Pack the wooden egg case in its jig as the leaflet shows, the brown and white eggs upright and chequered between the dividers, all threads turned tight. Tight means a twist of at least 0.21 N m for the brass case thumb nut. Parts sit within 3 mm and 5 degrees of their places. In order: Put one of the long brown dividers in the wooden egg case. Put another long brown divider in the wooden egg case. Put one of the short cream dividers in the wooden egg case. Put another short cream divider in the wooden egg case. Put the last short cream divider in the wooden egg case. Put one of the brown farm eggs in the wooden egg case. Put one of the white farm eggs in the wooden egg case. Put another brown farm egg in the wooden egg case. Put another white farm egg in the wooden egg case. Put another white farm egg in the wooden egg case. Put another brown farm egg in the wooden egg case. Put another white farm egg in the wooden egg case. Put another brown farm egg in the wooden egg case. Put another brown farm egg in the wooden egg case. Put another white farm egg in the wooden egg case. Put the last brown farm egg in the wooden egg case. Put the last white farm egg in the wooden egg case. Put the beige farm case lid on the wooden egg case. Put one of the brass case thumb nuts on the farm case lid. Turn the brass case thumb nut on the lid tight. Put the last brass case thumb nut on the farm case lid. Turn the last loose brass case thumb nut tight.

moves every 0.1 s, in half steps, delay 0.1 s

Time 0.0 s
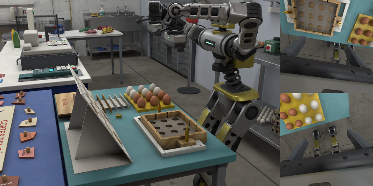C519 R519577658500600500474500596110e531534729 L534576545500600500474500596110e606527546

hold
R500494500 L500494500
R500482500e500482500 L500482500e500482500
R500468500e500466500 L500468500e500466500
R500466500e500462500 L500466500e500462500
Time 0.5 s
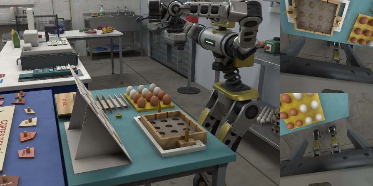C519 R519574658500600500473500596110e531533728 L534573545500600500474500596110e606526546

R500478500e500476500 L500478500e500476500
hold
hold
hold
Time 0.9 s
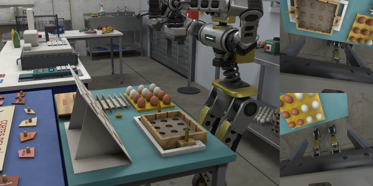C519 R519570658500600500473500596110e531527729 L534569545500600500474500596110e606520546

hold
hold
B507500498
B521500494
B536500490
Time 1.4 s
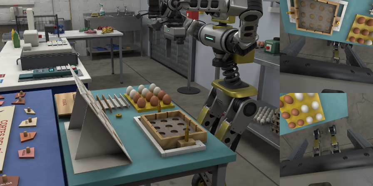C519 R518570658500600500474500597110e530528728 L532569545500600500474500597110e605521546

B548499488
B553499486
B551499487
B542500489
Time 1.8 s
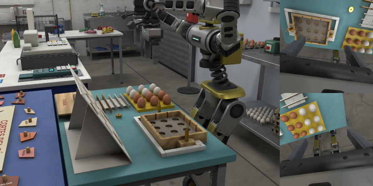C519 R497570657500600500478500597110e514528727 L507569543500600500478500597110e583521542

B528500492
B512500497
B501500510
B498500525
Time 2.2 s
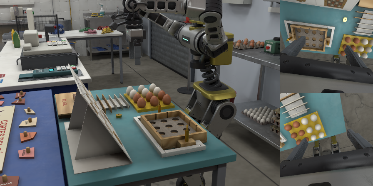C519 R487571656500600500479500598110e503528726 L495570542500600500479500598110e567521540

R503498496 L504500498 B499500532
B500500527
hold
R500500504 L499498503
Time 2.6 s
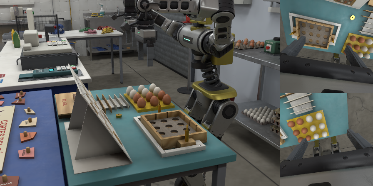C519 R488570648500600500471500596110e498527719 L505570535500600500471500596110e577521538

hold
hold
hold
hold
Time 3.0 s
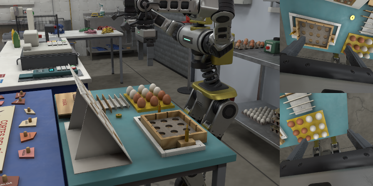C519 R488570649500600500472500596110e498528719 L505569536500600500472500596110e577521538

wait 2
L503500496
L510498488500498500500
L518498479498496501500
L528498472498496501500
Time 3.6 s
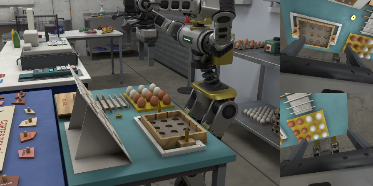C519 R488570649500600500472500596110e498528719 L506569534500600500471500596110e577521538

L538500464498496501500e536502492
L545502458498494501500e543504491
L552504454500494500500e547510486
L560510452502494499500e552518483
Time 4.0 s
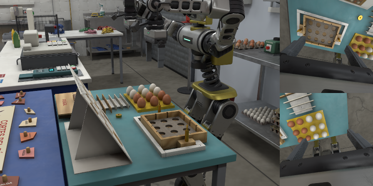C519 R488570649500600500472500596110e498528719 L515569526499600499467501594110e585522536

L566518454502494499500e557524483
L568526457504496498500e559532482
L567534464506498499500e559538482
L563546473508500498500e556548482
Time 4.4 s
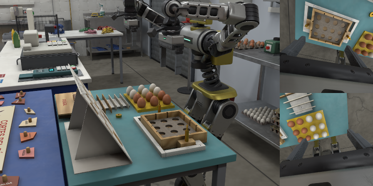C519 R488570649500600500472500596110e498528719 L529574516499600501464499593110e597527532

L557554483511504499500e550556483
L549562494512508498500e543562484
L538568507513512500500e534568484
L525570521513516500500e526574484
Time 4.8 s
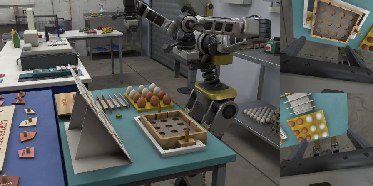C519 R488570649500600500472500596110e498528719 L541586514500600510468491594110e609539528

L511570533514522501500e510574485
L497568545514528501500e497578486
L482564555513532502500e484578486
L470556563509536504500e471576488
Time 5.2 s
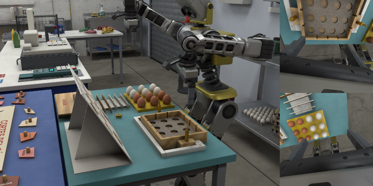C519 R488570649500600500472500596110e498528719 L542601522501598520485480597110e612556525

Re500500500 L464546569507540505500e460568492
L457536573506544506500e449554493
L452524576501546506500e441544495
L453516577498544508500e438540499
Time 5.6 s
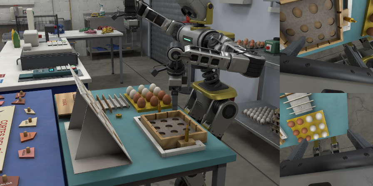C519 R488570649500600500472500596110e498528719 L533610537504597524516476596110e603570523

L456508575496544509500e436530503
L458502570493544508500e438522503
L460496565491542509500e435510505
L466494559489538508500e442504506
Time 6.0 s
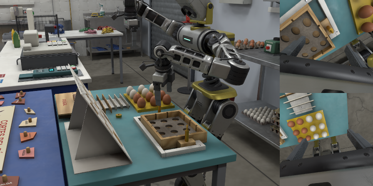C519 R488570649500600500472500596110e498527719 L523612552505598517548482586110e589577523

L472490554489536508500e446498509
L475490547488532507500e450494508
L480490540488528507500e456488507
L484490534489524506500e463486506
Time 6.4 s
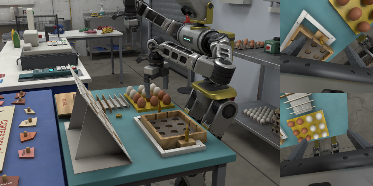C519 R488570649500600500472500596110e498527719 L518610562503600508567492573110e577577525

L488490524491518505500e472490506
L492492518493514504500e477496508
L495496512496510502500e485496506
L497500506e496494500
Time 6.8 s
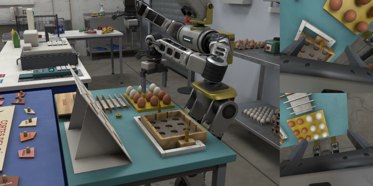C519 R488570649500600500472500596110e498527719 L515608568500600500578500562110e570575526

L498500501500502500500e496500502
hold
L500500500
hold
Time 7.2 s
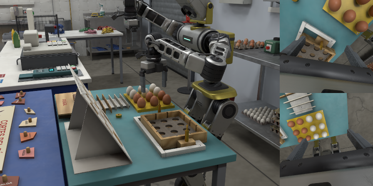C519 R488570649500600500472500596110e498527719 L515608569500600500579500561110e569574527

R501500511 L491502505500500500460e492496502
R501500536 L470508516500504500460e472488508
R503500564 L445514529500508500460e450484517
R504500588 L422518541498512501460e428486531
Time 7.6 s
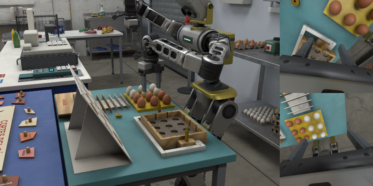C519 R488570654500600500472500596110e498528722 L510609571500600500581499559069e566573527

R504500593 L407522547499514503462e417494544
R503500578 L400524551501516502500
R503500553 L400526551500516500500
R502500524 L401526553500516500500
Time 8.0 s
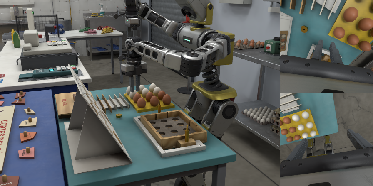C519 R489570671500600499472500596110e504533739 L490614581500600500586500550020e549572536

L401526553499514503500
R500500500 L400526551499514503500
L402526550501516502500
L404524549501516502500
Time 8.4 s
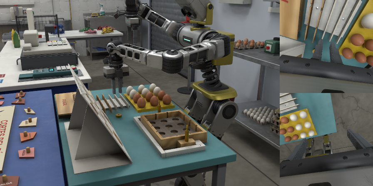C519 R489570673500600500472500596110e505534741 L472619590501600500591500542020e532573553

L411524545499514503500
L428528539499510503500
L447532528499508503500
L472528515
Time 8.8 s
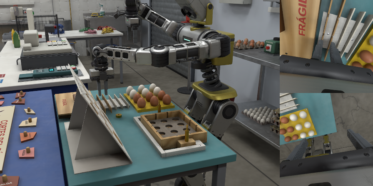C519 R489570673500600500472500596110e505534741 L452625601501600500595500532020e521572576

L490520503
L499510498501500502500
hold
hold
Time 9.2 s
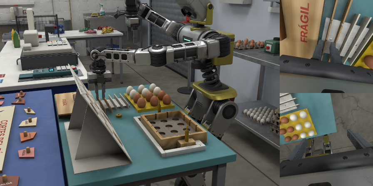C519 R489570673500600500472500596110e505534741 L450628602500600500595501531020e520573583

L500516500
L500530500
L498536501
L498530501
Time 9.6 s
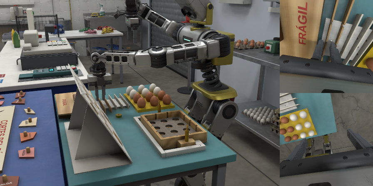C519 R489570673500600500472500596110e505534741 L450632602499600500595501531020e520575583

L500518500
L500506500
hold
L500500500500500500480
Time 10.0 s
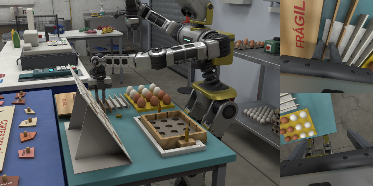C519 R489570673500600500472500596110e505534741 L449636602499600500595501531020e520576585

hold
hold
hold
L500494500
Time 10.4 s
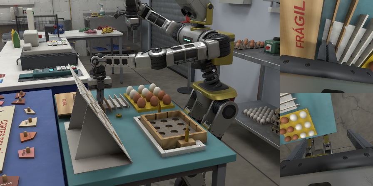C519 R489570673500600500472500596110e505534741 L449636602499600500595501531003e520576585

L502466499
L508436494
L524422473
L544430454502500499500
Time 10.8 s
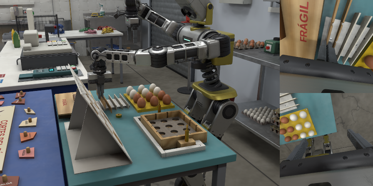C519 R489570673500600500472500596110e505534741 L451627601499600500595501531003e520574581

L562456433
L572484423e555502387
L577498418e563510396
L578500420e568512407
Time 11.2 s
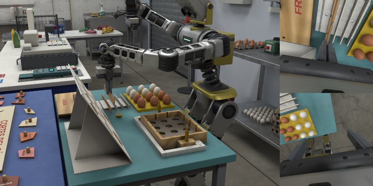C519 R489570673500600500472500596110e505534741 L464618586498600500595501531003e528572559

L578504420e573512416
L578504417501500497500e578506422
L578502417
L577502418502500499500
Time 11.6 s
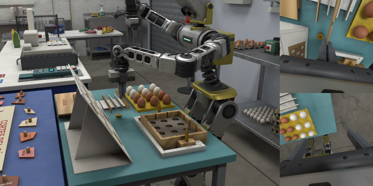C519 R489570673500600500472500596110e505534741 L481618569499600500595501531003e544574541

L575502419
L577502418502500499500
L577500418
L575500419
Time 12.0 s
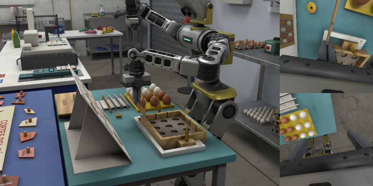C519 R489570673500600500472500596110e505534741 L497619552498600501595501531003e563574529

L575500419502500499500
L575500419
L578500420
L572504423
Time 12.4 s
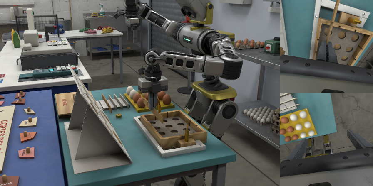C519 R489570673500600500472500596110e505534741 L514619534499600502595501531003e583572523

L553516442
L533528464
L515526485
L504518495
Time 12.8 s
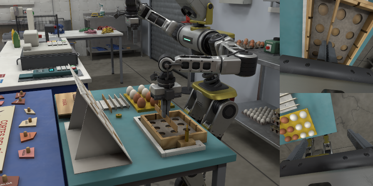C519 R489570673500600500472500596110e505534741 L524622524499600502595500531003e597569522

hold
L500504500
hold
L500500500
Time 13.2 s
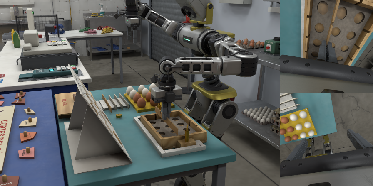C519 R489570673500600500472500596110e505534741 L524624524499600502595500531003e597569522

hold
L497500499
L496502497
hold
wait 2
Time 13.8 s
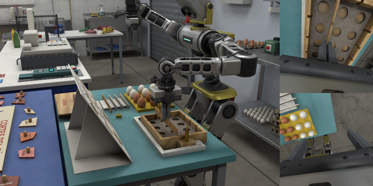C519 R489570673500600500472500596110e505534741 L524625523499600502595500531003e597569522

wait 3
L500506500
L500510500
L500508500
L502502499
hold
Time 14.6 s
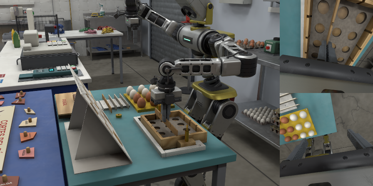C519 R489570673500600500472500596110e505534741 L524626523499600502595500531003e597570522

hold
hold
L500504500
L500508500
L500508500
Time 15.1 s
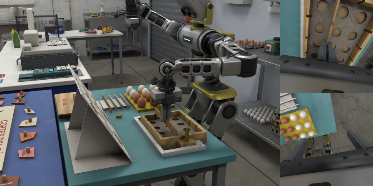C519 R489570673500600500472500596110e505534741 L524626523499600502595500531003e597570522

hold
hold
hold
L500508500
L500516500
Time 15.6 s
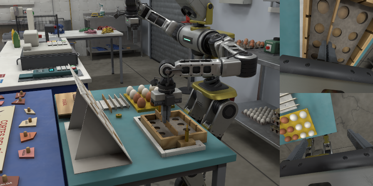C519 R489570673500600500472500596110e505534741 L524627523499600502595500531003e597570522

L500518500
L500516500497500499500
L498516501
L498514501496500500500
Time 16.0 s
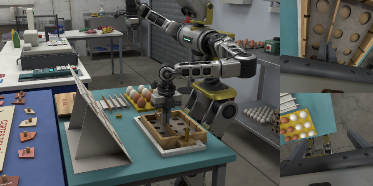C519 R489570673500600500472500596110e505534741 L524631523499600502595500531003e597571522

hold
hold
hold
hold
L500502500499500498515
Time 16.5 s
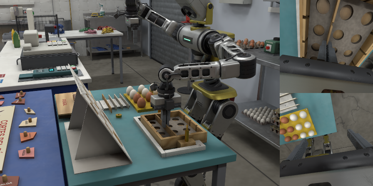C519 R489570673500600500472500596110e505534741 L524632523499600499595501531003e596571522

hold
L500500500500500500500
hold
L500494500
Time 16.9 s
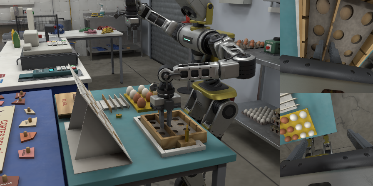C519 R489570673500600500472500596110e505534741 L524633523500600499595500531018e596571522

L495470507
L485448519500500500503
L462458548e459496499
L441484572e429508504
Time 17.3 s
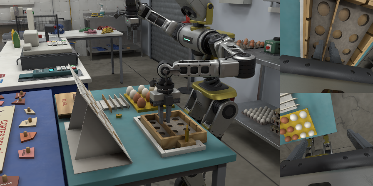C519 R489570673500600500472500596110e505534741 L523627525500600499595501531018e595571522

L430498585
L429502588
R500500500 L428498586
L428498586
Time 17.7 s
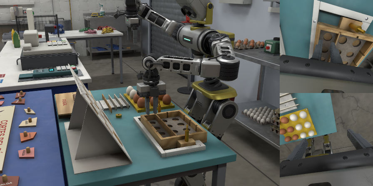C519 R489570673500600500472500596110e504533741 L509625542500600499595500531021e578574524

L429500588
L429502588
L430500585e413506549
L430500585e417498553
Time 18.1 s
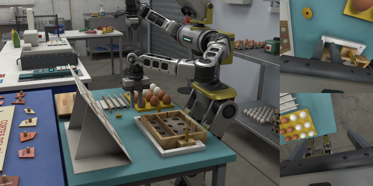C519 R489570673500600500472500596110e504533741 L493624560500600499595500531021e558577532

L429500588
L429500588
L429500588
L428500586
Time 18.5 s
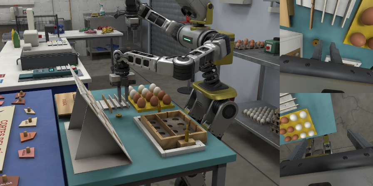C519 R489570673500600500472500596110e504533741 L478625579500600499595500531021e540577545

L430500585
L431502582
L444510569
L460518548
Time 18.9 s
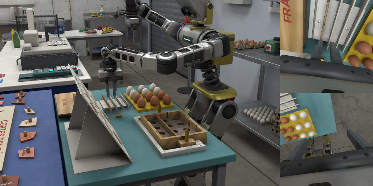C519 R489570673500600500472500596110e504533741 L462625597500600500595500531021e526576565

L478520523
L492516506
L500510500
hold
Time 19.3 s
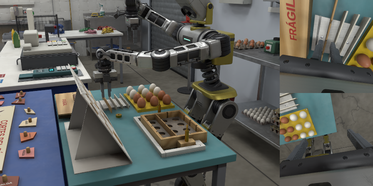C519 R489570673500600500472500596110e504533741 L457628604500600499595500531021e522576575

hold
L499500498
hold
L500502500
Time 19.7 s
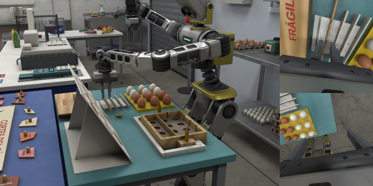C519 R489570673500600500472500596110e505533741 L457629604500600499595500531021e522577574

L500514500
L500528500
L500532500
L499528498
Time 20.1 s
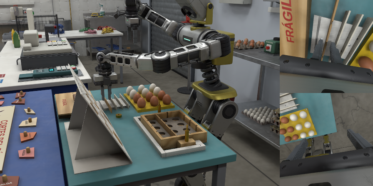C519 R489570673500600500472500596110e505534741 L457633604500600500595500531021e523578575

L500518500
hold
L500500500
L500500500500500500479
hold
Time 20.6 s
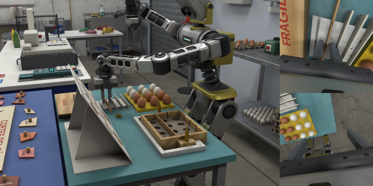C519 R489570673500600500472500596110e505534741 L457636604500600500595500531021e523580575

hold
hold
L500494500
L502464499e498480492
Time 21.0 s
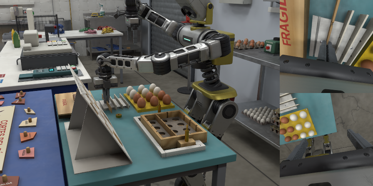C519 R489570673500600500472500596110e505534741 L457636604500600500595500531003e523580575

L503432496e497462486
L511410487
L525404475502500499500
L546418455
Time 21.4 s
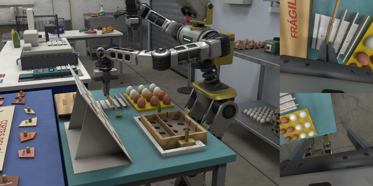C519 R489570673500600500472500596110e505534741 L458623603500600499595501531003e523574572

L565442438
L576470426
L580490421e567504405
L582500420
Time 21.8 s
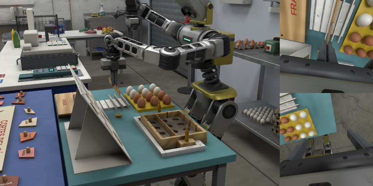C519 R489570673500600500472500596110e505534741 L470610591499600500595501531003e531571555

L583502422501500497500
L583502422
L582502420502500499500
L582502420
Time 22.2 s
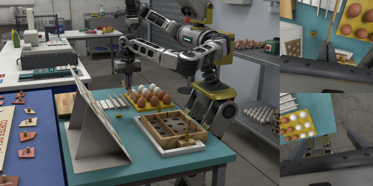C519 R489570673500600500472500596110e504533741 L488609574499600500595501531003e548572537

L582502420
L582502420502500499500
L582502420
L582500420
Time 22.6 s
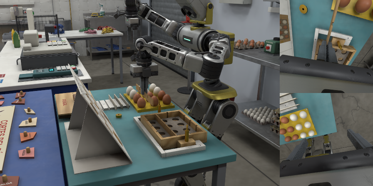C519 R489570673500600500472500596110e504533741 L506610557499600501595501531003e570572526

L582502420
L582500420
L579504424502500499500
L572522430
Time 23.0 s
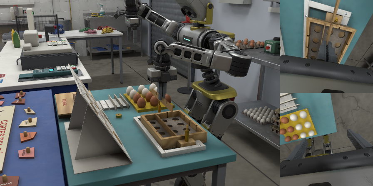C519 R489570673500600500472500596110e504533741 L524610540499600502595501531003e593568522

L561542440
L538556461
L516560483
L504546495
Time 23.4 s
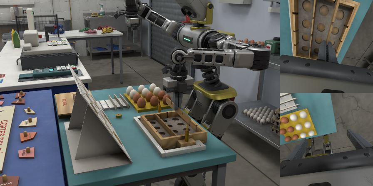C519 R489570673500600500472500596110e504533741 L537618528499600503595500531003e609564524

L502526499
hold
hold
L498500501
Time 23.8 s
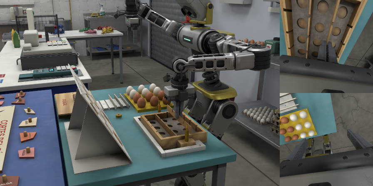C519 R489570673500600500472500596110e505533741 L537624527499600502595500531003e610564524

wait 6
L497500499
hold
hold
hold
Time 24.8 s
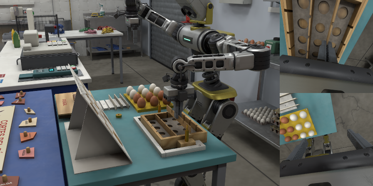C519 R489570673500600500472500596110e505533741 L537624527499600502595500531003e609564524

hold
hold
L503500501
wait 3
L500508500
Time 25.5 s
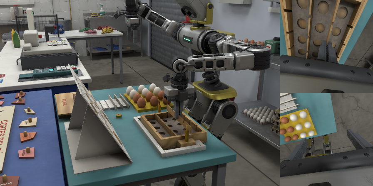C519 R489570673500600500472500596110e505533741 L537624527499600502595500531003e609564524

L500514500
L499510498
hold
hold
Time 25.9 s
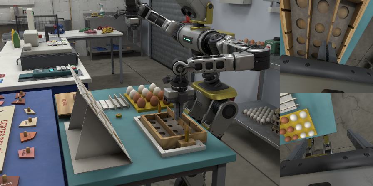C519 R489570673500600500472500596110e505533741 L537626527499600503595500531003e609564524

hold
L500504500
L500508500
L500508500
hold
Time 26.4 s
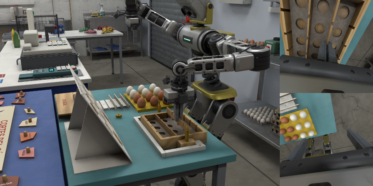C519 R489570673500600500472500596110e505533741 L537627527499600502595500531003e609565524

hold
hold
L500508500
L500516500
L500518500
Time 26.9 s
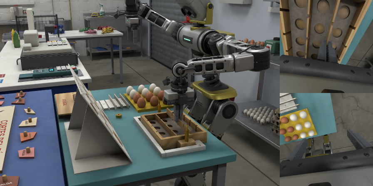C519 R489570673500600500472500596110e505533741 L537629527499600502595500531003e609565524

L500514500497500499500
L500514500495500498500
L500512500495500498500
L501508502
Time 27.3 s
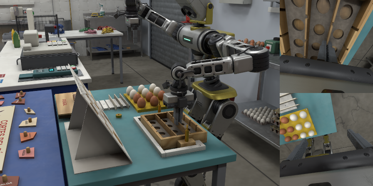C519 R489570673500600500472500596110e505533741 L537632527500600500595500531003e608565524

hold
hold
L500502500500500500515
hold
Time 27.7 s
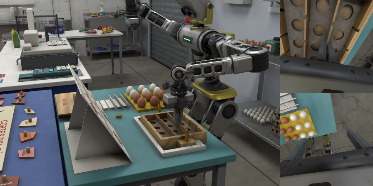C519 R489570673500600500472500596110e505533741 L537632527500600499595500531009e608566524

hold
hold
L500494500
L495470503
L483448511500500500503
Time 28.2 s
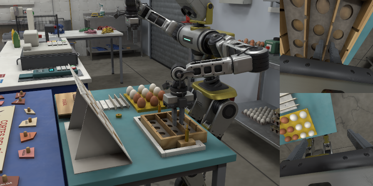C519 R489570673500600500472500596110e505533741 L537631527500600499595500531018e608566524

L455460531
L427482550
L415496561e402530495
L414500564
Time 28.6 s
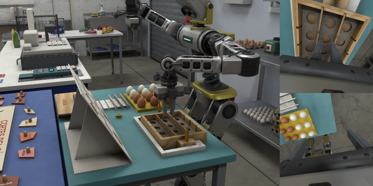C519 R489570673500600500472500596110e505533741 L525624535500600500595500531021e599569523

L417500565
L418502567
L419500568
L422500571
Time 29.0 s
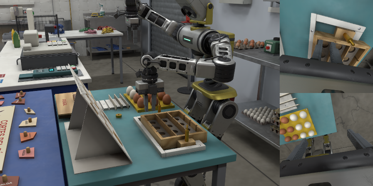C519 R489570673500600500472500596110e505533741 L507624549500600499595500531021e577575524

L423500573
L424500574
L428500577
L432500581e422498553
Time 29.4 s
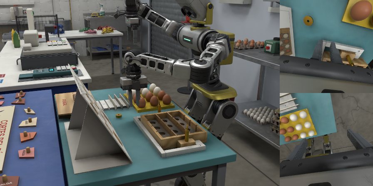C519 R489570673500600500472500596110e505533741 L491624565501600500595500531021e557578532

L438500583
L442500587
L444500591
L447500592
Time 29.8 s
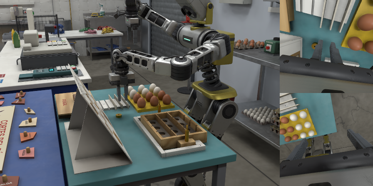C519 R489570673500600500472500596110e504533741 L477624583501600500595500531021e540578545

L449500591
L451502587501500502500
L462510570
L474518545
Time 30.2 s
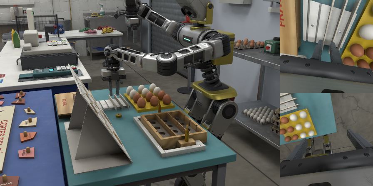C519 R489570673500600500472500596110e504533741 L466625602501600500595499531021e528578562

L486520521
L497516506
L500510500
hold
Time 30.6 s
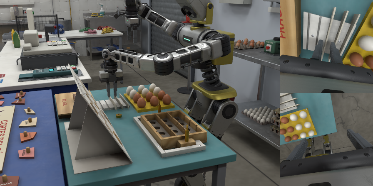C519 R489570673500600500472500596110e504533741 L464629606500600500595500531021e525579569

hold
hold
L502514499
L502528499
L500534500
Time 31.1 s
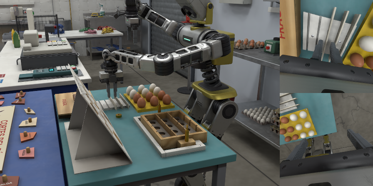C519 R489570673500600500472500596110e505533741 L464630606500600500595500531021e525580569

L500530500
L500518500
hold
hold
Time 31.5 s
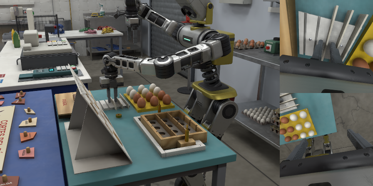C519 R489570673500600500472500596110e504533741 L464636606500600500595500531021e526583569

L500500500500500500479
hold
hold
hold
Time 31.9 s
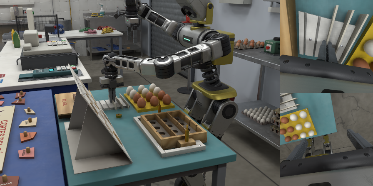C519 R489570673500600500472500596110e504533741 L464636606500600500595500531003e526583569

L500494500
L502466499e498478492
L505436493500498500500
L520424474500488500500
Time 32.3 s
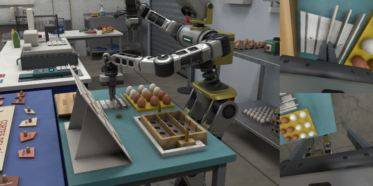C519 R489570673500600500472500596110e505533741 L464631606500600500595500531003e525581568

L537430451502476499500
L550456432502468499500
L555482425502464499500
L558498422499462498500
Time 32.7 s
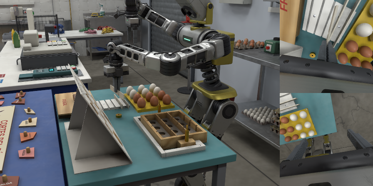C519 R489570673500600500472500596110e505533741 L473619595499600501588500548003e530576557

L560500421499462498500e562502429
L560502421502462499500
L558500422502462499500
L558500422500462500500
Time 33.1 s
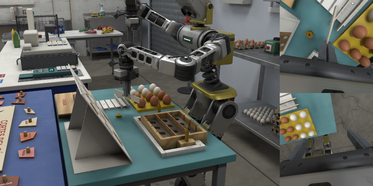C519 R489570673500600500472500596110e505534741 L485619578499600501571500571003e544578541

L558500422500464500500
L558502422500464500500
L558500422500462500500
L558500422502462499500
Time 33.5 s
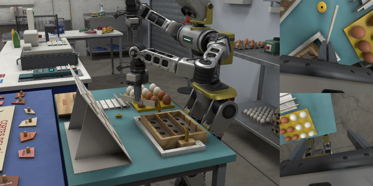C519 R489570673500600500472500596110e505534741 L496619563498600501552500586003e560578531

L558500422502462499500
L558502422499462498500
L558500422500464500500
L559500423500464500500
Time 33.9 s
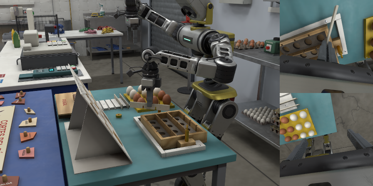C519 R489570673500600500472500596110e505534741 L511619544498600500522500598003e578575524

L558500422500462500500
L556500422500462500500
L558500422500462500500
L558500422498462501500
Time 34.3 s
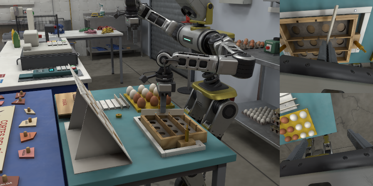C519 R489570673500600500472500596110e505534741 L523619527498600500494500600003e595571522

L555502425498466501500
L541514442500474500500
L527528465499484498500
L512526484499492498500
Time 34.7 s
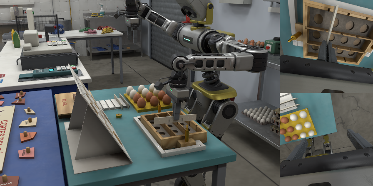C519 R489570673500600500472500596110e505534741 L534621513497600500471500596003e606566523

L503518496
hold
L498504501
hold
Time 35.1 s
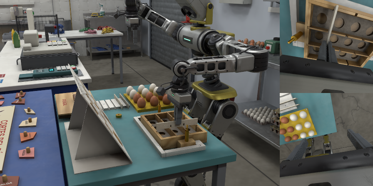C519 R489570673500600500472500596110e505534741 L535624512498600499469500595003e607565524

L500500500
hold
L500502500
L501504502
L501504502
hold
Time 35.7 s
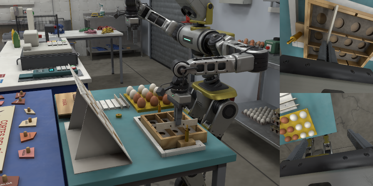C519 R489570673500600500472500596110e505534741 L535625513498600499470500595003e607566524

hold
L500504500
L500508500
L500508500
hold
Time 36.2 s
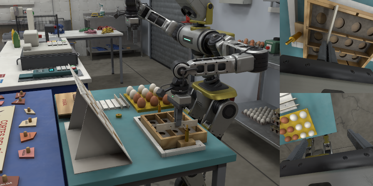C519 R489570673500600500472500596110e505534741 L535626513498600499470500595003e607566524

L500500500
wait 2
L500504500
L500506500
L500506500
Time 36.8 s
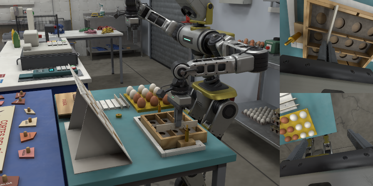C519 R489570673500600500472500596110e505534741 L535627513498600499470500595003e607566524

hold
hold
hold
L500508500
L500516500
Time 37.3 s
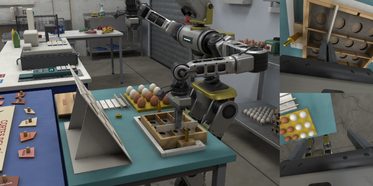C519 R489570673500600500472500596110e505534741 L535627513498600499470500595003e607566524

L500520500
L500518500
L500516500501500497500
L500514500503500496500
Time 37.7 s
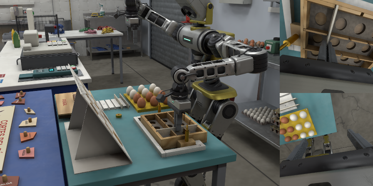C519 R489570673500600500472500596110e505534741 L535631513498600499470500595003e607566523

L500508500501500497500
hold
L500502500500500500500
hold
L500502500500500500515
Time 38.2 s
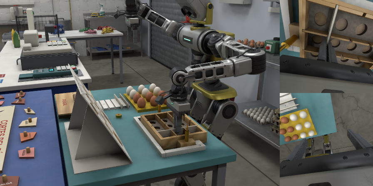C519 R489570673500600500472500596110e505533741 L535632513500600500470500595003e605567523

hold
hold
hold
L500494500
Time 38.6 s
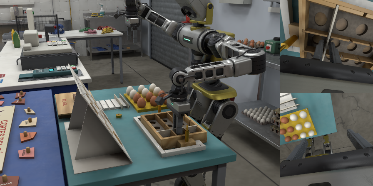C519 R489570673500600500472500596110e505534741 L535633513500600500470500595018e605567523

L495470507500504500500
L487446518500510500500
L470458546500522500503
L454484570500532500500
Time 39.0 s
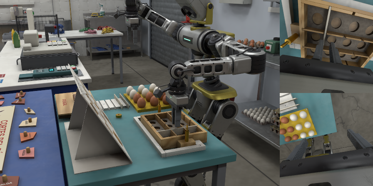C519 R489570673500600500472500596110e505533741 L533625515500600500475500597018e605567523

L447498583500538500500e448522496
L445500584500538500500e440518498
L447500583500538500500
L447500583502540499500
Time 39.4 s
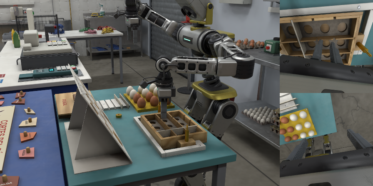C519 R489570673500600500472500596110e504534741 L521624533500600500502500600021e594571522

L447500583500540500500
L445500584500538500500
L445500584500538500500
L447500583500538500500
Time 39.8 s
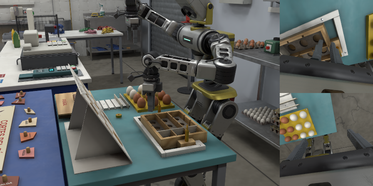C519 R489570673500600500472500596110e505534741 L509624551500600500531500595021e578576524

L447500583501538502500
L447502583500538500500
L447502583500538500500
L447500583500538500500e424500545
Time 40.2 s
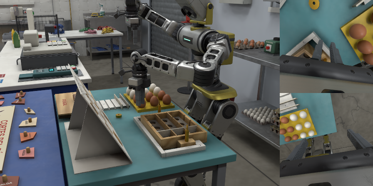C519 R489570673500600500472500596110e505534741 L498625569500600500557500582021e561580531

L447500583501540502500
L444498582501540502500
L446500581500538500500
L447500583500538500500
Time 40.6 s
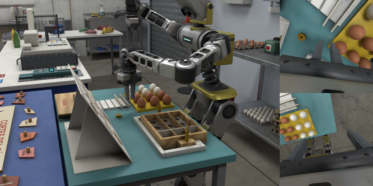C519 R489570673500600500472500596110e505534741 L486624586500600500578500562021e544581542

L447500583501538502500
L448500580501538502500
L456510566500532500500
L468518551500522500500
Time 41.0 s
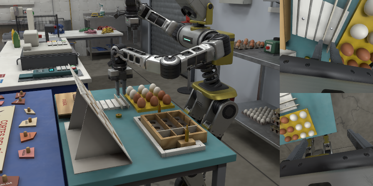C519 R489570673500600500472500596110e505534741 L474625604501600500593500538021e531580557

L482520526501512502500
L495516507
L500510500
hold
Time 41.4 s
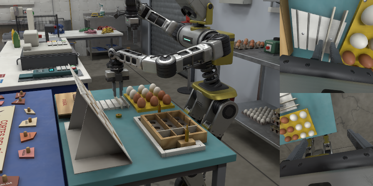C519 R489570673500600500472500596110e505534741 L471628608500600500595500530021e527581564

hold
hold
L500514500
L500528500
L502534499
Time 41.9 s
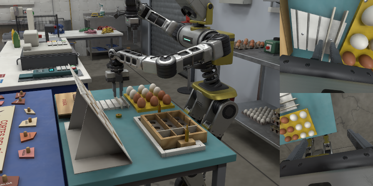C519 R489570673500600500472500596110e505534741 L471630609500600500595500530021e527581564

L500528500
L499518498
L500506500
hold
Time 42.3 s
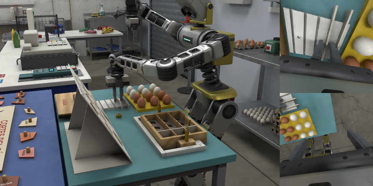C519 R489570673500600500472500596110e505534741 L471636608500600500595500530021e528584564

L500500500500500500479
hold
hold
hold
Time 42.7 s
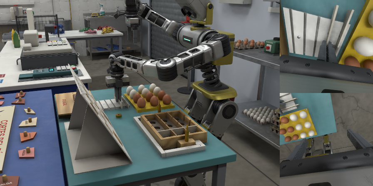C519 R489570673500600500472500596110e505534741 L471636608500600500595500530003e528584564

L500494500
L501466497500498500500e495478496
L502436492500496500500
L512426471500486500500
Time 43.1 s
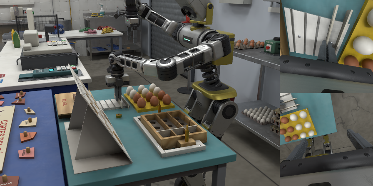C519 R489570673500600500472500596110e505534741 L471633608500600500595500531003e528582564

L522432448500476500500
L528456429500468500500
L531482422502464499500
L533496421502462499500
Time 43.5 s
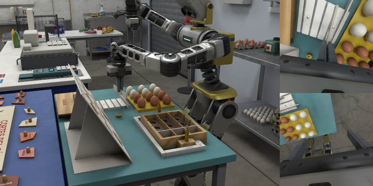C519 R489570673500600500472500596110e505533741 L475619598499600500589501546003e532577555

L535500420500464500500
L536500422500464500500
L538502423500462500500e554496448
L539502425500462500500
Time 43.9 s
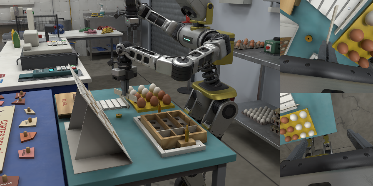C519 R489570673500600500472500596110e504534741 L483619581499600501573501568003e543579543

L539500425500464500500
L543500427502464499500
L546500428502462499500
L547500432500462500500
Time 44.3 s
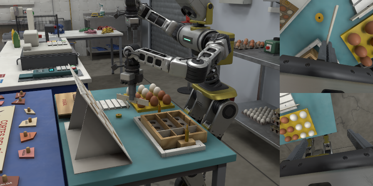C519 R489570673500600500472500596110e505534741 L492619565498600501551500586003e556578533

L550500432500464500500
L554500435500464500500
L556500436500462500500
L558500439500462500500
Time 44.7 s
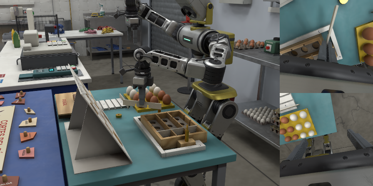C519 R489570673500600500472500596110e505534741 L503619551498600501525500597003e571577526

L562500442500464500500
L565500443500464500500
L565500443500462500500
L565500443499462498500
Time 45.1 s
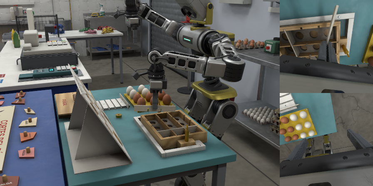C519 R489570673500600500472500596110e505534741 L516619538497600500498500600003e588573523

L561502445500466500500
L548514458500474500500
L532526474500484500500
L514528488499492498500
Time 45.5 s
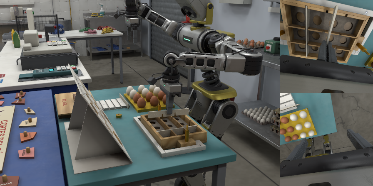C519 R489570673500600500472500596110e505534741 L529620527497600499473500596003e602568523

L503520496
L500510500500500500500
hold
hold
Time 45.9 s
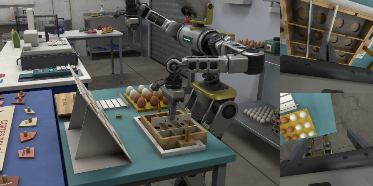C519 R489570673500600500472500596110e505534741 L531624525498600499470500595003e604567523

hold
L500506500
L500510500
L500510500
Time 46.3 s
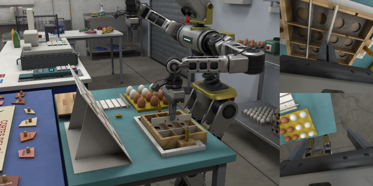C519 R489570673500600500472500596110e505534741 L531625525498600499470500595003e604567523

L502504499
hold
hold
hold
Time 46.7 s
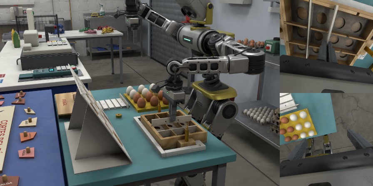C519 R489570673500600500472500596110e505534741 L531626525498600499470500595003e604567523

L500504500
L500508500
hold
L500502500
hold
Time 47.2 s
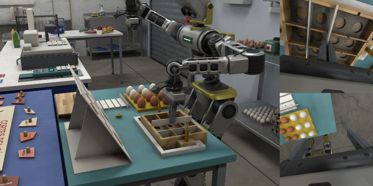C519 R489570673500600500472500596110e505534741 L531627525498600499470500595003e604568523

hold
L500510500
L500518500
L500518500
L500516500502500499500
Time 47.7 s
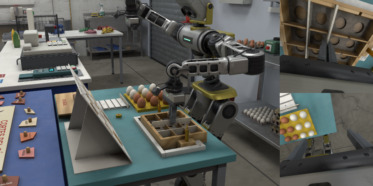C519 R489570673500600500472500596110e505534741 L531629525498600499470500595003e604568523

L500516500503500496500
L500514500502500495500
L500508500
hold
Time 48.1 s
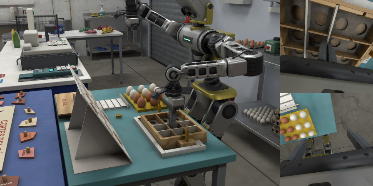C519 R489570673500600500472500596110e505534741 L531632525500600500470500595003e603569523

L500502500
hold
L500502500500500500515
hold
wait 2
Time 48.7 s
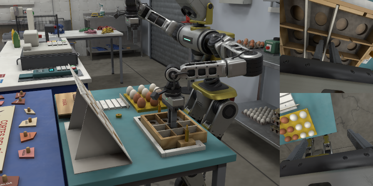C519 R489570673500600500472500596110e505534741 L531633525500600500470500595018e602569523

L498494501
L494470506500504500500
L485446515500510500500
L467458536500520500503
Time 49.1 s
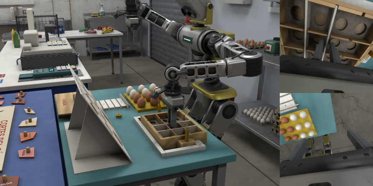C519 R489570673500600500472500596110e505534741 L530630526500600500471500596018e602569523

L447482553500532500500e440518498
L438498562500538500500
L439500564500538500500
L442502565500538500500
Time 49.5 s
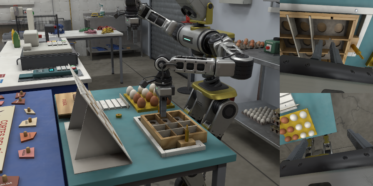C519 R489570673500600500472500596110e504533741 L520624536500600500491500600021e591572523

L442500565500540500500
L443500567500540500500
L445500568500538500500
L448500568500538500500
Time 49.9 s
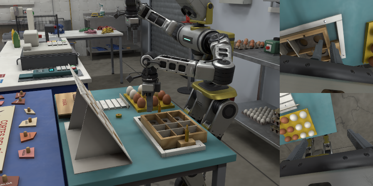C519 R489570673500600500472500596110e504533741 L508624550500600500521500598021e575578525

L451500569500538500500e431506528
L453500573501538502500
L454500575501538502500
L456500575500540500500
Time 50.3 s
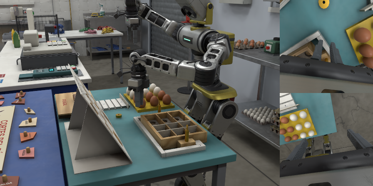C519 R489570673500600500472500596110e505534741 L497624565500600500547500588021e560580531

L461500575500540500500
L464500578501538502500
L468500580501538502500
L472500583500538500500
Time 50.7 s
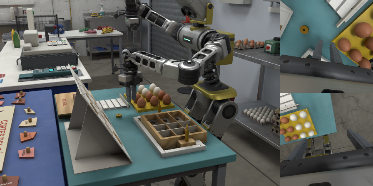C519 R489570673500600500472500596110e505534741 L488624581500600500571500570021e546581541

L473500585500538500500
L474500584501538502500
L475502581501538502500e457492555
L479510570500532500500e466492547
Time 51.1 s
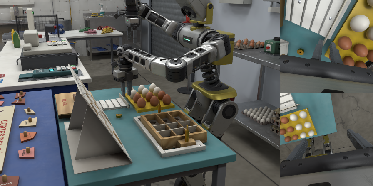C519 R489570673500600500472500596110e505534741 L482624599500600500588500547021e535581552

L484516551500522500500
L492520527500512500500
L498516508
L500510500
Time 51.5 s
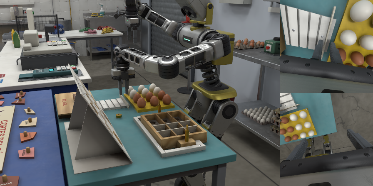C519 R489570673500600500472500596110e505534741 L478627611500600500595500531021e529581561

hold
L500500500
hold
L500502500
L500514500
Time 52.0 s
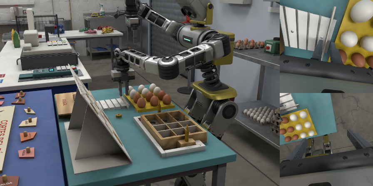C519 R489570673500600500472500596110e505534741 L478629611500600500595500531021e529581561

L500526500
L500532500
L501530502
L500518500
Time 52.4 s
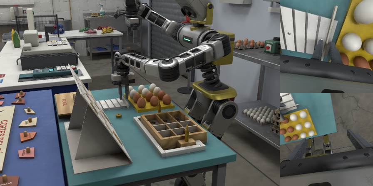C519 R489570673500600500472500596110e505534741 L478634611500600500595500531021e530584561

hold
L500500500
L500500500500500500479
hold
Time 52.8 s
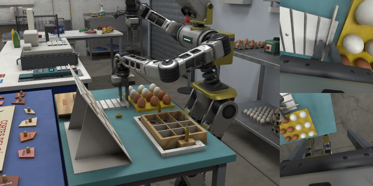C519 R489570673500600500472500596110e505534741 L478636611500600500595500531021e530585561

hold
hold
L500494500
L501468497
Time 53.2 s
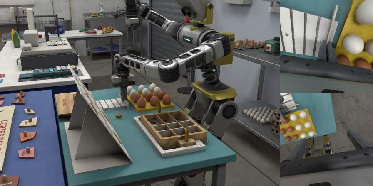C519 R489570673500600500472500596110e505534741 L478636611500600500595500531003e530585561

L500438491501496502500
L502426470500486500500
L505432445500474500500
L504456427502468499500
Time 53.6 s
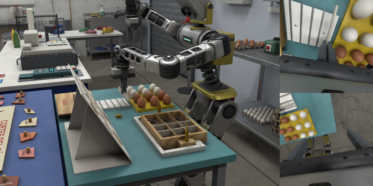C519 R489570673500600500472500596110e505534741 L478623606500600500593500537003e530580559

L505480420502464499500
L507496419500462500500
L510500420500462500500
L513500423500464500500
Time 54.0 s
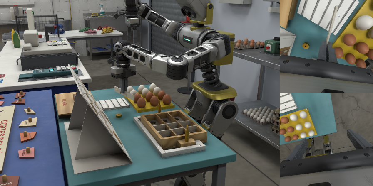C519 R489570673500600500472500596110e505534741 L480619589499600501579500561003e537578549

L517500425500464500500e541492458
L520500428500464500500e544492459
L523500429500462500500
L528502433500462500500
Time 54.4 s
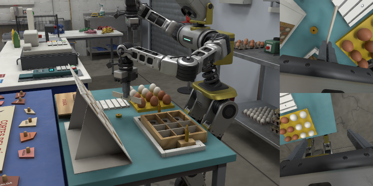C519 R489570673500600500472500596110e505534741 L484619573499600501560500580003e546577540

L532500437500464500500
L538500439500464500500
L544500442500462500500
L550500446500462500500
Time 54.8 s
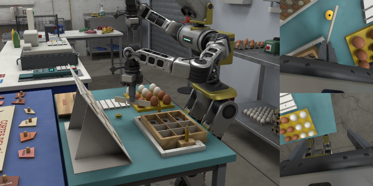C519 R489570673500600500472500596110e505534741 L492619560498600501535500594003e556578533

L555500450500464500500
L562500455500464500500
L567500460500464500500
L572500461500462500500
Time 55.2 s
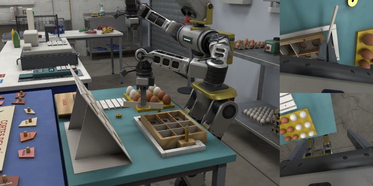C519 R489570673500600500472500596110e505534741 L504619549497600500508500600003e571577526

L573500463500462500500
L573500463500464500500
L572504464502466499500
L553514472502474499500
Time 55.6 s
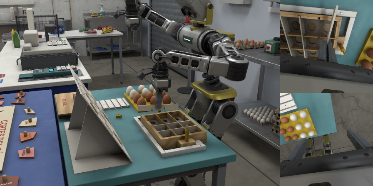C519 R489570673500600500472500596110e505534741 L520619541497600499480500598003e589573523

L532526483500482500500
L516528492
L505518497
L500508500
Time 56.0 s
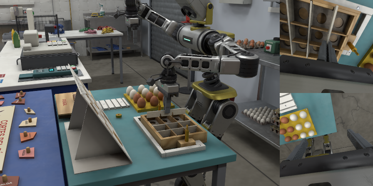C519 R489570673500600500472500596110e505534741 L527624538497600499470500595003e598570523

hold
hold
hold
L500506500
L500512500
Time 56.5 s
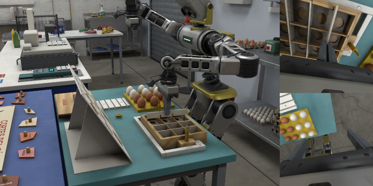C519 R489570673500600500472500596110e505534741 L527624538497600499470500595003e598570523

L500514500
L500512500
L500508500
hold
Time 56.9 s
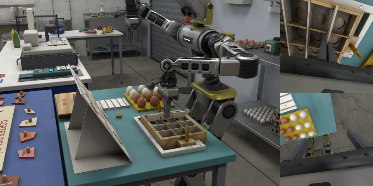C519 R489570673500600500472500596110e505534741 L527627538497600499470500595003e598571523

hold
hold
L500508500
L500516500
L500518500
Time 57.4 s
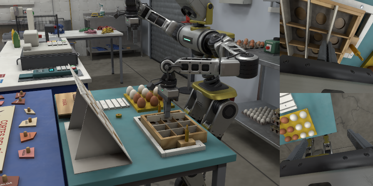C519 R489570673500600500472500596110e505534741 L527628538497600499470500595003e598571523

L500516500501500497500
L500516500502500495500
L499514498
hold
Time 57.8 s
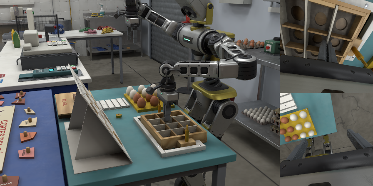C519 R489570673500600500472500596110e505534741 L527632538500600500470500595003e597572523

hold
hold
L500502500500500500515
hold
L500502500
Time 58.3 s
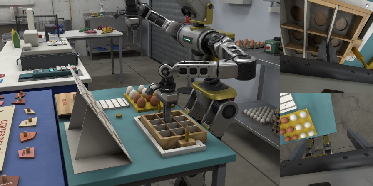C519 R489570673500600500472500596110e505534741 L526632538500600500470500595018e597573523

hold
L500482500
L498450501
L481434510500504500500
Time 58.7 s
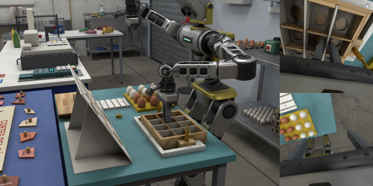C519 R489570673500600500472500596110e505534741 L526631538500600500470500595018e597572523

L452438525500512500500e444506501
L431458546500518500538e412512506
L425480563500522500500e403522513
L433496579500526500500e407526520
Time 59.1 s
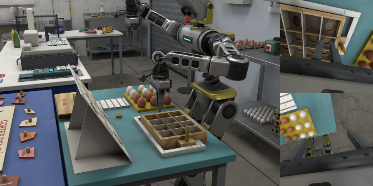C519 R489570673500600500472500596110e505534741 L518619543500600500477500597033e586573523

L447500592500528500500e416522525
L462500599500528500500e422516528
L474502604500528500500e429512529
L480500606500528500500
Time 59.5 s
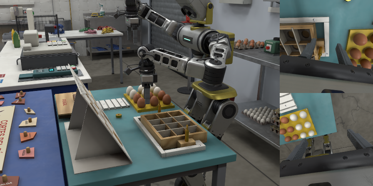C519 R489570673500600500472500596110e504533741 L506618562500600500497500600056e567578528

L482500607500528500500e429502538
L486504593501524502500e441492534
L491516568501516502500e460496526
L494520540500510500500e475510520
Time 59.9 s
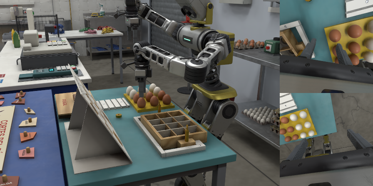C519 R489570673500600500472500596110e505533741 L502619584500600500517500599056e552578535

L497518515e491510509
L499514503
hold
hold
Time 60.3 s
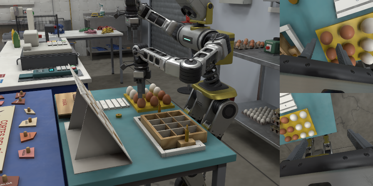C519 R489570673500600500472500596110e504533741 L501622589500600499521500598056e549580538

hold
L500514500
L500528500
L500534500
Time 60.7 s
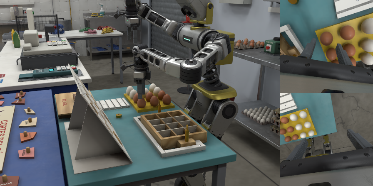C519 R489570673500600500472500596110e504533741 L501624589500600500521500598056e550580538

L500532500
L500520500
hold
hold
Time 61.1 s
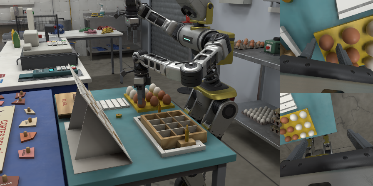C519 R489570673500600500472500596110e504533741 L501630589500600500521500598056e550583538

L500500500500500500481
hold
hold
hold
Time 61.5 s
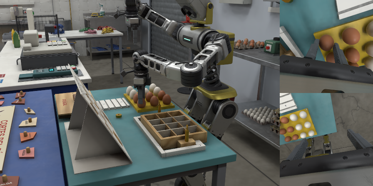C519 R489570673500600500472500596110e504533741 L501630589500600500521500598040e550583538

L500494500
L500466496
L503436485
L513438452500504500500
L522458418500508500500
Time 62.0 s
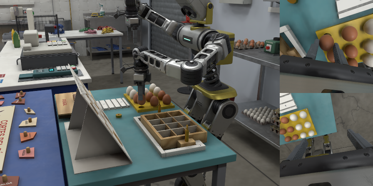C519 R489570673500600500472500596110e504533741 L501623588500600500521500598040e550580537

L525480398502510499500
L527494393500510500500
L528500390500508500500
L528498390500508500500
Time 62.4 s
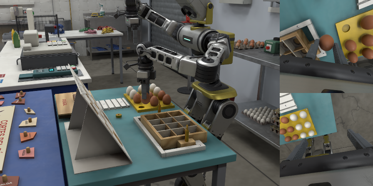C519 R489570673500600500472500596110e504533741 L506617568500600500528500596040e565576528

L528500390500510500500
L528500392500510500500
L528500392500508500500
L528500392497508499500
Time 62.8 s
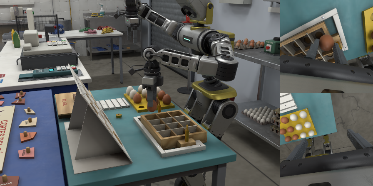C519 R489570673500600500472500596110e504533741 L512617544500600501534499594040e581573524

L528500390497510499500
L526498391500510500500
L528500390500510500500
L526502396498510501500
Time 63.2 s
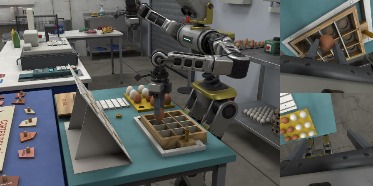C519 R489570673500600500472500596110e504533741 L519617521500600501540499591040e590570522

L522512418498508501500
L514522445
L506522474
L502516492
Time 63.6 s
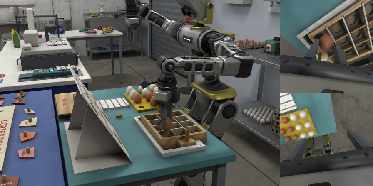C519 R489570673500600500472500596110e504533741 L523620503500600501545500589040e593570522

L500510500e502494499
hold
hold
L500498500
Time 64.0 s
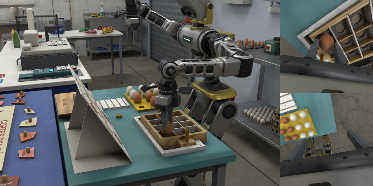C519 R489570673500600500472500596110e505533741 L524622502500600500545500589040e593570522

L500502500
L502518499
L502536499
L502534499
L500524500500502500500
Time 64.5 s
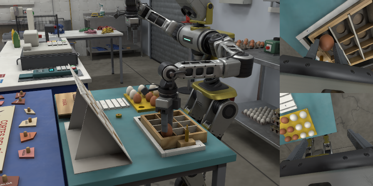C519 R489570673500600500472500596110e505533741 L524626502500600500545500589040e593570522

L500512500
hold
L500500500
hold
L500500500500500500508
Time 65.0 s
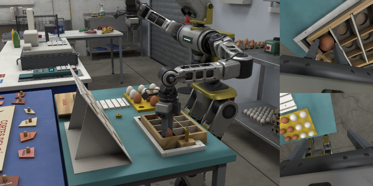C519 R489570673500600500472500596110e505533741 L524629502500600500546500589040e593571522

hold
hold
hold
L500496500
L499468503
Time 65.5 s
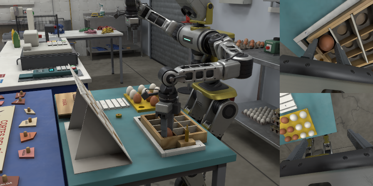C519 R489570673500600500472500596110e505533741 L524629502500600500546500589048e593571522

L498440513500498500500
L488446545500496500500
L477468580500496500508
L471486599500494500500
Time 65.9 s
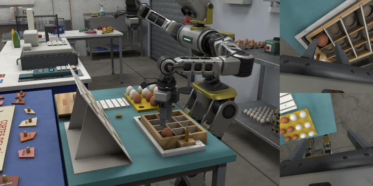C519 R489570673500600500472500596110e504533741 L522619508500600500544500590048e593569522

L471496604500492500500
L471500606502494499500
L471500606502494499500e459508504
L471500606502494499500e451504506
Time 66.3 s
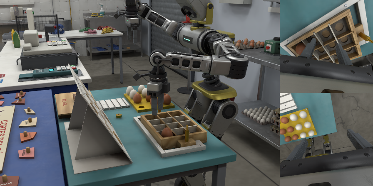C519 R489570673500600500472500596110e504533741 L516618531500600500540500592056e588571523

L472500605500494500500e444508510
L472500605500494500500
L472500605502492499500
L472500605502492499500
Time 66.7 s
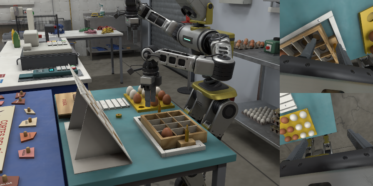C519 R489570673500600500472500596110e504533741 L509618554500600499536501593056e576573524

L471500606501494502500
L471502606500494500500
L471500606500494500500
L471500604500494500500
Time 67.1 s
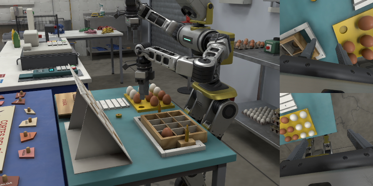C519 R489570673500600500472500596110e504533741 L503618577500600500531500595056e560577531

L471500604501492502500e426504553
L471500606503492501500e426486557
L471500606502494499500e427478564
L471500604500494500500
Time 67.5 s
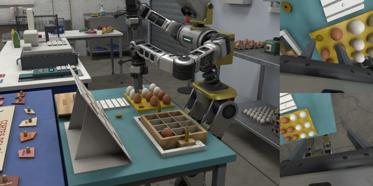C519 R489570673500600500472500596110e505534741 L496618599500600500526500597056e543577542

L472502601501494502500
L478510582501496502500
L485518558500496500500
L493520529
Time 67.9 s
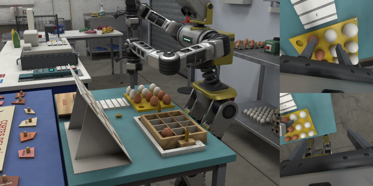C519 R489570673500600500472500596110e505534741 L491620619500600500522500598056e530576557

L498516508
L500510500
hold
hold
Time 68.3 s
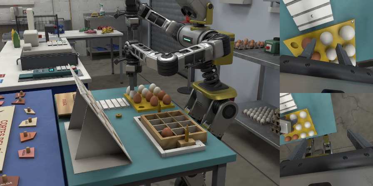C519 R489570673500600500472500596110e505534741 L490623621500600500521500598056e528578561

hold
L500514500
L500528500
L500534500
L500530500
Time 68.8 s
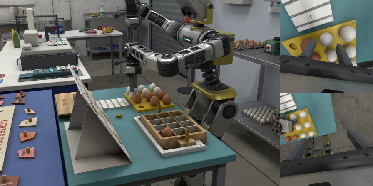C519 R489570673500600500472500596110e505534741 L490626621500600500521500598056e529579561

L500518500
hold
hold
L500500500500500500481
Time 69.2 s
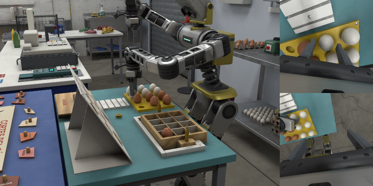C519 R489570673500600500472500596110e505534741 L490630621500600500521500598056e529581561

hold
hold
hold
L502494499
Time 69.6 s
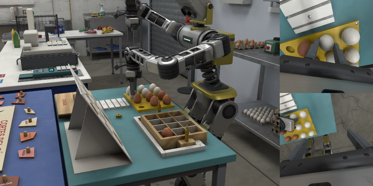C519 R489570673500600500472500596110e505534741 L490630621500600500521500598039e529581561

L500464496
L500434487
L501426459500504500500e512460467
L503440426500506500500e526460447
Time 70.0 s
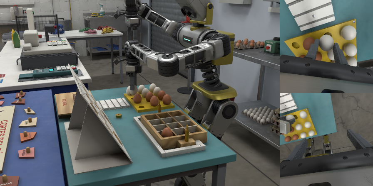C519 R489570673500600500472500596110e505534741 L491621619500600500522500598039e529578560

L505464402500506500500
L506486392500508500500
L508498387500508500500
L510502388500508500500
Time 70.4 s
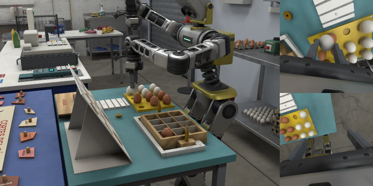C519 R489570673500600500472500596110e505533741 L492614597500600500527500596039e538573547

L513502389500508500500
L516500390499506498500
L520500389499506498500
L523500390500508500500
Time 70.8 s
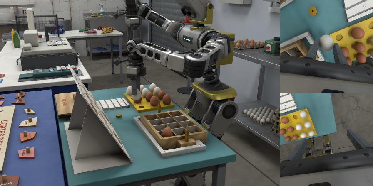C519 R489570673500600500472500596110e505533741 L495614573500600500532500595039e552573535

L528500390500508500500
L533500392500508500500e572488469
L538498393498508501500e574486472
L545500397497508499500e567486478
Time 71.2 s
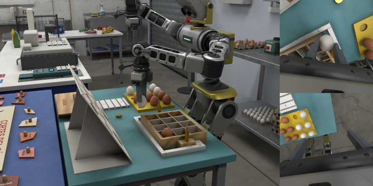C519 R489570673500600500472500596110e504533741 L502614550500600501538499593039e567571527

L548500399499506498500
L550498398500506500500
L553500399500508500500
L549506406500508500500
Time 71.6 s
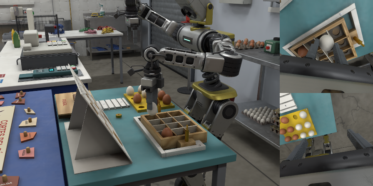C519 R489570673500600500472500596110e505534741 L513614528500600500543500590039e582569523

L536524431
L521540459498502501500
L509536484497502499500
L503522496
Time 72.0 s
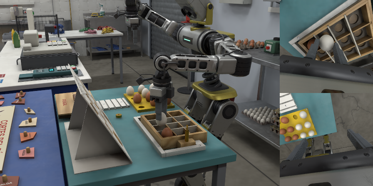C519 R489570673500600500472500596110e505534741 L520620515500600500546500589039e591569522

L500510500
hold
hold
hold
L498520501
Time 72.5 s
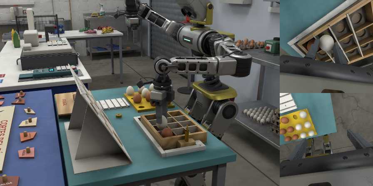C519 R489570673500600500472500596110e505534741 L520622515500600500546500589039e592569522

L498538501
L500536500
L500522500
L500510500
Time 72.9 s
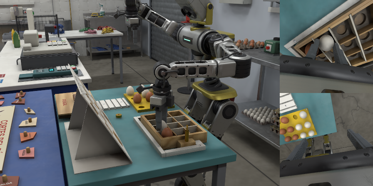C519 R489570673500600500472500596110e505534741 L520628515500600500546500589039e591571522

L500504500
hold
hold
L500502500500500500509
hold
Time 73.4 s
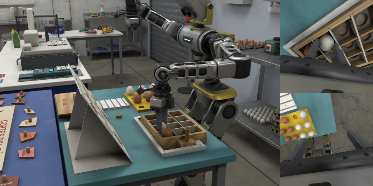C519 R489570673500600500472500596110e505534741 L520629515500600500546500589039e591571522

hold
hold
L499482503
L498450505
L491438530500498500500
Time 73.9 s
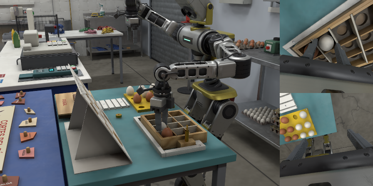C519 R489570673500600500472500596110e505534741 L520628515500600500546500589048e591571522

L482456568500494500500
L474480600500492500508e471498502
L472494610500490500500e459500504
L471498611502490499500
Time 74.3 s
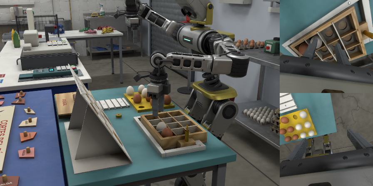C519 R489570673500600500472500596110e505534741 L516618528500600499543501590054e588570522

L471500611502492499500
L471500611502492499500
L473502612500490500500
L472500610500490500500
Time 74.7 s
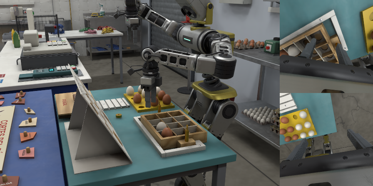C519 R489570673500600500472500596110e504534741 L510618552500600500536500593056e576572524

L472500610500490500500e421506531
L471500611503490501500e419506539
L472500613503492501500e418506546
L472500613500492500500
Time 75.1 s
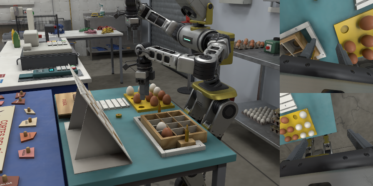C519 R489570673500600500472500596110e505533741 L503618576500600500529500596056e559574531

L471500611500490500500
L473506598500492500500
L480514577501494502500
L488518550501496502500
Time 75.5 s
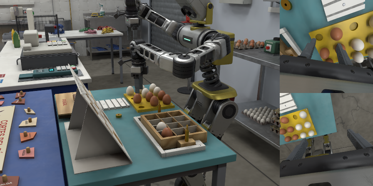C519 R489570673500600500472500596110e504533741 L497619599501600499523500597056e541576544

L495518521
L500514504
hold
hold
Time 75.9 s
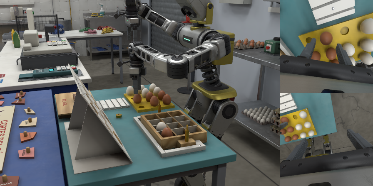C519 R489570673500600500472500596110e504533741 L495622605500600500521500598056e538578548

hold
L499514498
L499530498
L499536498
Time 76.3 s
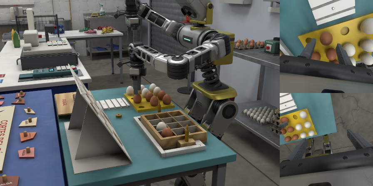C519 R489570673500600500472500596110e505533741 L495623605500600500521500598056e538578548

L500530500
L500518500
hold
hold
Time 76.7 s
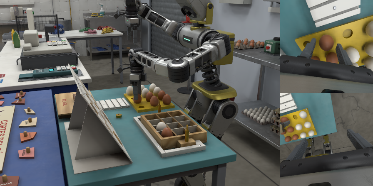C519 R489570673500600500472500596110e505533741 L495630605500600500521500598056e539581548

L500500500500500500481
hold
hold
hold
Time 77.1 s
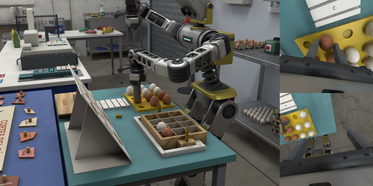C519 R489570673500600500472500596110e505533741 L495630605500600500521500598040e539581548

L502494499
L502466495500500500497
L503436485
L512438450500504500500e526466464
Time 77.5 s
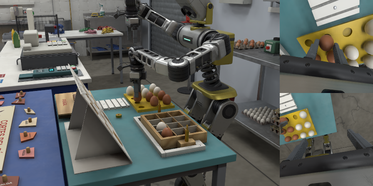C519 R489570673500600500472500596110e505533741 L496625604500600500521500598039e539580547

L521458416500508500500e553472442
L526480396502510499500e569482438
L528494390499512498500e577488441
L528500390499512498500
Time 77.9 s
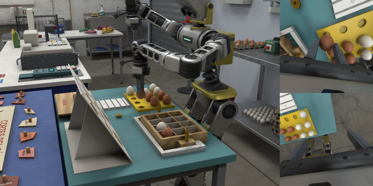C519 R489570673500600500472500596110e505533741 L500617586500600500527500596039e549574537

L528500390500510500500
L528500387500510500500
L528500387500512500500
L528500390500512500500
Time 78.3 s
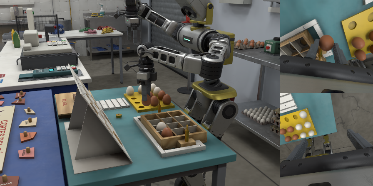C519 R489570673500600500472500596110e505534741 L507617562500600500535500594039e567573527

L528500390499510498500
L528500390497510499500
L527502393498510501500
L520510414500508500500
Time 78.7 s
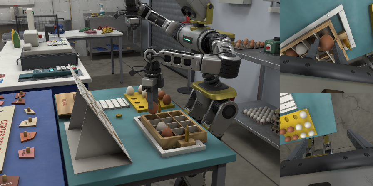C519 R489570673500600500472500596110e505534741 L513617538500600500543500590039e581571523

L514520441500506500500
L507522471
L502518492
L500510500
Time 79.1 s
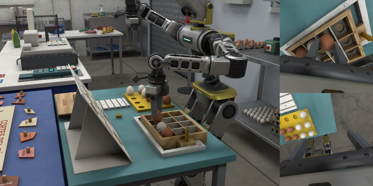C519 R489570673500600500472500596110e505534741 L516621528500600501546500589039e588570522

hold
L500500500
hold
L500502500
L500518500
L500536500
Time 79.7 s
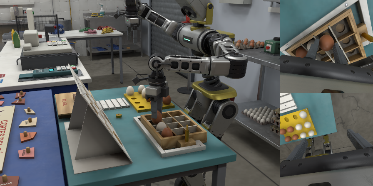C519 R489570673500600500472500596110e505534741 L516622527500600500546500589039e588571523

L500536500e500500500
L500524500
hold
L500504500
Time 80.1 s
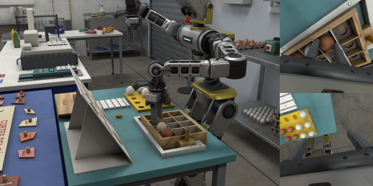C519 R489570673500600500472500596110e504533741 L516629527500600500546500589039e588571523

L500502500
hold
L500502500500500500509
hold
hold
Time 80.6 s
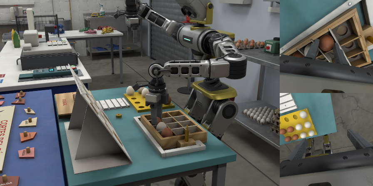C519 R489570673500600500472500596110e504533741 L516629528500600500546500589049e588571523

hold
L500496500
L499468503
L495440512
L488444545500498500500
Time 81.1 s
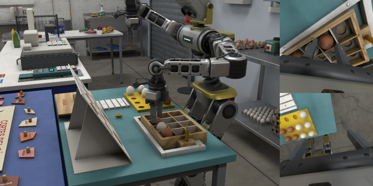C519 R489570673500600500472500596110e504533741 L515625528500600500546500589048e588571523

L478468582500494500508
L473488603499492498500
L471496606499492498500
L471498606500492500500
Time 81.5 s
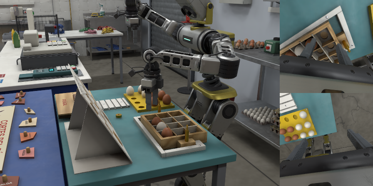C519 R489570673500600500472500596110e504533741 L511618546500600500542500591056e581571523

L471500606501494502500e432506521
L473500607502494499500e429502524
L473500607502492499500
L471500606500492500500
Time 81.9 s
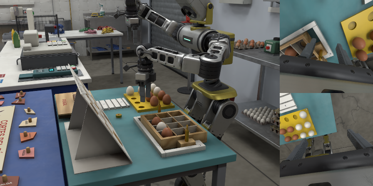C519 R489570673500600500472500596110e504534741 L504618569500600500537500593056e565573528

L471500606500492500500
L472500605500494500500
L472500605501494502500
L471500606501492502500
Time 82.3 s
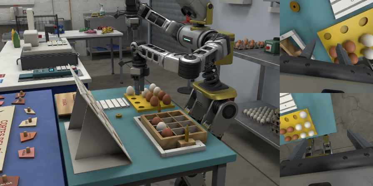C519 R489570673500600500472500596110e505534741 L499618589500600499532500595056e548575538

L472500608502492499500
L473500607502492499500e437496577
L472500605501494502500
L471500606501494502500
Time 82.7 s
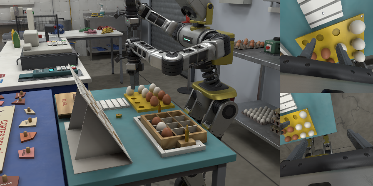C519 R489570673500600500472500596110e505534741 L491618615501600500526500597056e533576553

L473502603500494500500
L479510584500494500500
L485518558501496502500
L493520529
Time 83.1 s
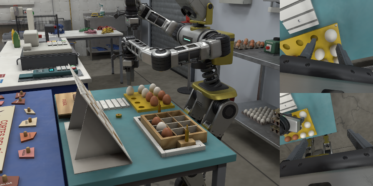C519 R489570673500600500472500596110e505534741 L486620634501600500522500598056e523575572

L496516509
L498510501
hold
hold
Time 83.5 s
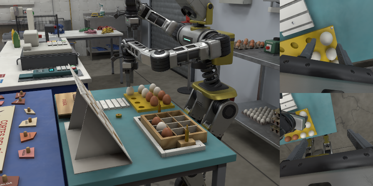C519 R489570673500600500472500596110e505534741 L485623637500600500521500598056e522577575

hold
L499514498
L500528500
L500534500
L500532500
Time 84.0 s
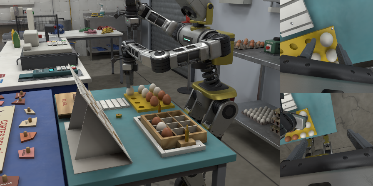C519 R489570673500600500472500596110e505534741 L485625637500600500522500598056e522579575

L502520499
hold
hold
L500500500500500500481
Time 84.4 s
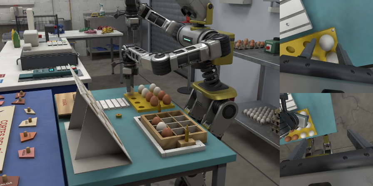C519 R489570673500600500472500596110e505534741 L486630637500600500522500598056e523581575

hold
hold
hold
L499494498500500500497
L500466496
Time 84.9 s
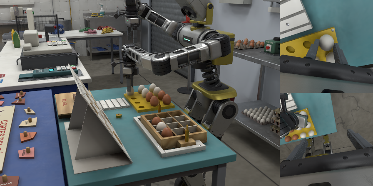C519 R489570673500600500472500596110e505534741 L486630637500600500522500598040e523581575

L504438486e497462486
L512440455500502500500e509466457
L519456422500506500500
L524478401500508500500
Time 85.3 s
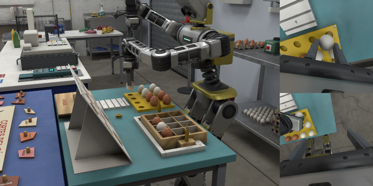C519 R489570673500600500472500596110e505533741 L487620632500600500522500598040e523575571

L528492395500508500500
L529500394499508498500
L528500395499508498500
L528500395499508498500
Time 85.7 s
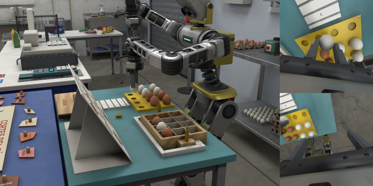C519 R489570673500600500472500596110e504533741 L493617610499600500528500596040e534575552

L528500395500510500500
L528500395500510500500e574490435
L527500393499508498500e577486441
L527500393499508498500
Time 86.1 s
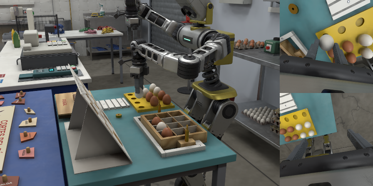C519 R489570673500600500472500596110e504534741 L499617587499600501534500594040e549575537

L528500395500508500500
L528500395500508500500
L528500392500508500500
L528500392499508498500
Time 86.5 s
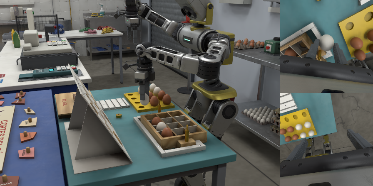C519 R489570673500600500472500596110e505534741 L505617564500600501540500592040e566573527

L528502399497508499500
L519512422498506501500
L513522448
L506522474500502500500
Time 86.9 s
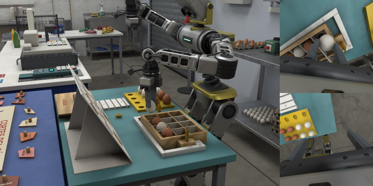C519 R489570673500600500472500596110e505534741 L511618544500600500545500589039e580571523

L502516492
L500508500
hold
hold
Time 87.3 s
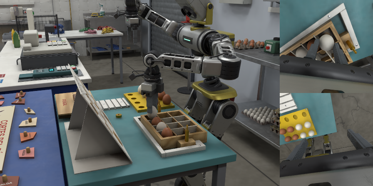C519 R489570673500600500472500596110e505534741 L512622540500600500546500589040e582572523

hold
L501520502
L501538502
L500536500
L499524498
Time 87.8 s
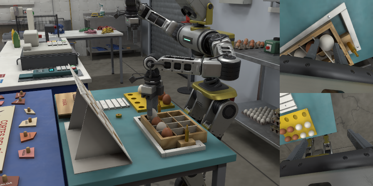C519 R489570673500600500472500596110e505534741 L512625540500600500546500589039e582573523

L500512500
hold
hold
L500502500500500500508
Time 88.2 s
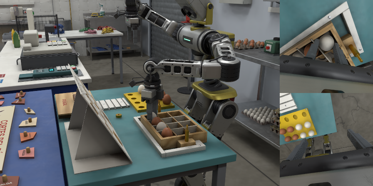C519 R489570673500600500472500596110e505534741 L512629540500600500546500589039e582574523

hold
hold
hold
L499482503e497488499
L500452504
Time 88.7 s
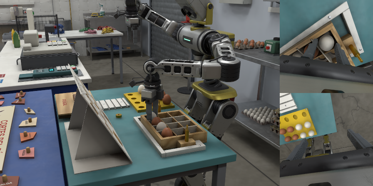C519 R489570673500600500472500596110e505534741 L512629540500600500546500589048e582574523

L497440529500498500500
L493456567500494500500
L490478596499492498509
L489492608499492498500
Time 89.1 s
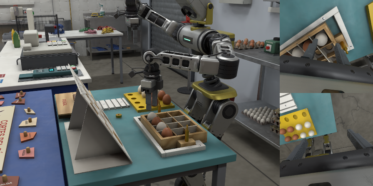C519 R489570673500600500472500596110e505534741 L511619547500600500544500590047e579571524

L490498612500492500500
L490500612500492500500
L490500609502492499500e427504532
L490500609502492499500
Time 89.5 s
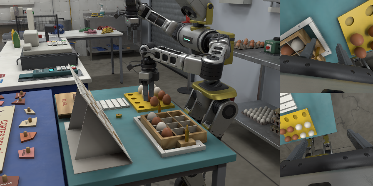C519 R489570673500600500472500596110e505534741 L508618571500600499539501592056e565574528

L489500610501492502500
L490502612501492502500
L491500611500492500500
L490500609500492500500
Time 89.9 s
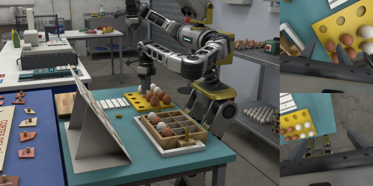C519 R489570673500600500472500596110e504533741 L506618595500600500533500594056e548576538

L489500610502492499500
L489500610502492499500e433494583
L489500610501492502500e440474582
L490500609501492502500e448474585
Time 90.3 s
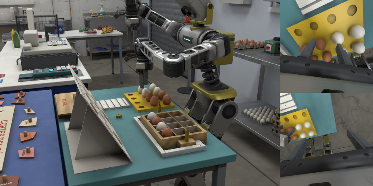C519 R489570673500600500472500596110e505534741 L503618619501600500527500596056e532576554

L493504597500492500500e459488581
L492514574500494500500
L495520546
L499518519
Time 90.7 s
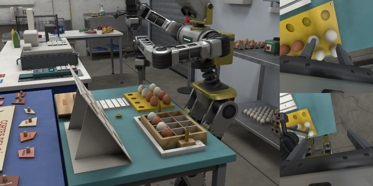C519 R489570673500600500472500596110e505534741 L501620639500600499522501598056e523573571

L499512503503500501500
hold
L500502500
hold
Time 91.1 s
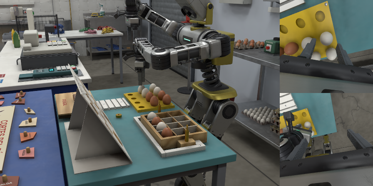C519 R489570673500600500472500596110e505534741 L501622642500600500521500598056e522575573

hold
L500514500
L500530500
L500536500
L500530500
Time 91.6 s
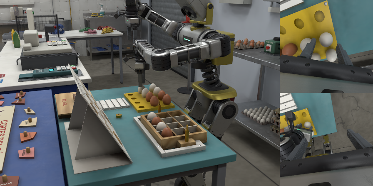C519 R489570673500600500472500596110e505534741 L501626642500600500521500598056e523577573

L500518500
hold
hold
L500500500500500500480
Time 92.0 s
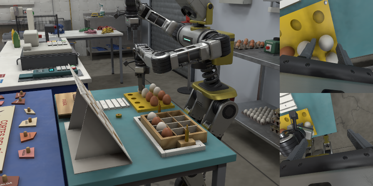C519 R489570673500600500472500596110e505534741 L501630642500600500521500598056e523579573

hold
hold
hold
L500494500
L501466497
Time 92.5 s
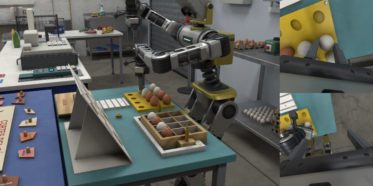C519 R489570673500600500472500596110e505534741 L501630642500600500521500598040e523579573

L506436490
L521428466500502500500
L534438441
L545462419500504500500
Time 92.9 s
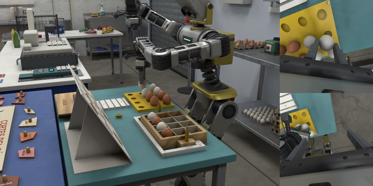C519 R489570673500600500472500596110e505534741 L503619639500600500522500598040e523574570

L550486407499506498500
L549500401499506498500
L546502399499506498500e571498408
L541500399499506498500e581494409
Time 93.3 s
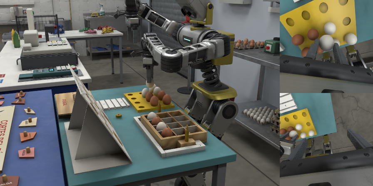C519 R489570673500600500472500596110e505534741 L513614620499600500525500597040e533573552

L538500396499506498500
L533502396499506498500
L529502394500506500500
L527500393500506500500
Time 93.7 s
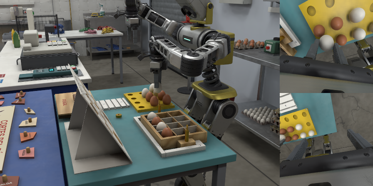C519 R489570673500600500472500596110e505533741 L521614598500600500530500595040e553572534

L525500394499506498500
L522500393497506499500
L518500393498506501500
L517500391500506500500
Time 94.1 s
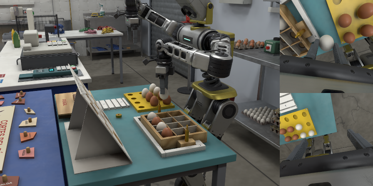C519 R489570673500600500472500596110e505533741 L527614575500600500534500594040e577570524

L515500392
L513500393498504501500
L513500393498506501500
L512500391498508501500
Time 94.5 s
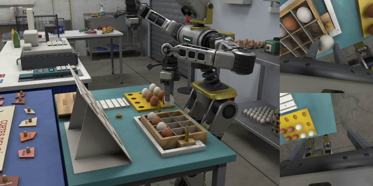C519 R489570673500600500472500596110e505533741 L531614552500600501538499593040e596567522

L512500391499506498500
L512500391499506498500
L512500391498506501500
L513500393498506501500
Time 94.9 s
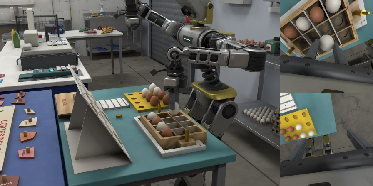C519 R489570673500600500472500596110e505533741 L534614528501600501542499591040e605565523

L513506398498506501500
L509524427
L504540461
L500536487
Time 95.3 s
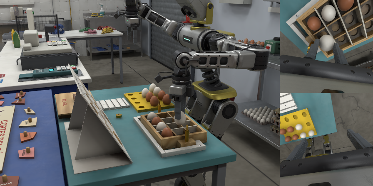C519 R489570673500600500472500596110e504533741 L537616508500600500545500589040e607564524

L498522496
L500510500
hold
hold
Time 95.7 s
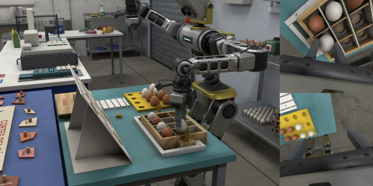C519 R489570673500600500472500596110e504533741 L537622506500600500545500589040e607565523

hold
L499520503
L499538503
L499536503
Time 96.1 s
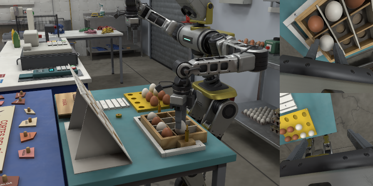C519 R489570673500600500472500596110e504533741 L537625506500600500545500589040e607565523

L500522500
L500510500
L500504500
hold
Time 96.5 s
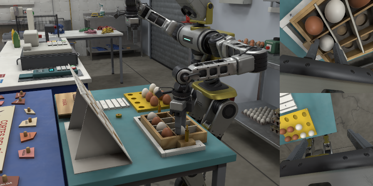C519 R489570673500600500472500596110e504533741 L537629506500600500545500589040e606566523

hold
L500502500502502499510
L500502500502502499508
L500502500500500500500
hold
L501484502
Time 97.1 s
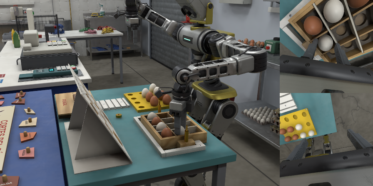C519 R489570673500600500472500596110e504533741 L537629506500600500546500589047e606566523

L501450506
L501438531500498500500
L502456572500494500500
L503478598500492500508
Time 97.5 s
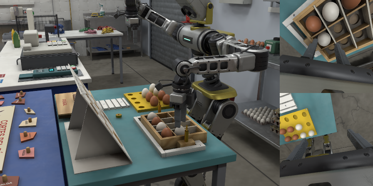C519 R489570673500600500472500596110e504533741 L537621509500600500545500589048e607565524

L502492610500490500500
L498498615502490499500
L494500616502490499500
L491502616502490499500
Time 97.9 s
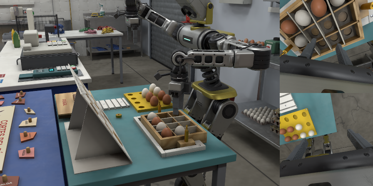C519 R489570673500600500472500596110e504533741 L537618532500600499539501592056e609564524

Re500502500 L486502614502490499500e446512492
L479500613500492500500
L472498613500492500500
L465502609502490499500
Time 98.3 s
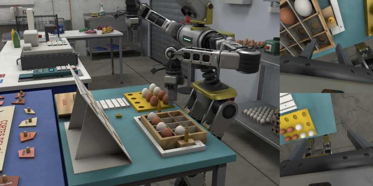C519 R489570673500600500472500596110e504534741 L533618556500600499533501594056e597567522

L456502605503490501500
L451500603503490501500
L448500602500490500500
L453504591500492500500
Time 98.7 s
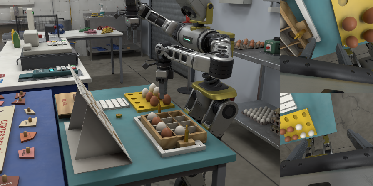C519 R489570673500600500472500596110e504534741 L525618579500600500526500597056e572572525

L464514569500494500500
L478520544e457508525
L490520519
L497512504
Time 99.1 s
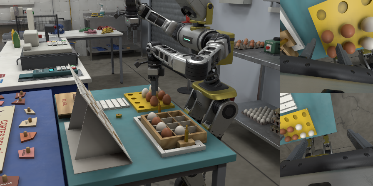C519 R489570673500600500472500596110e504533741 L516621594501600499521500598056e554575534

hold
hold
hold
L499516498
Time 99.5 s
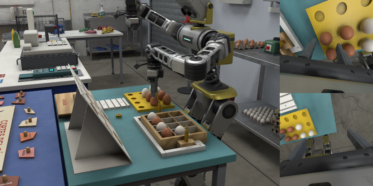C519 R489570673500600500472500596110e504533741 L516622595500600500521500598056e554576534

L501530497
L502536499
L502530499
L500518500
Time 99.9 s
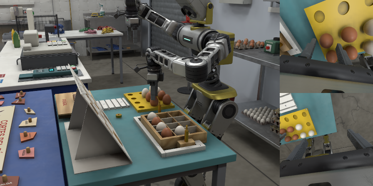C519 R489570673500600500472500596110e504533741 L516628594500600500521500598056e555578534

hold
hold
L500500500500500500481
hold
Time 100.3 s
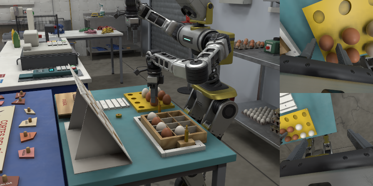C519 R489570673500600500472500596110e504533741 L516630594500600500522500598056e555579534

hold
hold
L500494500
L503466496
L508436485
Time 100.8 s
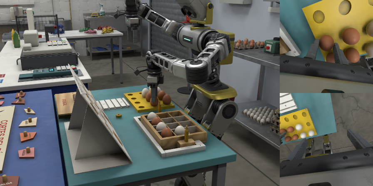C519 R489570673500600500472500596110e504533741 L516630594500600500521500598040e555579534

L526438455501504502500
L542458426500508500500
L549480406500510500500
L550494398500512500500
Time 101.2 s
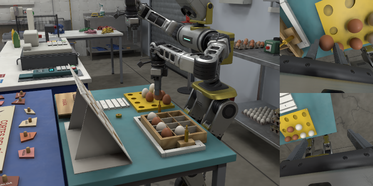C519 R489570673500600500472500596110e504533741 L521618585500600500524500597040e564573528

L546500396499512498500
L538500393499510498500
L530500391500510500500
L522500388500512500500
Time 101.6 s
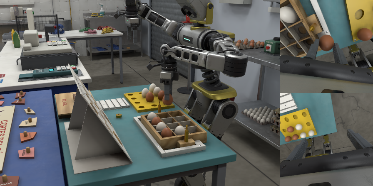C519 R489570673500600500472500596110e504533741 L531617563500600500532500595040e590569522

L510500388500512500500
L501500386500510500500
L493500386497510499500
L489502390497510499500
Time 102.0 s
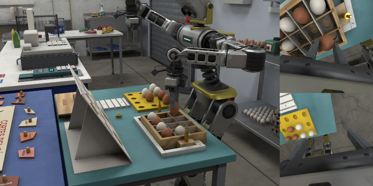C519 R489570673500600500472500596110e504533741 L534617542500600501539499592040e605565523

L491512414498510501500
L491522441
L496522471
L498518492
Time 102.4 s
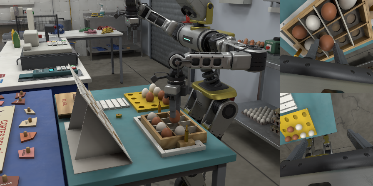C519 R489570673500600500472500596110e504533741 L533620520500600500545500589039e605565523

L498510501500502500500
hold
hold
hold
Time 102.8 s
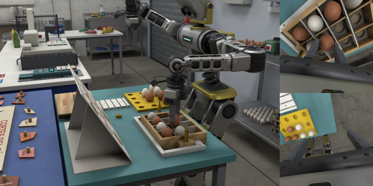C519 R489570673500600500472500596110e504533741 L533622519500600500546500589040e605566523

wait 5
L499518498
L500536496
L500536496
L499524498
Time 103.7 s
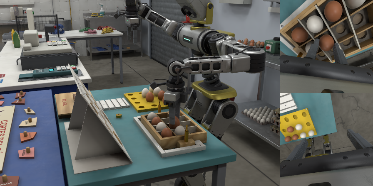C519 R489570673500600500472500596110e504533741 L533626519500600500546500589039e604566523

hold
L500502500
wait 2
L500502500500500500508
hold
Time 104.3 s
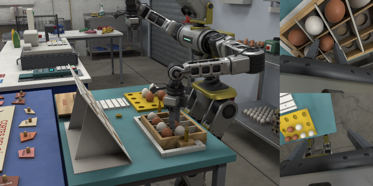C519 R489570673500600500472500596110e504533741 L532629518500600500546500589040e604567523

hold
hold
L501484502
L500452504
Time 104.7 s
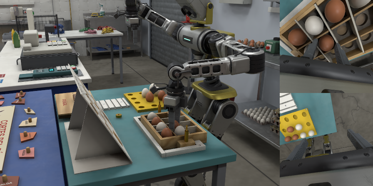C519 R489570673500600500472500596110e504533741 L532629518500600500546500589048e604567523

L499440528500498500500
L497456567500494500500
L497478597500492500509
L497492608500494500500
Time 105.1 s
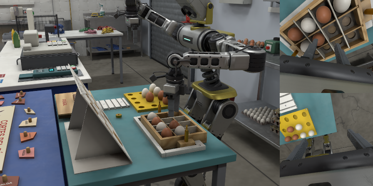C519 R489570673500600500472500596110e504533741 L532619528499600500544500590048e605566523

L495498609500494500500
L493500610502492499500e456508494
L492500608502492499500e440504498
L488500609502492499500e426510501
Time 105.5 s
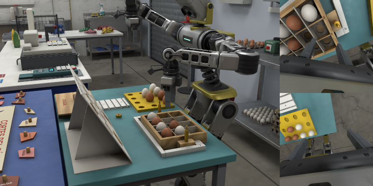C519 R489570673500600500472500596110e504534741 L531618552500600500539500592057e598567522

L486502610502492499500e413518508
L483500609500492500500e403520513
L479500609500492500500
L475500606502494499500
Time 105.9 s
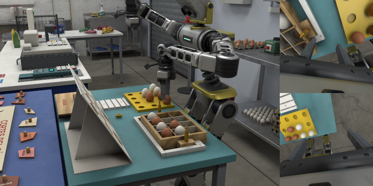C519 R489570673500600500472500596110e504533741 L527618575500600499533501594057e580570523

L470500605502494499500
L464502603500492500500
L459500601500492500500
L454500601501492502500
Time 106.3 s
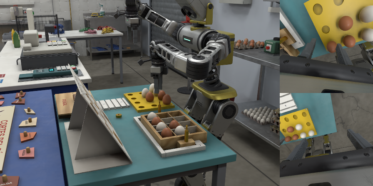C519 R489570673500600500472500596110e504534741 L520618598500600499528501596057e555574533

L453500600501492502500e413500578
L452500598501494502500e421496585
L458504586503494501500e440500575
L469514564
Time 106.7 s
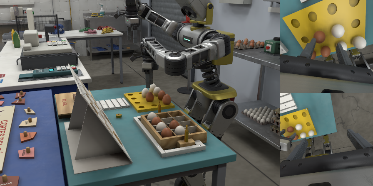C519 R489570673500600500472500596110e504534741 L510618619500600499523501597057e535575550

L480520540500498500500
L491520516500498500500
L497514504
L501506497
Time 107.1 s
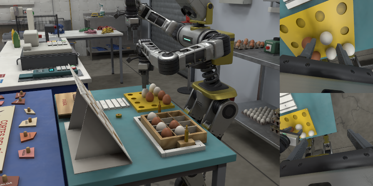C519 R489570673500600500472500596110e504534741 L506622626501600500521500598057e529576559

hold
hold
hold
L500514500
L500528500
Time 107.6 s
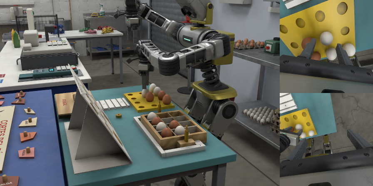C519 R489570673500600500472500596110e504534741 L506623626500600500521500598057e530577558

L500534500
L500532500
L500520500
hold
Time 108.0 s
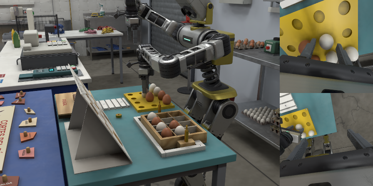C519 R489570673500600500472500596110e504534741 L506629626500600500521500598057e530580558

hold
L500500500500500500480
hold
hold
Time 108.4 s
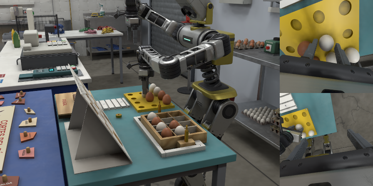C519 R489570673500600500472500596110e504534741 L506630626500600500521500598040e531581558

hold
L500494500
L501468497
L505436493
L514420475500502500500e506454474
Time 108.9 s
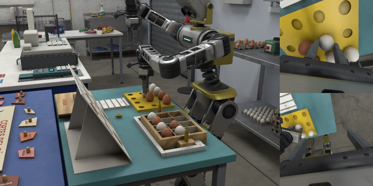C519 R489570673500600500472500596110e504534741 L506627626500600500521500598040e530580558

L524424451500504500500e522434452
L537448428500506500500e545448431
L544474413500508500500
L547492405499508498500
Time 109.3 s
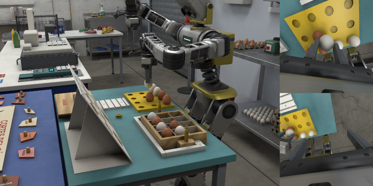C519 R489570673500600500472500596110e504534741 L511612616499600500524500597040e535569549

L543498402499508498500
L540500401499510498500
L539502400499510498500
L534500398500508500500
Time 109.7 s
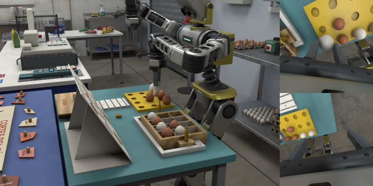C519 R489570673500600500472500596110e504534741 L521611595500600500530500595040e554568533

L528500399500508500500
L522500397500508500500
L517500396499508498500
L509500393499508498500
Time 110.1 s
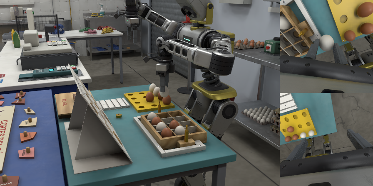C519 R489570673500600500472500596110e504534741 L527611574500600501536500593040e579568523

L504500393498508501500
L500500394498508501500
L498502394498508501500
L496512400498508501500
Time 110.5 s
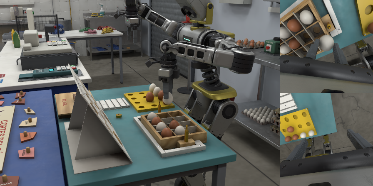C519 R489570673500600500472500596110e504534741 L529611551500600501542500591040e595566522

L496524412498508501500
L498540442
L498548471500502500500
L498538492
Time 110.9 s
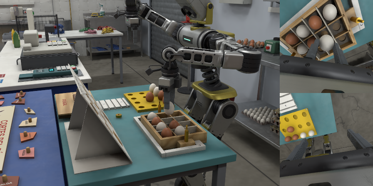C519 R489570673500600500472500596110e504534741 L529616532500600500546500589040e600566522

L499522498
hold
L499502503
L499500503
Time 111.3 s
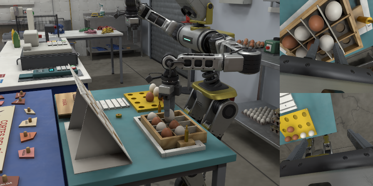C519 R489570673500600500472500596110e504534741 L528622531500600500546500589040e600567523

hold
L500502500
L500520500
L500536500
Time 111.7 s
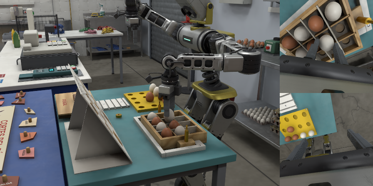C519 R489570673500600500472500596110e504534741 L528622531500600500546500589040e600567522

L500536500
L498522501
L498510501
L500504500
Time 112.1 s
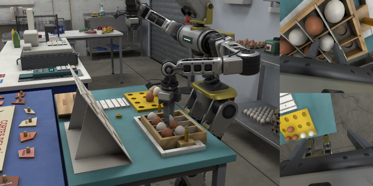C519 R489570673500600500472500596110e504534741 L528629531500600500546500589040e600568523

hold
hold
L500504500500500500508
hold
hold
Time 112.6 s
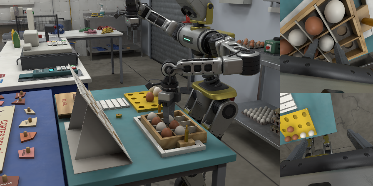C519 R489570673500600500472500596110e504534741 L528629531500600500546500589047e600568523

hold
L501484502
L502456504
L502442524500498500500
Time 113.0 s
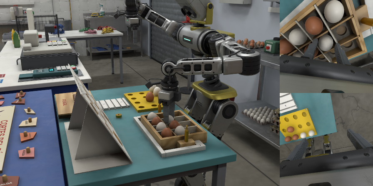C519 R489570673500600500472500596110e504534741 L528627532500600500546500589047e600568523

L505454561500494500500
L506474588500492500509
L506490601499492498500
L504498605500490500500e456502498
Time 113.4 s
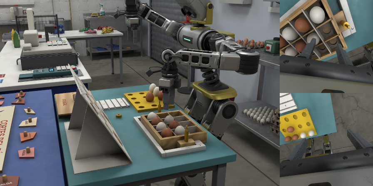C519 R489570673500600500472500596110e504534741 L529618546500600500542500591056e598567522

L499500605502490499500e444504501
L495500605502490499500
L490502605502490499500
L484500602500490500500
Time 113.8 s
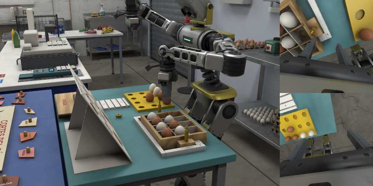C519 R489570673500600500472500596110e504534741 L528618568500600500536500593056e586569522

L477500601500490500500
L467500599502490499500
L458500595502490499500
L452500593500490500500
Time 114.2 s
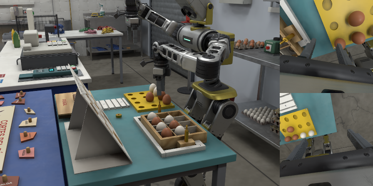C519 R489570673500600500472500596110e504534741 L524618587500600500530500595056e564573528

L450500593501490502500
L458506579501492502500
L470516554500494500500
L482520530
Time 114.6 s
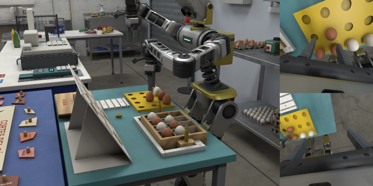C519 R489570673500600500472500596110e504534741 L513619608500600499522501597056e543575542

L493518513
L499512503e503500496
L500506500
L499502498501500502500
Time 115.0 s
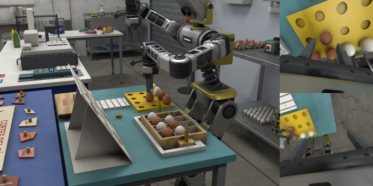C519 R489570673500600500472500596110e504534741 L511622610500600500521500598056e540577545

hold
hold
L500514500
L500528500
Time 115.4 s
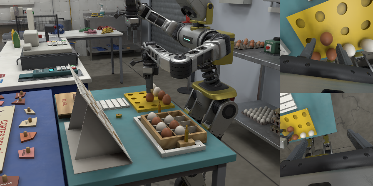C519 R489570673500600500472500596110e504534741 L511623610500600500521500598056e540576545

L502534499
L502532499
L500520500
hold
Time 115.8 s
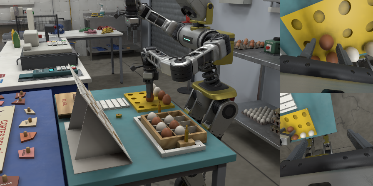C519 R489570673500600500472500596110e504534741 L511630610500600500521500598056e541580545

hold
L500500500500500500480
hold
hold
hold
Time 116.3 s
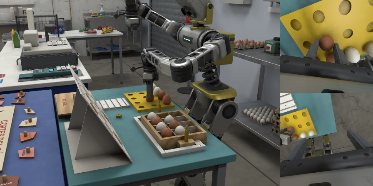C519 R489570673500600500472500596110e504534741 L511630610500600500521500598040e541580545

L500494500
L501466497
L504436491
L516428466500504500500
L529438439500508500500
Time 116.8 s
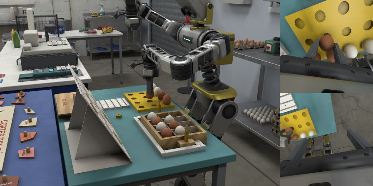C519 R489570673500600500472500596110e504534741 L512623609500600500521500598040e541577544

L540462418499510498500
L543486407499512498500
L543498402499512498500
L541500399500512500500
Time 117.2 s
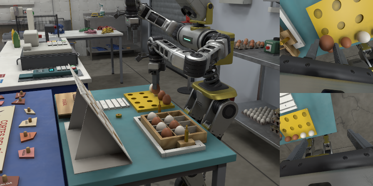C519 R489570673500600500472500596110e504534741 L519614593500600500528500596040e556572532

L538500398500512500500
L531500397500512500500
L520500397499512498500
L507500394499512498500
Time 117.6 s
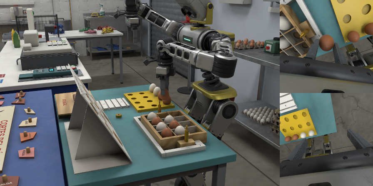C519 R489570673500600500472500596110e504534741 L528614571499600501537500593040e581570523

L487502396500512500500
L473508403498512501500
L475524432
L485540463498504501500
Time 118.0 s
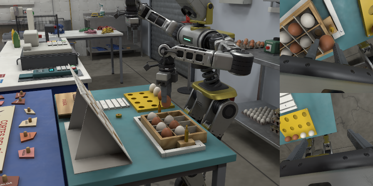C519 R489570673500600500472500596110e504534741 L526615549500600501545499589040e593568522

L492536486
L498520496
L501508502
hold
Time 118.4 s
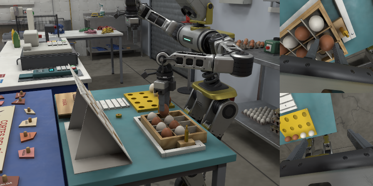C519 R489570673500600500472500596110e504534741 L524622544500600500547500588040e593569522

hold
hold
L500520500
L500538500
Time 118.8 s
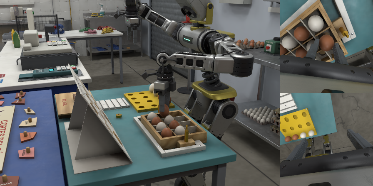C519 R489570673500600500472500596110e504534741 L524622544499600500547500588040e593569522

L500536500
L500522500
L500510500
L500504500
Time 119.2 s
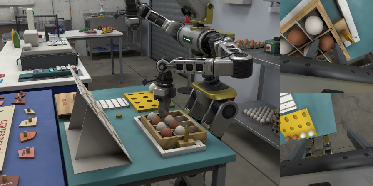C519 R489570673500600500472500596110e504534741 L524629544500600500547500588040e593571522

hold
hold
L500500500500500500510
L500500500500500500508
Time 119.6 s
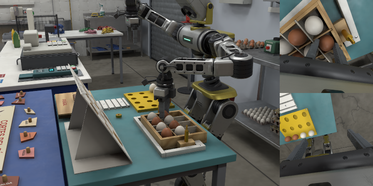C519 R489570673500600500472500596110e504534741 L524629544500600500547500588042e593571522

hold
L501480502e497488499
L502450504
L510442527500496500500
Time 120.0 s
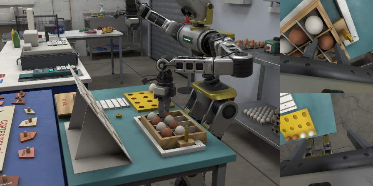C519 R489570673500600500472500596110e504534741 L524628544500600500547500588048e593570522

L524460562500492500508
L532480590500490500500
L535492599501490497500
L530498602501490497500
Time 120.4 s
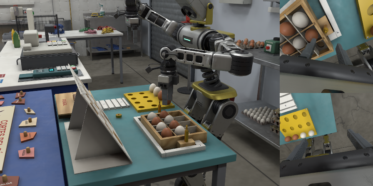C519 R489570673500600500472500596110e504534741 L530618559499600500541501591056e593568522

L523500603500488500500
L515500605500488500500
L509500606502488499500e404512520
L498502607502488499500
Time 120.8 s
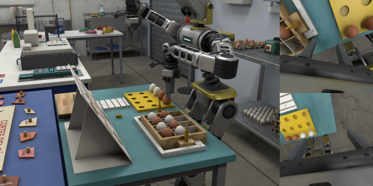C519 R489570673500600500472500596110e504534741 L534618581500600499534501594056e580571523

L487502607502488499500
L479500604502488499500
L472500601500488500500
L474506587500490500500
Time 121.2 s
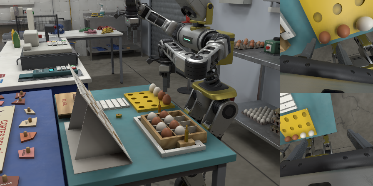C519 R489570673500600500472500596110e504534741 L530618604500600500525500597056e554575534

L481516562
L488520533503496501500
L495518512
L499512503
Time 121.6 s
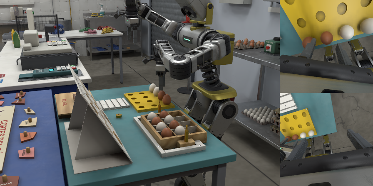C519 R489570673500600500472500596110e504534741 L527622615500600500521500598056e540577545

hold
hold
L502502499
L502514499
L500528500
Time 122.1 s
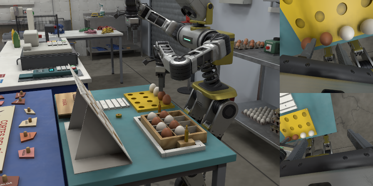C519 R489570673500600500472500596110e504534741 L527623615500600500521500598056e540578545

L500532500
L502530499
L500518500
L500506500
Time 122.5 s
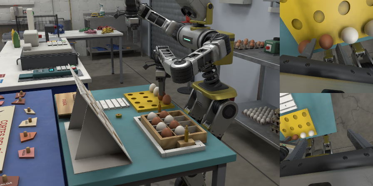C519 R489570673500600500472500596110e504534741 L527629615500600500521500598056e542582545

hold
L500500500500502500481
hold
hold
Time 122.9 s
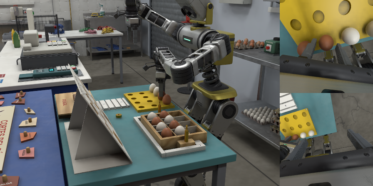C519 R489570673500600500472500596110e504534741 L527630615500600500522500598040e542582545

hold
L500494500
L501466497
L500436487
L498428458500502500500
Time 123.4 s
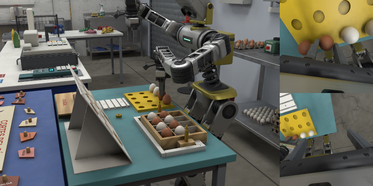C519 R489570673500600500472500596110e504534741 L527627615500600500522500598040e541581545

L498438428500504500500
L499464405500506500500
L498486394500508500500
L500498389499508498500
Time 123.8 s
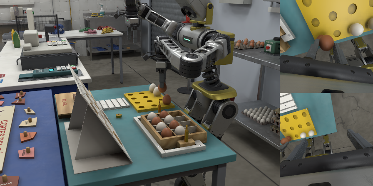C519 R489570673500600500472500596110e504534741 L527614601499600500524500597040e552573535

L502500388499508498500
L506500388498508501500
L510502388498508501500
L513500389498508501500
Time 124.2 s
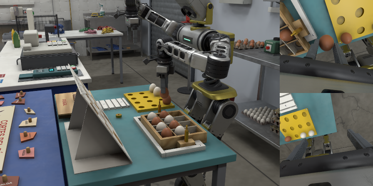C519 R489570673500600500472500596110e504534741 L528614577500600501530499595040e575571524

L517500391500508500500
L521500391500508500500
L524500392498508501500
L532500394497508499500
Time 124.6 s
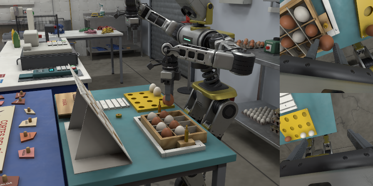C519 R489570673500600500472500596110e504534741 L531614553500600501536499593040e596567522

L538498396499508498500
L543498398500510500500
L545500397498510501500
L546502399498508501500
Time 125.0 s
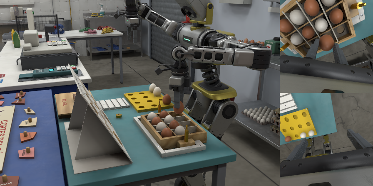C519 R489570673500600500472500596110e504534741 L539614531500600501541499591040e611563524

L542506405500506500500e534494509
L531524431500506500500
L518540461
L508536482
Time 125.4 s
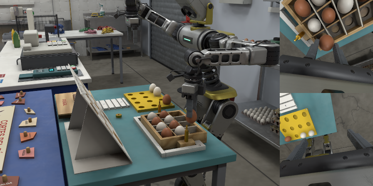C519 R489570673500600500472500596110e504534741 L548616512500600501546499589039e619561527

L502522495
hold
L499502503
hold
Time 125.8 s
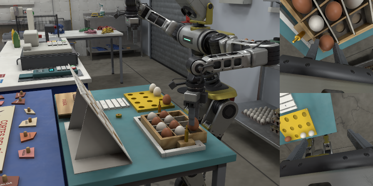C519 R489570673500600500472500596110e504534741 L549622509500600500547500588040e619561527

hold
L500520500
L500538500
L500536500
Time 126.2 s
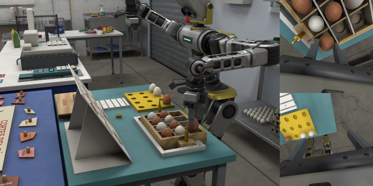C519 R489570673500600500472500596110e504534741 L549623509500600500547500588039e619561527

L500524500
hold
hold
hold
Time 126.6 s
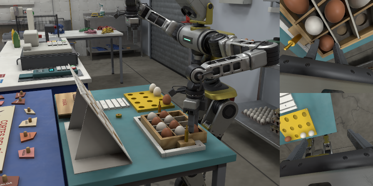C519 R489570673500600500472500596110e504534741 L549629510500600500547500588040e618561527

L500502500500500500508
hold
hold
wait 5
L499484503
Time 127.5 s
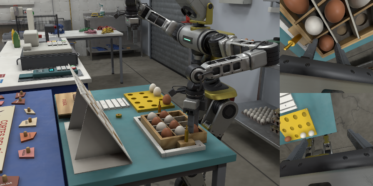C519 R489570673500600500472500596110e504534741 L549629510500600500547500588047e618561527

L498452505
L494440526500498500500
L485456565500496500500
L480478594500494500509
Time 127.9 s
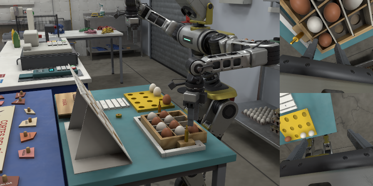C519 R489570673500600500472500596110e504534741 L549621512500600500546500589048e619561527

L477492605500494500500
L478498607500494500500
L476502608502494499500
L476502608502492499500
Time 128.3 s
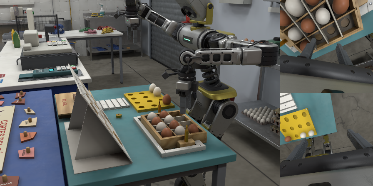C519 R489570673500600500472500596110e504534741 L544618533500600499542501591057e616562526

L476500608502492499500
L476500608500494500500
L478500607500494500500e411522491
L478500607502492499500e401516496
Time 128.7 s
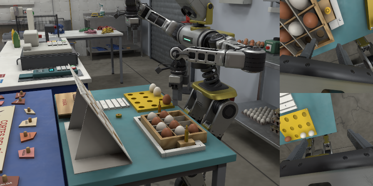C519 R489570673500600500472500596110e504534741 L539618557500600499537501593057e602567523

L476500608502492499500e387520506
L476500608500492500500
L476500608501494502500
L478500607502494499500
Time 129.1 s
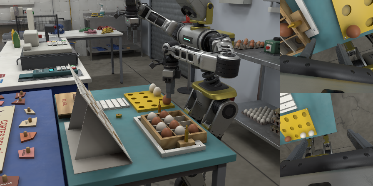C519 R489570673500600500472500596110e504533741 L533618580500600499532501595057e578571524

L478500607502492499500
L476500608500492500500
L476500608501494502500e392506578
L478500607501494502500
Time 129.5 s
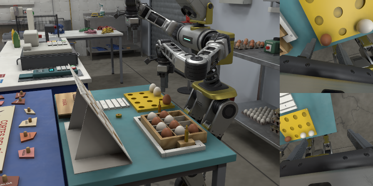C519 R489570673500600500472500596110e504533741 L528618603500600499527501596057e551576536

L479500609502492499500e413490592
L481506596502494499500e431478580
L484516572501496502500e455486560
L491520543
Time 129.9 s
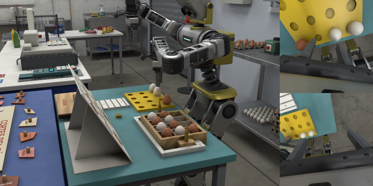C519 R489570673500600500472500596110e504533741 L523619625501600499522500597057e531573555

L496516518
L499512503
hold
L500502500
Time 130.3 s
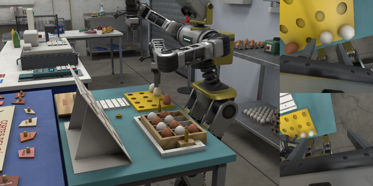C519 R489570673500600500472500596110e504534741 L522622631500600500522500598057e528574560

hold
hold
L500514500
L500528500
L500534500
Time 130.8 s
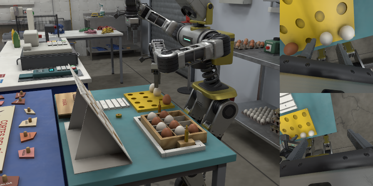C519 R489570673500600500472500596110e504534741 L522624631500600500522500598057e529575560

L499532498
L499520498
L500506500
hold
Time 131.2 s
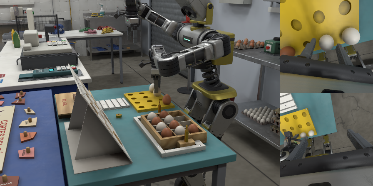C519 R489570673500600500472500596110e504534741 L522630631500600500522500598057e529579559

L501500502500500500480
L500500500
hold
hold
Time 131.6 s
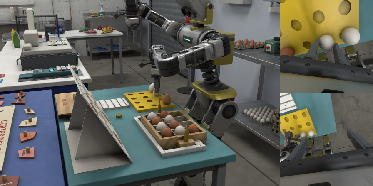C519 R489570673500600500472500596110e504534741 L522630631500600500522500598040e529579559

L500494500
L501464497
L502434487
L508428460500502500500
L514438429499504498500
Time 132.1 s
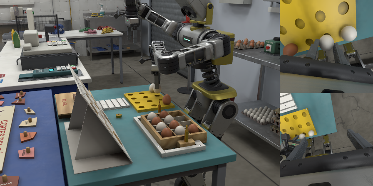C519 R489570673500600500472500596110e504534741 L522623630499600500522500598040e529575558

L519464404499506498500
L522488393500508500500
L523500390500508500500
L523500390499508498500
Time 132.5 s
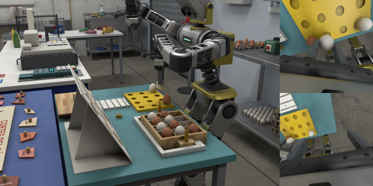C519 R489570673500600500472500596110e504534741 L526614611499600500526500597040e542571542

L523500390499508498500
L523500390500508500500
L522500388500508500500
L522502388497508499500
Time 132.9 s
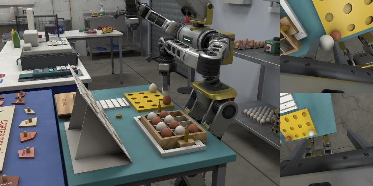C519 R489570673500600500472500596110e504534741 L531614588500600501532499595040e568570526

L523500390497508499500
L523500390500508500500
L522500388500508500500
L522500388498508501500
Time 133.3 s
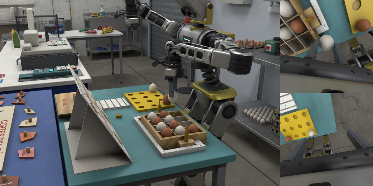C519 R489570673500600500472500596110e504534741 L536614564500600501537499593040e595567522

L523500390498508501500
L521500391498508501500
L521500391497508499500
L521504396499508498500
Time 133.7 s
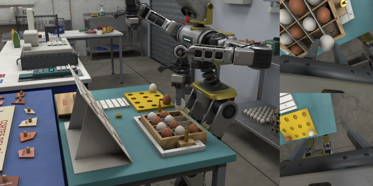C519 R489570673500600500472500596110e504534741 L541614540500600501542500591040e612563525

L516524424500506500500
L508542455498504501500
L503536480
L500522496
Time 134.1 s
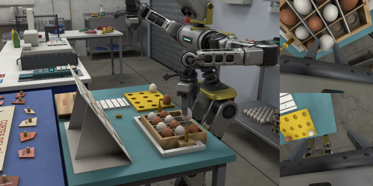C519 R489570673500600500472500596110e504534741 L545619523500600500546500589040e617562526

L501510502
hold
hold
hold
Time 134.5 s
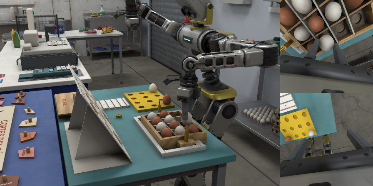C519 R489570673500600500472500596110e504534741 L545622522500600500547500588040e617562526

L500518500
L500536500
L500536500
L500524500
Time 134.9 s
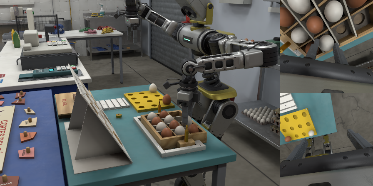C519 R489570673500600500472500596110e504534741 L545627523500600500547500588040e617562526

L500512500
hold
hold
L500502500500500500510
L500500500500500500508
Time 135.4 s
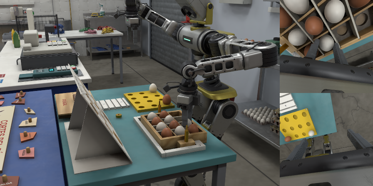C519 R489570673500600500472500596110e504534741 L545629522500600500547500588040e616562526

hold
hold
L499482503
L498452505
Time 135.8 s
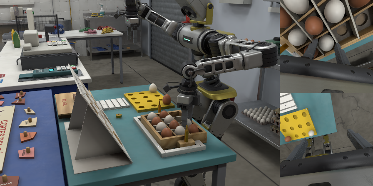C519 R489570673500600500472500596110e504534741 L545629522500600500547500588048e616562526

L494440528500498500500
L488456567500494500500
L484478597500490500508
L482494607500488500500
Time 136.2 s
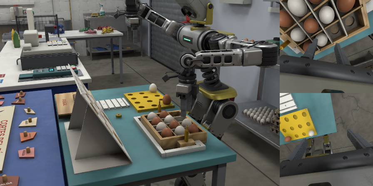C519 R489570673500600500472500596110e504534741 L544619530500600500545500589048e616562526

L481500610502488499500
L482500611502490499500
Re499500498 L481500610502490499500e422516490
L481500610500488500500
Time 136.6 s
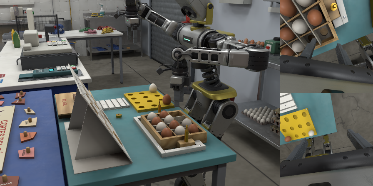C519 R489570673500600500472500596110e504534741 L540618553500600500537500593056e606565523

L481500610500488500500
L482502611502488499500
L481500610502488499500
L481500610500488500500e370512533
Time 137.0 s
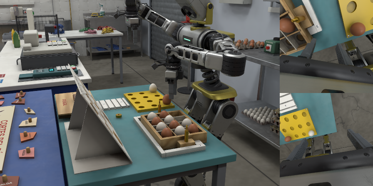C519 R489570673500600500472500596110e504534741 L536618577500600499529500596056e583569523

L484506597501490502500e387512542
L488514575501492502500e418516537
L493520547502494499500
L497520520
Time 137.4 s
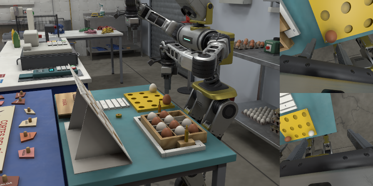C519 R489570673500600500472500596110e504534741 L532620597500600499522501597056e559573531

L500514504
hold
hold
hold
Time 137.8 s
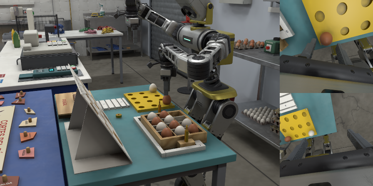C519 R489570673500600500472500596110e504534741 L532623600500600500521500598056e556575532

L500514500
L502528499
L501534497
L499530498
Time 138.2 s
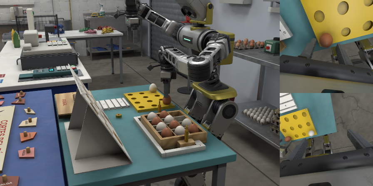C519 R489570673500600500472500596110e504534741 L532627600500600500521500598056e557576532

L500518500
L500506500
hold
L500500500500500500481
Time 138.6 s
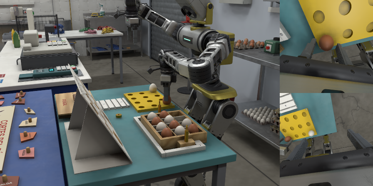C519 R489570673500600500472500596110e504534741 L532630600500600500521500598056e558578532

hold
hold
hold
L500494500
L502466495
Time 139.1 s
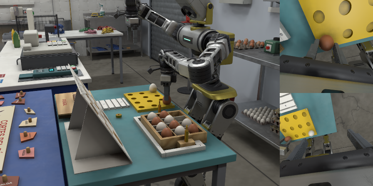C519 R489570673500600500472500596110e504534741 L532630600500600500521500598039e558578532

L503438485500502500500
L506440452500506500500
L510458420500510500500
L513478398500512500500
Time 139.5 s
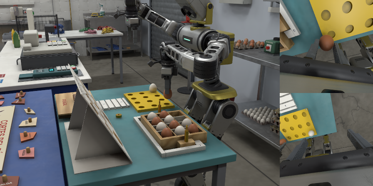C519 R489570673500600500472500596110e504534741 L533619592500600500524500597039e562573529

L515492392500514500500
L516500390500514500500
L516500390500514500500
L516500390500514500500
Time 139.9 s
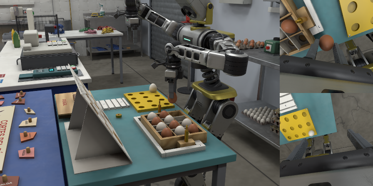C519 R489570673500600500472500596110e504534741 L536617569500600501533499594039e588568522

L514500390498514501500
L514500390497514499500
L513502393497514499500
L510512417500510500500
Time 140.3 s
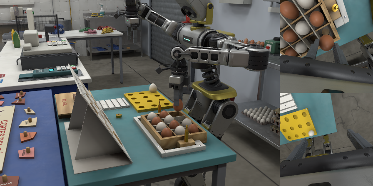C519 R489570673500600500472500596110e504534741 L540617545500600500543500590039e607564524

L508520446500506500500
L504522473
L502518490498502501500
L500510500
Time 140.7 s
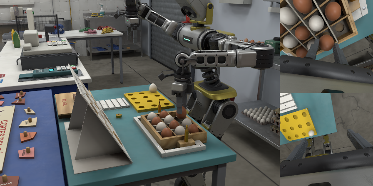C519 R489570673500600500472500596110e504534741 L541621535500600501546499589039e613563525

hold
hold
hold
L498518501
L498536501
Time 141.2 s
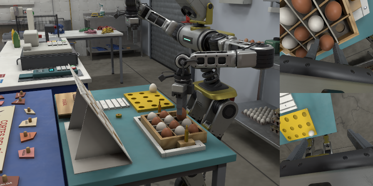C519 R489570673500600500472500596110e504534741 L541622535500600500547500588039e613563525

L500536500
L502524499
L500510500
hold
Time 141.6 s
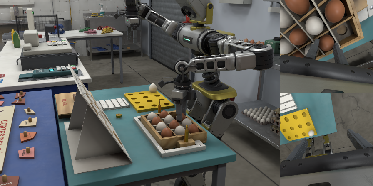C519 R489570673500600500472500596110e504534741 L541629535500600500547500588039e612564525

hold
L500502500500500500509
hold
hold
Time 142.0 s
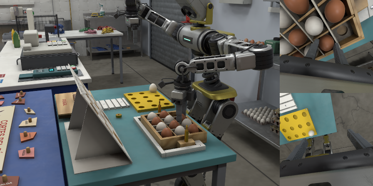C519 R489570673500600500472500596110e504534741 L541629535500600500547500588049e612564525

hold
L500484500
L501454502
L498432517500496500500
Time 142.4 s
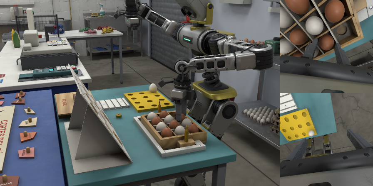C519 R489570673500600500472500596110e504534741 L541627535500600500547500588048e612564525

L493428542500488500500
L488444567500480500508
L485472587500474500500
L485492599499472498500
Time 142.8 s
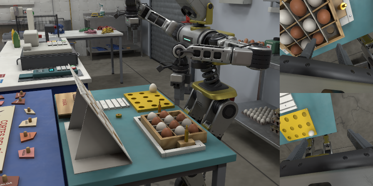C519 R489570673500600500472500596110e504534741 L539613546499600500537500593056e610564524

Re501500502 L485500603501470497500e423510491
L485500603502470499500
L485500603500470500500
L485502603500470500500
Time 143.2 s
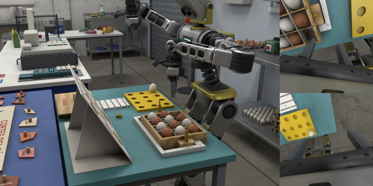C519 R489570673500600500472500596110e504534741 L536613568500600499516501599056e593566522

L485500603503470501500
L484500602503470501500
L484500602500470500500e380504543
L483500604500470500500e379500558
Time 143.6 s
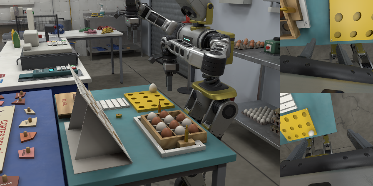C519 R489570673500600500472500596110e504534741 L532613590500600500494500600056e569569526

L483500604502470499500e387500569
L488506588502474499500
L492514561501482502500
L496520534501490502500
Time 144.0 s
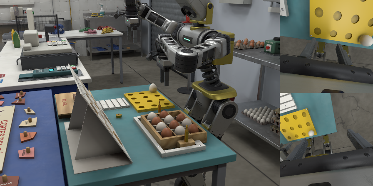C519 R489570673500600500472500596110e504533741 L529614610500600499475501597056e545569539

L499518514
L499512503
hold
hold
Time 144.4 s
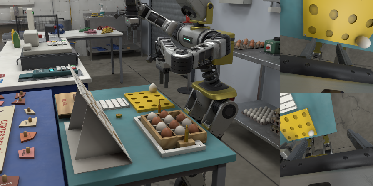C519 R489570673500600500472500596110e504533741 L529617613500600500472500596056e541572543

L500500500
hold
B500500496
B500500486
B500500472
B500500457
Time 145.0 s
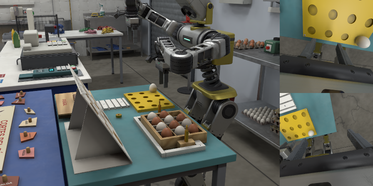C519 R489570675500600500473500596110e506533743 L528617614500600500474500596056e539572544

R501500502 B500500445
L499500503 B500500436
R501500502 B500500430
B500500428
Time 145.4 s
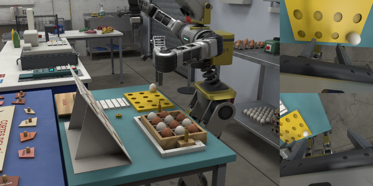C519 R494570690500600500488500599110e521534754 L523617624500600500489500599056e523572553

R501500502 B500500429
B500500433
B500500441
B500500452
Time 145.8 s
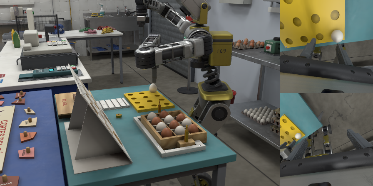C519 R502570707500600500507500600110e544534767 L518617637500600500508500600056e503572569

R499500498 B500500465
L499500498 B500500479
hold
R496500497 L501500497
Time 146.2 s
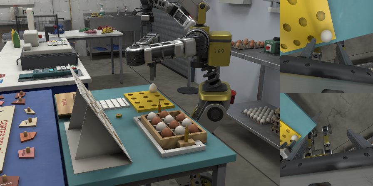C519 R511570719500600500521500598110e557534771 L517617647500600500521500598056e494572579

hold
R500500500
hold
hold
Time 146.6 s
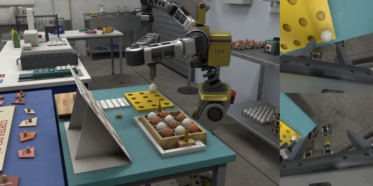C519 R510570718500600500521500598110e556534771 L517617647500600500521500598056e494572579

hold
L500516500
L500532500
L500540500
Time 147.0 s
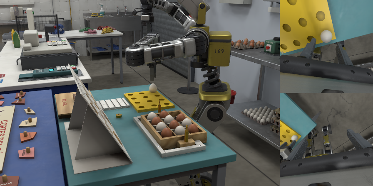C519 R510570718500600500521500598110e557534771 L517619647500600500521500598056e494572579

L500542500
L500540500
L500534500
L500520500
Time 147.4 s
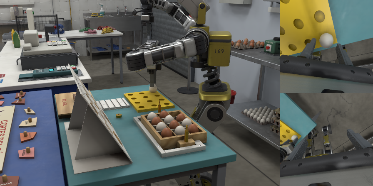C519 R510570718500600500521500598110e557534771 L517627647500600500521500598056e495577578

hold
hold
L500500500500500500481
hold
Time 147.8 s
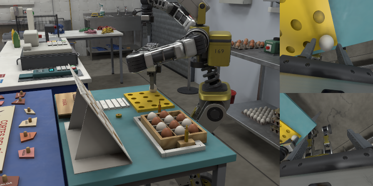C519 R510570719500600500521500598110e557534771 L517630647500600500521500598056e496579578

hold
hold
L500494500
L500466500500500500497
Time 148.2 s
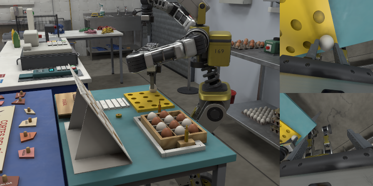C519 R510570719500600500521500598110e557534771 L517630647500600500521500598040e496579578

L500436496
L493426470500502500500
L484436440500504500500
L476464413500506500500
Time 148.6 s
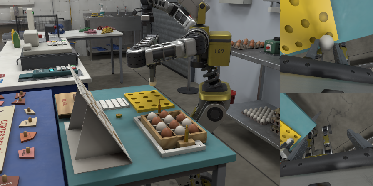C519 R510570719500600500521500598110e557534771 L516617642500600500522500598040e496573576

L475488398500508500500
L478500391499508498500
L482500390499508498500
L488500388500508500500
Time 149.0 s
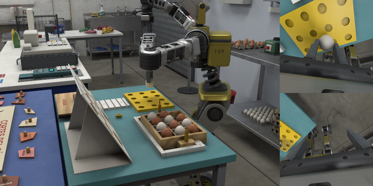C519 R510570718500600500521500598110e557534771 L511614620500600500528500596040e510569552

L493500388500508500500
L499500387498510501500
L506500388498510501500
L520500389498508501500
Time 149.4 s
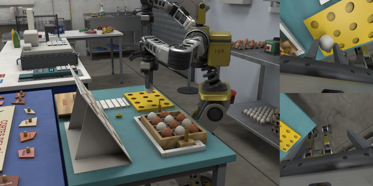C519 R510570718500600500521500598110e557534771 L510614596500600501534499594040e537565532

L530500391500508500500e652476478
L542500396500508500500e650482497
L552500402500508500500
L564500407497508499500
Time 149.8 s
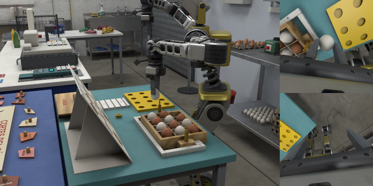C519 R510570718500600500521500598110e557533771 L518614573500600501539499592040e570560527

L567498410497508499500
L568500411498508501500
L564504416500508500500e606504554
L546524442
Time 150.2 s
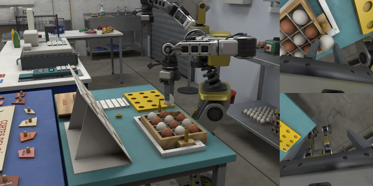C519 R510570718500600500521500598110e557533771 L532615554500600500545500589040e600556536

L522540470499504498500
L508536489
L501522497
hold
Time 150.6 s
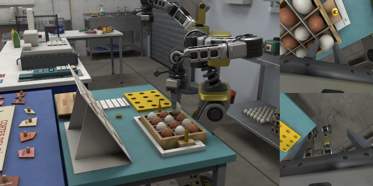C519 R510570718500600500521500598110e557534771 L537621548500600501547499588040e608557542

L498502501
hold
hold
L500520500
L502538499
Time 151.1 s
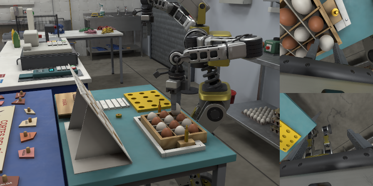C519 R510570718500600500521500598110e557534771 L537622548500600500547500588040e608557541

L502536499e501510497
L500522500
L498510501
hold
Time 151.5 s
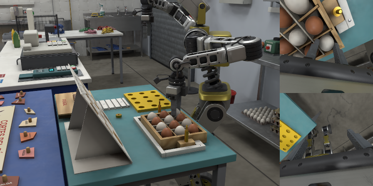C519 R510570718500600500521500598110e557534771 L537629548500600500547500588040e607558541

hold
L500502500500500500508
hold
hold
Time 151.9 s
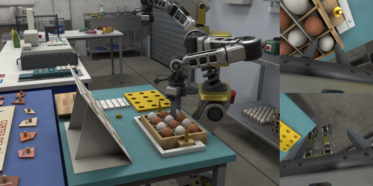C519 R510570719500600500521500598110e557534771 L537629548500600500547500588048e607558540

hold
L498482501
L496450502
L477438517500494500500
L443454542501488502500e439506462
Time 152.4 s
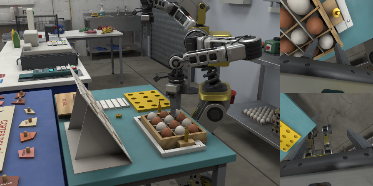C519 R510570718500600500521500598110e557534771 L537624548500600500547500588048e607557541

L417476560501484502540e400510444
L408492565501480502540e374510447
L406498566501478502540e362514458
L402500563502480504522
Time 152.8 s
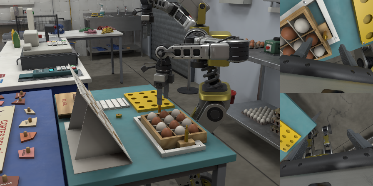C519 R510570718500600500521500598110e557534771 L521618559499600500536500593088e588558531

L401500562502480504500
L403500561501480502500
L402500559501480502500
L400500555500480504500
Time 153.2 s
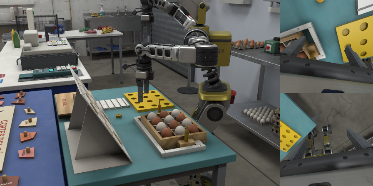C519 R510570718500600500521500598110e557533771 L503618571498600501523500597110e558562527

L397500553500480504500
L396500551500480504500
L396500547502480504500
L394500543500480504500e409510555
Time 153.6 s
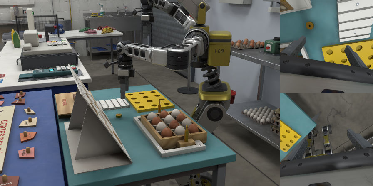C519 R510570718500600500521500598110e557533771 L478618584496600500506500600110e533566534

L393500537499480503500e415506561
L390498532499480503500e423500564
L388500528500480504500
L387498526498480505500
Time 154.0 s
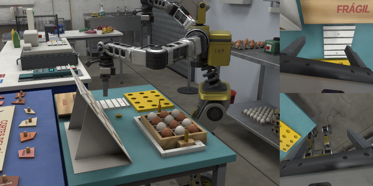C519 R510570719500600500521500598110e557533771 L455618592495600500491500600110e514567547

L389498525500482504500
L392498523500482504500
L404504520498484505500
L420512516497486504500
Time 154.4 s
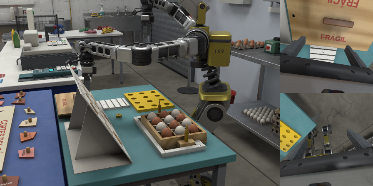C519 R510570718500600500521500598110e557534771 L431618598494600499477500597110e499568566

L443518508499490503500
L471518502
L491514496
hold
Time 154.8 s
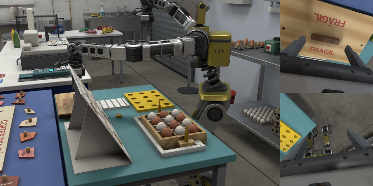C519 R510570719500600500521500598110e557534771 L419621601493600498469500595110e493568583

hold
hold
L499518498
L499536498
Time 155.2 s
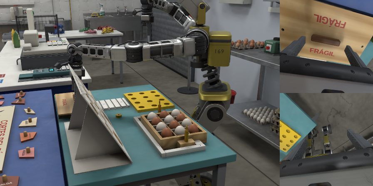C519 R510570719500600500521500598110e557534771 L419622600492600498470500595110e493568582

L499542498
L497536499
L499522498
L500508500
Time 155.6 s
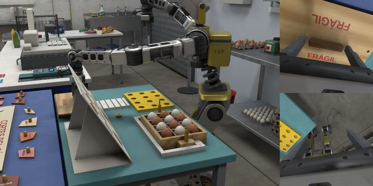C519 R510570718500600500521500598110e557534771 L419630600492600498470500595110e493572583

L500500500
L500500500498500501460
L500500500498500501460
L500500500500500500460
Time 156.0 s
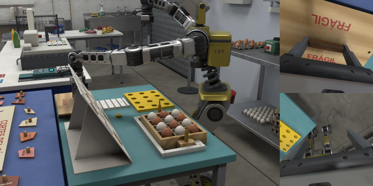C519 R510570718500600500521500598110e557534771 L419631600492600497470500595089e493573583

L499500498500500500490
L500494500500500500490
L500466500500500500490
L501432502e502460487
L512404505e504452478
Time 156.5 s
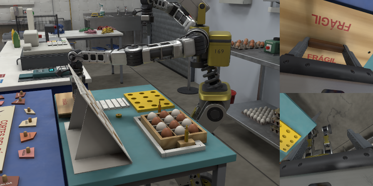C519 R510570718500600500521500598110e557534771 L419629600492600497470501595089e493572583

L530396509e511458465
L554410516e518468445
L579434521e529478428
L598464527
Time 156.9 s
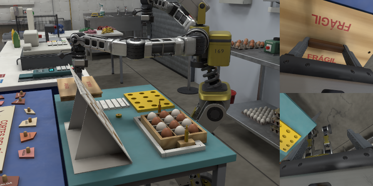C519 R510570719500600500521500598110e557534771 L425608602491600497470500595090e495563575

L605482528
L612498522
L613500517
L613500503
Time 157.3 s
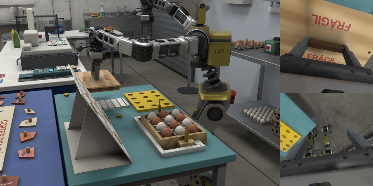C519 R510570718500600500521500598110e557533771 L447603608491600497470500595090e503563560

L612500490e550502444
L611500475e557498438
L607500463e567498435
L600500449e577496436
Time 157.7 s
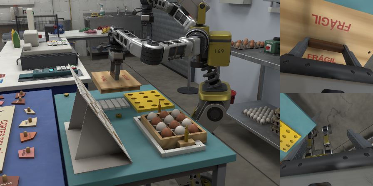C519 R510570719500600500521500598110e557534771 L470604606491599497470500595090e513563548

L591500438
L585498425501500497500
L577498416
L567500410
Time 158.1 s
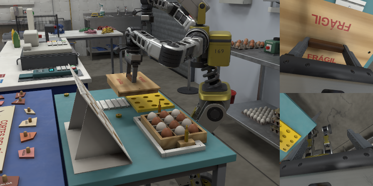C519 R510570718500600500521500598110e557534771 L490603593491600497470500595090e533563534

L561500406
L557498404
L556498400e637502493
L553500399500500500500e624510507
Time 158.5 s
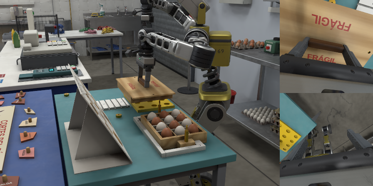C519 R510570718500600500521500598110e557534771 L504604573491600498470500595090e562562527

L551500400
L551498400
L551498400
L551498400e577510529
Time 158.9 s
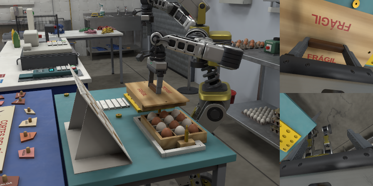C519 R510570718500600500521500598110e557534771 L516604552491600498470499596090e587564531

L552500402e561510529
L549504408e547508525
L541510419e535506520
L524528451e525508514
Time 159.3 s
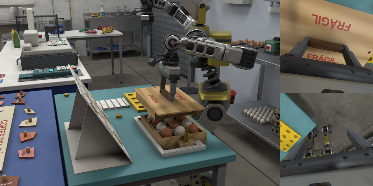C519 R510570718500600500521500598110e557533771 L527604531491600498470499596090e602566537

L508542482e508508507
L501536497
L498520501
hold
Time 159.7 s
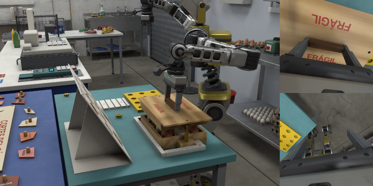C519 R510570718500600500521500598110e557533771 L530611525492600498470500595090e605568539

L498500501
hold
hold
L500504500
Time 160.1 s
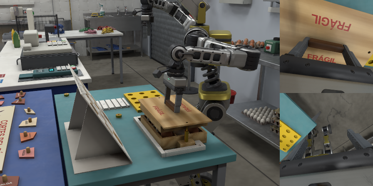C519 R510570718500600500521500598110e557533771 L530613525492600498470500595090e605568539

L500510500
L502512499498502501500
L501512502
L501506502500500500500
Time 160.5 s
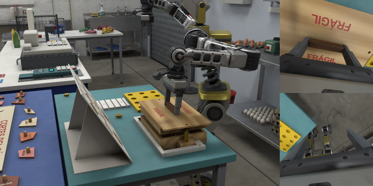C519 R510570718500600500521500598110e557533771 L530615525491600497471500596090e605568539

L500500500
hold
hold
L500508500
L500518500
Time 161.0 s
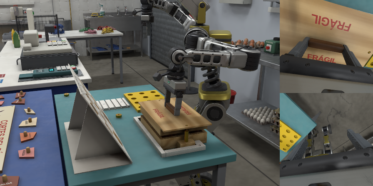C519 R510570718500600500521500598110e557533771 L530616525491600497471500596090e605568539

L500518500
L501512502
L501506502
hold
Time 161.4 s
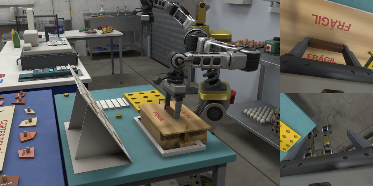C519 R510570718500600500521500598110e557533771 L530620525492600497471500596090e606569540

hold
L500502500500500500520
hold
hold
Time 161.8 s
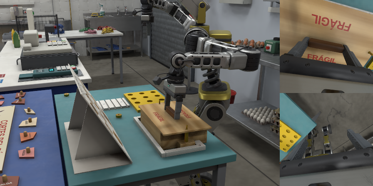C519 R510570719500600500521500598110e557533771 L530620525492600497471501596107e606569540

hold
L498484501500498500500
L495454503e490500494
L476446519502490499460e473494483
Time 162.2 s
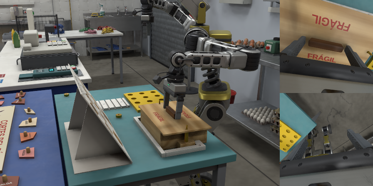C519 R510570718500600500521500598110e557533771 L530617525492600497470501595110e606568540

L449468541501476497460e447488469
L429490554502466495460e425486461
L422498558503464496476e412492463
L421500560503462496500
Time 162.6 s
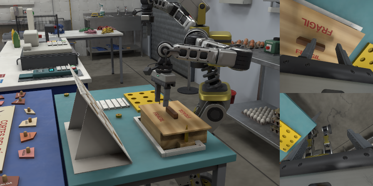C519 R510570719500600500521500598110e557534771 L518611534494600496453501588045e595566534

L422500562502462499500
L423500559502462499500
L423500559504462498500
L423500559504464498500
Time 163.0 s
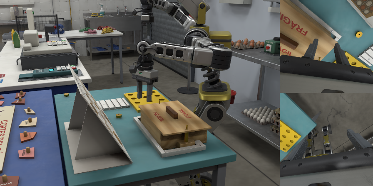C519 R510570718500600500521500598110e557533771 L501611546497600496430501572045e574564528

L423500559504464498500
L423510559504464498500
L425526558503464501500
L434544551503468501500
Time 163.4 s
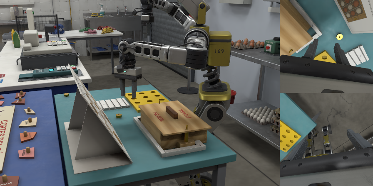C519 R510570719500600500521500598110e557533771 L484613559500600499414501550045e552563528

L452562537502476499500
L469572523500484500500
L483572511501492502500
L493558504
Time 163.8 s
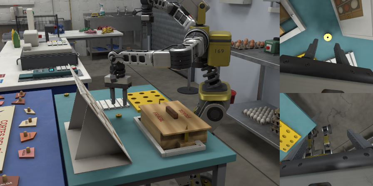C519 R510570719500600500521500598110e557533771 L475626567501600499407501536045e538565532

L498534501
L500516500
hold
hold
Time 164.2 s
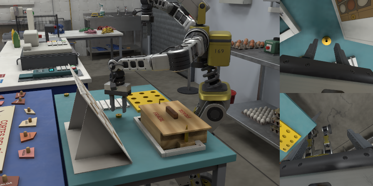C519 R510570719500600500521500598110e557533771 L474633567500600500407500536045e537566533

hold
L500512500500510500500
L499524498500520500500
L499530498500526500500
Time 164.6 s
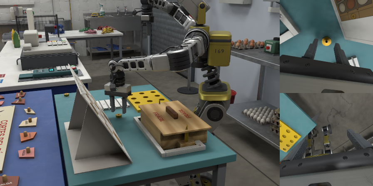C519 R510570719500600500521500598110e557533771 L474635567500600500408500540045e537566533

L500526500500524500500
L500516500500514500500
L500506500
hold
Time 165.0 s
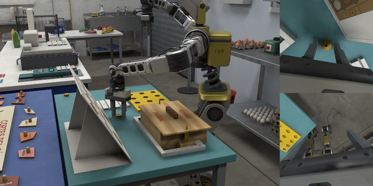C519 R510570718500600500521500598110e557533771 L474639567500600500415500552045e536567533

L500500500500500500460
L500500500500500500460
L500500500500500500460
L500500500500500500490
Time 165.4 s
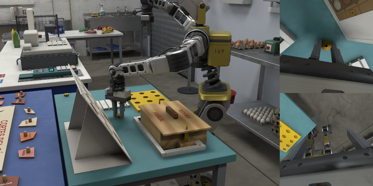C519 R510570718500600500521500598110e557533771 L474639567500600500415500552026e536567533

L500494500500500500490
L500468500500500500490
L500434500
L500408500
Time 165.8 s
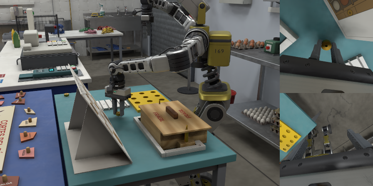C519 R510570718500600500521500598110e557533771 L474635567500600500415500552026e536567533

L503396496
L513394486499494498500
L524402473499486498500
L543422452500476500500
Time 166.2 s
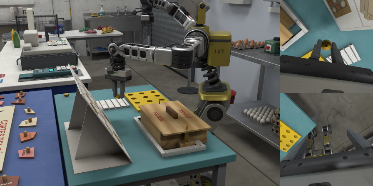C519 R510570719500600500521500598110e557533771 L476613565500600500413500550026e539564532

L556446436500468500500
Re499500498 L566472424500464500500e581506482
L567490421500462500500e585512489
L568498423502462499500e587514492
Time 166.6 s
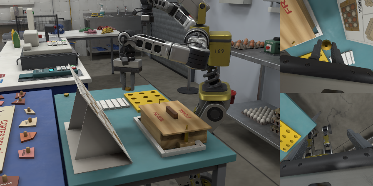C519 R510570718500600500521500598110e557534771 L489603551499600500404499528026e553563528

L570500422499462498500
L569502420499462498500
L569502420499462498500e580492505
Re500500500 L569500420500462500500e578474510
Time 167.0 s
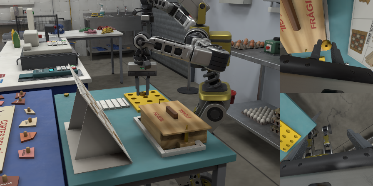C519 R510570718500600500521500598110e557534771 L504603534500600500400500499026e571566527

L569498420500462500500e574474515
L568498423500462500500e561474517
L567500421500462500500e555474518
L569498420499462498500
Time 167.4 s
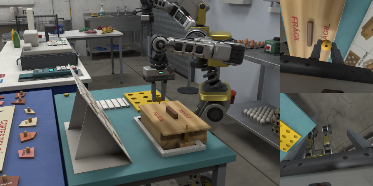C519 R510570719500600500521500598110e557534771 L519603517500600501404500471026e587560531

L569500420497462499500
L570502422497462499500
L566502424500464500500
L552508440500470500500
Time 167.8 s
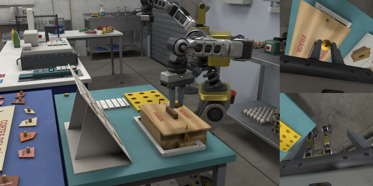C519 R510570718500600500521500598110e557534771 L532603502500600500415500448026e596558534

L536518458500480500500
L518520479497490499500
L505516493
L500508500500500500500
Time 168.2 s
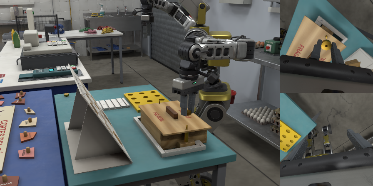C519 R510570718500600500521500598110e557534771 L541606492500600500424500435026e598558535

hold
hold
L498518501
L498534501
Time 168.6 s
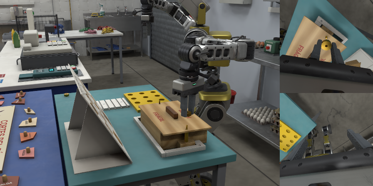C519 R510570719500600500521500598110e557534771 L540607492500600500424500435026e598558535

L500536500e505518502
L501530502
L500524500
L500516500
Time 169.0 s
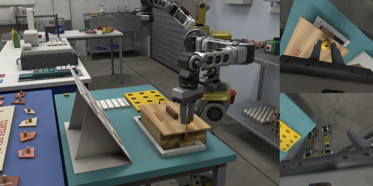C519 R510570718500600500521500598110e557533771 L540615492500600500424500435026e599561535

L500512500
L500510500
L500506500
hold
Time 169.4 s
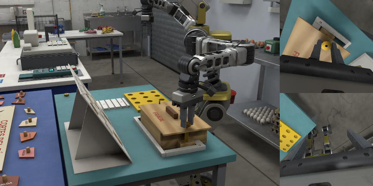C519 R510570718500600500521500598110e557533771 L540617492500600500424500435026e599562535

hold
L500504500
L500508500
L500510500
L500508500500506500500
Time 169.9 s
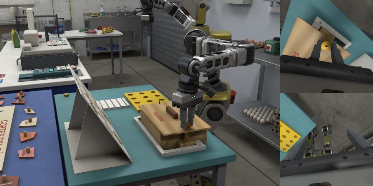C519 R510570718500600500521500598110e557533771 L540618492500600500424500435026e599562535

L500506500500542500500
L500506500500582500500
L500506500500602500500
L500506500500606500500e500506500
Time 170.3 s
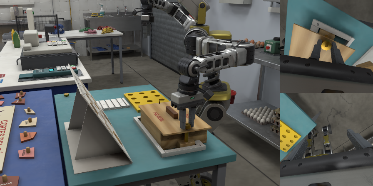C519 R510570719500600500521500598110e557533771 L540619492500600500408500460026e598562535

L500506500500606500500
L500506500500604500500
L500506500500604500500
L500506500500606500500e499508498
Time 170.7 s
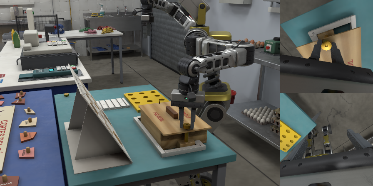C519 R510570719500600500521500598110e557534771 L540619492500600500406500535026e598562535

L500506500500606500500
L500506500500606500500
L498506501500606500500
L498506501500604500500
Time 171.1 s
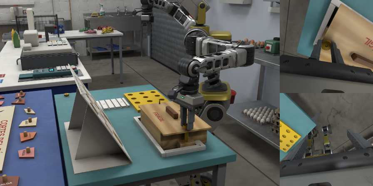C519 R510570719500600500521500598110e557533771 L540619492500600500458500591026e598563535

L498506501500604500500e500504500
L500506500500606500500
L500506500500606500500
L498506501500606500500
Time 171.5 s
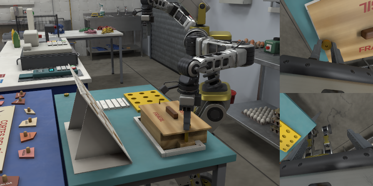C519 R510570719500600500521500598110e557534771 L540619492500600500532500595026e598563535

L498506501500606500500e499508498
L498506501500606500500
L498506501500606500500
L498506501500606500500
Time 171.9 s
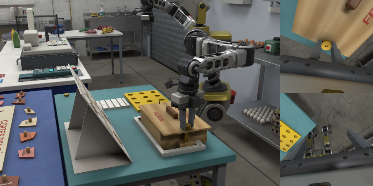C519 R510570719500600500521500598110e557533771 L540619492500600500589500545026e599563535

L500506500500606500500
L500506500500606500500e499508498
L500506500500604500500
L500506500500598500500
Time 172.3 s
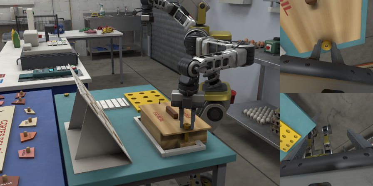C519 R510570719500600500521500598110e557534771 L540619492500600500595500470026e599563535

L500506500500562500500
L500506500500524500500
hold
hold
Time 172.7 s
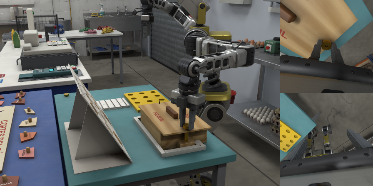C519 R510570719500600500521500598110e557534771 L540619492500600500572500430026e599563535

L500506500500500500510
L500506500500500500509
hold
hold
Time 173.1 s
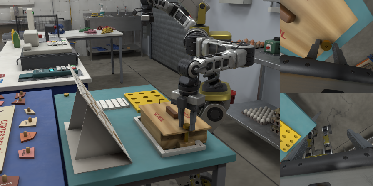C519 R510570718500600500521500598110e557534771 L540620492500600500572500430035e599563535

L500498500500494500500
L500500500500456500500
L500500500500414500500
L500500500500392500500e499506498
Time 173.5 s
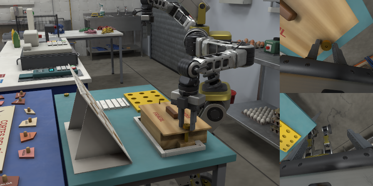C519 R510570718500600500521500598110e557534771 L540620492500600500580500440035e599563535

L500500500500390500500
L500500500500390500500
L500500500502390499500
L500500500500388500500
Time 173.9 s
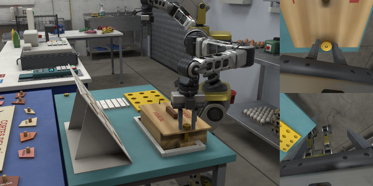C519 R510570718500600500521500598110e557534771 L540620492500600500599500516035e599563535

L500500500500388500500e499504498
L500500500500390500500
L500500500500390500500
L500500500500390500500
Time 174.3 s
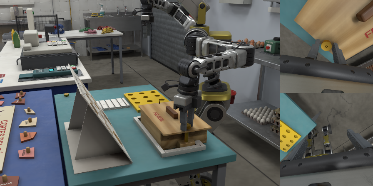C519 R510570718500600500521500598110e557533771 L540620492500600500555500584035e599563535

L500498500500390500500
L500498500500388500500e500500500
L500500500500388500500
L500500500500390500500
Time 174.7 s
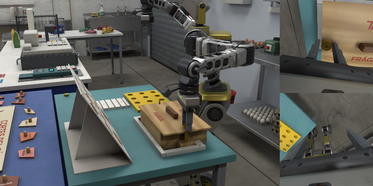C519 R510570719500600500521500598110e557534771 L540619492500600500476500597035e599563535

L500500500500390500500e500500500
L500500500500390500500
L500500500500390500500
L500500500500390500500e503504501
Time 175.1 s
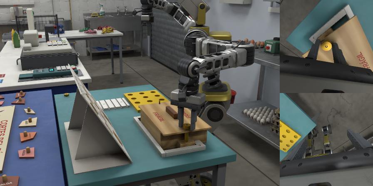C519 R510570719500600500521500598110e557534771 L540619492500600500413500549035e599562535

L500500500501388502500
L500500500501388502500
L500500500500390500500
L500500500500390500500
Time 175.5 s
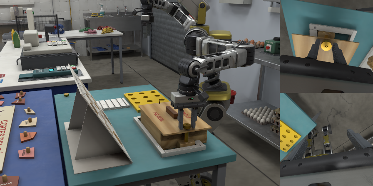C519 R510570718500600500521500598110e557533771 L540619492500600500405500469035e599563535

L500500500500390500500e500502500
L500500500500390500500
L498498501500390500500
L498498501500390500500e500500500
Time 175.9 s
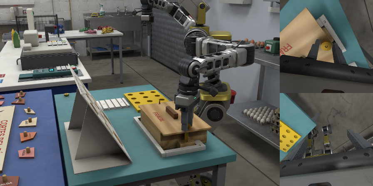C519 R510570719500600500521500598110e557534771 L540619492500600500458500409035e599562535

L500500500500396500500
L500500500500434500500
L500500500500476500500
L500500500
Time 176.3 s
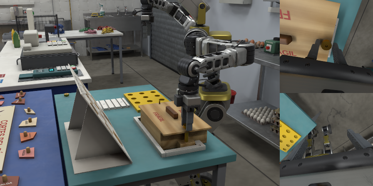C519 R510570718500600500521500598110e557534771 L540619492500600500525500403035e599562535

L500500500500500500465
hold
hold
hold
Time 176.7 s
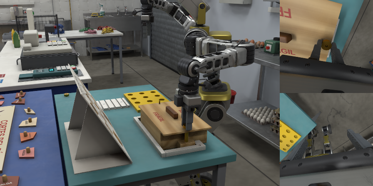C519 R510570718500600500521500598110e557534771 L540619492500600500527500404026e599562535

L500500500500508500500
L500500500500546500500
L500500500500588500500
L500500500500606500500
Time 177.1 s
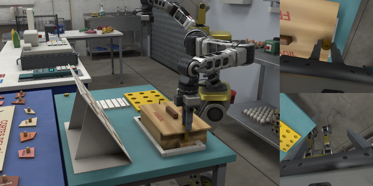C519 R510570718500600500521500598110e557534771 L540619492500600500513500401026e599562535

L500500500500610500500e500504500
L500500500500610500500
L500500500500610500500
L500500500500612500500e499508498
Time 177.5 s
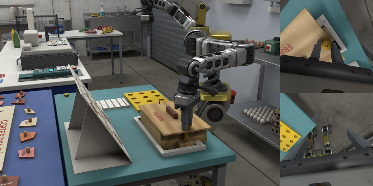C519 R510570719500600500521500598110e557534771 L540619493500600500438500422026e599562535

L500500500500612500500
L500500500500610500500
L499500498500610500500
L499500498500612500500
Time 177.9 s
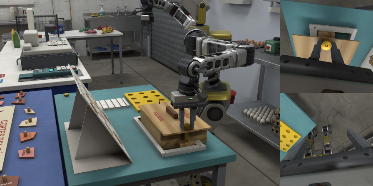C519 R510570718500600500521500598110e557533771 L540619493500600500400500492026e599563535

L499500498500612500500e500506500
L499500498500610500500
L499500498500610500500
L499500498500610500500
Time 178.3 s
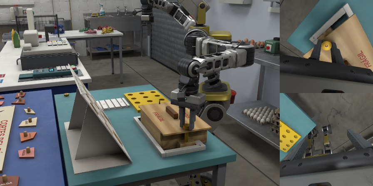C519 R510570719500600500521500598110e557533771 L541619493500600500427500568026e598563535

L499500498500612500500
L498500501500612500500e499508498
L498500501501610502500
L498500501501610502500
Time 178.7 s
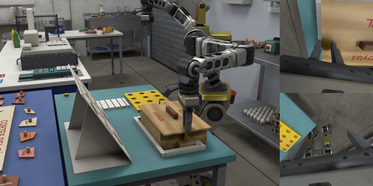C519 R510570719500600500521500598110e557533771 L541619492500600500500500600026e598563535

L498500501500612500500
L498500501500612500500
L498500501500610500500
L498500501500610500500e499508498
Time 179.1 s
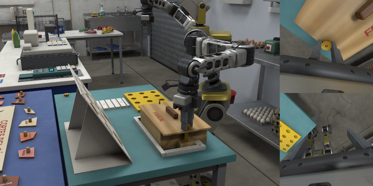C519 R510570718500600500521500598110e557533771 L541619492500600500573500568026e598563535

L498500501501612502500
L498500501500612500500
L500500500500610500500
L501500502500610500500
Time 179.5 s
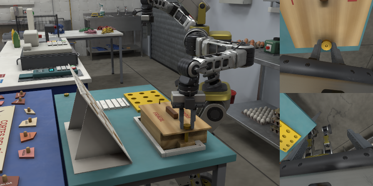C519 R510570718500600500521500598110e557533771 L540619492500600500600500492026e598563535

L501500502500604500500
L501500502502566499500
Le500506500
hold
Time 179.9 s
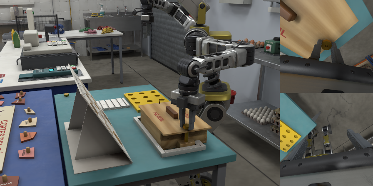C519 R510570718500600500521500598110e557533771 L540619492500600500572500431026e598563535

L501500502500500500500
hold
hold
L501500502500500500510
L501500502500500500509
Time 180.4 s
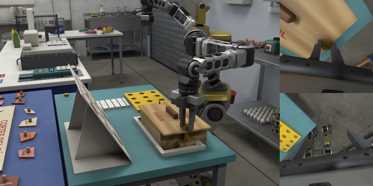C519 R510570718500600500521500598110e557534771 L540619492500600499571500430026e599563535

L500500500
hold
L500500500500492500500
L500500500500454500500
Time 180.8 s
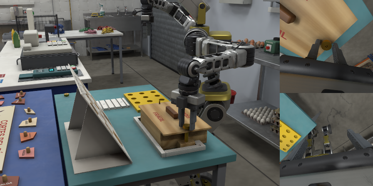C519 R510570718500600500521500598110e557534771 L540619492500600499571500430035e599563535

L500500500500412500500
L500500500500394500500
L500500500500390500500e499506498
L500500500500390500500
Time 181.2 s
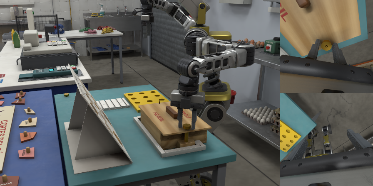C519 R510570718500600500521500598110e557534771 L540619493500600500597500476035e599563535

L500502500500390500500
L500500500500388500500
L500500500500388500500
L500500500500390500500e499506498
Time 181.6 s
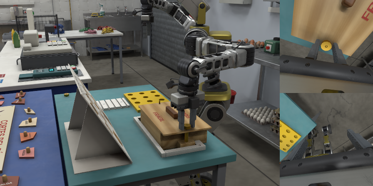C519 R510570718500600500521500598110e557533771 L540619493500600500584500555035e599563535

L500500500500390500500
L500500500500390500500
L500500500500390500500
L500500500500390500500
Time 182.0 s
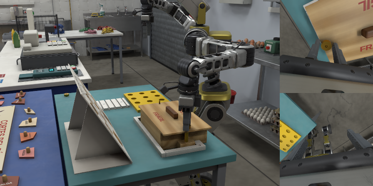C519 R510570718500600500521500598110e557533771 L540619492500600500517500599035e599563535

L500500500500388500500
L500500500500388500500e500502500
L500500500500390500500
L499500498500390500500
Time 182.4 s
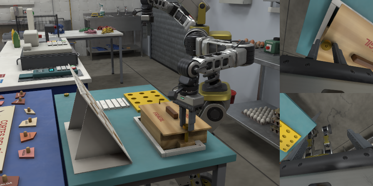C519 R510570719500600500521500598110e557534771 L540619493500600500439500579035e598562535

L500500500500390500500e499504498
L500500500500390500500
L500500500500390500500
L500500500500388500500
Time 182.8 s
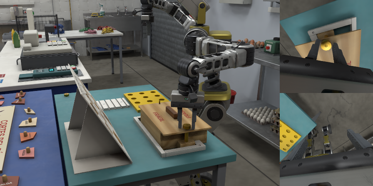C519 R510570718500600500521500598110e557533771 L540619492500600500400500510035e598563535

L500500500500388500500
L500500500500390500500e500502500
L500500500500390500500
L500498500498390501500
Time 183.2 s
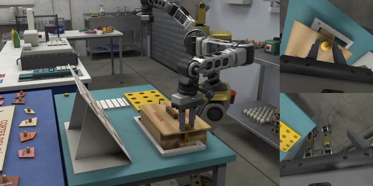C519 R510570719500600500521500598110e557533771 L540620492500600500425500434035e598562535

L500500500500390500500e500500500
L500500500500390500500
L500500500500396500500
L500500500500434500500
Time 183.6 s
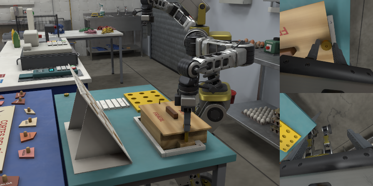C519 R510570719500600500521500598110e557534771 L540619492500600500487500401035e598562535

L500500500500476500500
L500500500
L500500500500500500465
hold
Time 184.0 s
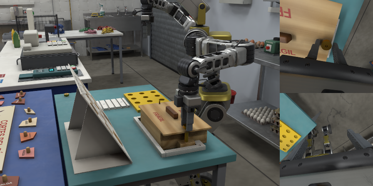C519 R510570718500600500521500598110e557534771 L540619492500600500527500404035e598561535

hold
hold
L500500500500508500500
L500500500500546500500
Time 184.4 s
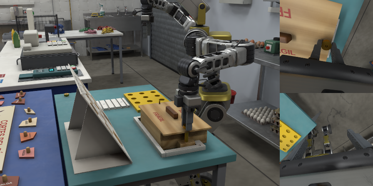C519 R510570718500600500521500598110e557534771 L540619492500600500526500404026e598561535

L500500500500588500500e499510498
L500500500500606500500
L500500500500610500500
L500500500500612500500
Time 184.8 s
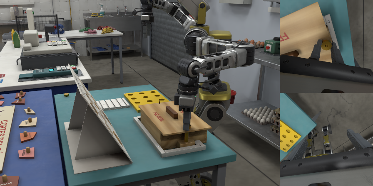C519 R510570718500600500521500598110e557533771 L540619492500600500474500403026e598563535

L500500500500610500500
L500500500500610500500e500506500
L500500500500612500500
L500500500500612500500
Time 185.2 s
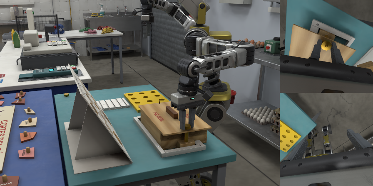C519 R510570719500600500521500598110e557534771 L540619492500600500407500463026e598562535

L500500500500610500500
L500500500500610500500
L500500500500610500500e499508498
L500500500500610500500
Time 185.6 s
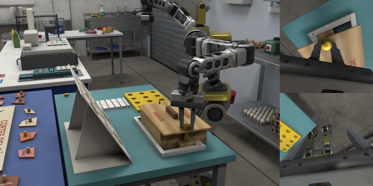C519 R510570718500600500521500598110e557534771 L540619492500600500409500542026e599562535

L500500500500612500500
L500500500500612500500
L500500500500610500500
L500500500500610500500e500502500
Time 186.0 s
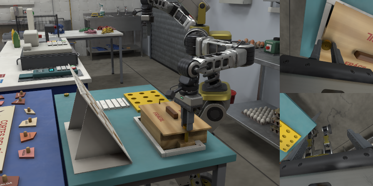C519 R510570718500600500521500598110e557533771 L541619492500600500470500595026e599563535

L500500500500612500500
L500500500500612500500
L498500501500610500500e499506498
L498500501500610500500
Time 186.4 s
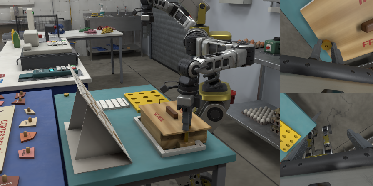C519 R510570718500600500521500598110e557534771 L540619492500600500549500587026e599563535

L498500501500610500500
L500500500500612500500
L500500500500612500500
L500500500500610500500e500504500
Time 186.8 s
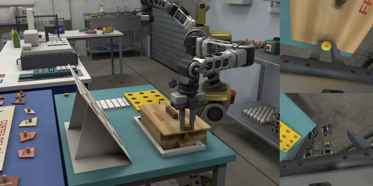C519 R510570718500600500521500598110e557533771 L540620492500600500597500523026e599563535

L500500500500610500500
L500500500500610500500
L500500500500604500500
L500500500500566500500
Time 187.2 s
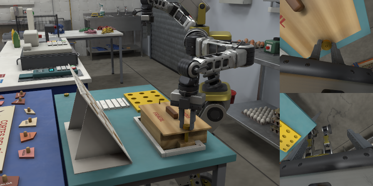C519 R510570719500600500521500598110e557534771 L540620492500600500584500445026e599563535

L500500500500524500500
hold
hold
L500500500500500500510
L500500500500500500509
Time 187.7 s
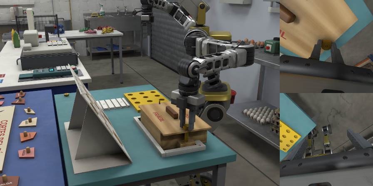C519 R510570718500600500521500598110e557534771 L540620492500600500571500430026e599563535

hold
hold
L500500500500492500500
L500500500500454500500e499508498
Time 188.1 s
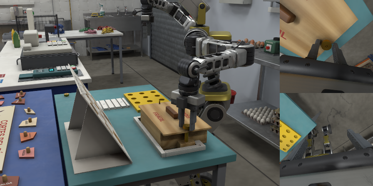C519 R510570718500600500521500598110e557534771 L540620492500600500571500430035e599563535

L500500500500414500500
L500500500500394500500
L501500502500390500500
L500500500500388500500
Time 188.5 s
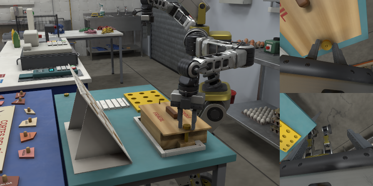C519 R510570718500600500521500598110e557534771 L540620492500600500597500475035e599563535

L500500500500388500500e499506498
L500500500502390499500
L500500500502390499500
L500500500500390500500
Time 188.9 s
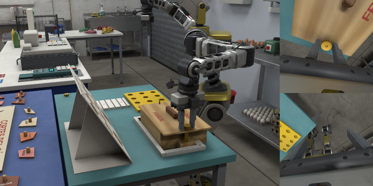C519 R510570718500600500521500598110e557533771 L540620492500600500584500555035e599564535

L500500500500390500500
L500500500500388500500e499504498
L500500500500388500500
L500500500500390500500
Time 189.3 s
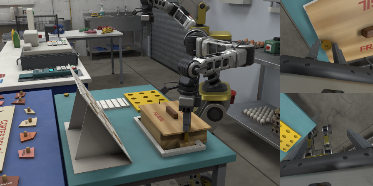C519 R510570719500600500521500598110e557533771 L540620492500600500517500599035e599563535

L500500500500390500500
L500500500500390500500e500502500
L500500500500390500500
L500500500500390500500
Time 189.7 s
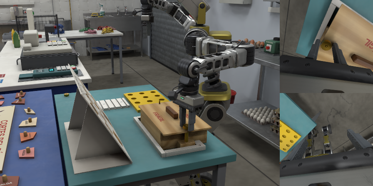C519 R510570719500600500521500598110e557534771 L540620492500600500439500579035e599563535

L500500500500390500500
L500500500500390500500e500500500
L500500500500388500500
L500500500500388500500
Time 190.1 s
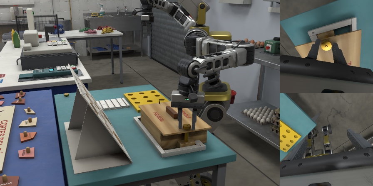C519 R510570719500600500521500598110e557534771 L540620492500600500400500510035e599562535

L500500500500390500500e499506498
L500500500501390502500
L500500500501390502500
L500500500500388500500
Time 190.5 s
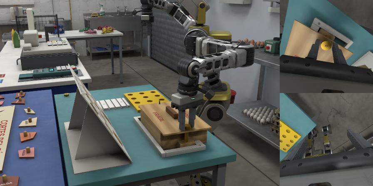C519 R510570718500600500521500598110e557533771 L540620492500600500425500434035e599563535

L500500500499388498500
L500500500500390500500
L500500500500398500500e500504500
L500500500500436500500
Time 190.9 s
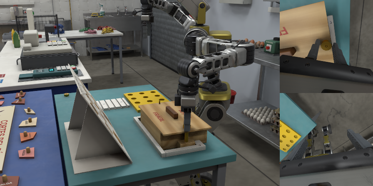C519 R510570718500600500521500598110e557533771 L540620492500600500498500400035e598562535

L500500500500476500500
L500500500
L500500500500500500465
hold
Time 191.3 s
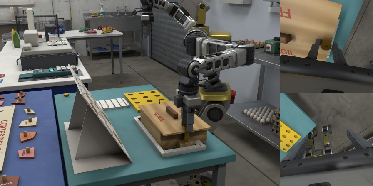C519 R510570719500600500521500598110e557534771 L540620492500600500527500404035e598562535

hold
hold
L500500500500508500500
L500500500500546500500
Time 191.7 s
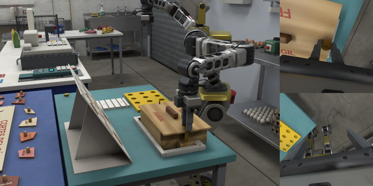C519 R510570719500600500521500598110e557534771 L540620492500600500526500404026e598562535

L500500500500588500500
L500500500500606500500
L500500500500610500500
L500500500500610500500e500504500
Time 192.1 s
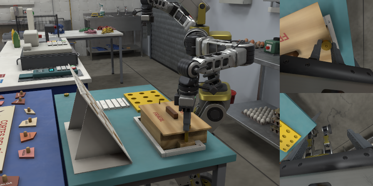C519 R510570718500600500521500598110e557534771 L540620492500600500465500407026e598562535

L500500500500610500500
L500500500500612500500
L500500500500612500500
L500500500500610500500e499508498
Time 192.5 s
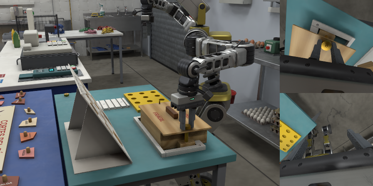C519 R510570718500600500521500598110e557534771 L540620492500600500407500463026e598562535

L500500500500610500500
L500500500500610500500
L500500500500612500500
L500500500500612500500
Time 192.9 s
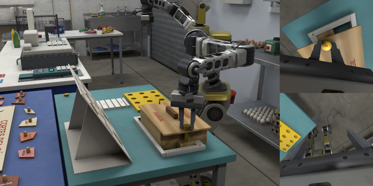C519 R510570718500600500521500598110e557533771 L540620492500600500409500542026e599563535

L500500500500610500500e499508498
L500500500500610500500
L500500500500610500500
L500500500500612500500
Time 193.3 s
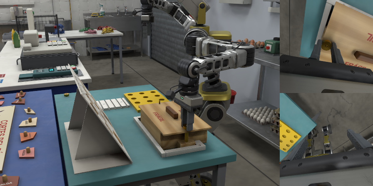C519 R510570718500600500521500598110e557533771 L540620492500600500470500595026e599563535

L500500500500612500500
L500500500500610500500e500504500
L500500500500610500500
L500500500500610500500
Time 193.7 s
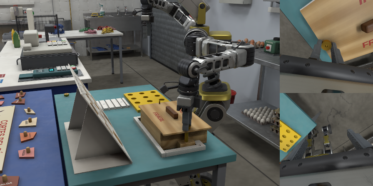C519 R510570719500600500521500598110e557534771 L540620492500600500549500587026e599563535

L500500500500612500500
L500500500500612500500
L500500500500610500500e499508498
L500500500500610500500
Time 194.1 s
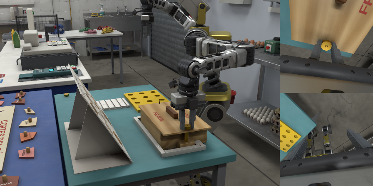C519 R510570719500600500521500598110e557534771 L540620492500600500597500523026e599563535

L500500500500610500500
L500500500500612500500
L500500500500604500500
L500500500500566500500
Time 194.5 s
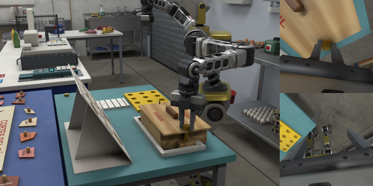C519 R510570718500600500521500598110e557534771 L540620492500600500583500445026e599563535

hold
hold
hold
L500500500500500500510
L500500500500500500509
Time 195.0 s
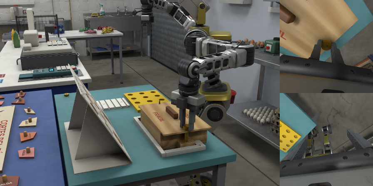C519 R510570718500600500521500598110e557534771 L540620492500600500571500430026e598563535

hold
hold
L500500500500478500500
L500500500500436500500e502508499
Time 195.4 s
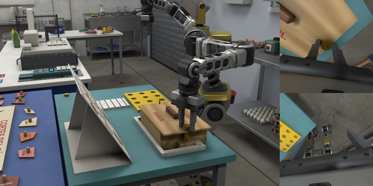C519 R510570719500600500521500598110e557534771 L540620492500600500571500430035e598563535

L500500500500408500500
L500500500500398500500
L500500500500398500500
L500500500500398500500
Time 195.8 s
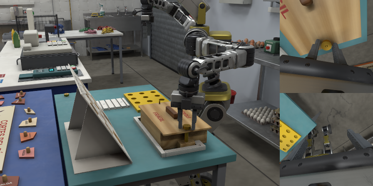C519 R510570718500600500521500598110e557533771 L540620492500600500598500481035e599564535

L500500500500398500500e499504498
L500500500500398500500
L500500500500398500500
L500500500502398499500
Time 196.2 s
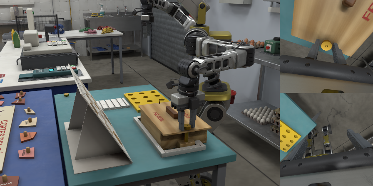C519 R510570718500600500521500598110e557533771 L540620492500600500584500554035e599564535

L500500500500398500500
L500500500500398500500e499506498
L500500500500396500500
L500500500500396500500
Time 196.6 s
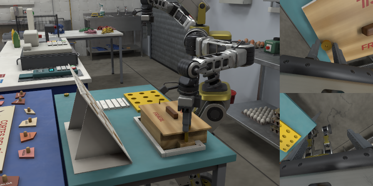C519 R510570719500600500521500598110e557533771 L540620492500600500524500597035e599563535

L500500500500398500500
L500500500500398500500
L500500500500398500500e500500500
L500500500500398500500
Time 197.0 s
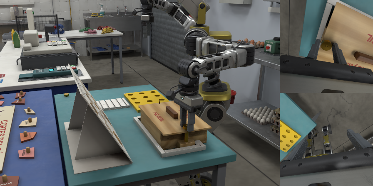C519 R510570719500600500521500598110e557533771 L540620492500600500450500586035e599563535

L500500500500398500500
L500500500500398500500e499506498
L500500500500398500500
L500500500500398500500
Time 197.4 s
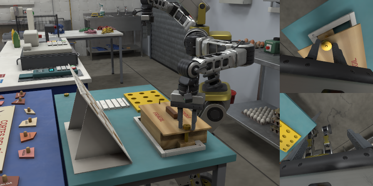C519 R510570719500600500521500598110e557533771 L540620492500600500404500528035e599563535

L500500500501420502500
L500500500501460502500
L500500500500490500500
hold
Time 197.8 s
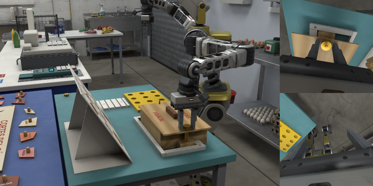C519 R510570718500600500521500598110e557533771 L540620492500600500404500473035e599563535

L500500500500502500465
hold
L500500500500500500500
hold
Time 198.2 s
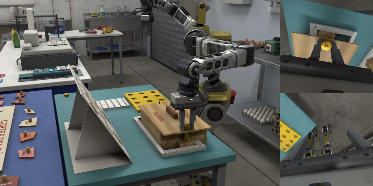C519 R510570719500600500521500598110e557533771 L540620492500600500404500473026e599563535

L500500500500524500500
L500500500500568500500
L500500500500600500500
L500500500500612500500e500504500
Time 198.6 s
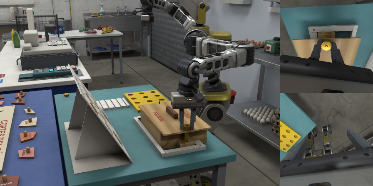C519 R510570719500600500521500598110e557533771 L540620492500600500400500506026e599563535

L500500500500612500500
L500500500500612500500
L500500500500612500500
L500500500500612500500e499508498
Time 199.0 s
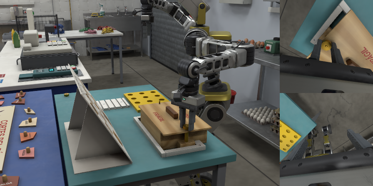C519 R510570719500600500521500598110e557534771 L540620492500600500437500578026e599563535

L500500500500612500500
L500500500500612500500
L500500500500612500500
L500500500500612500500
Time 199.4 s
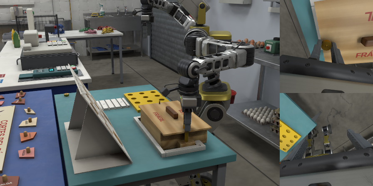C519 R510570718500600500521500598110e557533771 L540620492500600500515500599026e599563535

L500500500500612500500
L500500500500612500500e499508498
L500500500500612500500
L500500500500612500500
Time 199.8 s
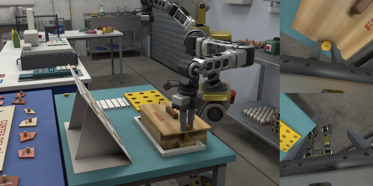C519 R510570718500600500521500598110e557534771 L540620492500600500583500555026e599563535

L500500500500600500500
L500500500500578500500
L500500500500558500500
L500500500500546500500
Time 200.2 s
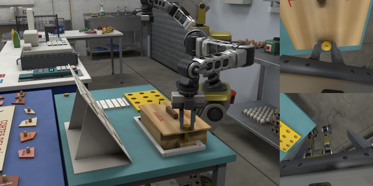C519 R510570719500600500521500598110e557534771 L540620492500600500600500493026e599563535

L500500500500532500500
L500500500500516500500
hold
hold
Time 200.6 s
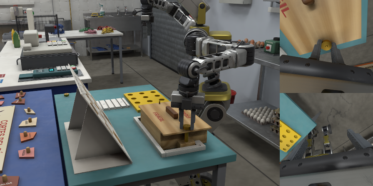C519 R510570718500600500521500598110e557533771 L540620492500600500597500475026e599563535

L500500500500502500514
hold
hold
hold
L498494501
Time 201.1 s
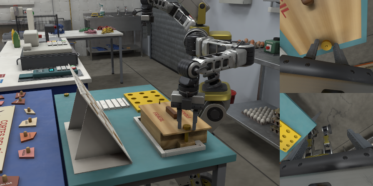C519 R510570718500600500521500598110e557533771 L540620492500600500597500474040e599563535

L497470504e500500500
L493446513500496500505
L479456536500482500500
L463480563502470499500
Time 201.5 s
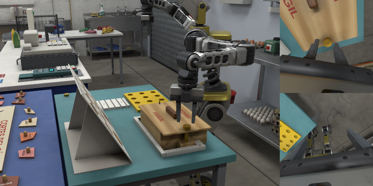C519 R510570718500600500521500598110e557533771 L539612494500600499597500477045e599562535

L453494577502464499500
L451498578500462500500
L452500576500462500500
L453502577500462500500
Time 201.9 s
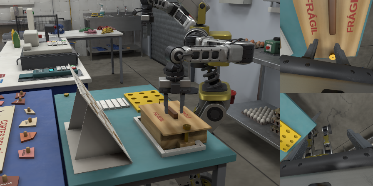C519 R510570719500600500521500598110e557533771 L529611510500600499600500503045e598561535

L453502577502464499500e476504488
L455500576503464501500e468504487
L452500576501462502500e458502486
L453500577500462500500e453504484
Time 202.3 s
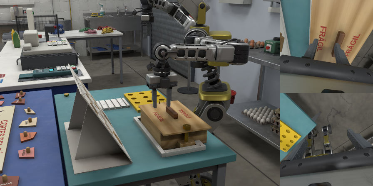C519 R510570718500600500521500598110e557533771 L519611527500600500595500530045e592561532

L453498577500462500500
L453500577503462501500
L453502577502462499500
L453504577500464500500
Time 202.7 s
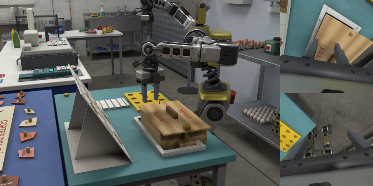C519 R510570718500600500521500598110e557533771 L509611543500600500583500556045e581561529

L454518575500464500500
L456534571501464502500
L464552560501470502500
L473566544500478500500
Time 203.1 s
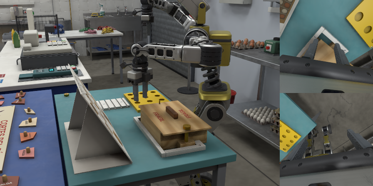C519 R510570719500600500521500598110e557533771 L499616559500600500566500575045e565561527

L484572525500488500500
L492568511501494502500
L497546504
L500524500
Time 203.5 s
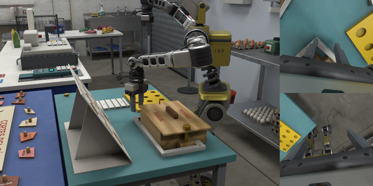C519 R510570718500600500521500598110e557533771 L496630564500600500559500580045e556562528

hold
L500502500
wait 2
B500500497
B500500489
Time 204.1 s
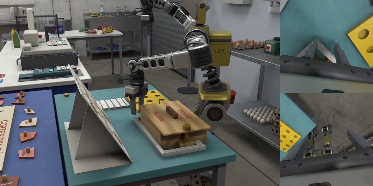C519 R510570718500600500521500598110e557533771 L495633564499600500559500581045e556562528

B500500477
B500500465
R501500502 L499500503 B500500454
B500500444
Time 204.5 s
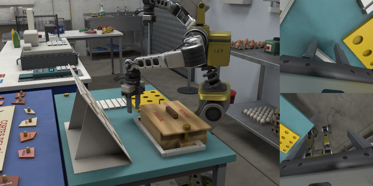C519 R515570723500600500527500596110e564533773 L490633570499600500564500577045e548562530

R501500502 B500500435
B500500429
B500500425
L498500501 B500500423
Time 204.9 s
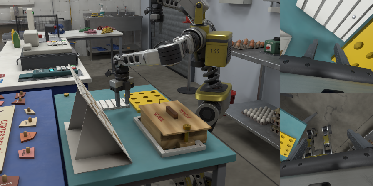C519 R529570736500600500544500590110e587533775 L476633590500600500577500563045e526562540

B500500423
B500500425
B500500428
B500500434
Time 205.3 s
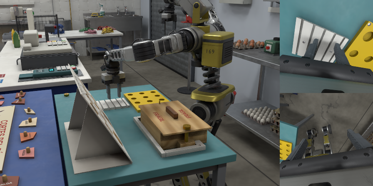C519 R550570748500600500564500577110e615533772 L464633618500600500590500544045e501562557

B500500441
L502500499 B500500450
B500500461
L499500498 B500500473
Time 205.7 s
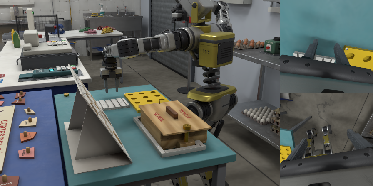C519 R567570753500600500577500564110e636533766 L460633641500600500596500527045e485562575

L499500498 B500500485
R497500499 L500500496
hold
hold
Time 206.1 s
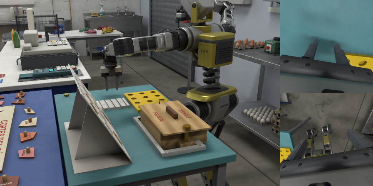C519 R573570754500600500580500560110e642533763 L460633647499600500598500522045e481562580

hold
hold
L474484498
L444470498
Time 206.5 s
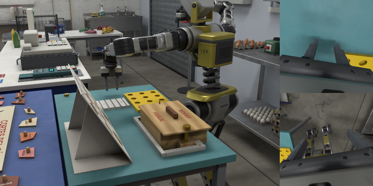C519 R572570754500600500580500560110e642533763 L459633647500600500598500522045e482562580

L415476498
L394492497
L387500497500502500500
L385500498
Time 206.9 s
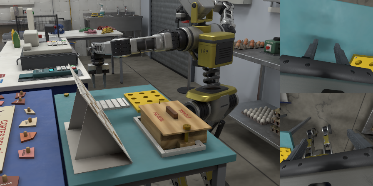C519 R572570754500600500580500560110e642533763 L440629646500600500598500522045e478563584

L384500496
L386500495
L389500496
L392500497
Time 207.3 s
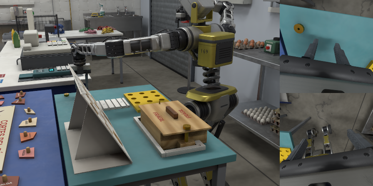C519 R572570754500600500580500560110e642533763 L416628645501600501598499521045e471566596

L409508499
L431518498
L458520498497502504500
L483518498
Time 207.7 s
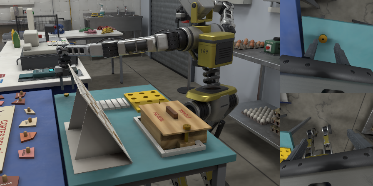C519 R572570754500600500580500560110e642533763 L398631644501600501598499521045e464569614

L496512497
hold
L498500501500500500500
hold
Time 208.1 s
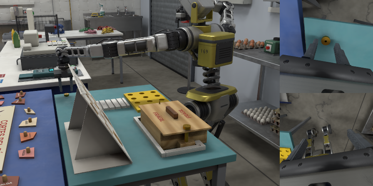C519 R572570754500600500580500560110e642533763 L397633644500600500598500520045e464571616

hold
L500512500500496500500
L500526500500492500500
L498532501500490500500
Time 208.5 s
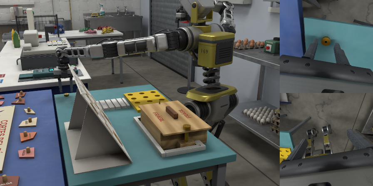C519 R572570754500600500580500560110e642533763 L397634644500600500598500522045e464571617

L497528499500490500500
L499516498
hold
hold
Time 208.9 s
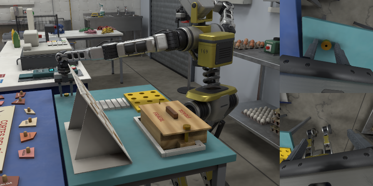C519 R572570754500600500580500560110e642533763 L397639644500600500596500527045e464573619

L500500500500500500460
L500500500500500500460
L500500500500500500473
hold
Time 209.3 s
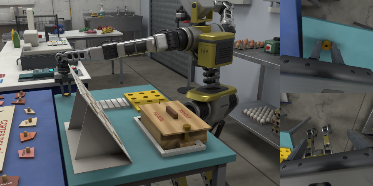C519 R572570754500600500580500560110e642533763 L397639644500600500596500527026e464573619

L500494500e499490498
L500466500
L500434500
L502408499
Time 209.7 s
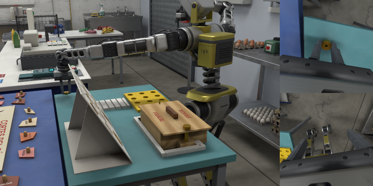C519 R572570754500600500580500560110e642533763 L397634644500600500596500527026e463571618

L505396497500498500500
L519394492500492500500
L537402485500486500500
L561424474499476498500
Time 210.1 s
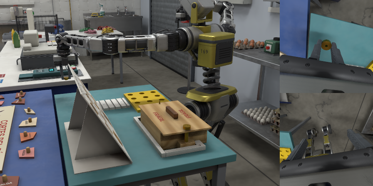C519 R572570754500600500580500560110e642533763 L400612643499600500595501531026e464564613

L581448466499468498500
L592474460501462497500
L598492459501462497500
L598500459501462497500
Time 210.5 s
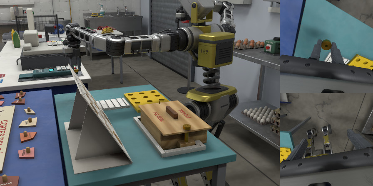C519 R572570754500600500580500560110e642533763 L417603636499600500585501553026e471563594

L599502461501460497500
Re498500501 L599502461501460497500e562508429
L598502459501462497500e565512436
L598502459501462497500e570512440
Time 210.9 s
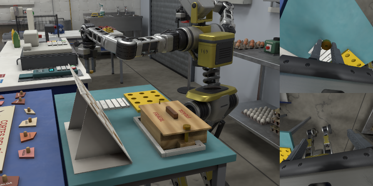C519 R572570754500600500580500560110e641533763 L438603627499600500566501575026e484563577

L598502459501460497500e575500442
Re500500500 L599502461501460497500e584480446
L599500461501462497500e594470450
L596498460501462497500e596480458
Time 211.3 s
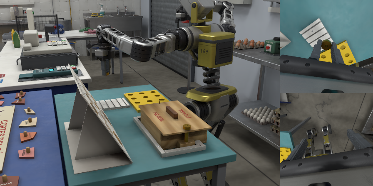C519 R572570754500600500580500560110e642534763 L459603619499600500542500591026e501563565

L593502462501462497500e598498463
L576510468501468497500e583506476
L554518478499478498500e562506485
L528520489
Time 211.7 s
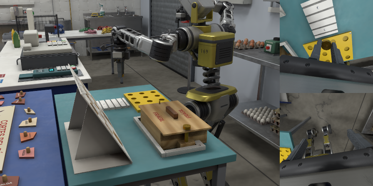C519 R572570754500600500580500560110e642534763 L477604611500600500519500598026e521562557

L510518497
L500510500
hold
hold
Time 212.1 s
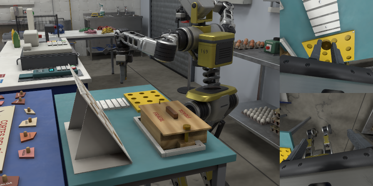C519 R572570754500600500580500560110e642534763 L479607610500600500516500599026e526562556

hold
L500500500500498500500 B500500503
B500500513
B500500527
B500500541
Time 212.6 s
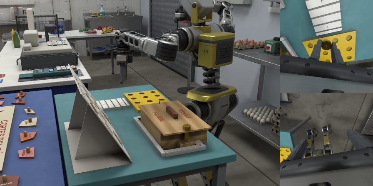C519 R570570754500600500578500562110e640534764 L480607608500600500513500599026e527562555

R497500499 L501500497 B500500552
B500500562
B500500569
B500500573
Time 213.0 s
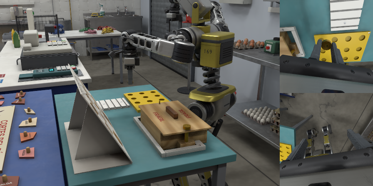C519 R553570749500600500567500574110e623534770 L489607590500600500497500600026e543562547

B500500575
B500500574
B500500569
B500500562
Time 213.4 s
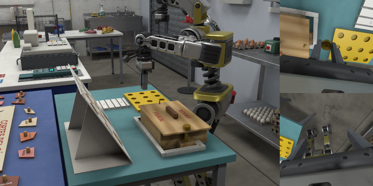C519 R533570739500600500549500587110e596534775 L506607570500600500475500597026e567562540

B500500553
B500500542
B500500529
B500500515
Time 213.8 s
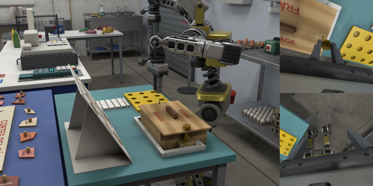C519 R521570730500600500536500593110e576534774 L519607558500600500461500592026e586562538

R501500502 L498498501
hold
hold
hold
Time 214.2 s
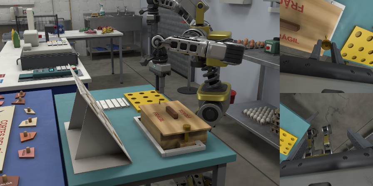C519 R520570729500600500534500594110e573534774 L520607558500600500459500591026e589562538

L500516500
L500532500
L502536499
L502530499
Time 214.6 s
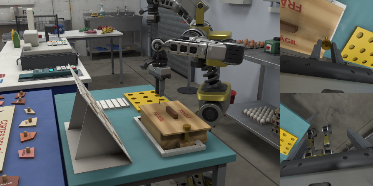C519 R520570729500600500534500594110e573534774 L520611557500600500459500591026e589562538

L500520500
L500514500
L500512500
L500510500
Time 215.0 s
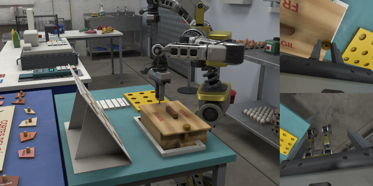C519 R520570729500600500534500594110e573534774 L520616557500600500459500591026e590562538

L500506500
hold
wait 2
L500504500
L500508500e502510499
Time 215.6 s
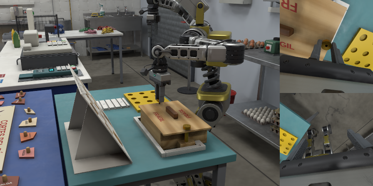C519 R520570729500600500534500594110e573534774 L520617557500600500459500591026e590562538

L500510500e500508500
L500508500500508500500
L500504500500546500500
L500504500500586500500e502502499
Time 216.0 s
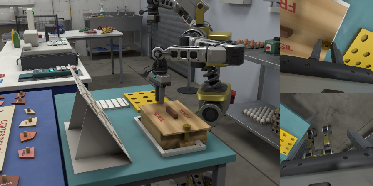C519 R520570729500600500534500594110e573534774 L520619557500600500461500592026e590563538

L500504500500606500500
L500504500500610500500e500504500
L500504500500610500500
L500504500500612500500e504502500
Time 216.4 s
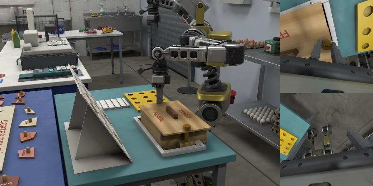C519 R520570729500600500534500594110e573534774 L520619557500600500530500595026e590563538

L500504500500612500500
L500504500500610500500e504500500
L501504502501610502500
L501504502500612500500e504504500
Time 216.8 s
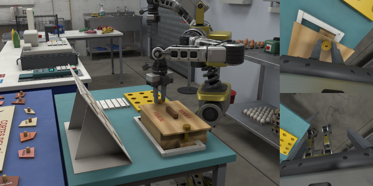C519 R520570729500600500534500594110e573534774 L520619557500600500590500543026e590563538

L501504502500612500500
L501504502500612500500e500504500
L501504502500610500500
L501504502502610499500e502504499
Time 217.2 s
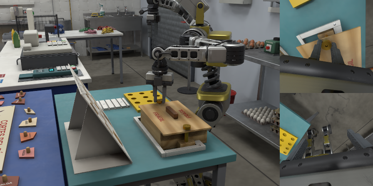C519 R520570729500600500534500594110e573534774 L520619557500600500593500464026e590563538

L501504502502612499500
L501504502502612499500e504502498
L503504501502612499500
L503504501502604499500e500502500
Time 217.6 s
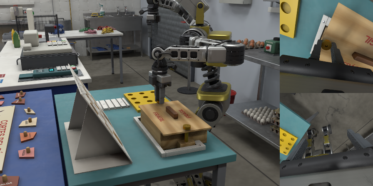C519 R520570729500600500534500594110e573533774 L520619557500600500538500407026e590563538

L503504501502566499500
hold
hold
hold
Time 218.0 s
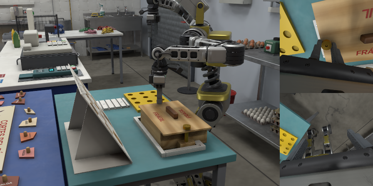C519 R520570729500600500534500594110e573534774 L520619557500600500489500401026e590563538

L503504501502502499510
L503504501502502499509
hold
L500500500
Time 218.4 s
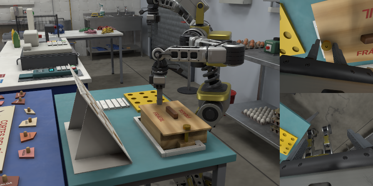C519 R520570729500600500534500594110e573534774 L521619557500600501488501401035e590563538

L498500501500474500500
L497500499500430500500e502502499
L499500498500400500500
L500500500500392500500e498504501
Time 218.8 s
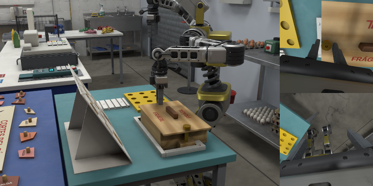C519 R520570729500600500534500594110e573534774 L520619557500600501522501402035e590563538

L500500500499390498500
L500500500499390498500e499502498
L500498500500390500500
L500500500500390500500e498500501
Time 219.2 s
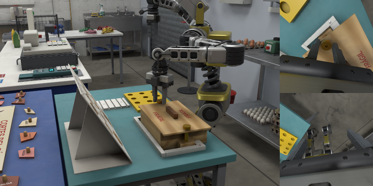C519 R520570729500600500534500594110e573534774 L520619557500600500586500449035e590563538

L500500500500388500500
L500500500500388500500e500504500
L500500500500390500500
L500500500500390500500e500500500
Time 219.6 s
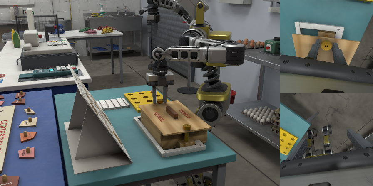C519 R520570729500600500534500594110e573534774 L520619557499600500596501529035e590563538

L500500500499390498500
L500500500499390498500e496500497
L500500500500390500500
L500500500500388500500e502504499
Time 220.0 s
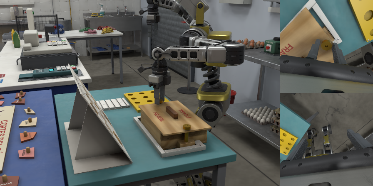C519 R520570729500600500534500594110e573534774 L520619557500600499545501589035e590562538

L500498500500388500500
L500500500500390500500e502504499
L500500500500390500500
L500500500500390500500e502502499
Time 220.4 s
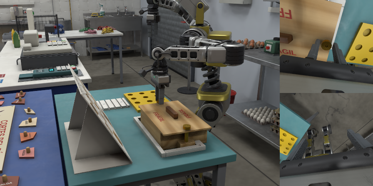C519 R520570729500600500534500594110e573534774 L520619557500600499465501594035e590563538

L500500500500390500500
L500500500500390500500e502504499
L500500500500388500500
L500500500500388500500e500500500
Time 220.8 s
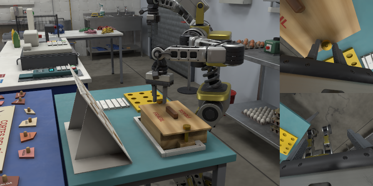C519 R520570729500600500534500594110e573533774 L520619557500600500407500538035e590563538

L500500500500390500500
L500498500500390500500e500502500
L500498500500390500500
L500500500500390500500e500504500
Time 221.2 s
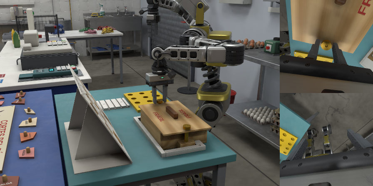C519 R520570729500600500534500594110e573534774 L520619557500600500409500458035e590562538

L500500500500414500500
L500500500500456500500
hold
hold
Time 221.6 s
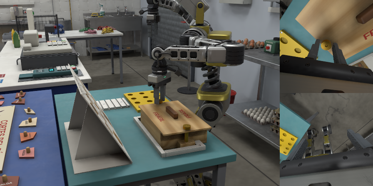C519 R520570729500600500534500594110e573533774 L520619557500600500441500419035e590563538

L500500500500502500465
hold
hold
hold
L500500500500524500500
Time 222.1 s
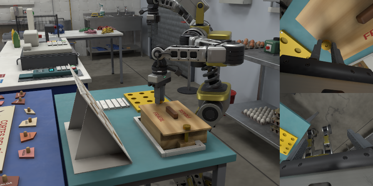C519 R520570729500600500534500594110e573533774 L520619557500600500440500420026e590563538

L500500500500568500500e502504499
L500500500500600500500
L500500500500610500500e502504499
L500500500501610502500
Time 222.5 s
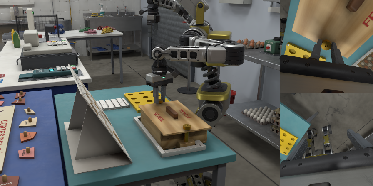C519 R520570729500600500534500594110e573533774 L520619557501600500412500452026e590563538

L500500500500610500500e500500500
L500500500500610500500
L500500500500612500500e500500500
L500500500500612500500
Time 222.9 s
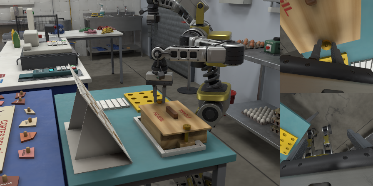C519 R520570729500600500534500594110e573534774 L520619557500600500405500531026e590562538

L500500500500610500500e500502500
L500500500500610500500
L500500500502610499500e502502499
L500500500500610500500
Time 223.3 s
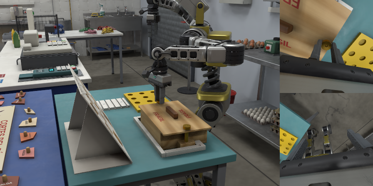C519 R520570729500600500534500594110e573534774 L520619557500600499458501591026e590562538

L500500500500612500500e500506500
L500500500500612500500
L500500500501610502500e501506502
L500500500500610500500
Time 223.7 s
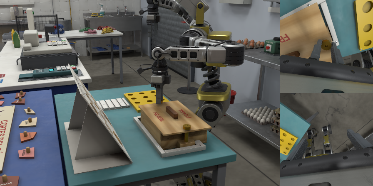C519 R520570729500600500534500594110e573534774 L520619557500600499539501592026e590563538

L500500500500612500500e504500500
L500500500500612500500
L500500500500610500500e500502500
L500500500500610500500
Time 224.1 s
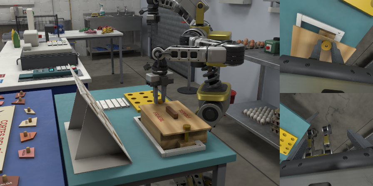C519 R520570729500600500534500594110e573534774 L520619557500600500594500534026e590562538

L500500500500610500500e500502500
L500500500500612500500
L500500500502612499500e499506498
L500500500500610500500
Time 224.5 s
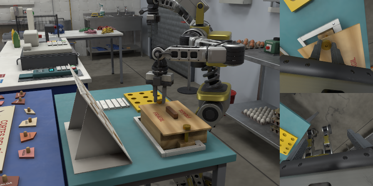C519 R520570729500600500534500594110e573534774 L520619557500600500589500455026e590563538

L500500500501610502500e501502502
L500500500500610500500
L500500500500610500500e497502499
L500500500501586502500
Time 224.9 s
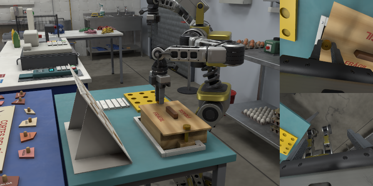C519 R520570729500600500534500594110e573534774 L520619557500600500528500404026e590563538

L500500500500544500500
hold
hold
L500500500500500500510
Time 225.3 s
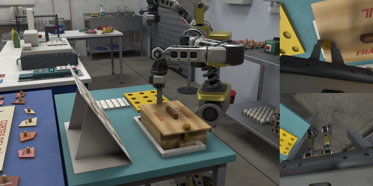C519 R520570729500600500534500594110e573534774 L520619557500600500488500401026e590563538

L500500500500500500509
hold
hold
L500500500500492500500
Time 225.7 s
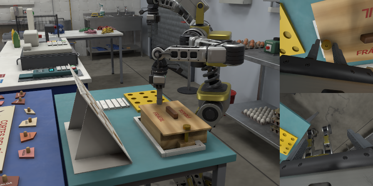C519 R520570729500600500534500594110e573534774 L520619557500600500488500401035e590563538

L500500500500454500500e500504500
L500500500500412500500
L500500500500392500500e500504500
L500500500500390500500
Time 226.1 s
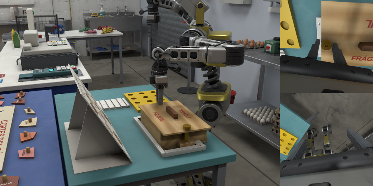C519 R520570729500600500534500594110e573534774 L520619557500600500521500402035e590563538

L500500500500390500500e500502500
L500500500500390500500
L500500500500390500500e500500500
L500500500500390500500
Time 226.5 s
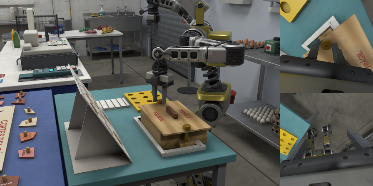C519 R520570729500600500534500594110e573533774 L520619557500600500586500449035e590563538

L500500500500388500500e500502500
L500500500500388500500
L500500500500390500500e497504499
L500500500502390499500
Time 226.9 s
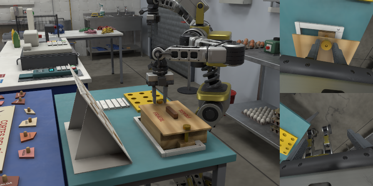C519 R520570729500600500534500594110e573534774 L520619557499600500596501529035e590563538

L500502500502390499500e497504499
L500500500499390498500
L500500500499390498500e495500498
L500500500500390500500
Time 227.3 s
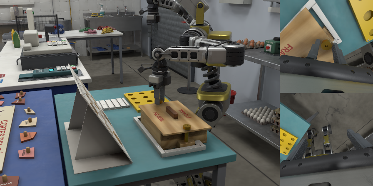C519 R520570729500600500534500594110e573534774 L520619557500600500545500590035e590563538

L500500500500388500500e500502500
L500500500500388500500
L500500500500390500500e500502500
L500500500500390500500
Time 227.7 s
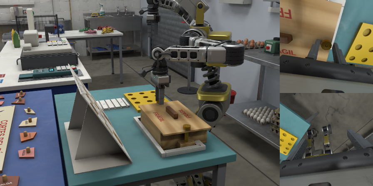C519 R520570729500600500534500594110e573534774 L520619557500600500464500593035e590563538

L500500500500390500500e500500500
L500500500500390500500e500504500
L500500500500390500500
L500500500500388500500e500500500
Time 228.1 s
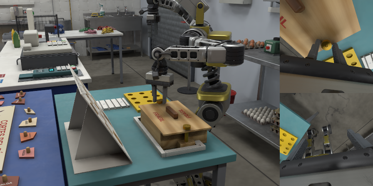C519 R520570729500600500534500594110e573534774 L520619557500600500407500538035e590563538

L500500500500388500500
L500500500500390500500e500504500
L500500500500390500500
L500500500500396500500e500504500
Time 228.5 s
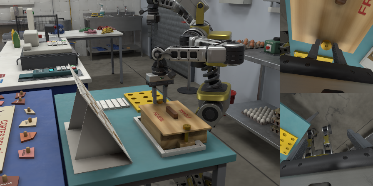C519 R520570729500600500534500594110e573533774 L520619557500600500409500458035e590563538

L500500500500434500500
hold
hold
L500500500500500500465
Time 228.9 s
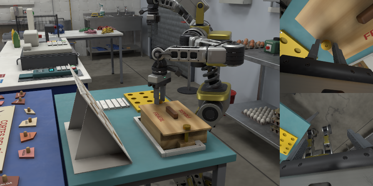C519 R520570729500600500534500594110e573533774 L520619557500600500441500420035e590563538

hold
hold
hold
L500500500500508500500
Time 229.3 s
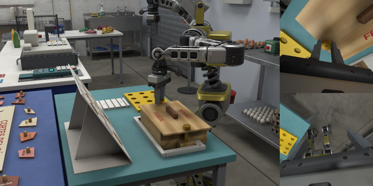C519 R520570729500600500534500594110e573533774 L520619557500600500441500419026e590563538

L500500500500546500500
L500500500500588500500e502500499
L500500500500606500500
L500500500500610500500e502502499
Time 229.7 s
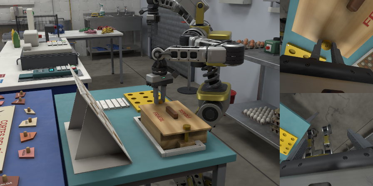C519 R520570729500600500534500594110e573533774 L520619557500600500412500452026e590563538

L500500500500612500500
L500500500500612500500e502504499
L500500500500610500500
L500500500500610500500e502504499
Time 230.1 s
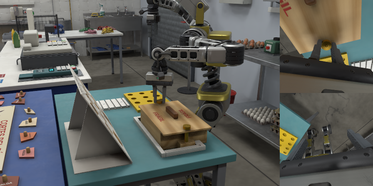C519 R520570729500600500534500594110e573534774 L520619557500600500405500532026e590563538

L500500500500610500500
L500500500500610500500e500500500
L500500500500612500500
L500500500500612500500e500502500
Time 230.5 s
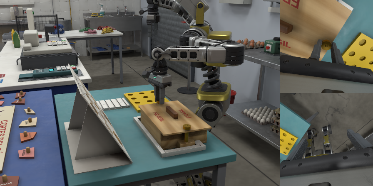C519 R520570729500600500534500594110e573534774 L520619557500600499458501591026e590563538

L500500500500610500500
L500500500500610500500e504502500
L500500500500610500500
L500500500500612500500e504504500
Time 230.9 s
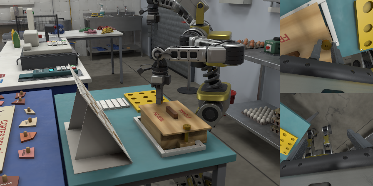C519 R520570729500600500534500594110e573534774 L520619557500600499538501592026e590563538

L500500500502612499500
L500500500502610499500e502504499
L500500500500610500500
L500500500500610500500e500502500
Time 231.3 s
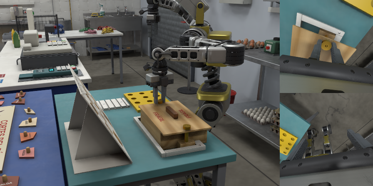C519 R520570729500600500534500594110e573534774 L520619557500600500590500544026e590563538

L500500500500612500500
L500500500500612500500e500500500
L500500500502610499500
L500500500502610499500e499506498
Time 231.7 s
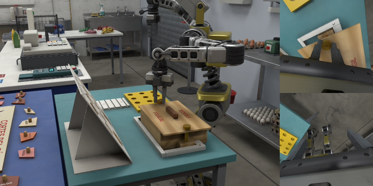C519 R520570729500600500534500594110e573534774 L520619557500600500589500455026e590563538

L500500500501610502500
L500500500501610502500e503502501
L500500500501612502500
L500500500501604502500e501500502
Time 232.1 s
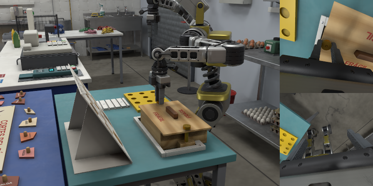C519 R520570729500600500534500594110e573533774 L520619557500600500528500404026e590563538

L500500500500566500500
hold
hold
hold
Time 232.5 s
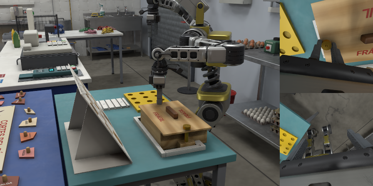C519 R520570729500600500534500594110e573534774 L520619557500600500489500401026e590563538

L500500500502500499510
L500500500502500499509
hold
hold
L500500500500476500500
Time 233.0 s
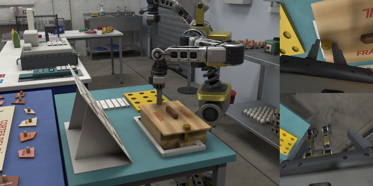C519 R520570729500600500534500594110e573534774 L520619557500600501488501401035e590563538

L500500500500432500500e504506500
L500500500498400501500
L500500500500390500500e503504501
L500500500500390500500
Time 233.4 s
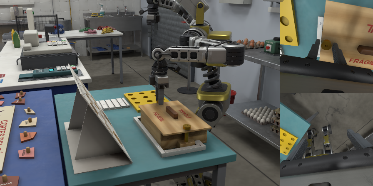C519 R520570729500600500534500594110e573533774 L520619557500600501531501405035e590563538

L500500500500390500500e498500501
L500500500499388498500
L500500500500388500500e500502500
L500500500500390500500
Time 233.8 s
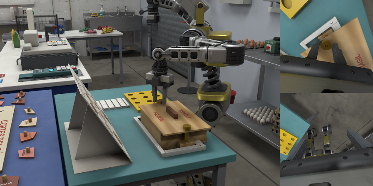C519 R520570729500600500534500594110e573534774 L520619557500600500591500458035e590562538

L500500500500390500500e500502500
L500500500500390500500
L500500500500390500500e496504500
L500500500501390497500
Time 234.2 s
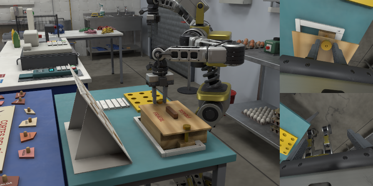C519 R520570729500600500534500594110e573534774 L520619557499600500593501538035e590563538

L500500500502390499500e497504499
L500500500500388500500
L500500500500388500500e500502500
L500500500500390500500
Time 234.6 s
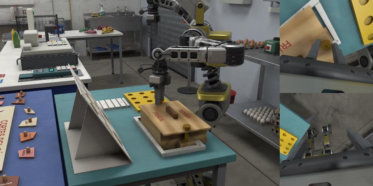C519 R520570729500600500534500594110e573533774 L520619557500600500535500594035e590563538

L500500500500390500500e500500500
L500500500499390498500e496504497
L500500500500390500500
L500500500500388500500e500500500
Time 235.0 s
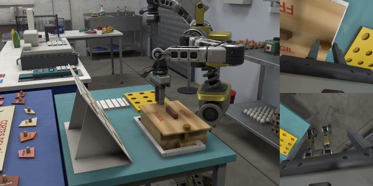C519 R520570729500600500534500594110e573534774 L520619557500600500455500589035e590563538

L500500500500388500500
L500500500500390500500e502504499
L500500500500390500500
L500500500500390500500e500502500
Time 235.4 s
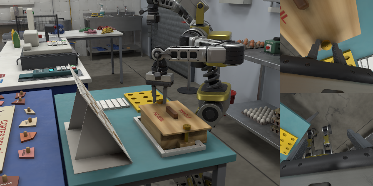C519 R520570729500600500534500594110e573534774 L520619557500600500404500528035e590563538

L500500500500390500500
L500500500500390500500e500502500
L500500500500388500500
L500500500500414500500e500504500
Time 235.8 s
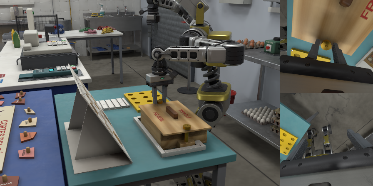C519 R520570729500600500534500594110e573534774 L520619557500600500414500449035e590563538

L500500500500458500500
hold
hold
L500500500500500500465
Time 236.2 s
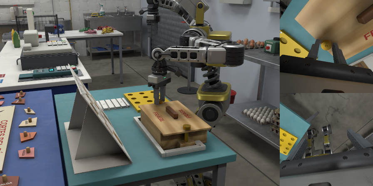C519 R520570729500600500534500594110e573534774 L520619557500600500441500420035e590563538

hold
hold
hold
L500500500500526500500
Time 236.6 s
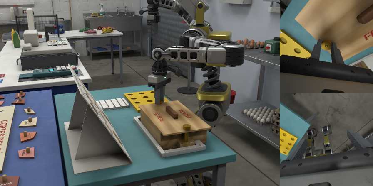C519 R520570729500600500534500594110e573534774 L520619557500600500441500419026e590563538

L500500500500568500500e502502499
L500500500500600500500
L500500500500610500500e502500499
L500500500500610500500
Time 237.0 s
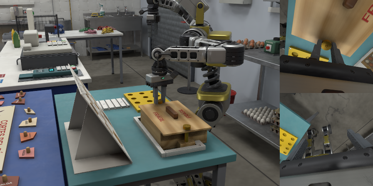C519 R520570729500600500534500594110e573534774 L520619557500600500408500461026e590563538

L500500500500610500500e502504499
L500500500500610500500
L500500500500612500500e500500500
L500500500500612500500
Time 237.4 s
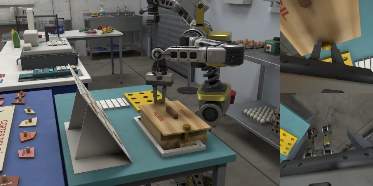C519 R520570729500600500534500594110e573534774 L520619557500600500409500541026e590563538

L500500500500610500500e500502500
L500500500500610500500
L500500500502610499500e502502499
L500500500502612499500
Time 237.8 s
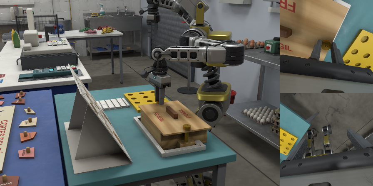C519 R520570729500600500534500594110e573534774 L520619557500600499468501595026e590563538

L500500500500612500500e500502500
L500500500501610502500
L500500500501610502500e501504502
L500500500500610500500
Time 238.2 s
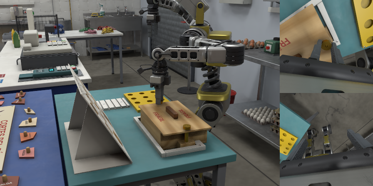C519 R520570729500600500534500594110e573534774 L520620557500600500547500588026e590563538

L500500500500610500500e500500500
L500500500500612500500
L500500500500612500500e500502500
L500500500500610500500
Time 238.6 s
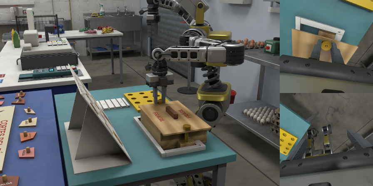C519 R520570729500600500534500594110e573534774 L520620557500600500597500525026e590562538

L500500500500610500500e502506499
L500500500500612500500
L500500500500612500500e502500499
L500500500501610502500
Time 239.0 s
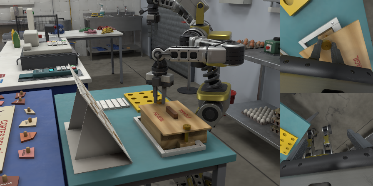C519 R520570729500600500534500594110e573533774 L520620557500600500584500446026e590563538

L500500500500610500500e500502500
L500500500500610500500
L500500500502610499500e499504498
L500500500502586499500
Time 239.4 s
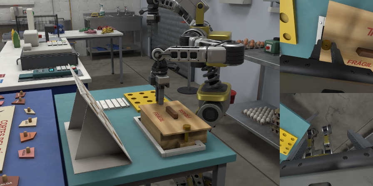C519 R520570729500600500534500594110e573534774 L520620557500600500518500402026e590563538

L500500500500544500500
hold
hold
L500500500501500502510
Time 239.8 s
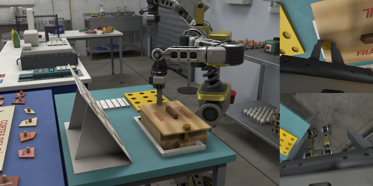C519 R520570729500600500534500594110e573533774 L520620557500600500488500401026e590563538

L500500500501500502509
hold
hold
L500500500500492500500
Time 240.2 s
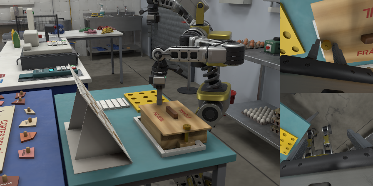C519 R520570729500600500534500594110e573533774 L520620557500600500488500401035e590563538

L500500500500454500500
L500500500500414500500e500504500
L500500500501396497500
L500500500502392499500e500504500
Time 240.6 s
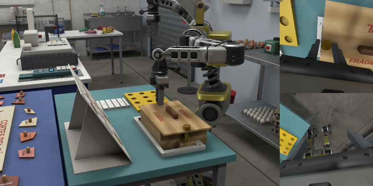C519 R520570729500600500534500594110e573533774 L520620557500600500530501405035e590563538

L500498500500392500500
L500500500499392498500e499502498
L500500500499392498500
L500500500500392500500e503502501
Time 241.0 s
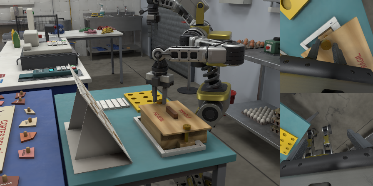C519 R520570729500600500534500594110e573533774 L520620557500600501590500456035e590563538

L500500500500392500500
L500500500500392500500e500502500
L500500500499392498500
L500500500500392500500e500502500
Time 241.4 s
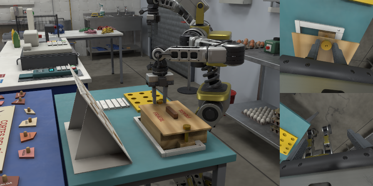C519 R520570729500600500534500594110e573534774 L520619557499600500594500534035e590563538

L500500500500392500500
L500500500500392500500e502506499
L500500500500392500500
L500500500500392500500e496500500
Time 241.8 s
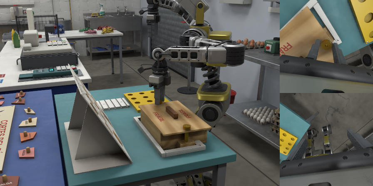C519 R520570729500600500534500594110e573534774 L520619557499600500541501591035e590563538

L500500500499390498500
L500500500502390499500e497504499
L500500500500392500500
L500500500500392500500e500504500
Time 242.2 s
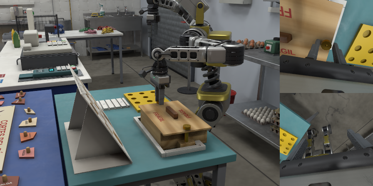C519 R520570729500600500534500594110e573534774 L520619557500600500462500592035e590563538

L500500500500392500500
L500500500500392500500e502506499
L500500500500392500500
L500500500500392500500e500502500
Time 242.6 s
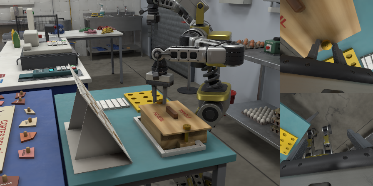C519 R520570729500600500534500594110e573534774 L520619557500600500407500537035e590563538

L500500500500392500500
L501500502500398500500e500502500
L501500502500436500500
L500500500
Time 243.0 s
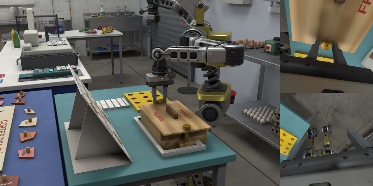C519 R520570729500600500534500594110e573534774 L520619557500600500407500464035e590563538

hold
L500500500500500500465
hold
hold
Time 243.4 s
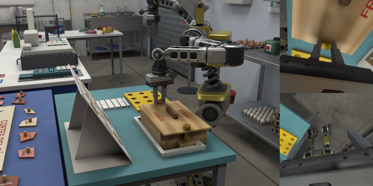C519 R520570729500600500534500594110e573534774 L520619557500600500408500460026e590563538

hold
L500500500500508500500
L500500500500544500500
L500500500500582500500e502502499
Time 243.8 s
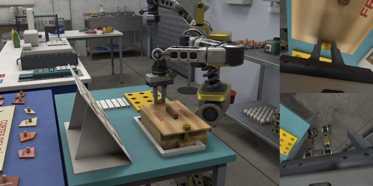C519 R520570729500600500534500594110e573534774 L520619557500600500406500466026e590563538

L500500500500600500500
L500500500500604500500e502502499
L500500500500604500500
L500500500500604500500e500502500
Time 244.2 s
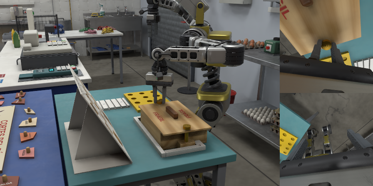C519 R520570729500600500534500594110e573534774 L520620557500600500407500538026e590563538

L500500500500606500500
L500500500500606500500e502504499
L500500500500604500500
L500500500500604500500e500500500
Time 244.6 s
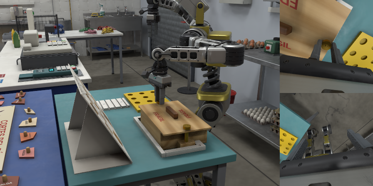C519 R520570729500600500534500594110e573534774 L520620557500600500461501592026e590563538

L500500500500606500500
L500500500500606500500e500502500
L500500500500604500500
L500500500500604500500e498500501
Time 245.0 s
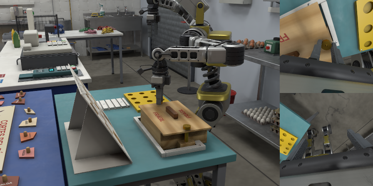C519 R520570729500600500534500594110e573533774 L520620557500600499537501593026e590563538

L500500500500604500500
L500500500500604500500e500502500
L500500500502606499500
L500500500502606499500e502502499
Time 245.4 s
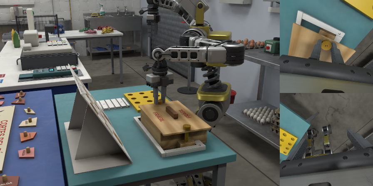C519 R520570729500600500534500594110e573534774 L520620557500600500591501541026e590563538

L500500500500604500500
L500500500500604500500e500500500
L500500500500606500500
L500500500500602500500e502504499
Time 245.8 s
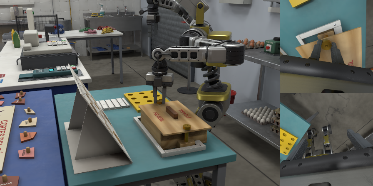C519 R520570729500600500534500594110e573534774 L520620557500600500597500474026e590562538

L500500500500584500500
L500500500500566500500
L500500500500552500500
L500500500500540500500e500504500
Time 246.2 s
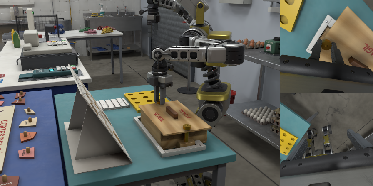C519 R520570729500600500534500594110e573534774 L520620557500600500559500420026e590562538

L500500500500524500500
hold
hold
hold
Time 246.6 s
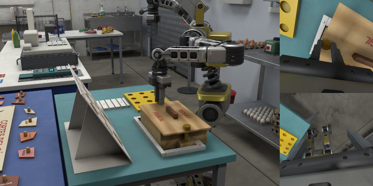C519 R520570729500600500534500594110e573534774 L520620557500600500548500412026e590563538

L501500502500502500514
hold
hold
hold
L500486500
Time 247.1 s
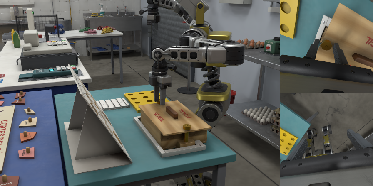C519 R520570729500600500534500594110e573534774 L520620557500600500547500412040e590563538

L500462500
L507440501
L518426504e513496507
L534424509e527502513
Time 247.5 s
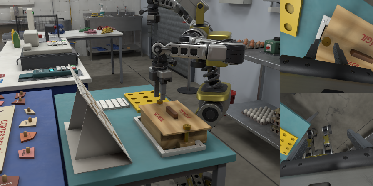C519 R520570729500600500534500594110e573534774 L521612558500600500547500412040e590561538

L550432514
L557446517502500499500e541514521
L550460517e524536515
L532478510e507542505
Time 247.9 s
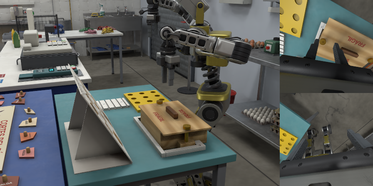C519 R520570729500600500534500594110e573533774 L530598560500600500547500412040e598563542

L515492503e498524501
hold
hold
hold
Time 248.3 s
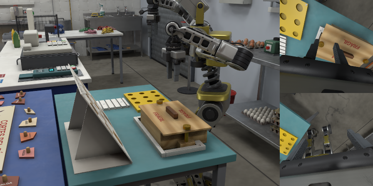C519 R520570729500600500534500594110e573534774 L535595562500600500547500412040e599568543

hold
hold
hold
hold
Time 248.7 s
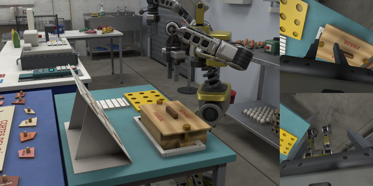C519 R520570729500600500534500594110e573534774 L535595562500600501547500412040e598568543

hold
hold
hold
hold
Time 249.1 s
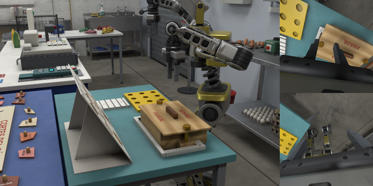C519 R520570729500600500534500594110e573534774 L535595562500600501547500412040e598568543

done
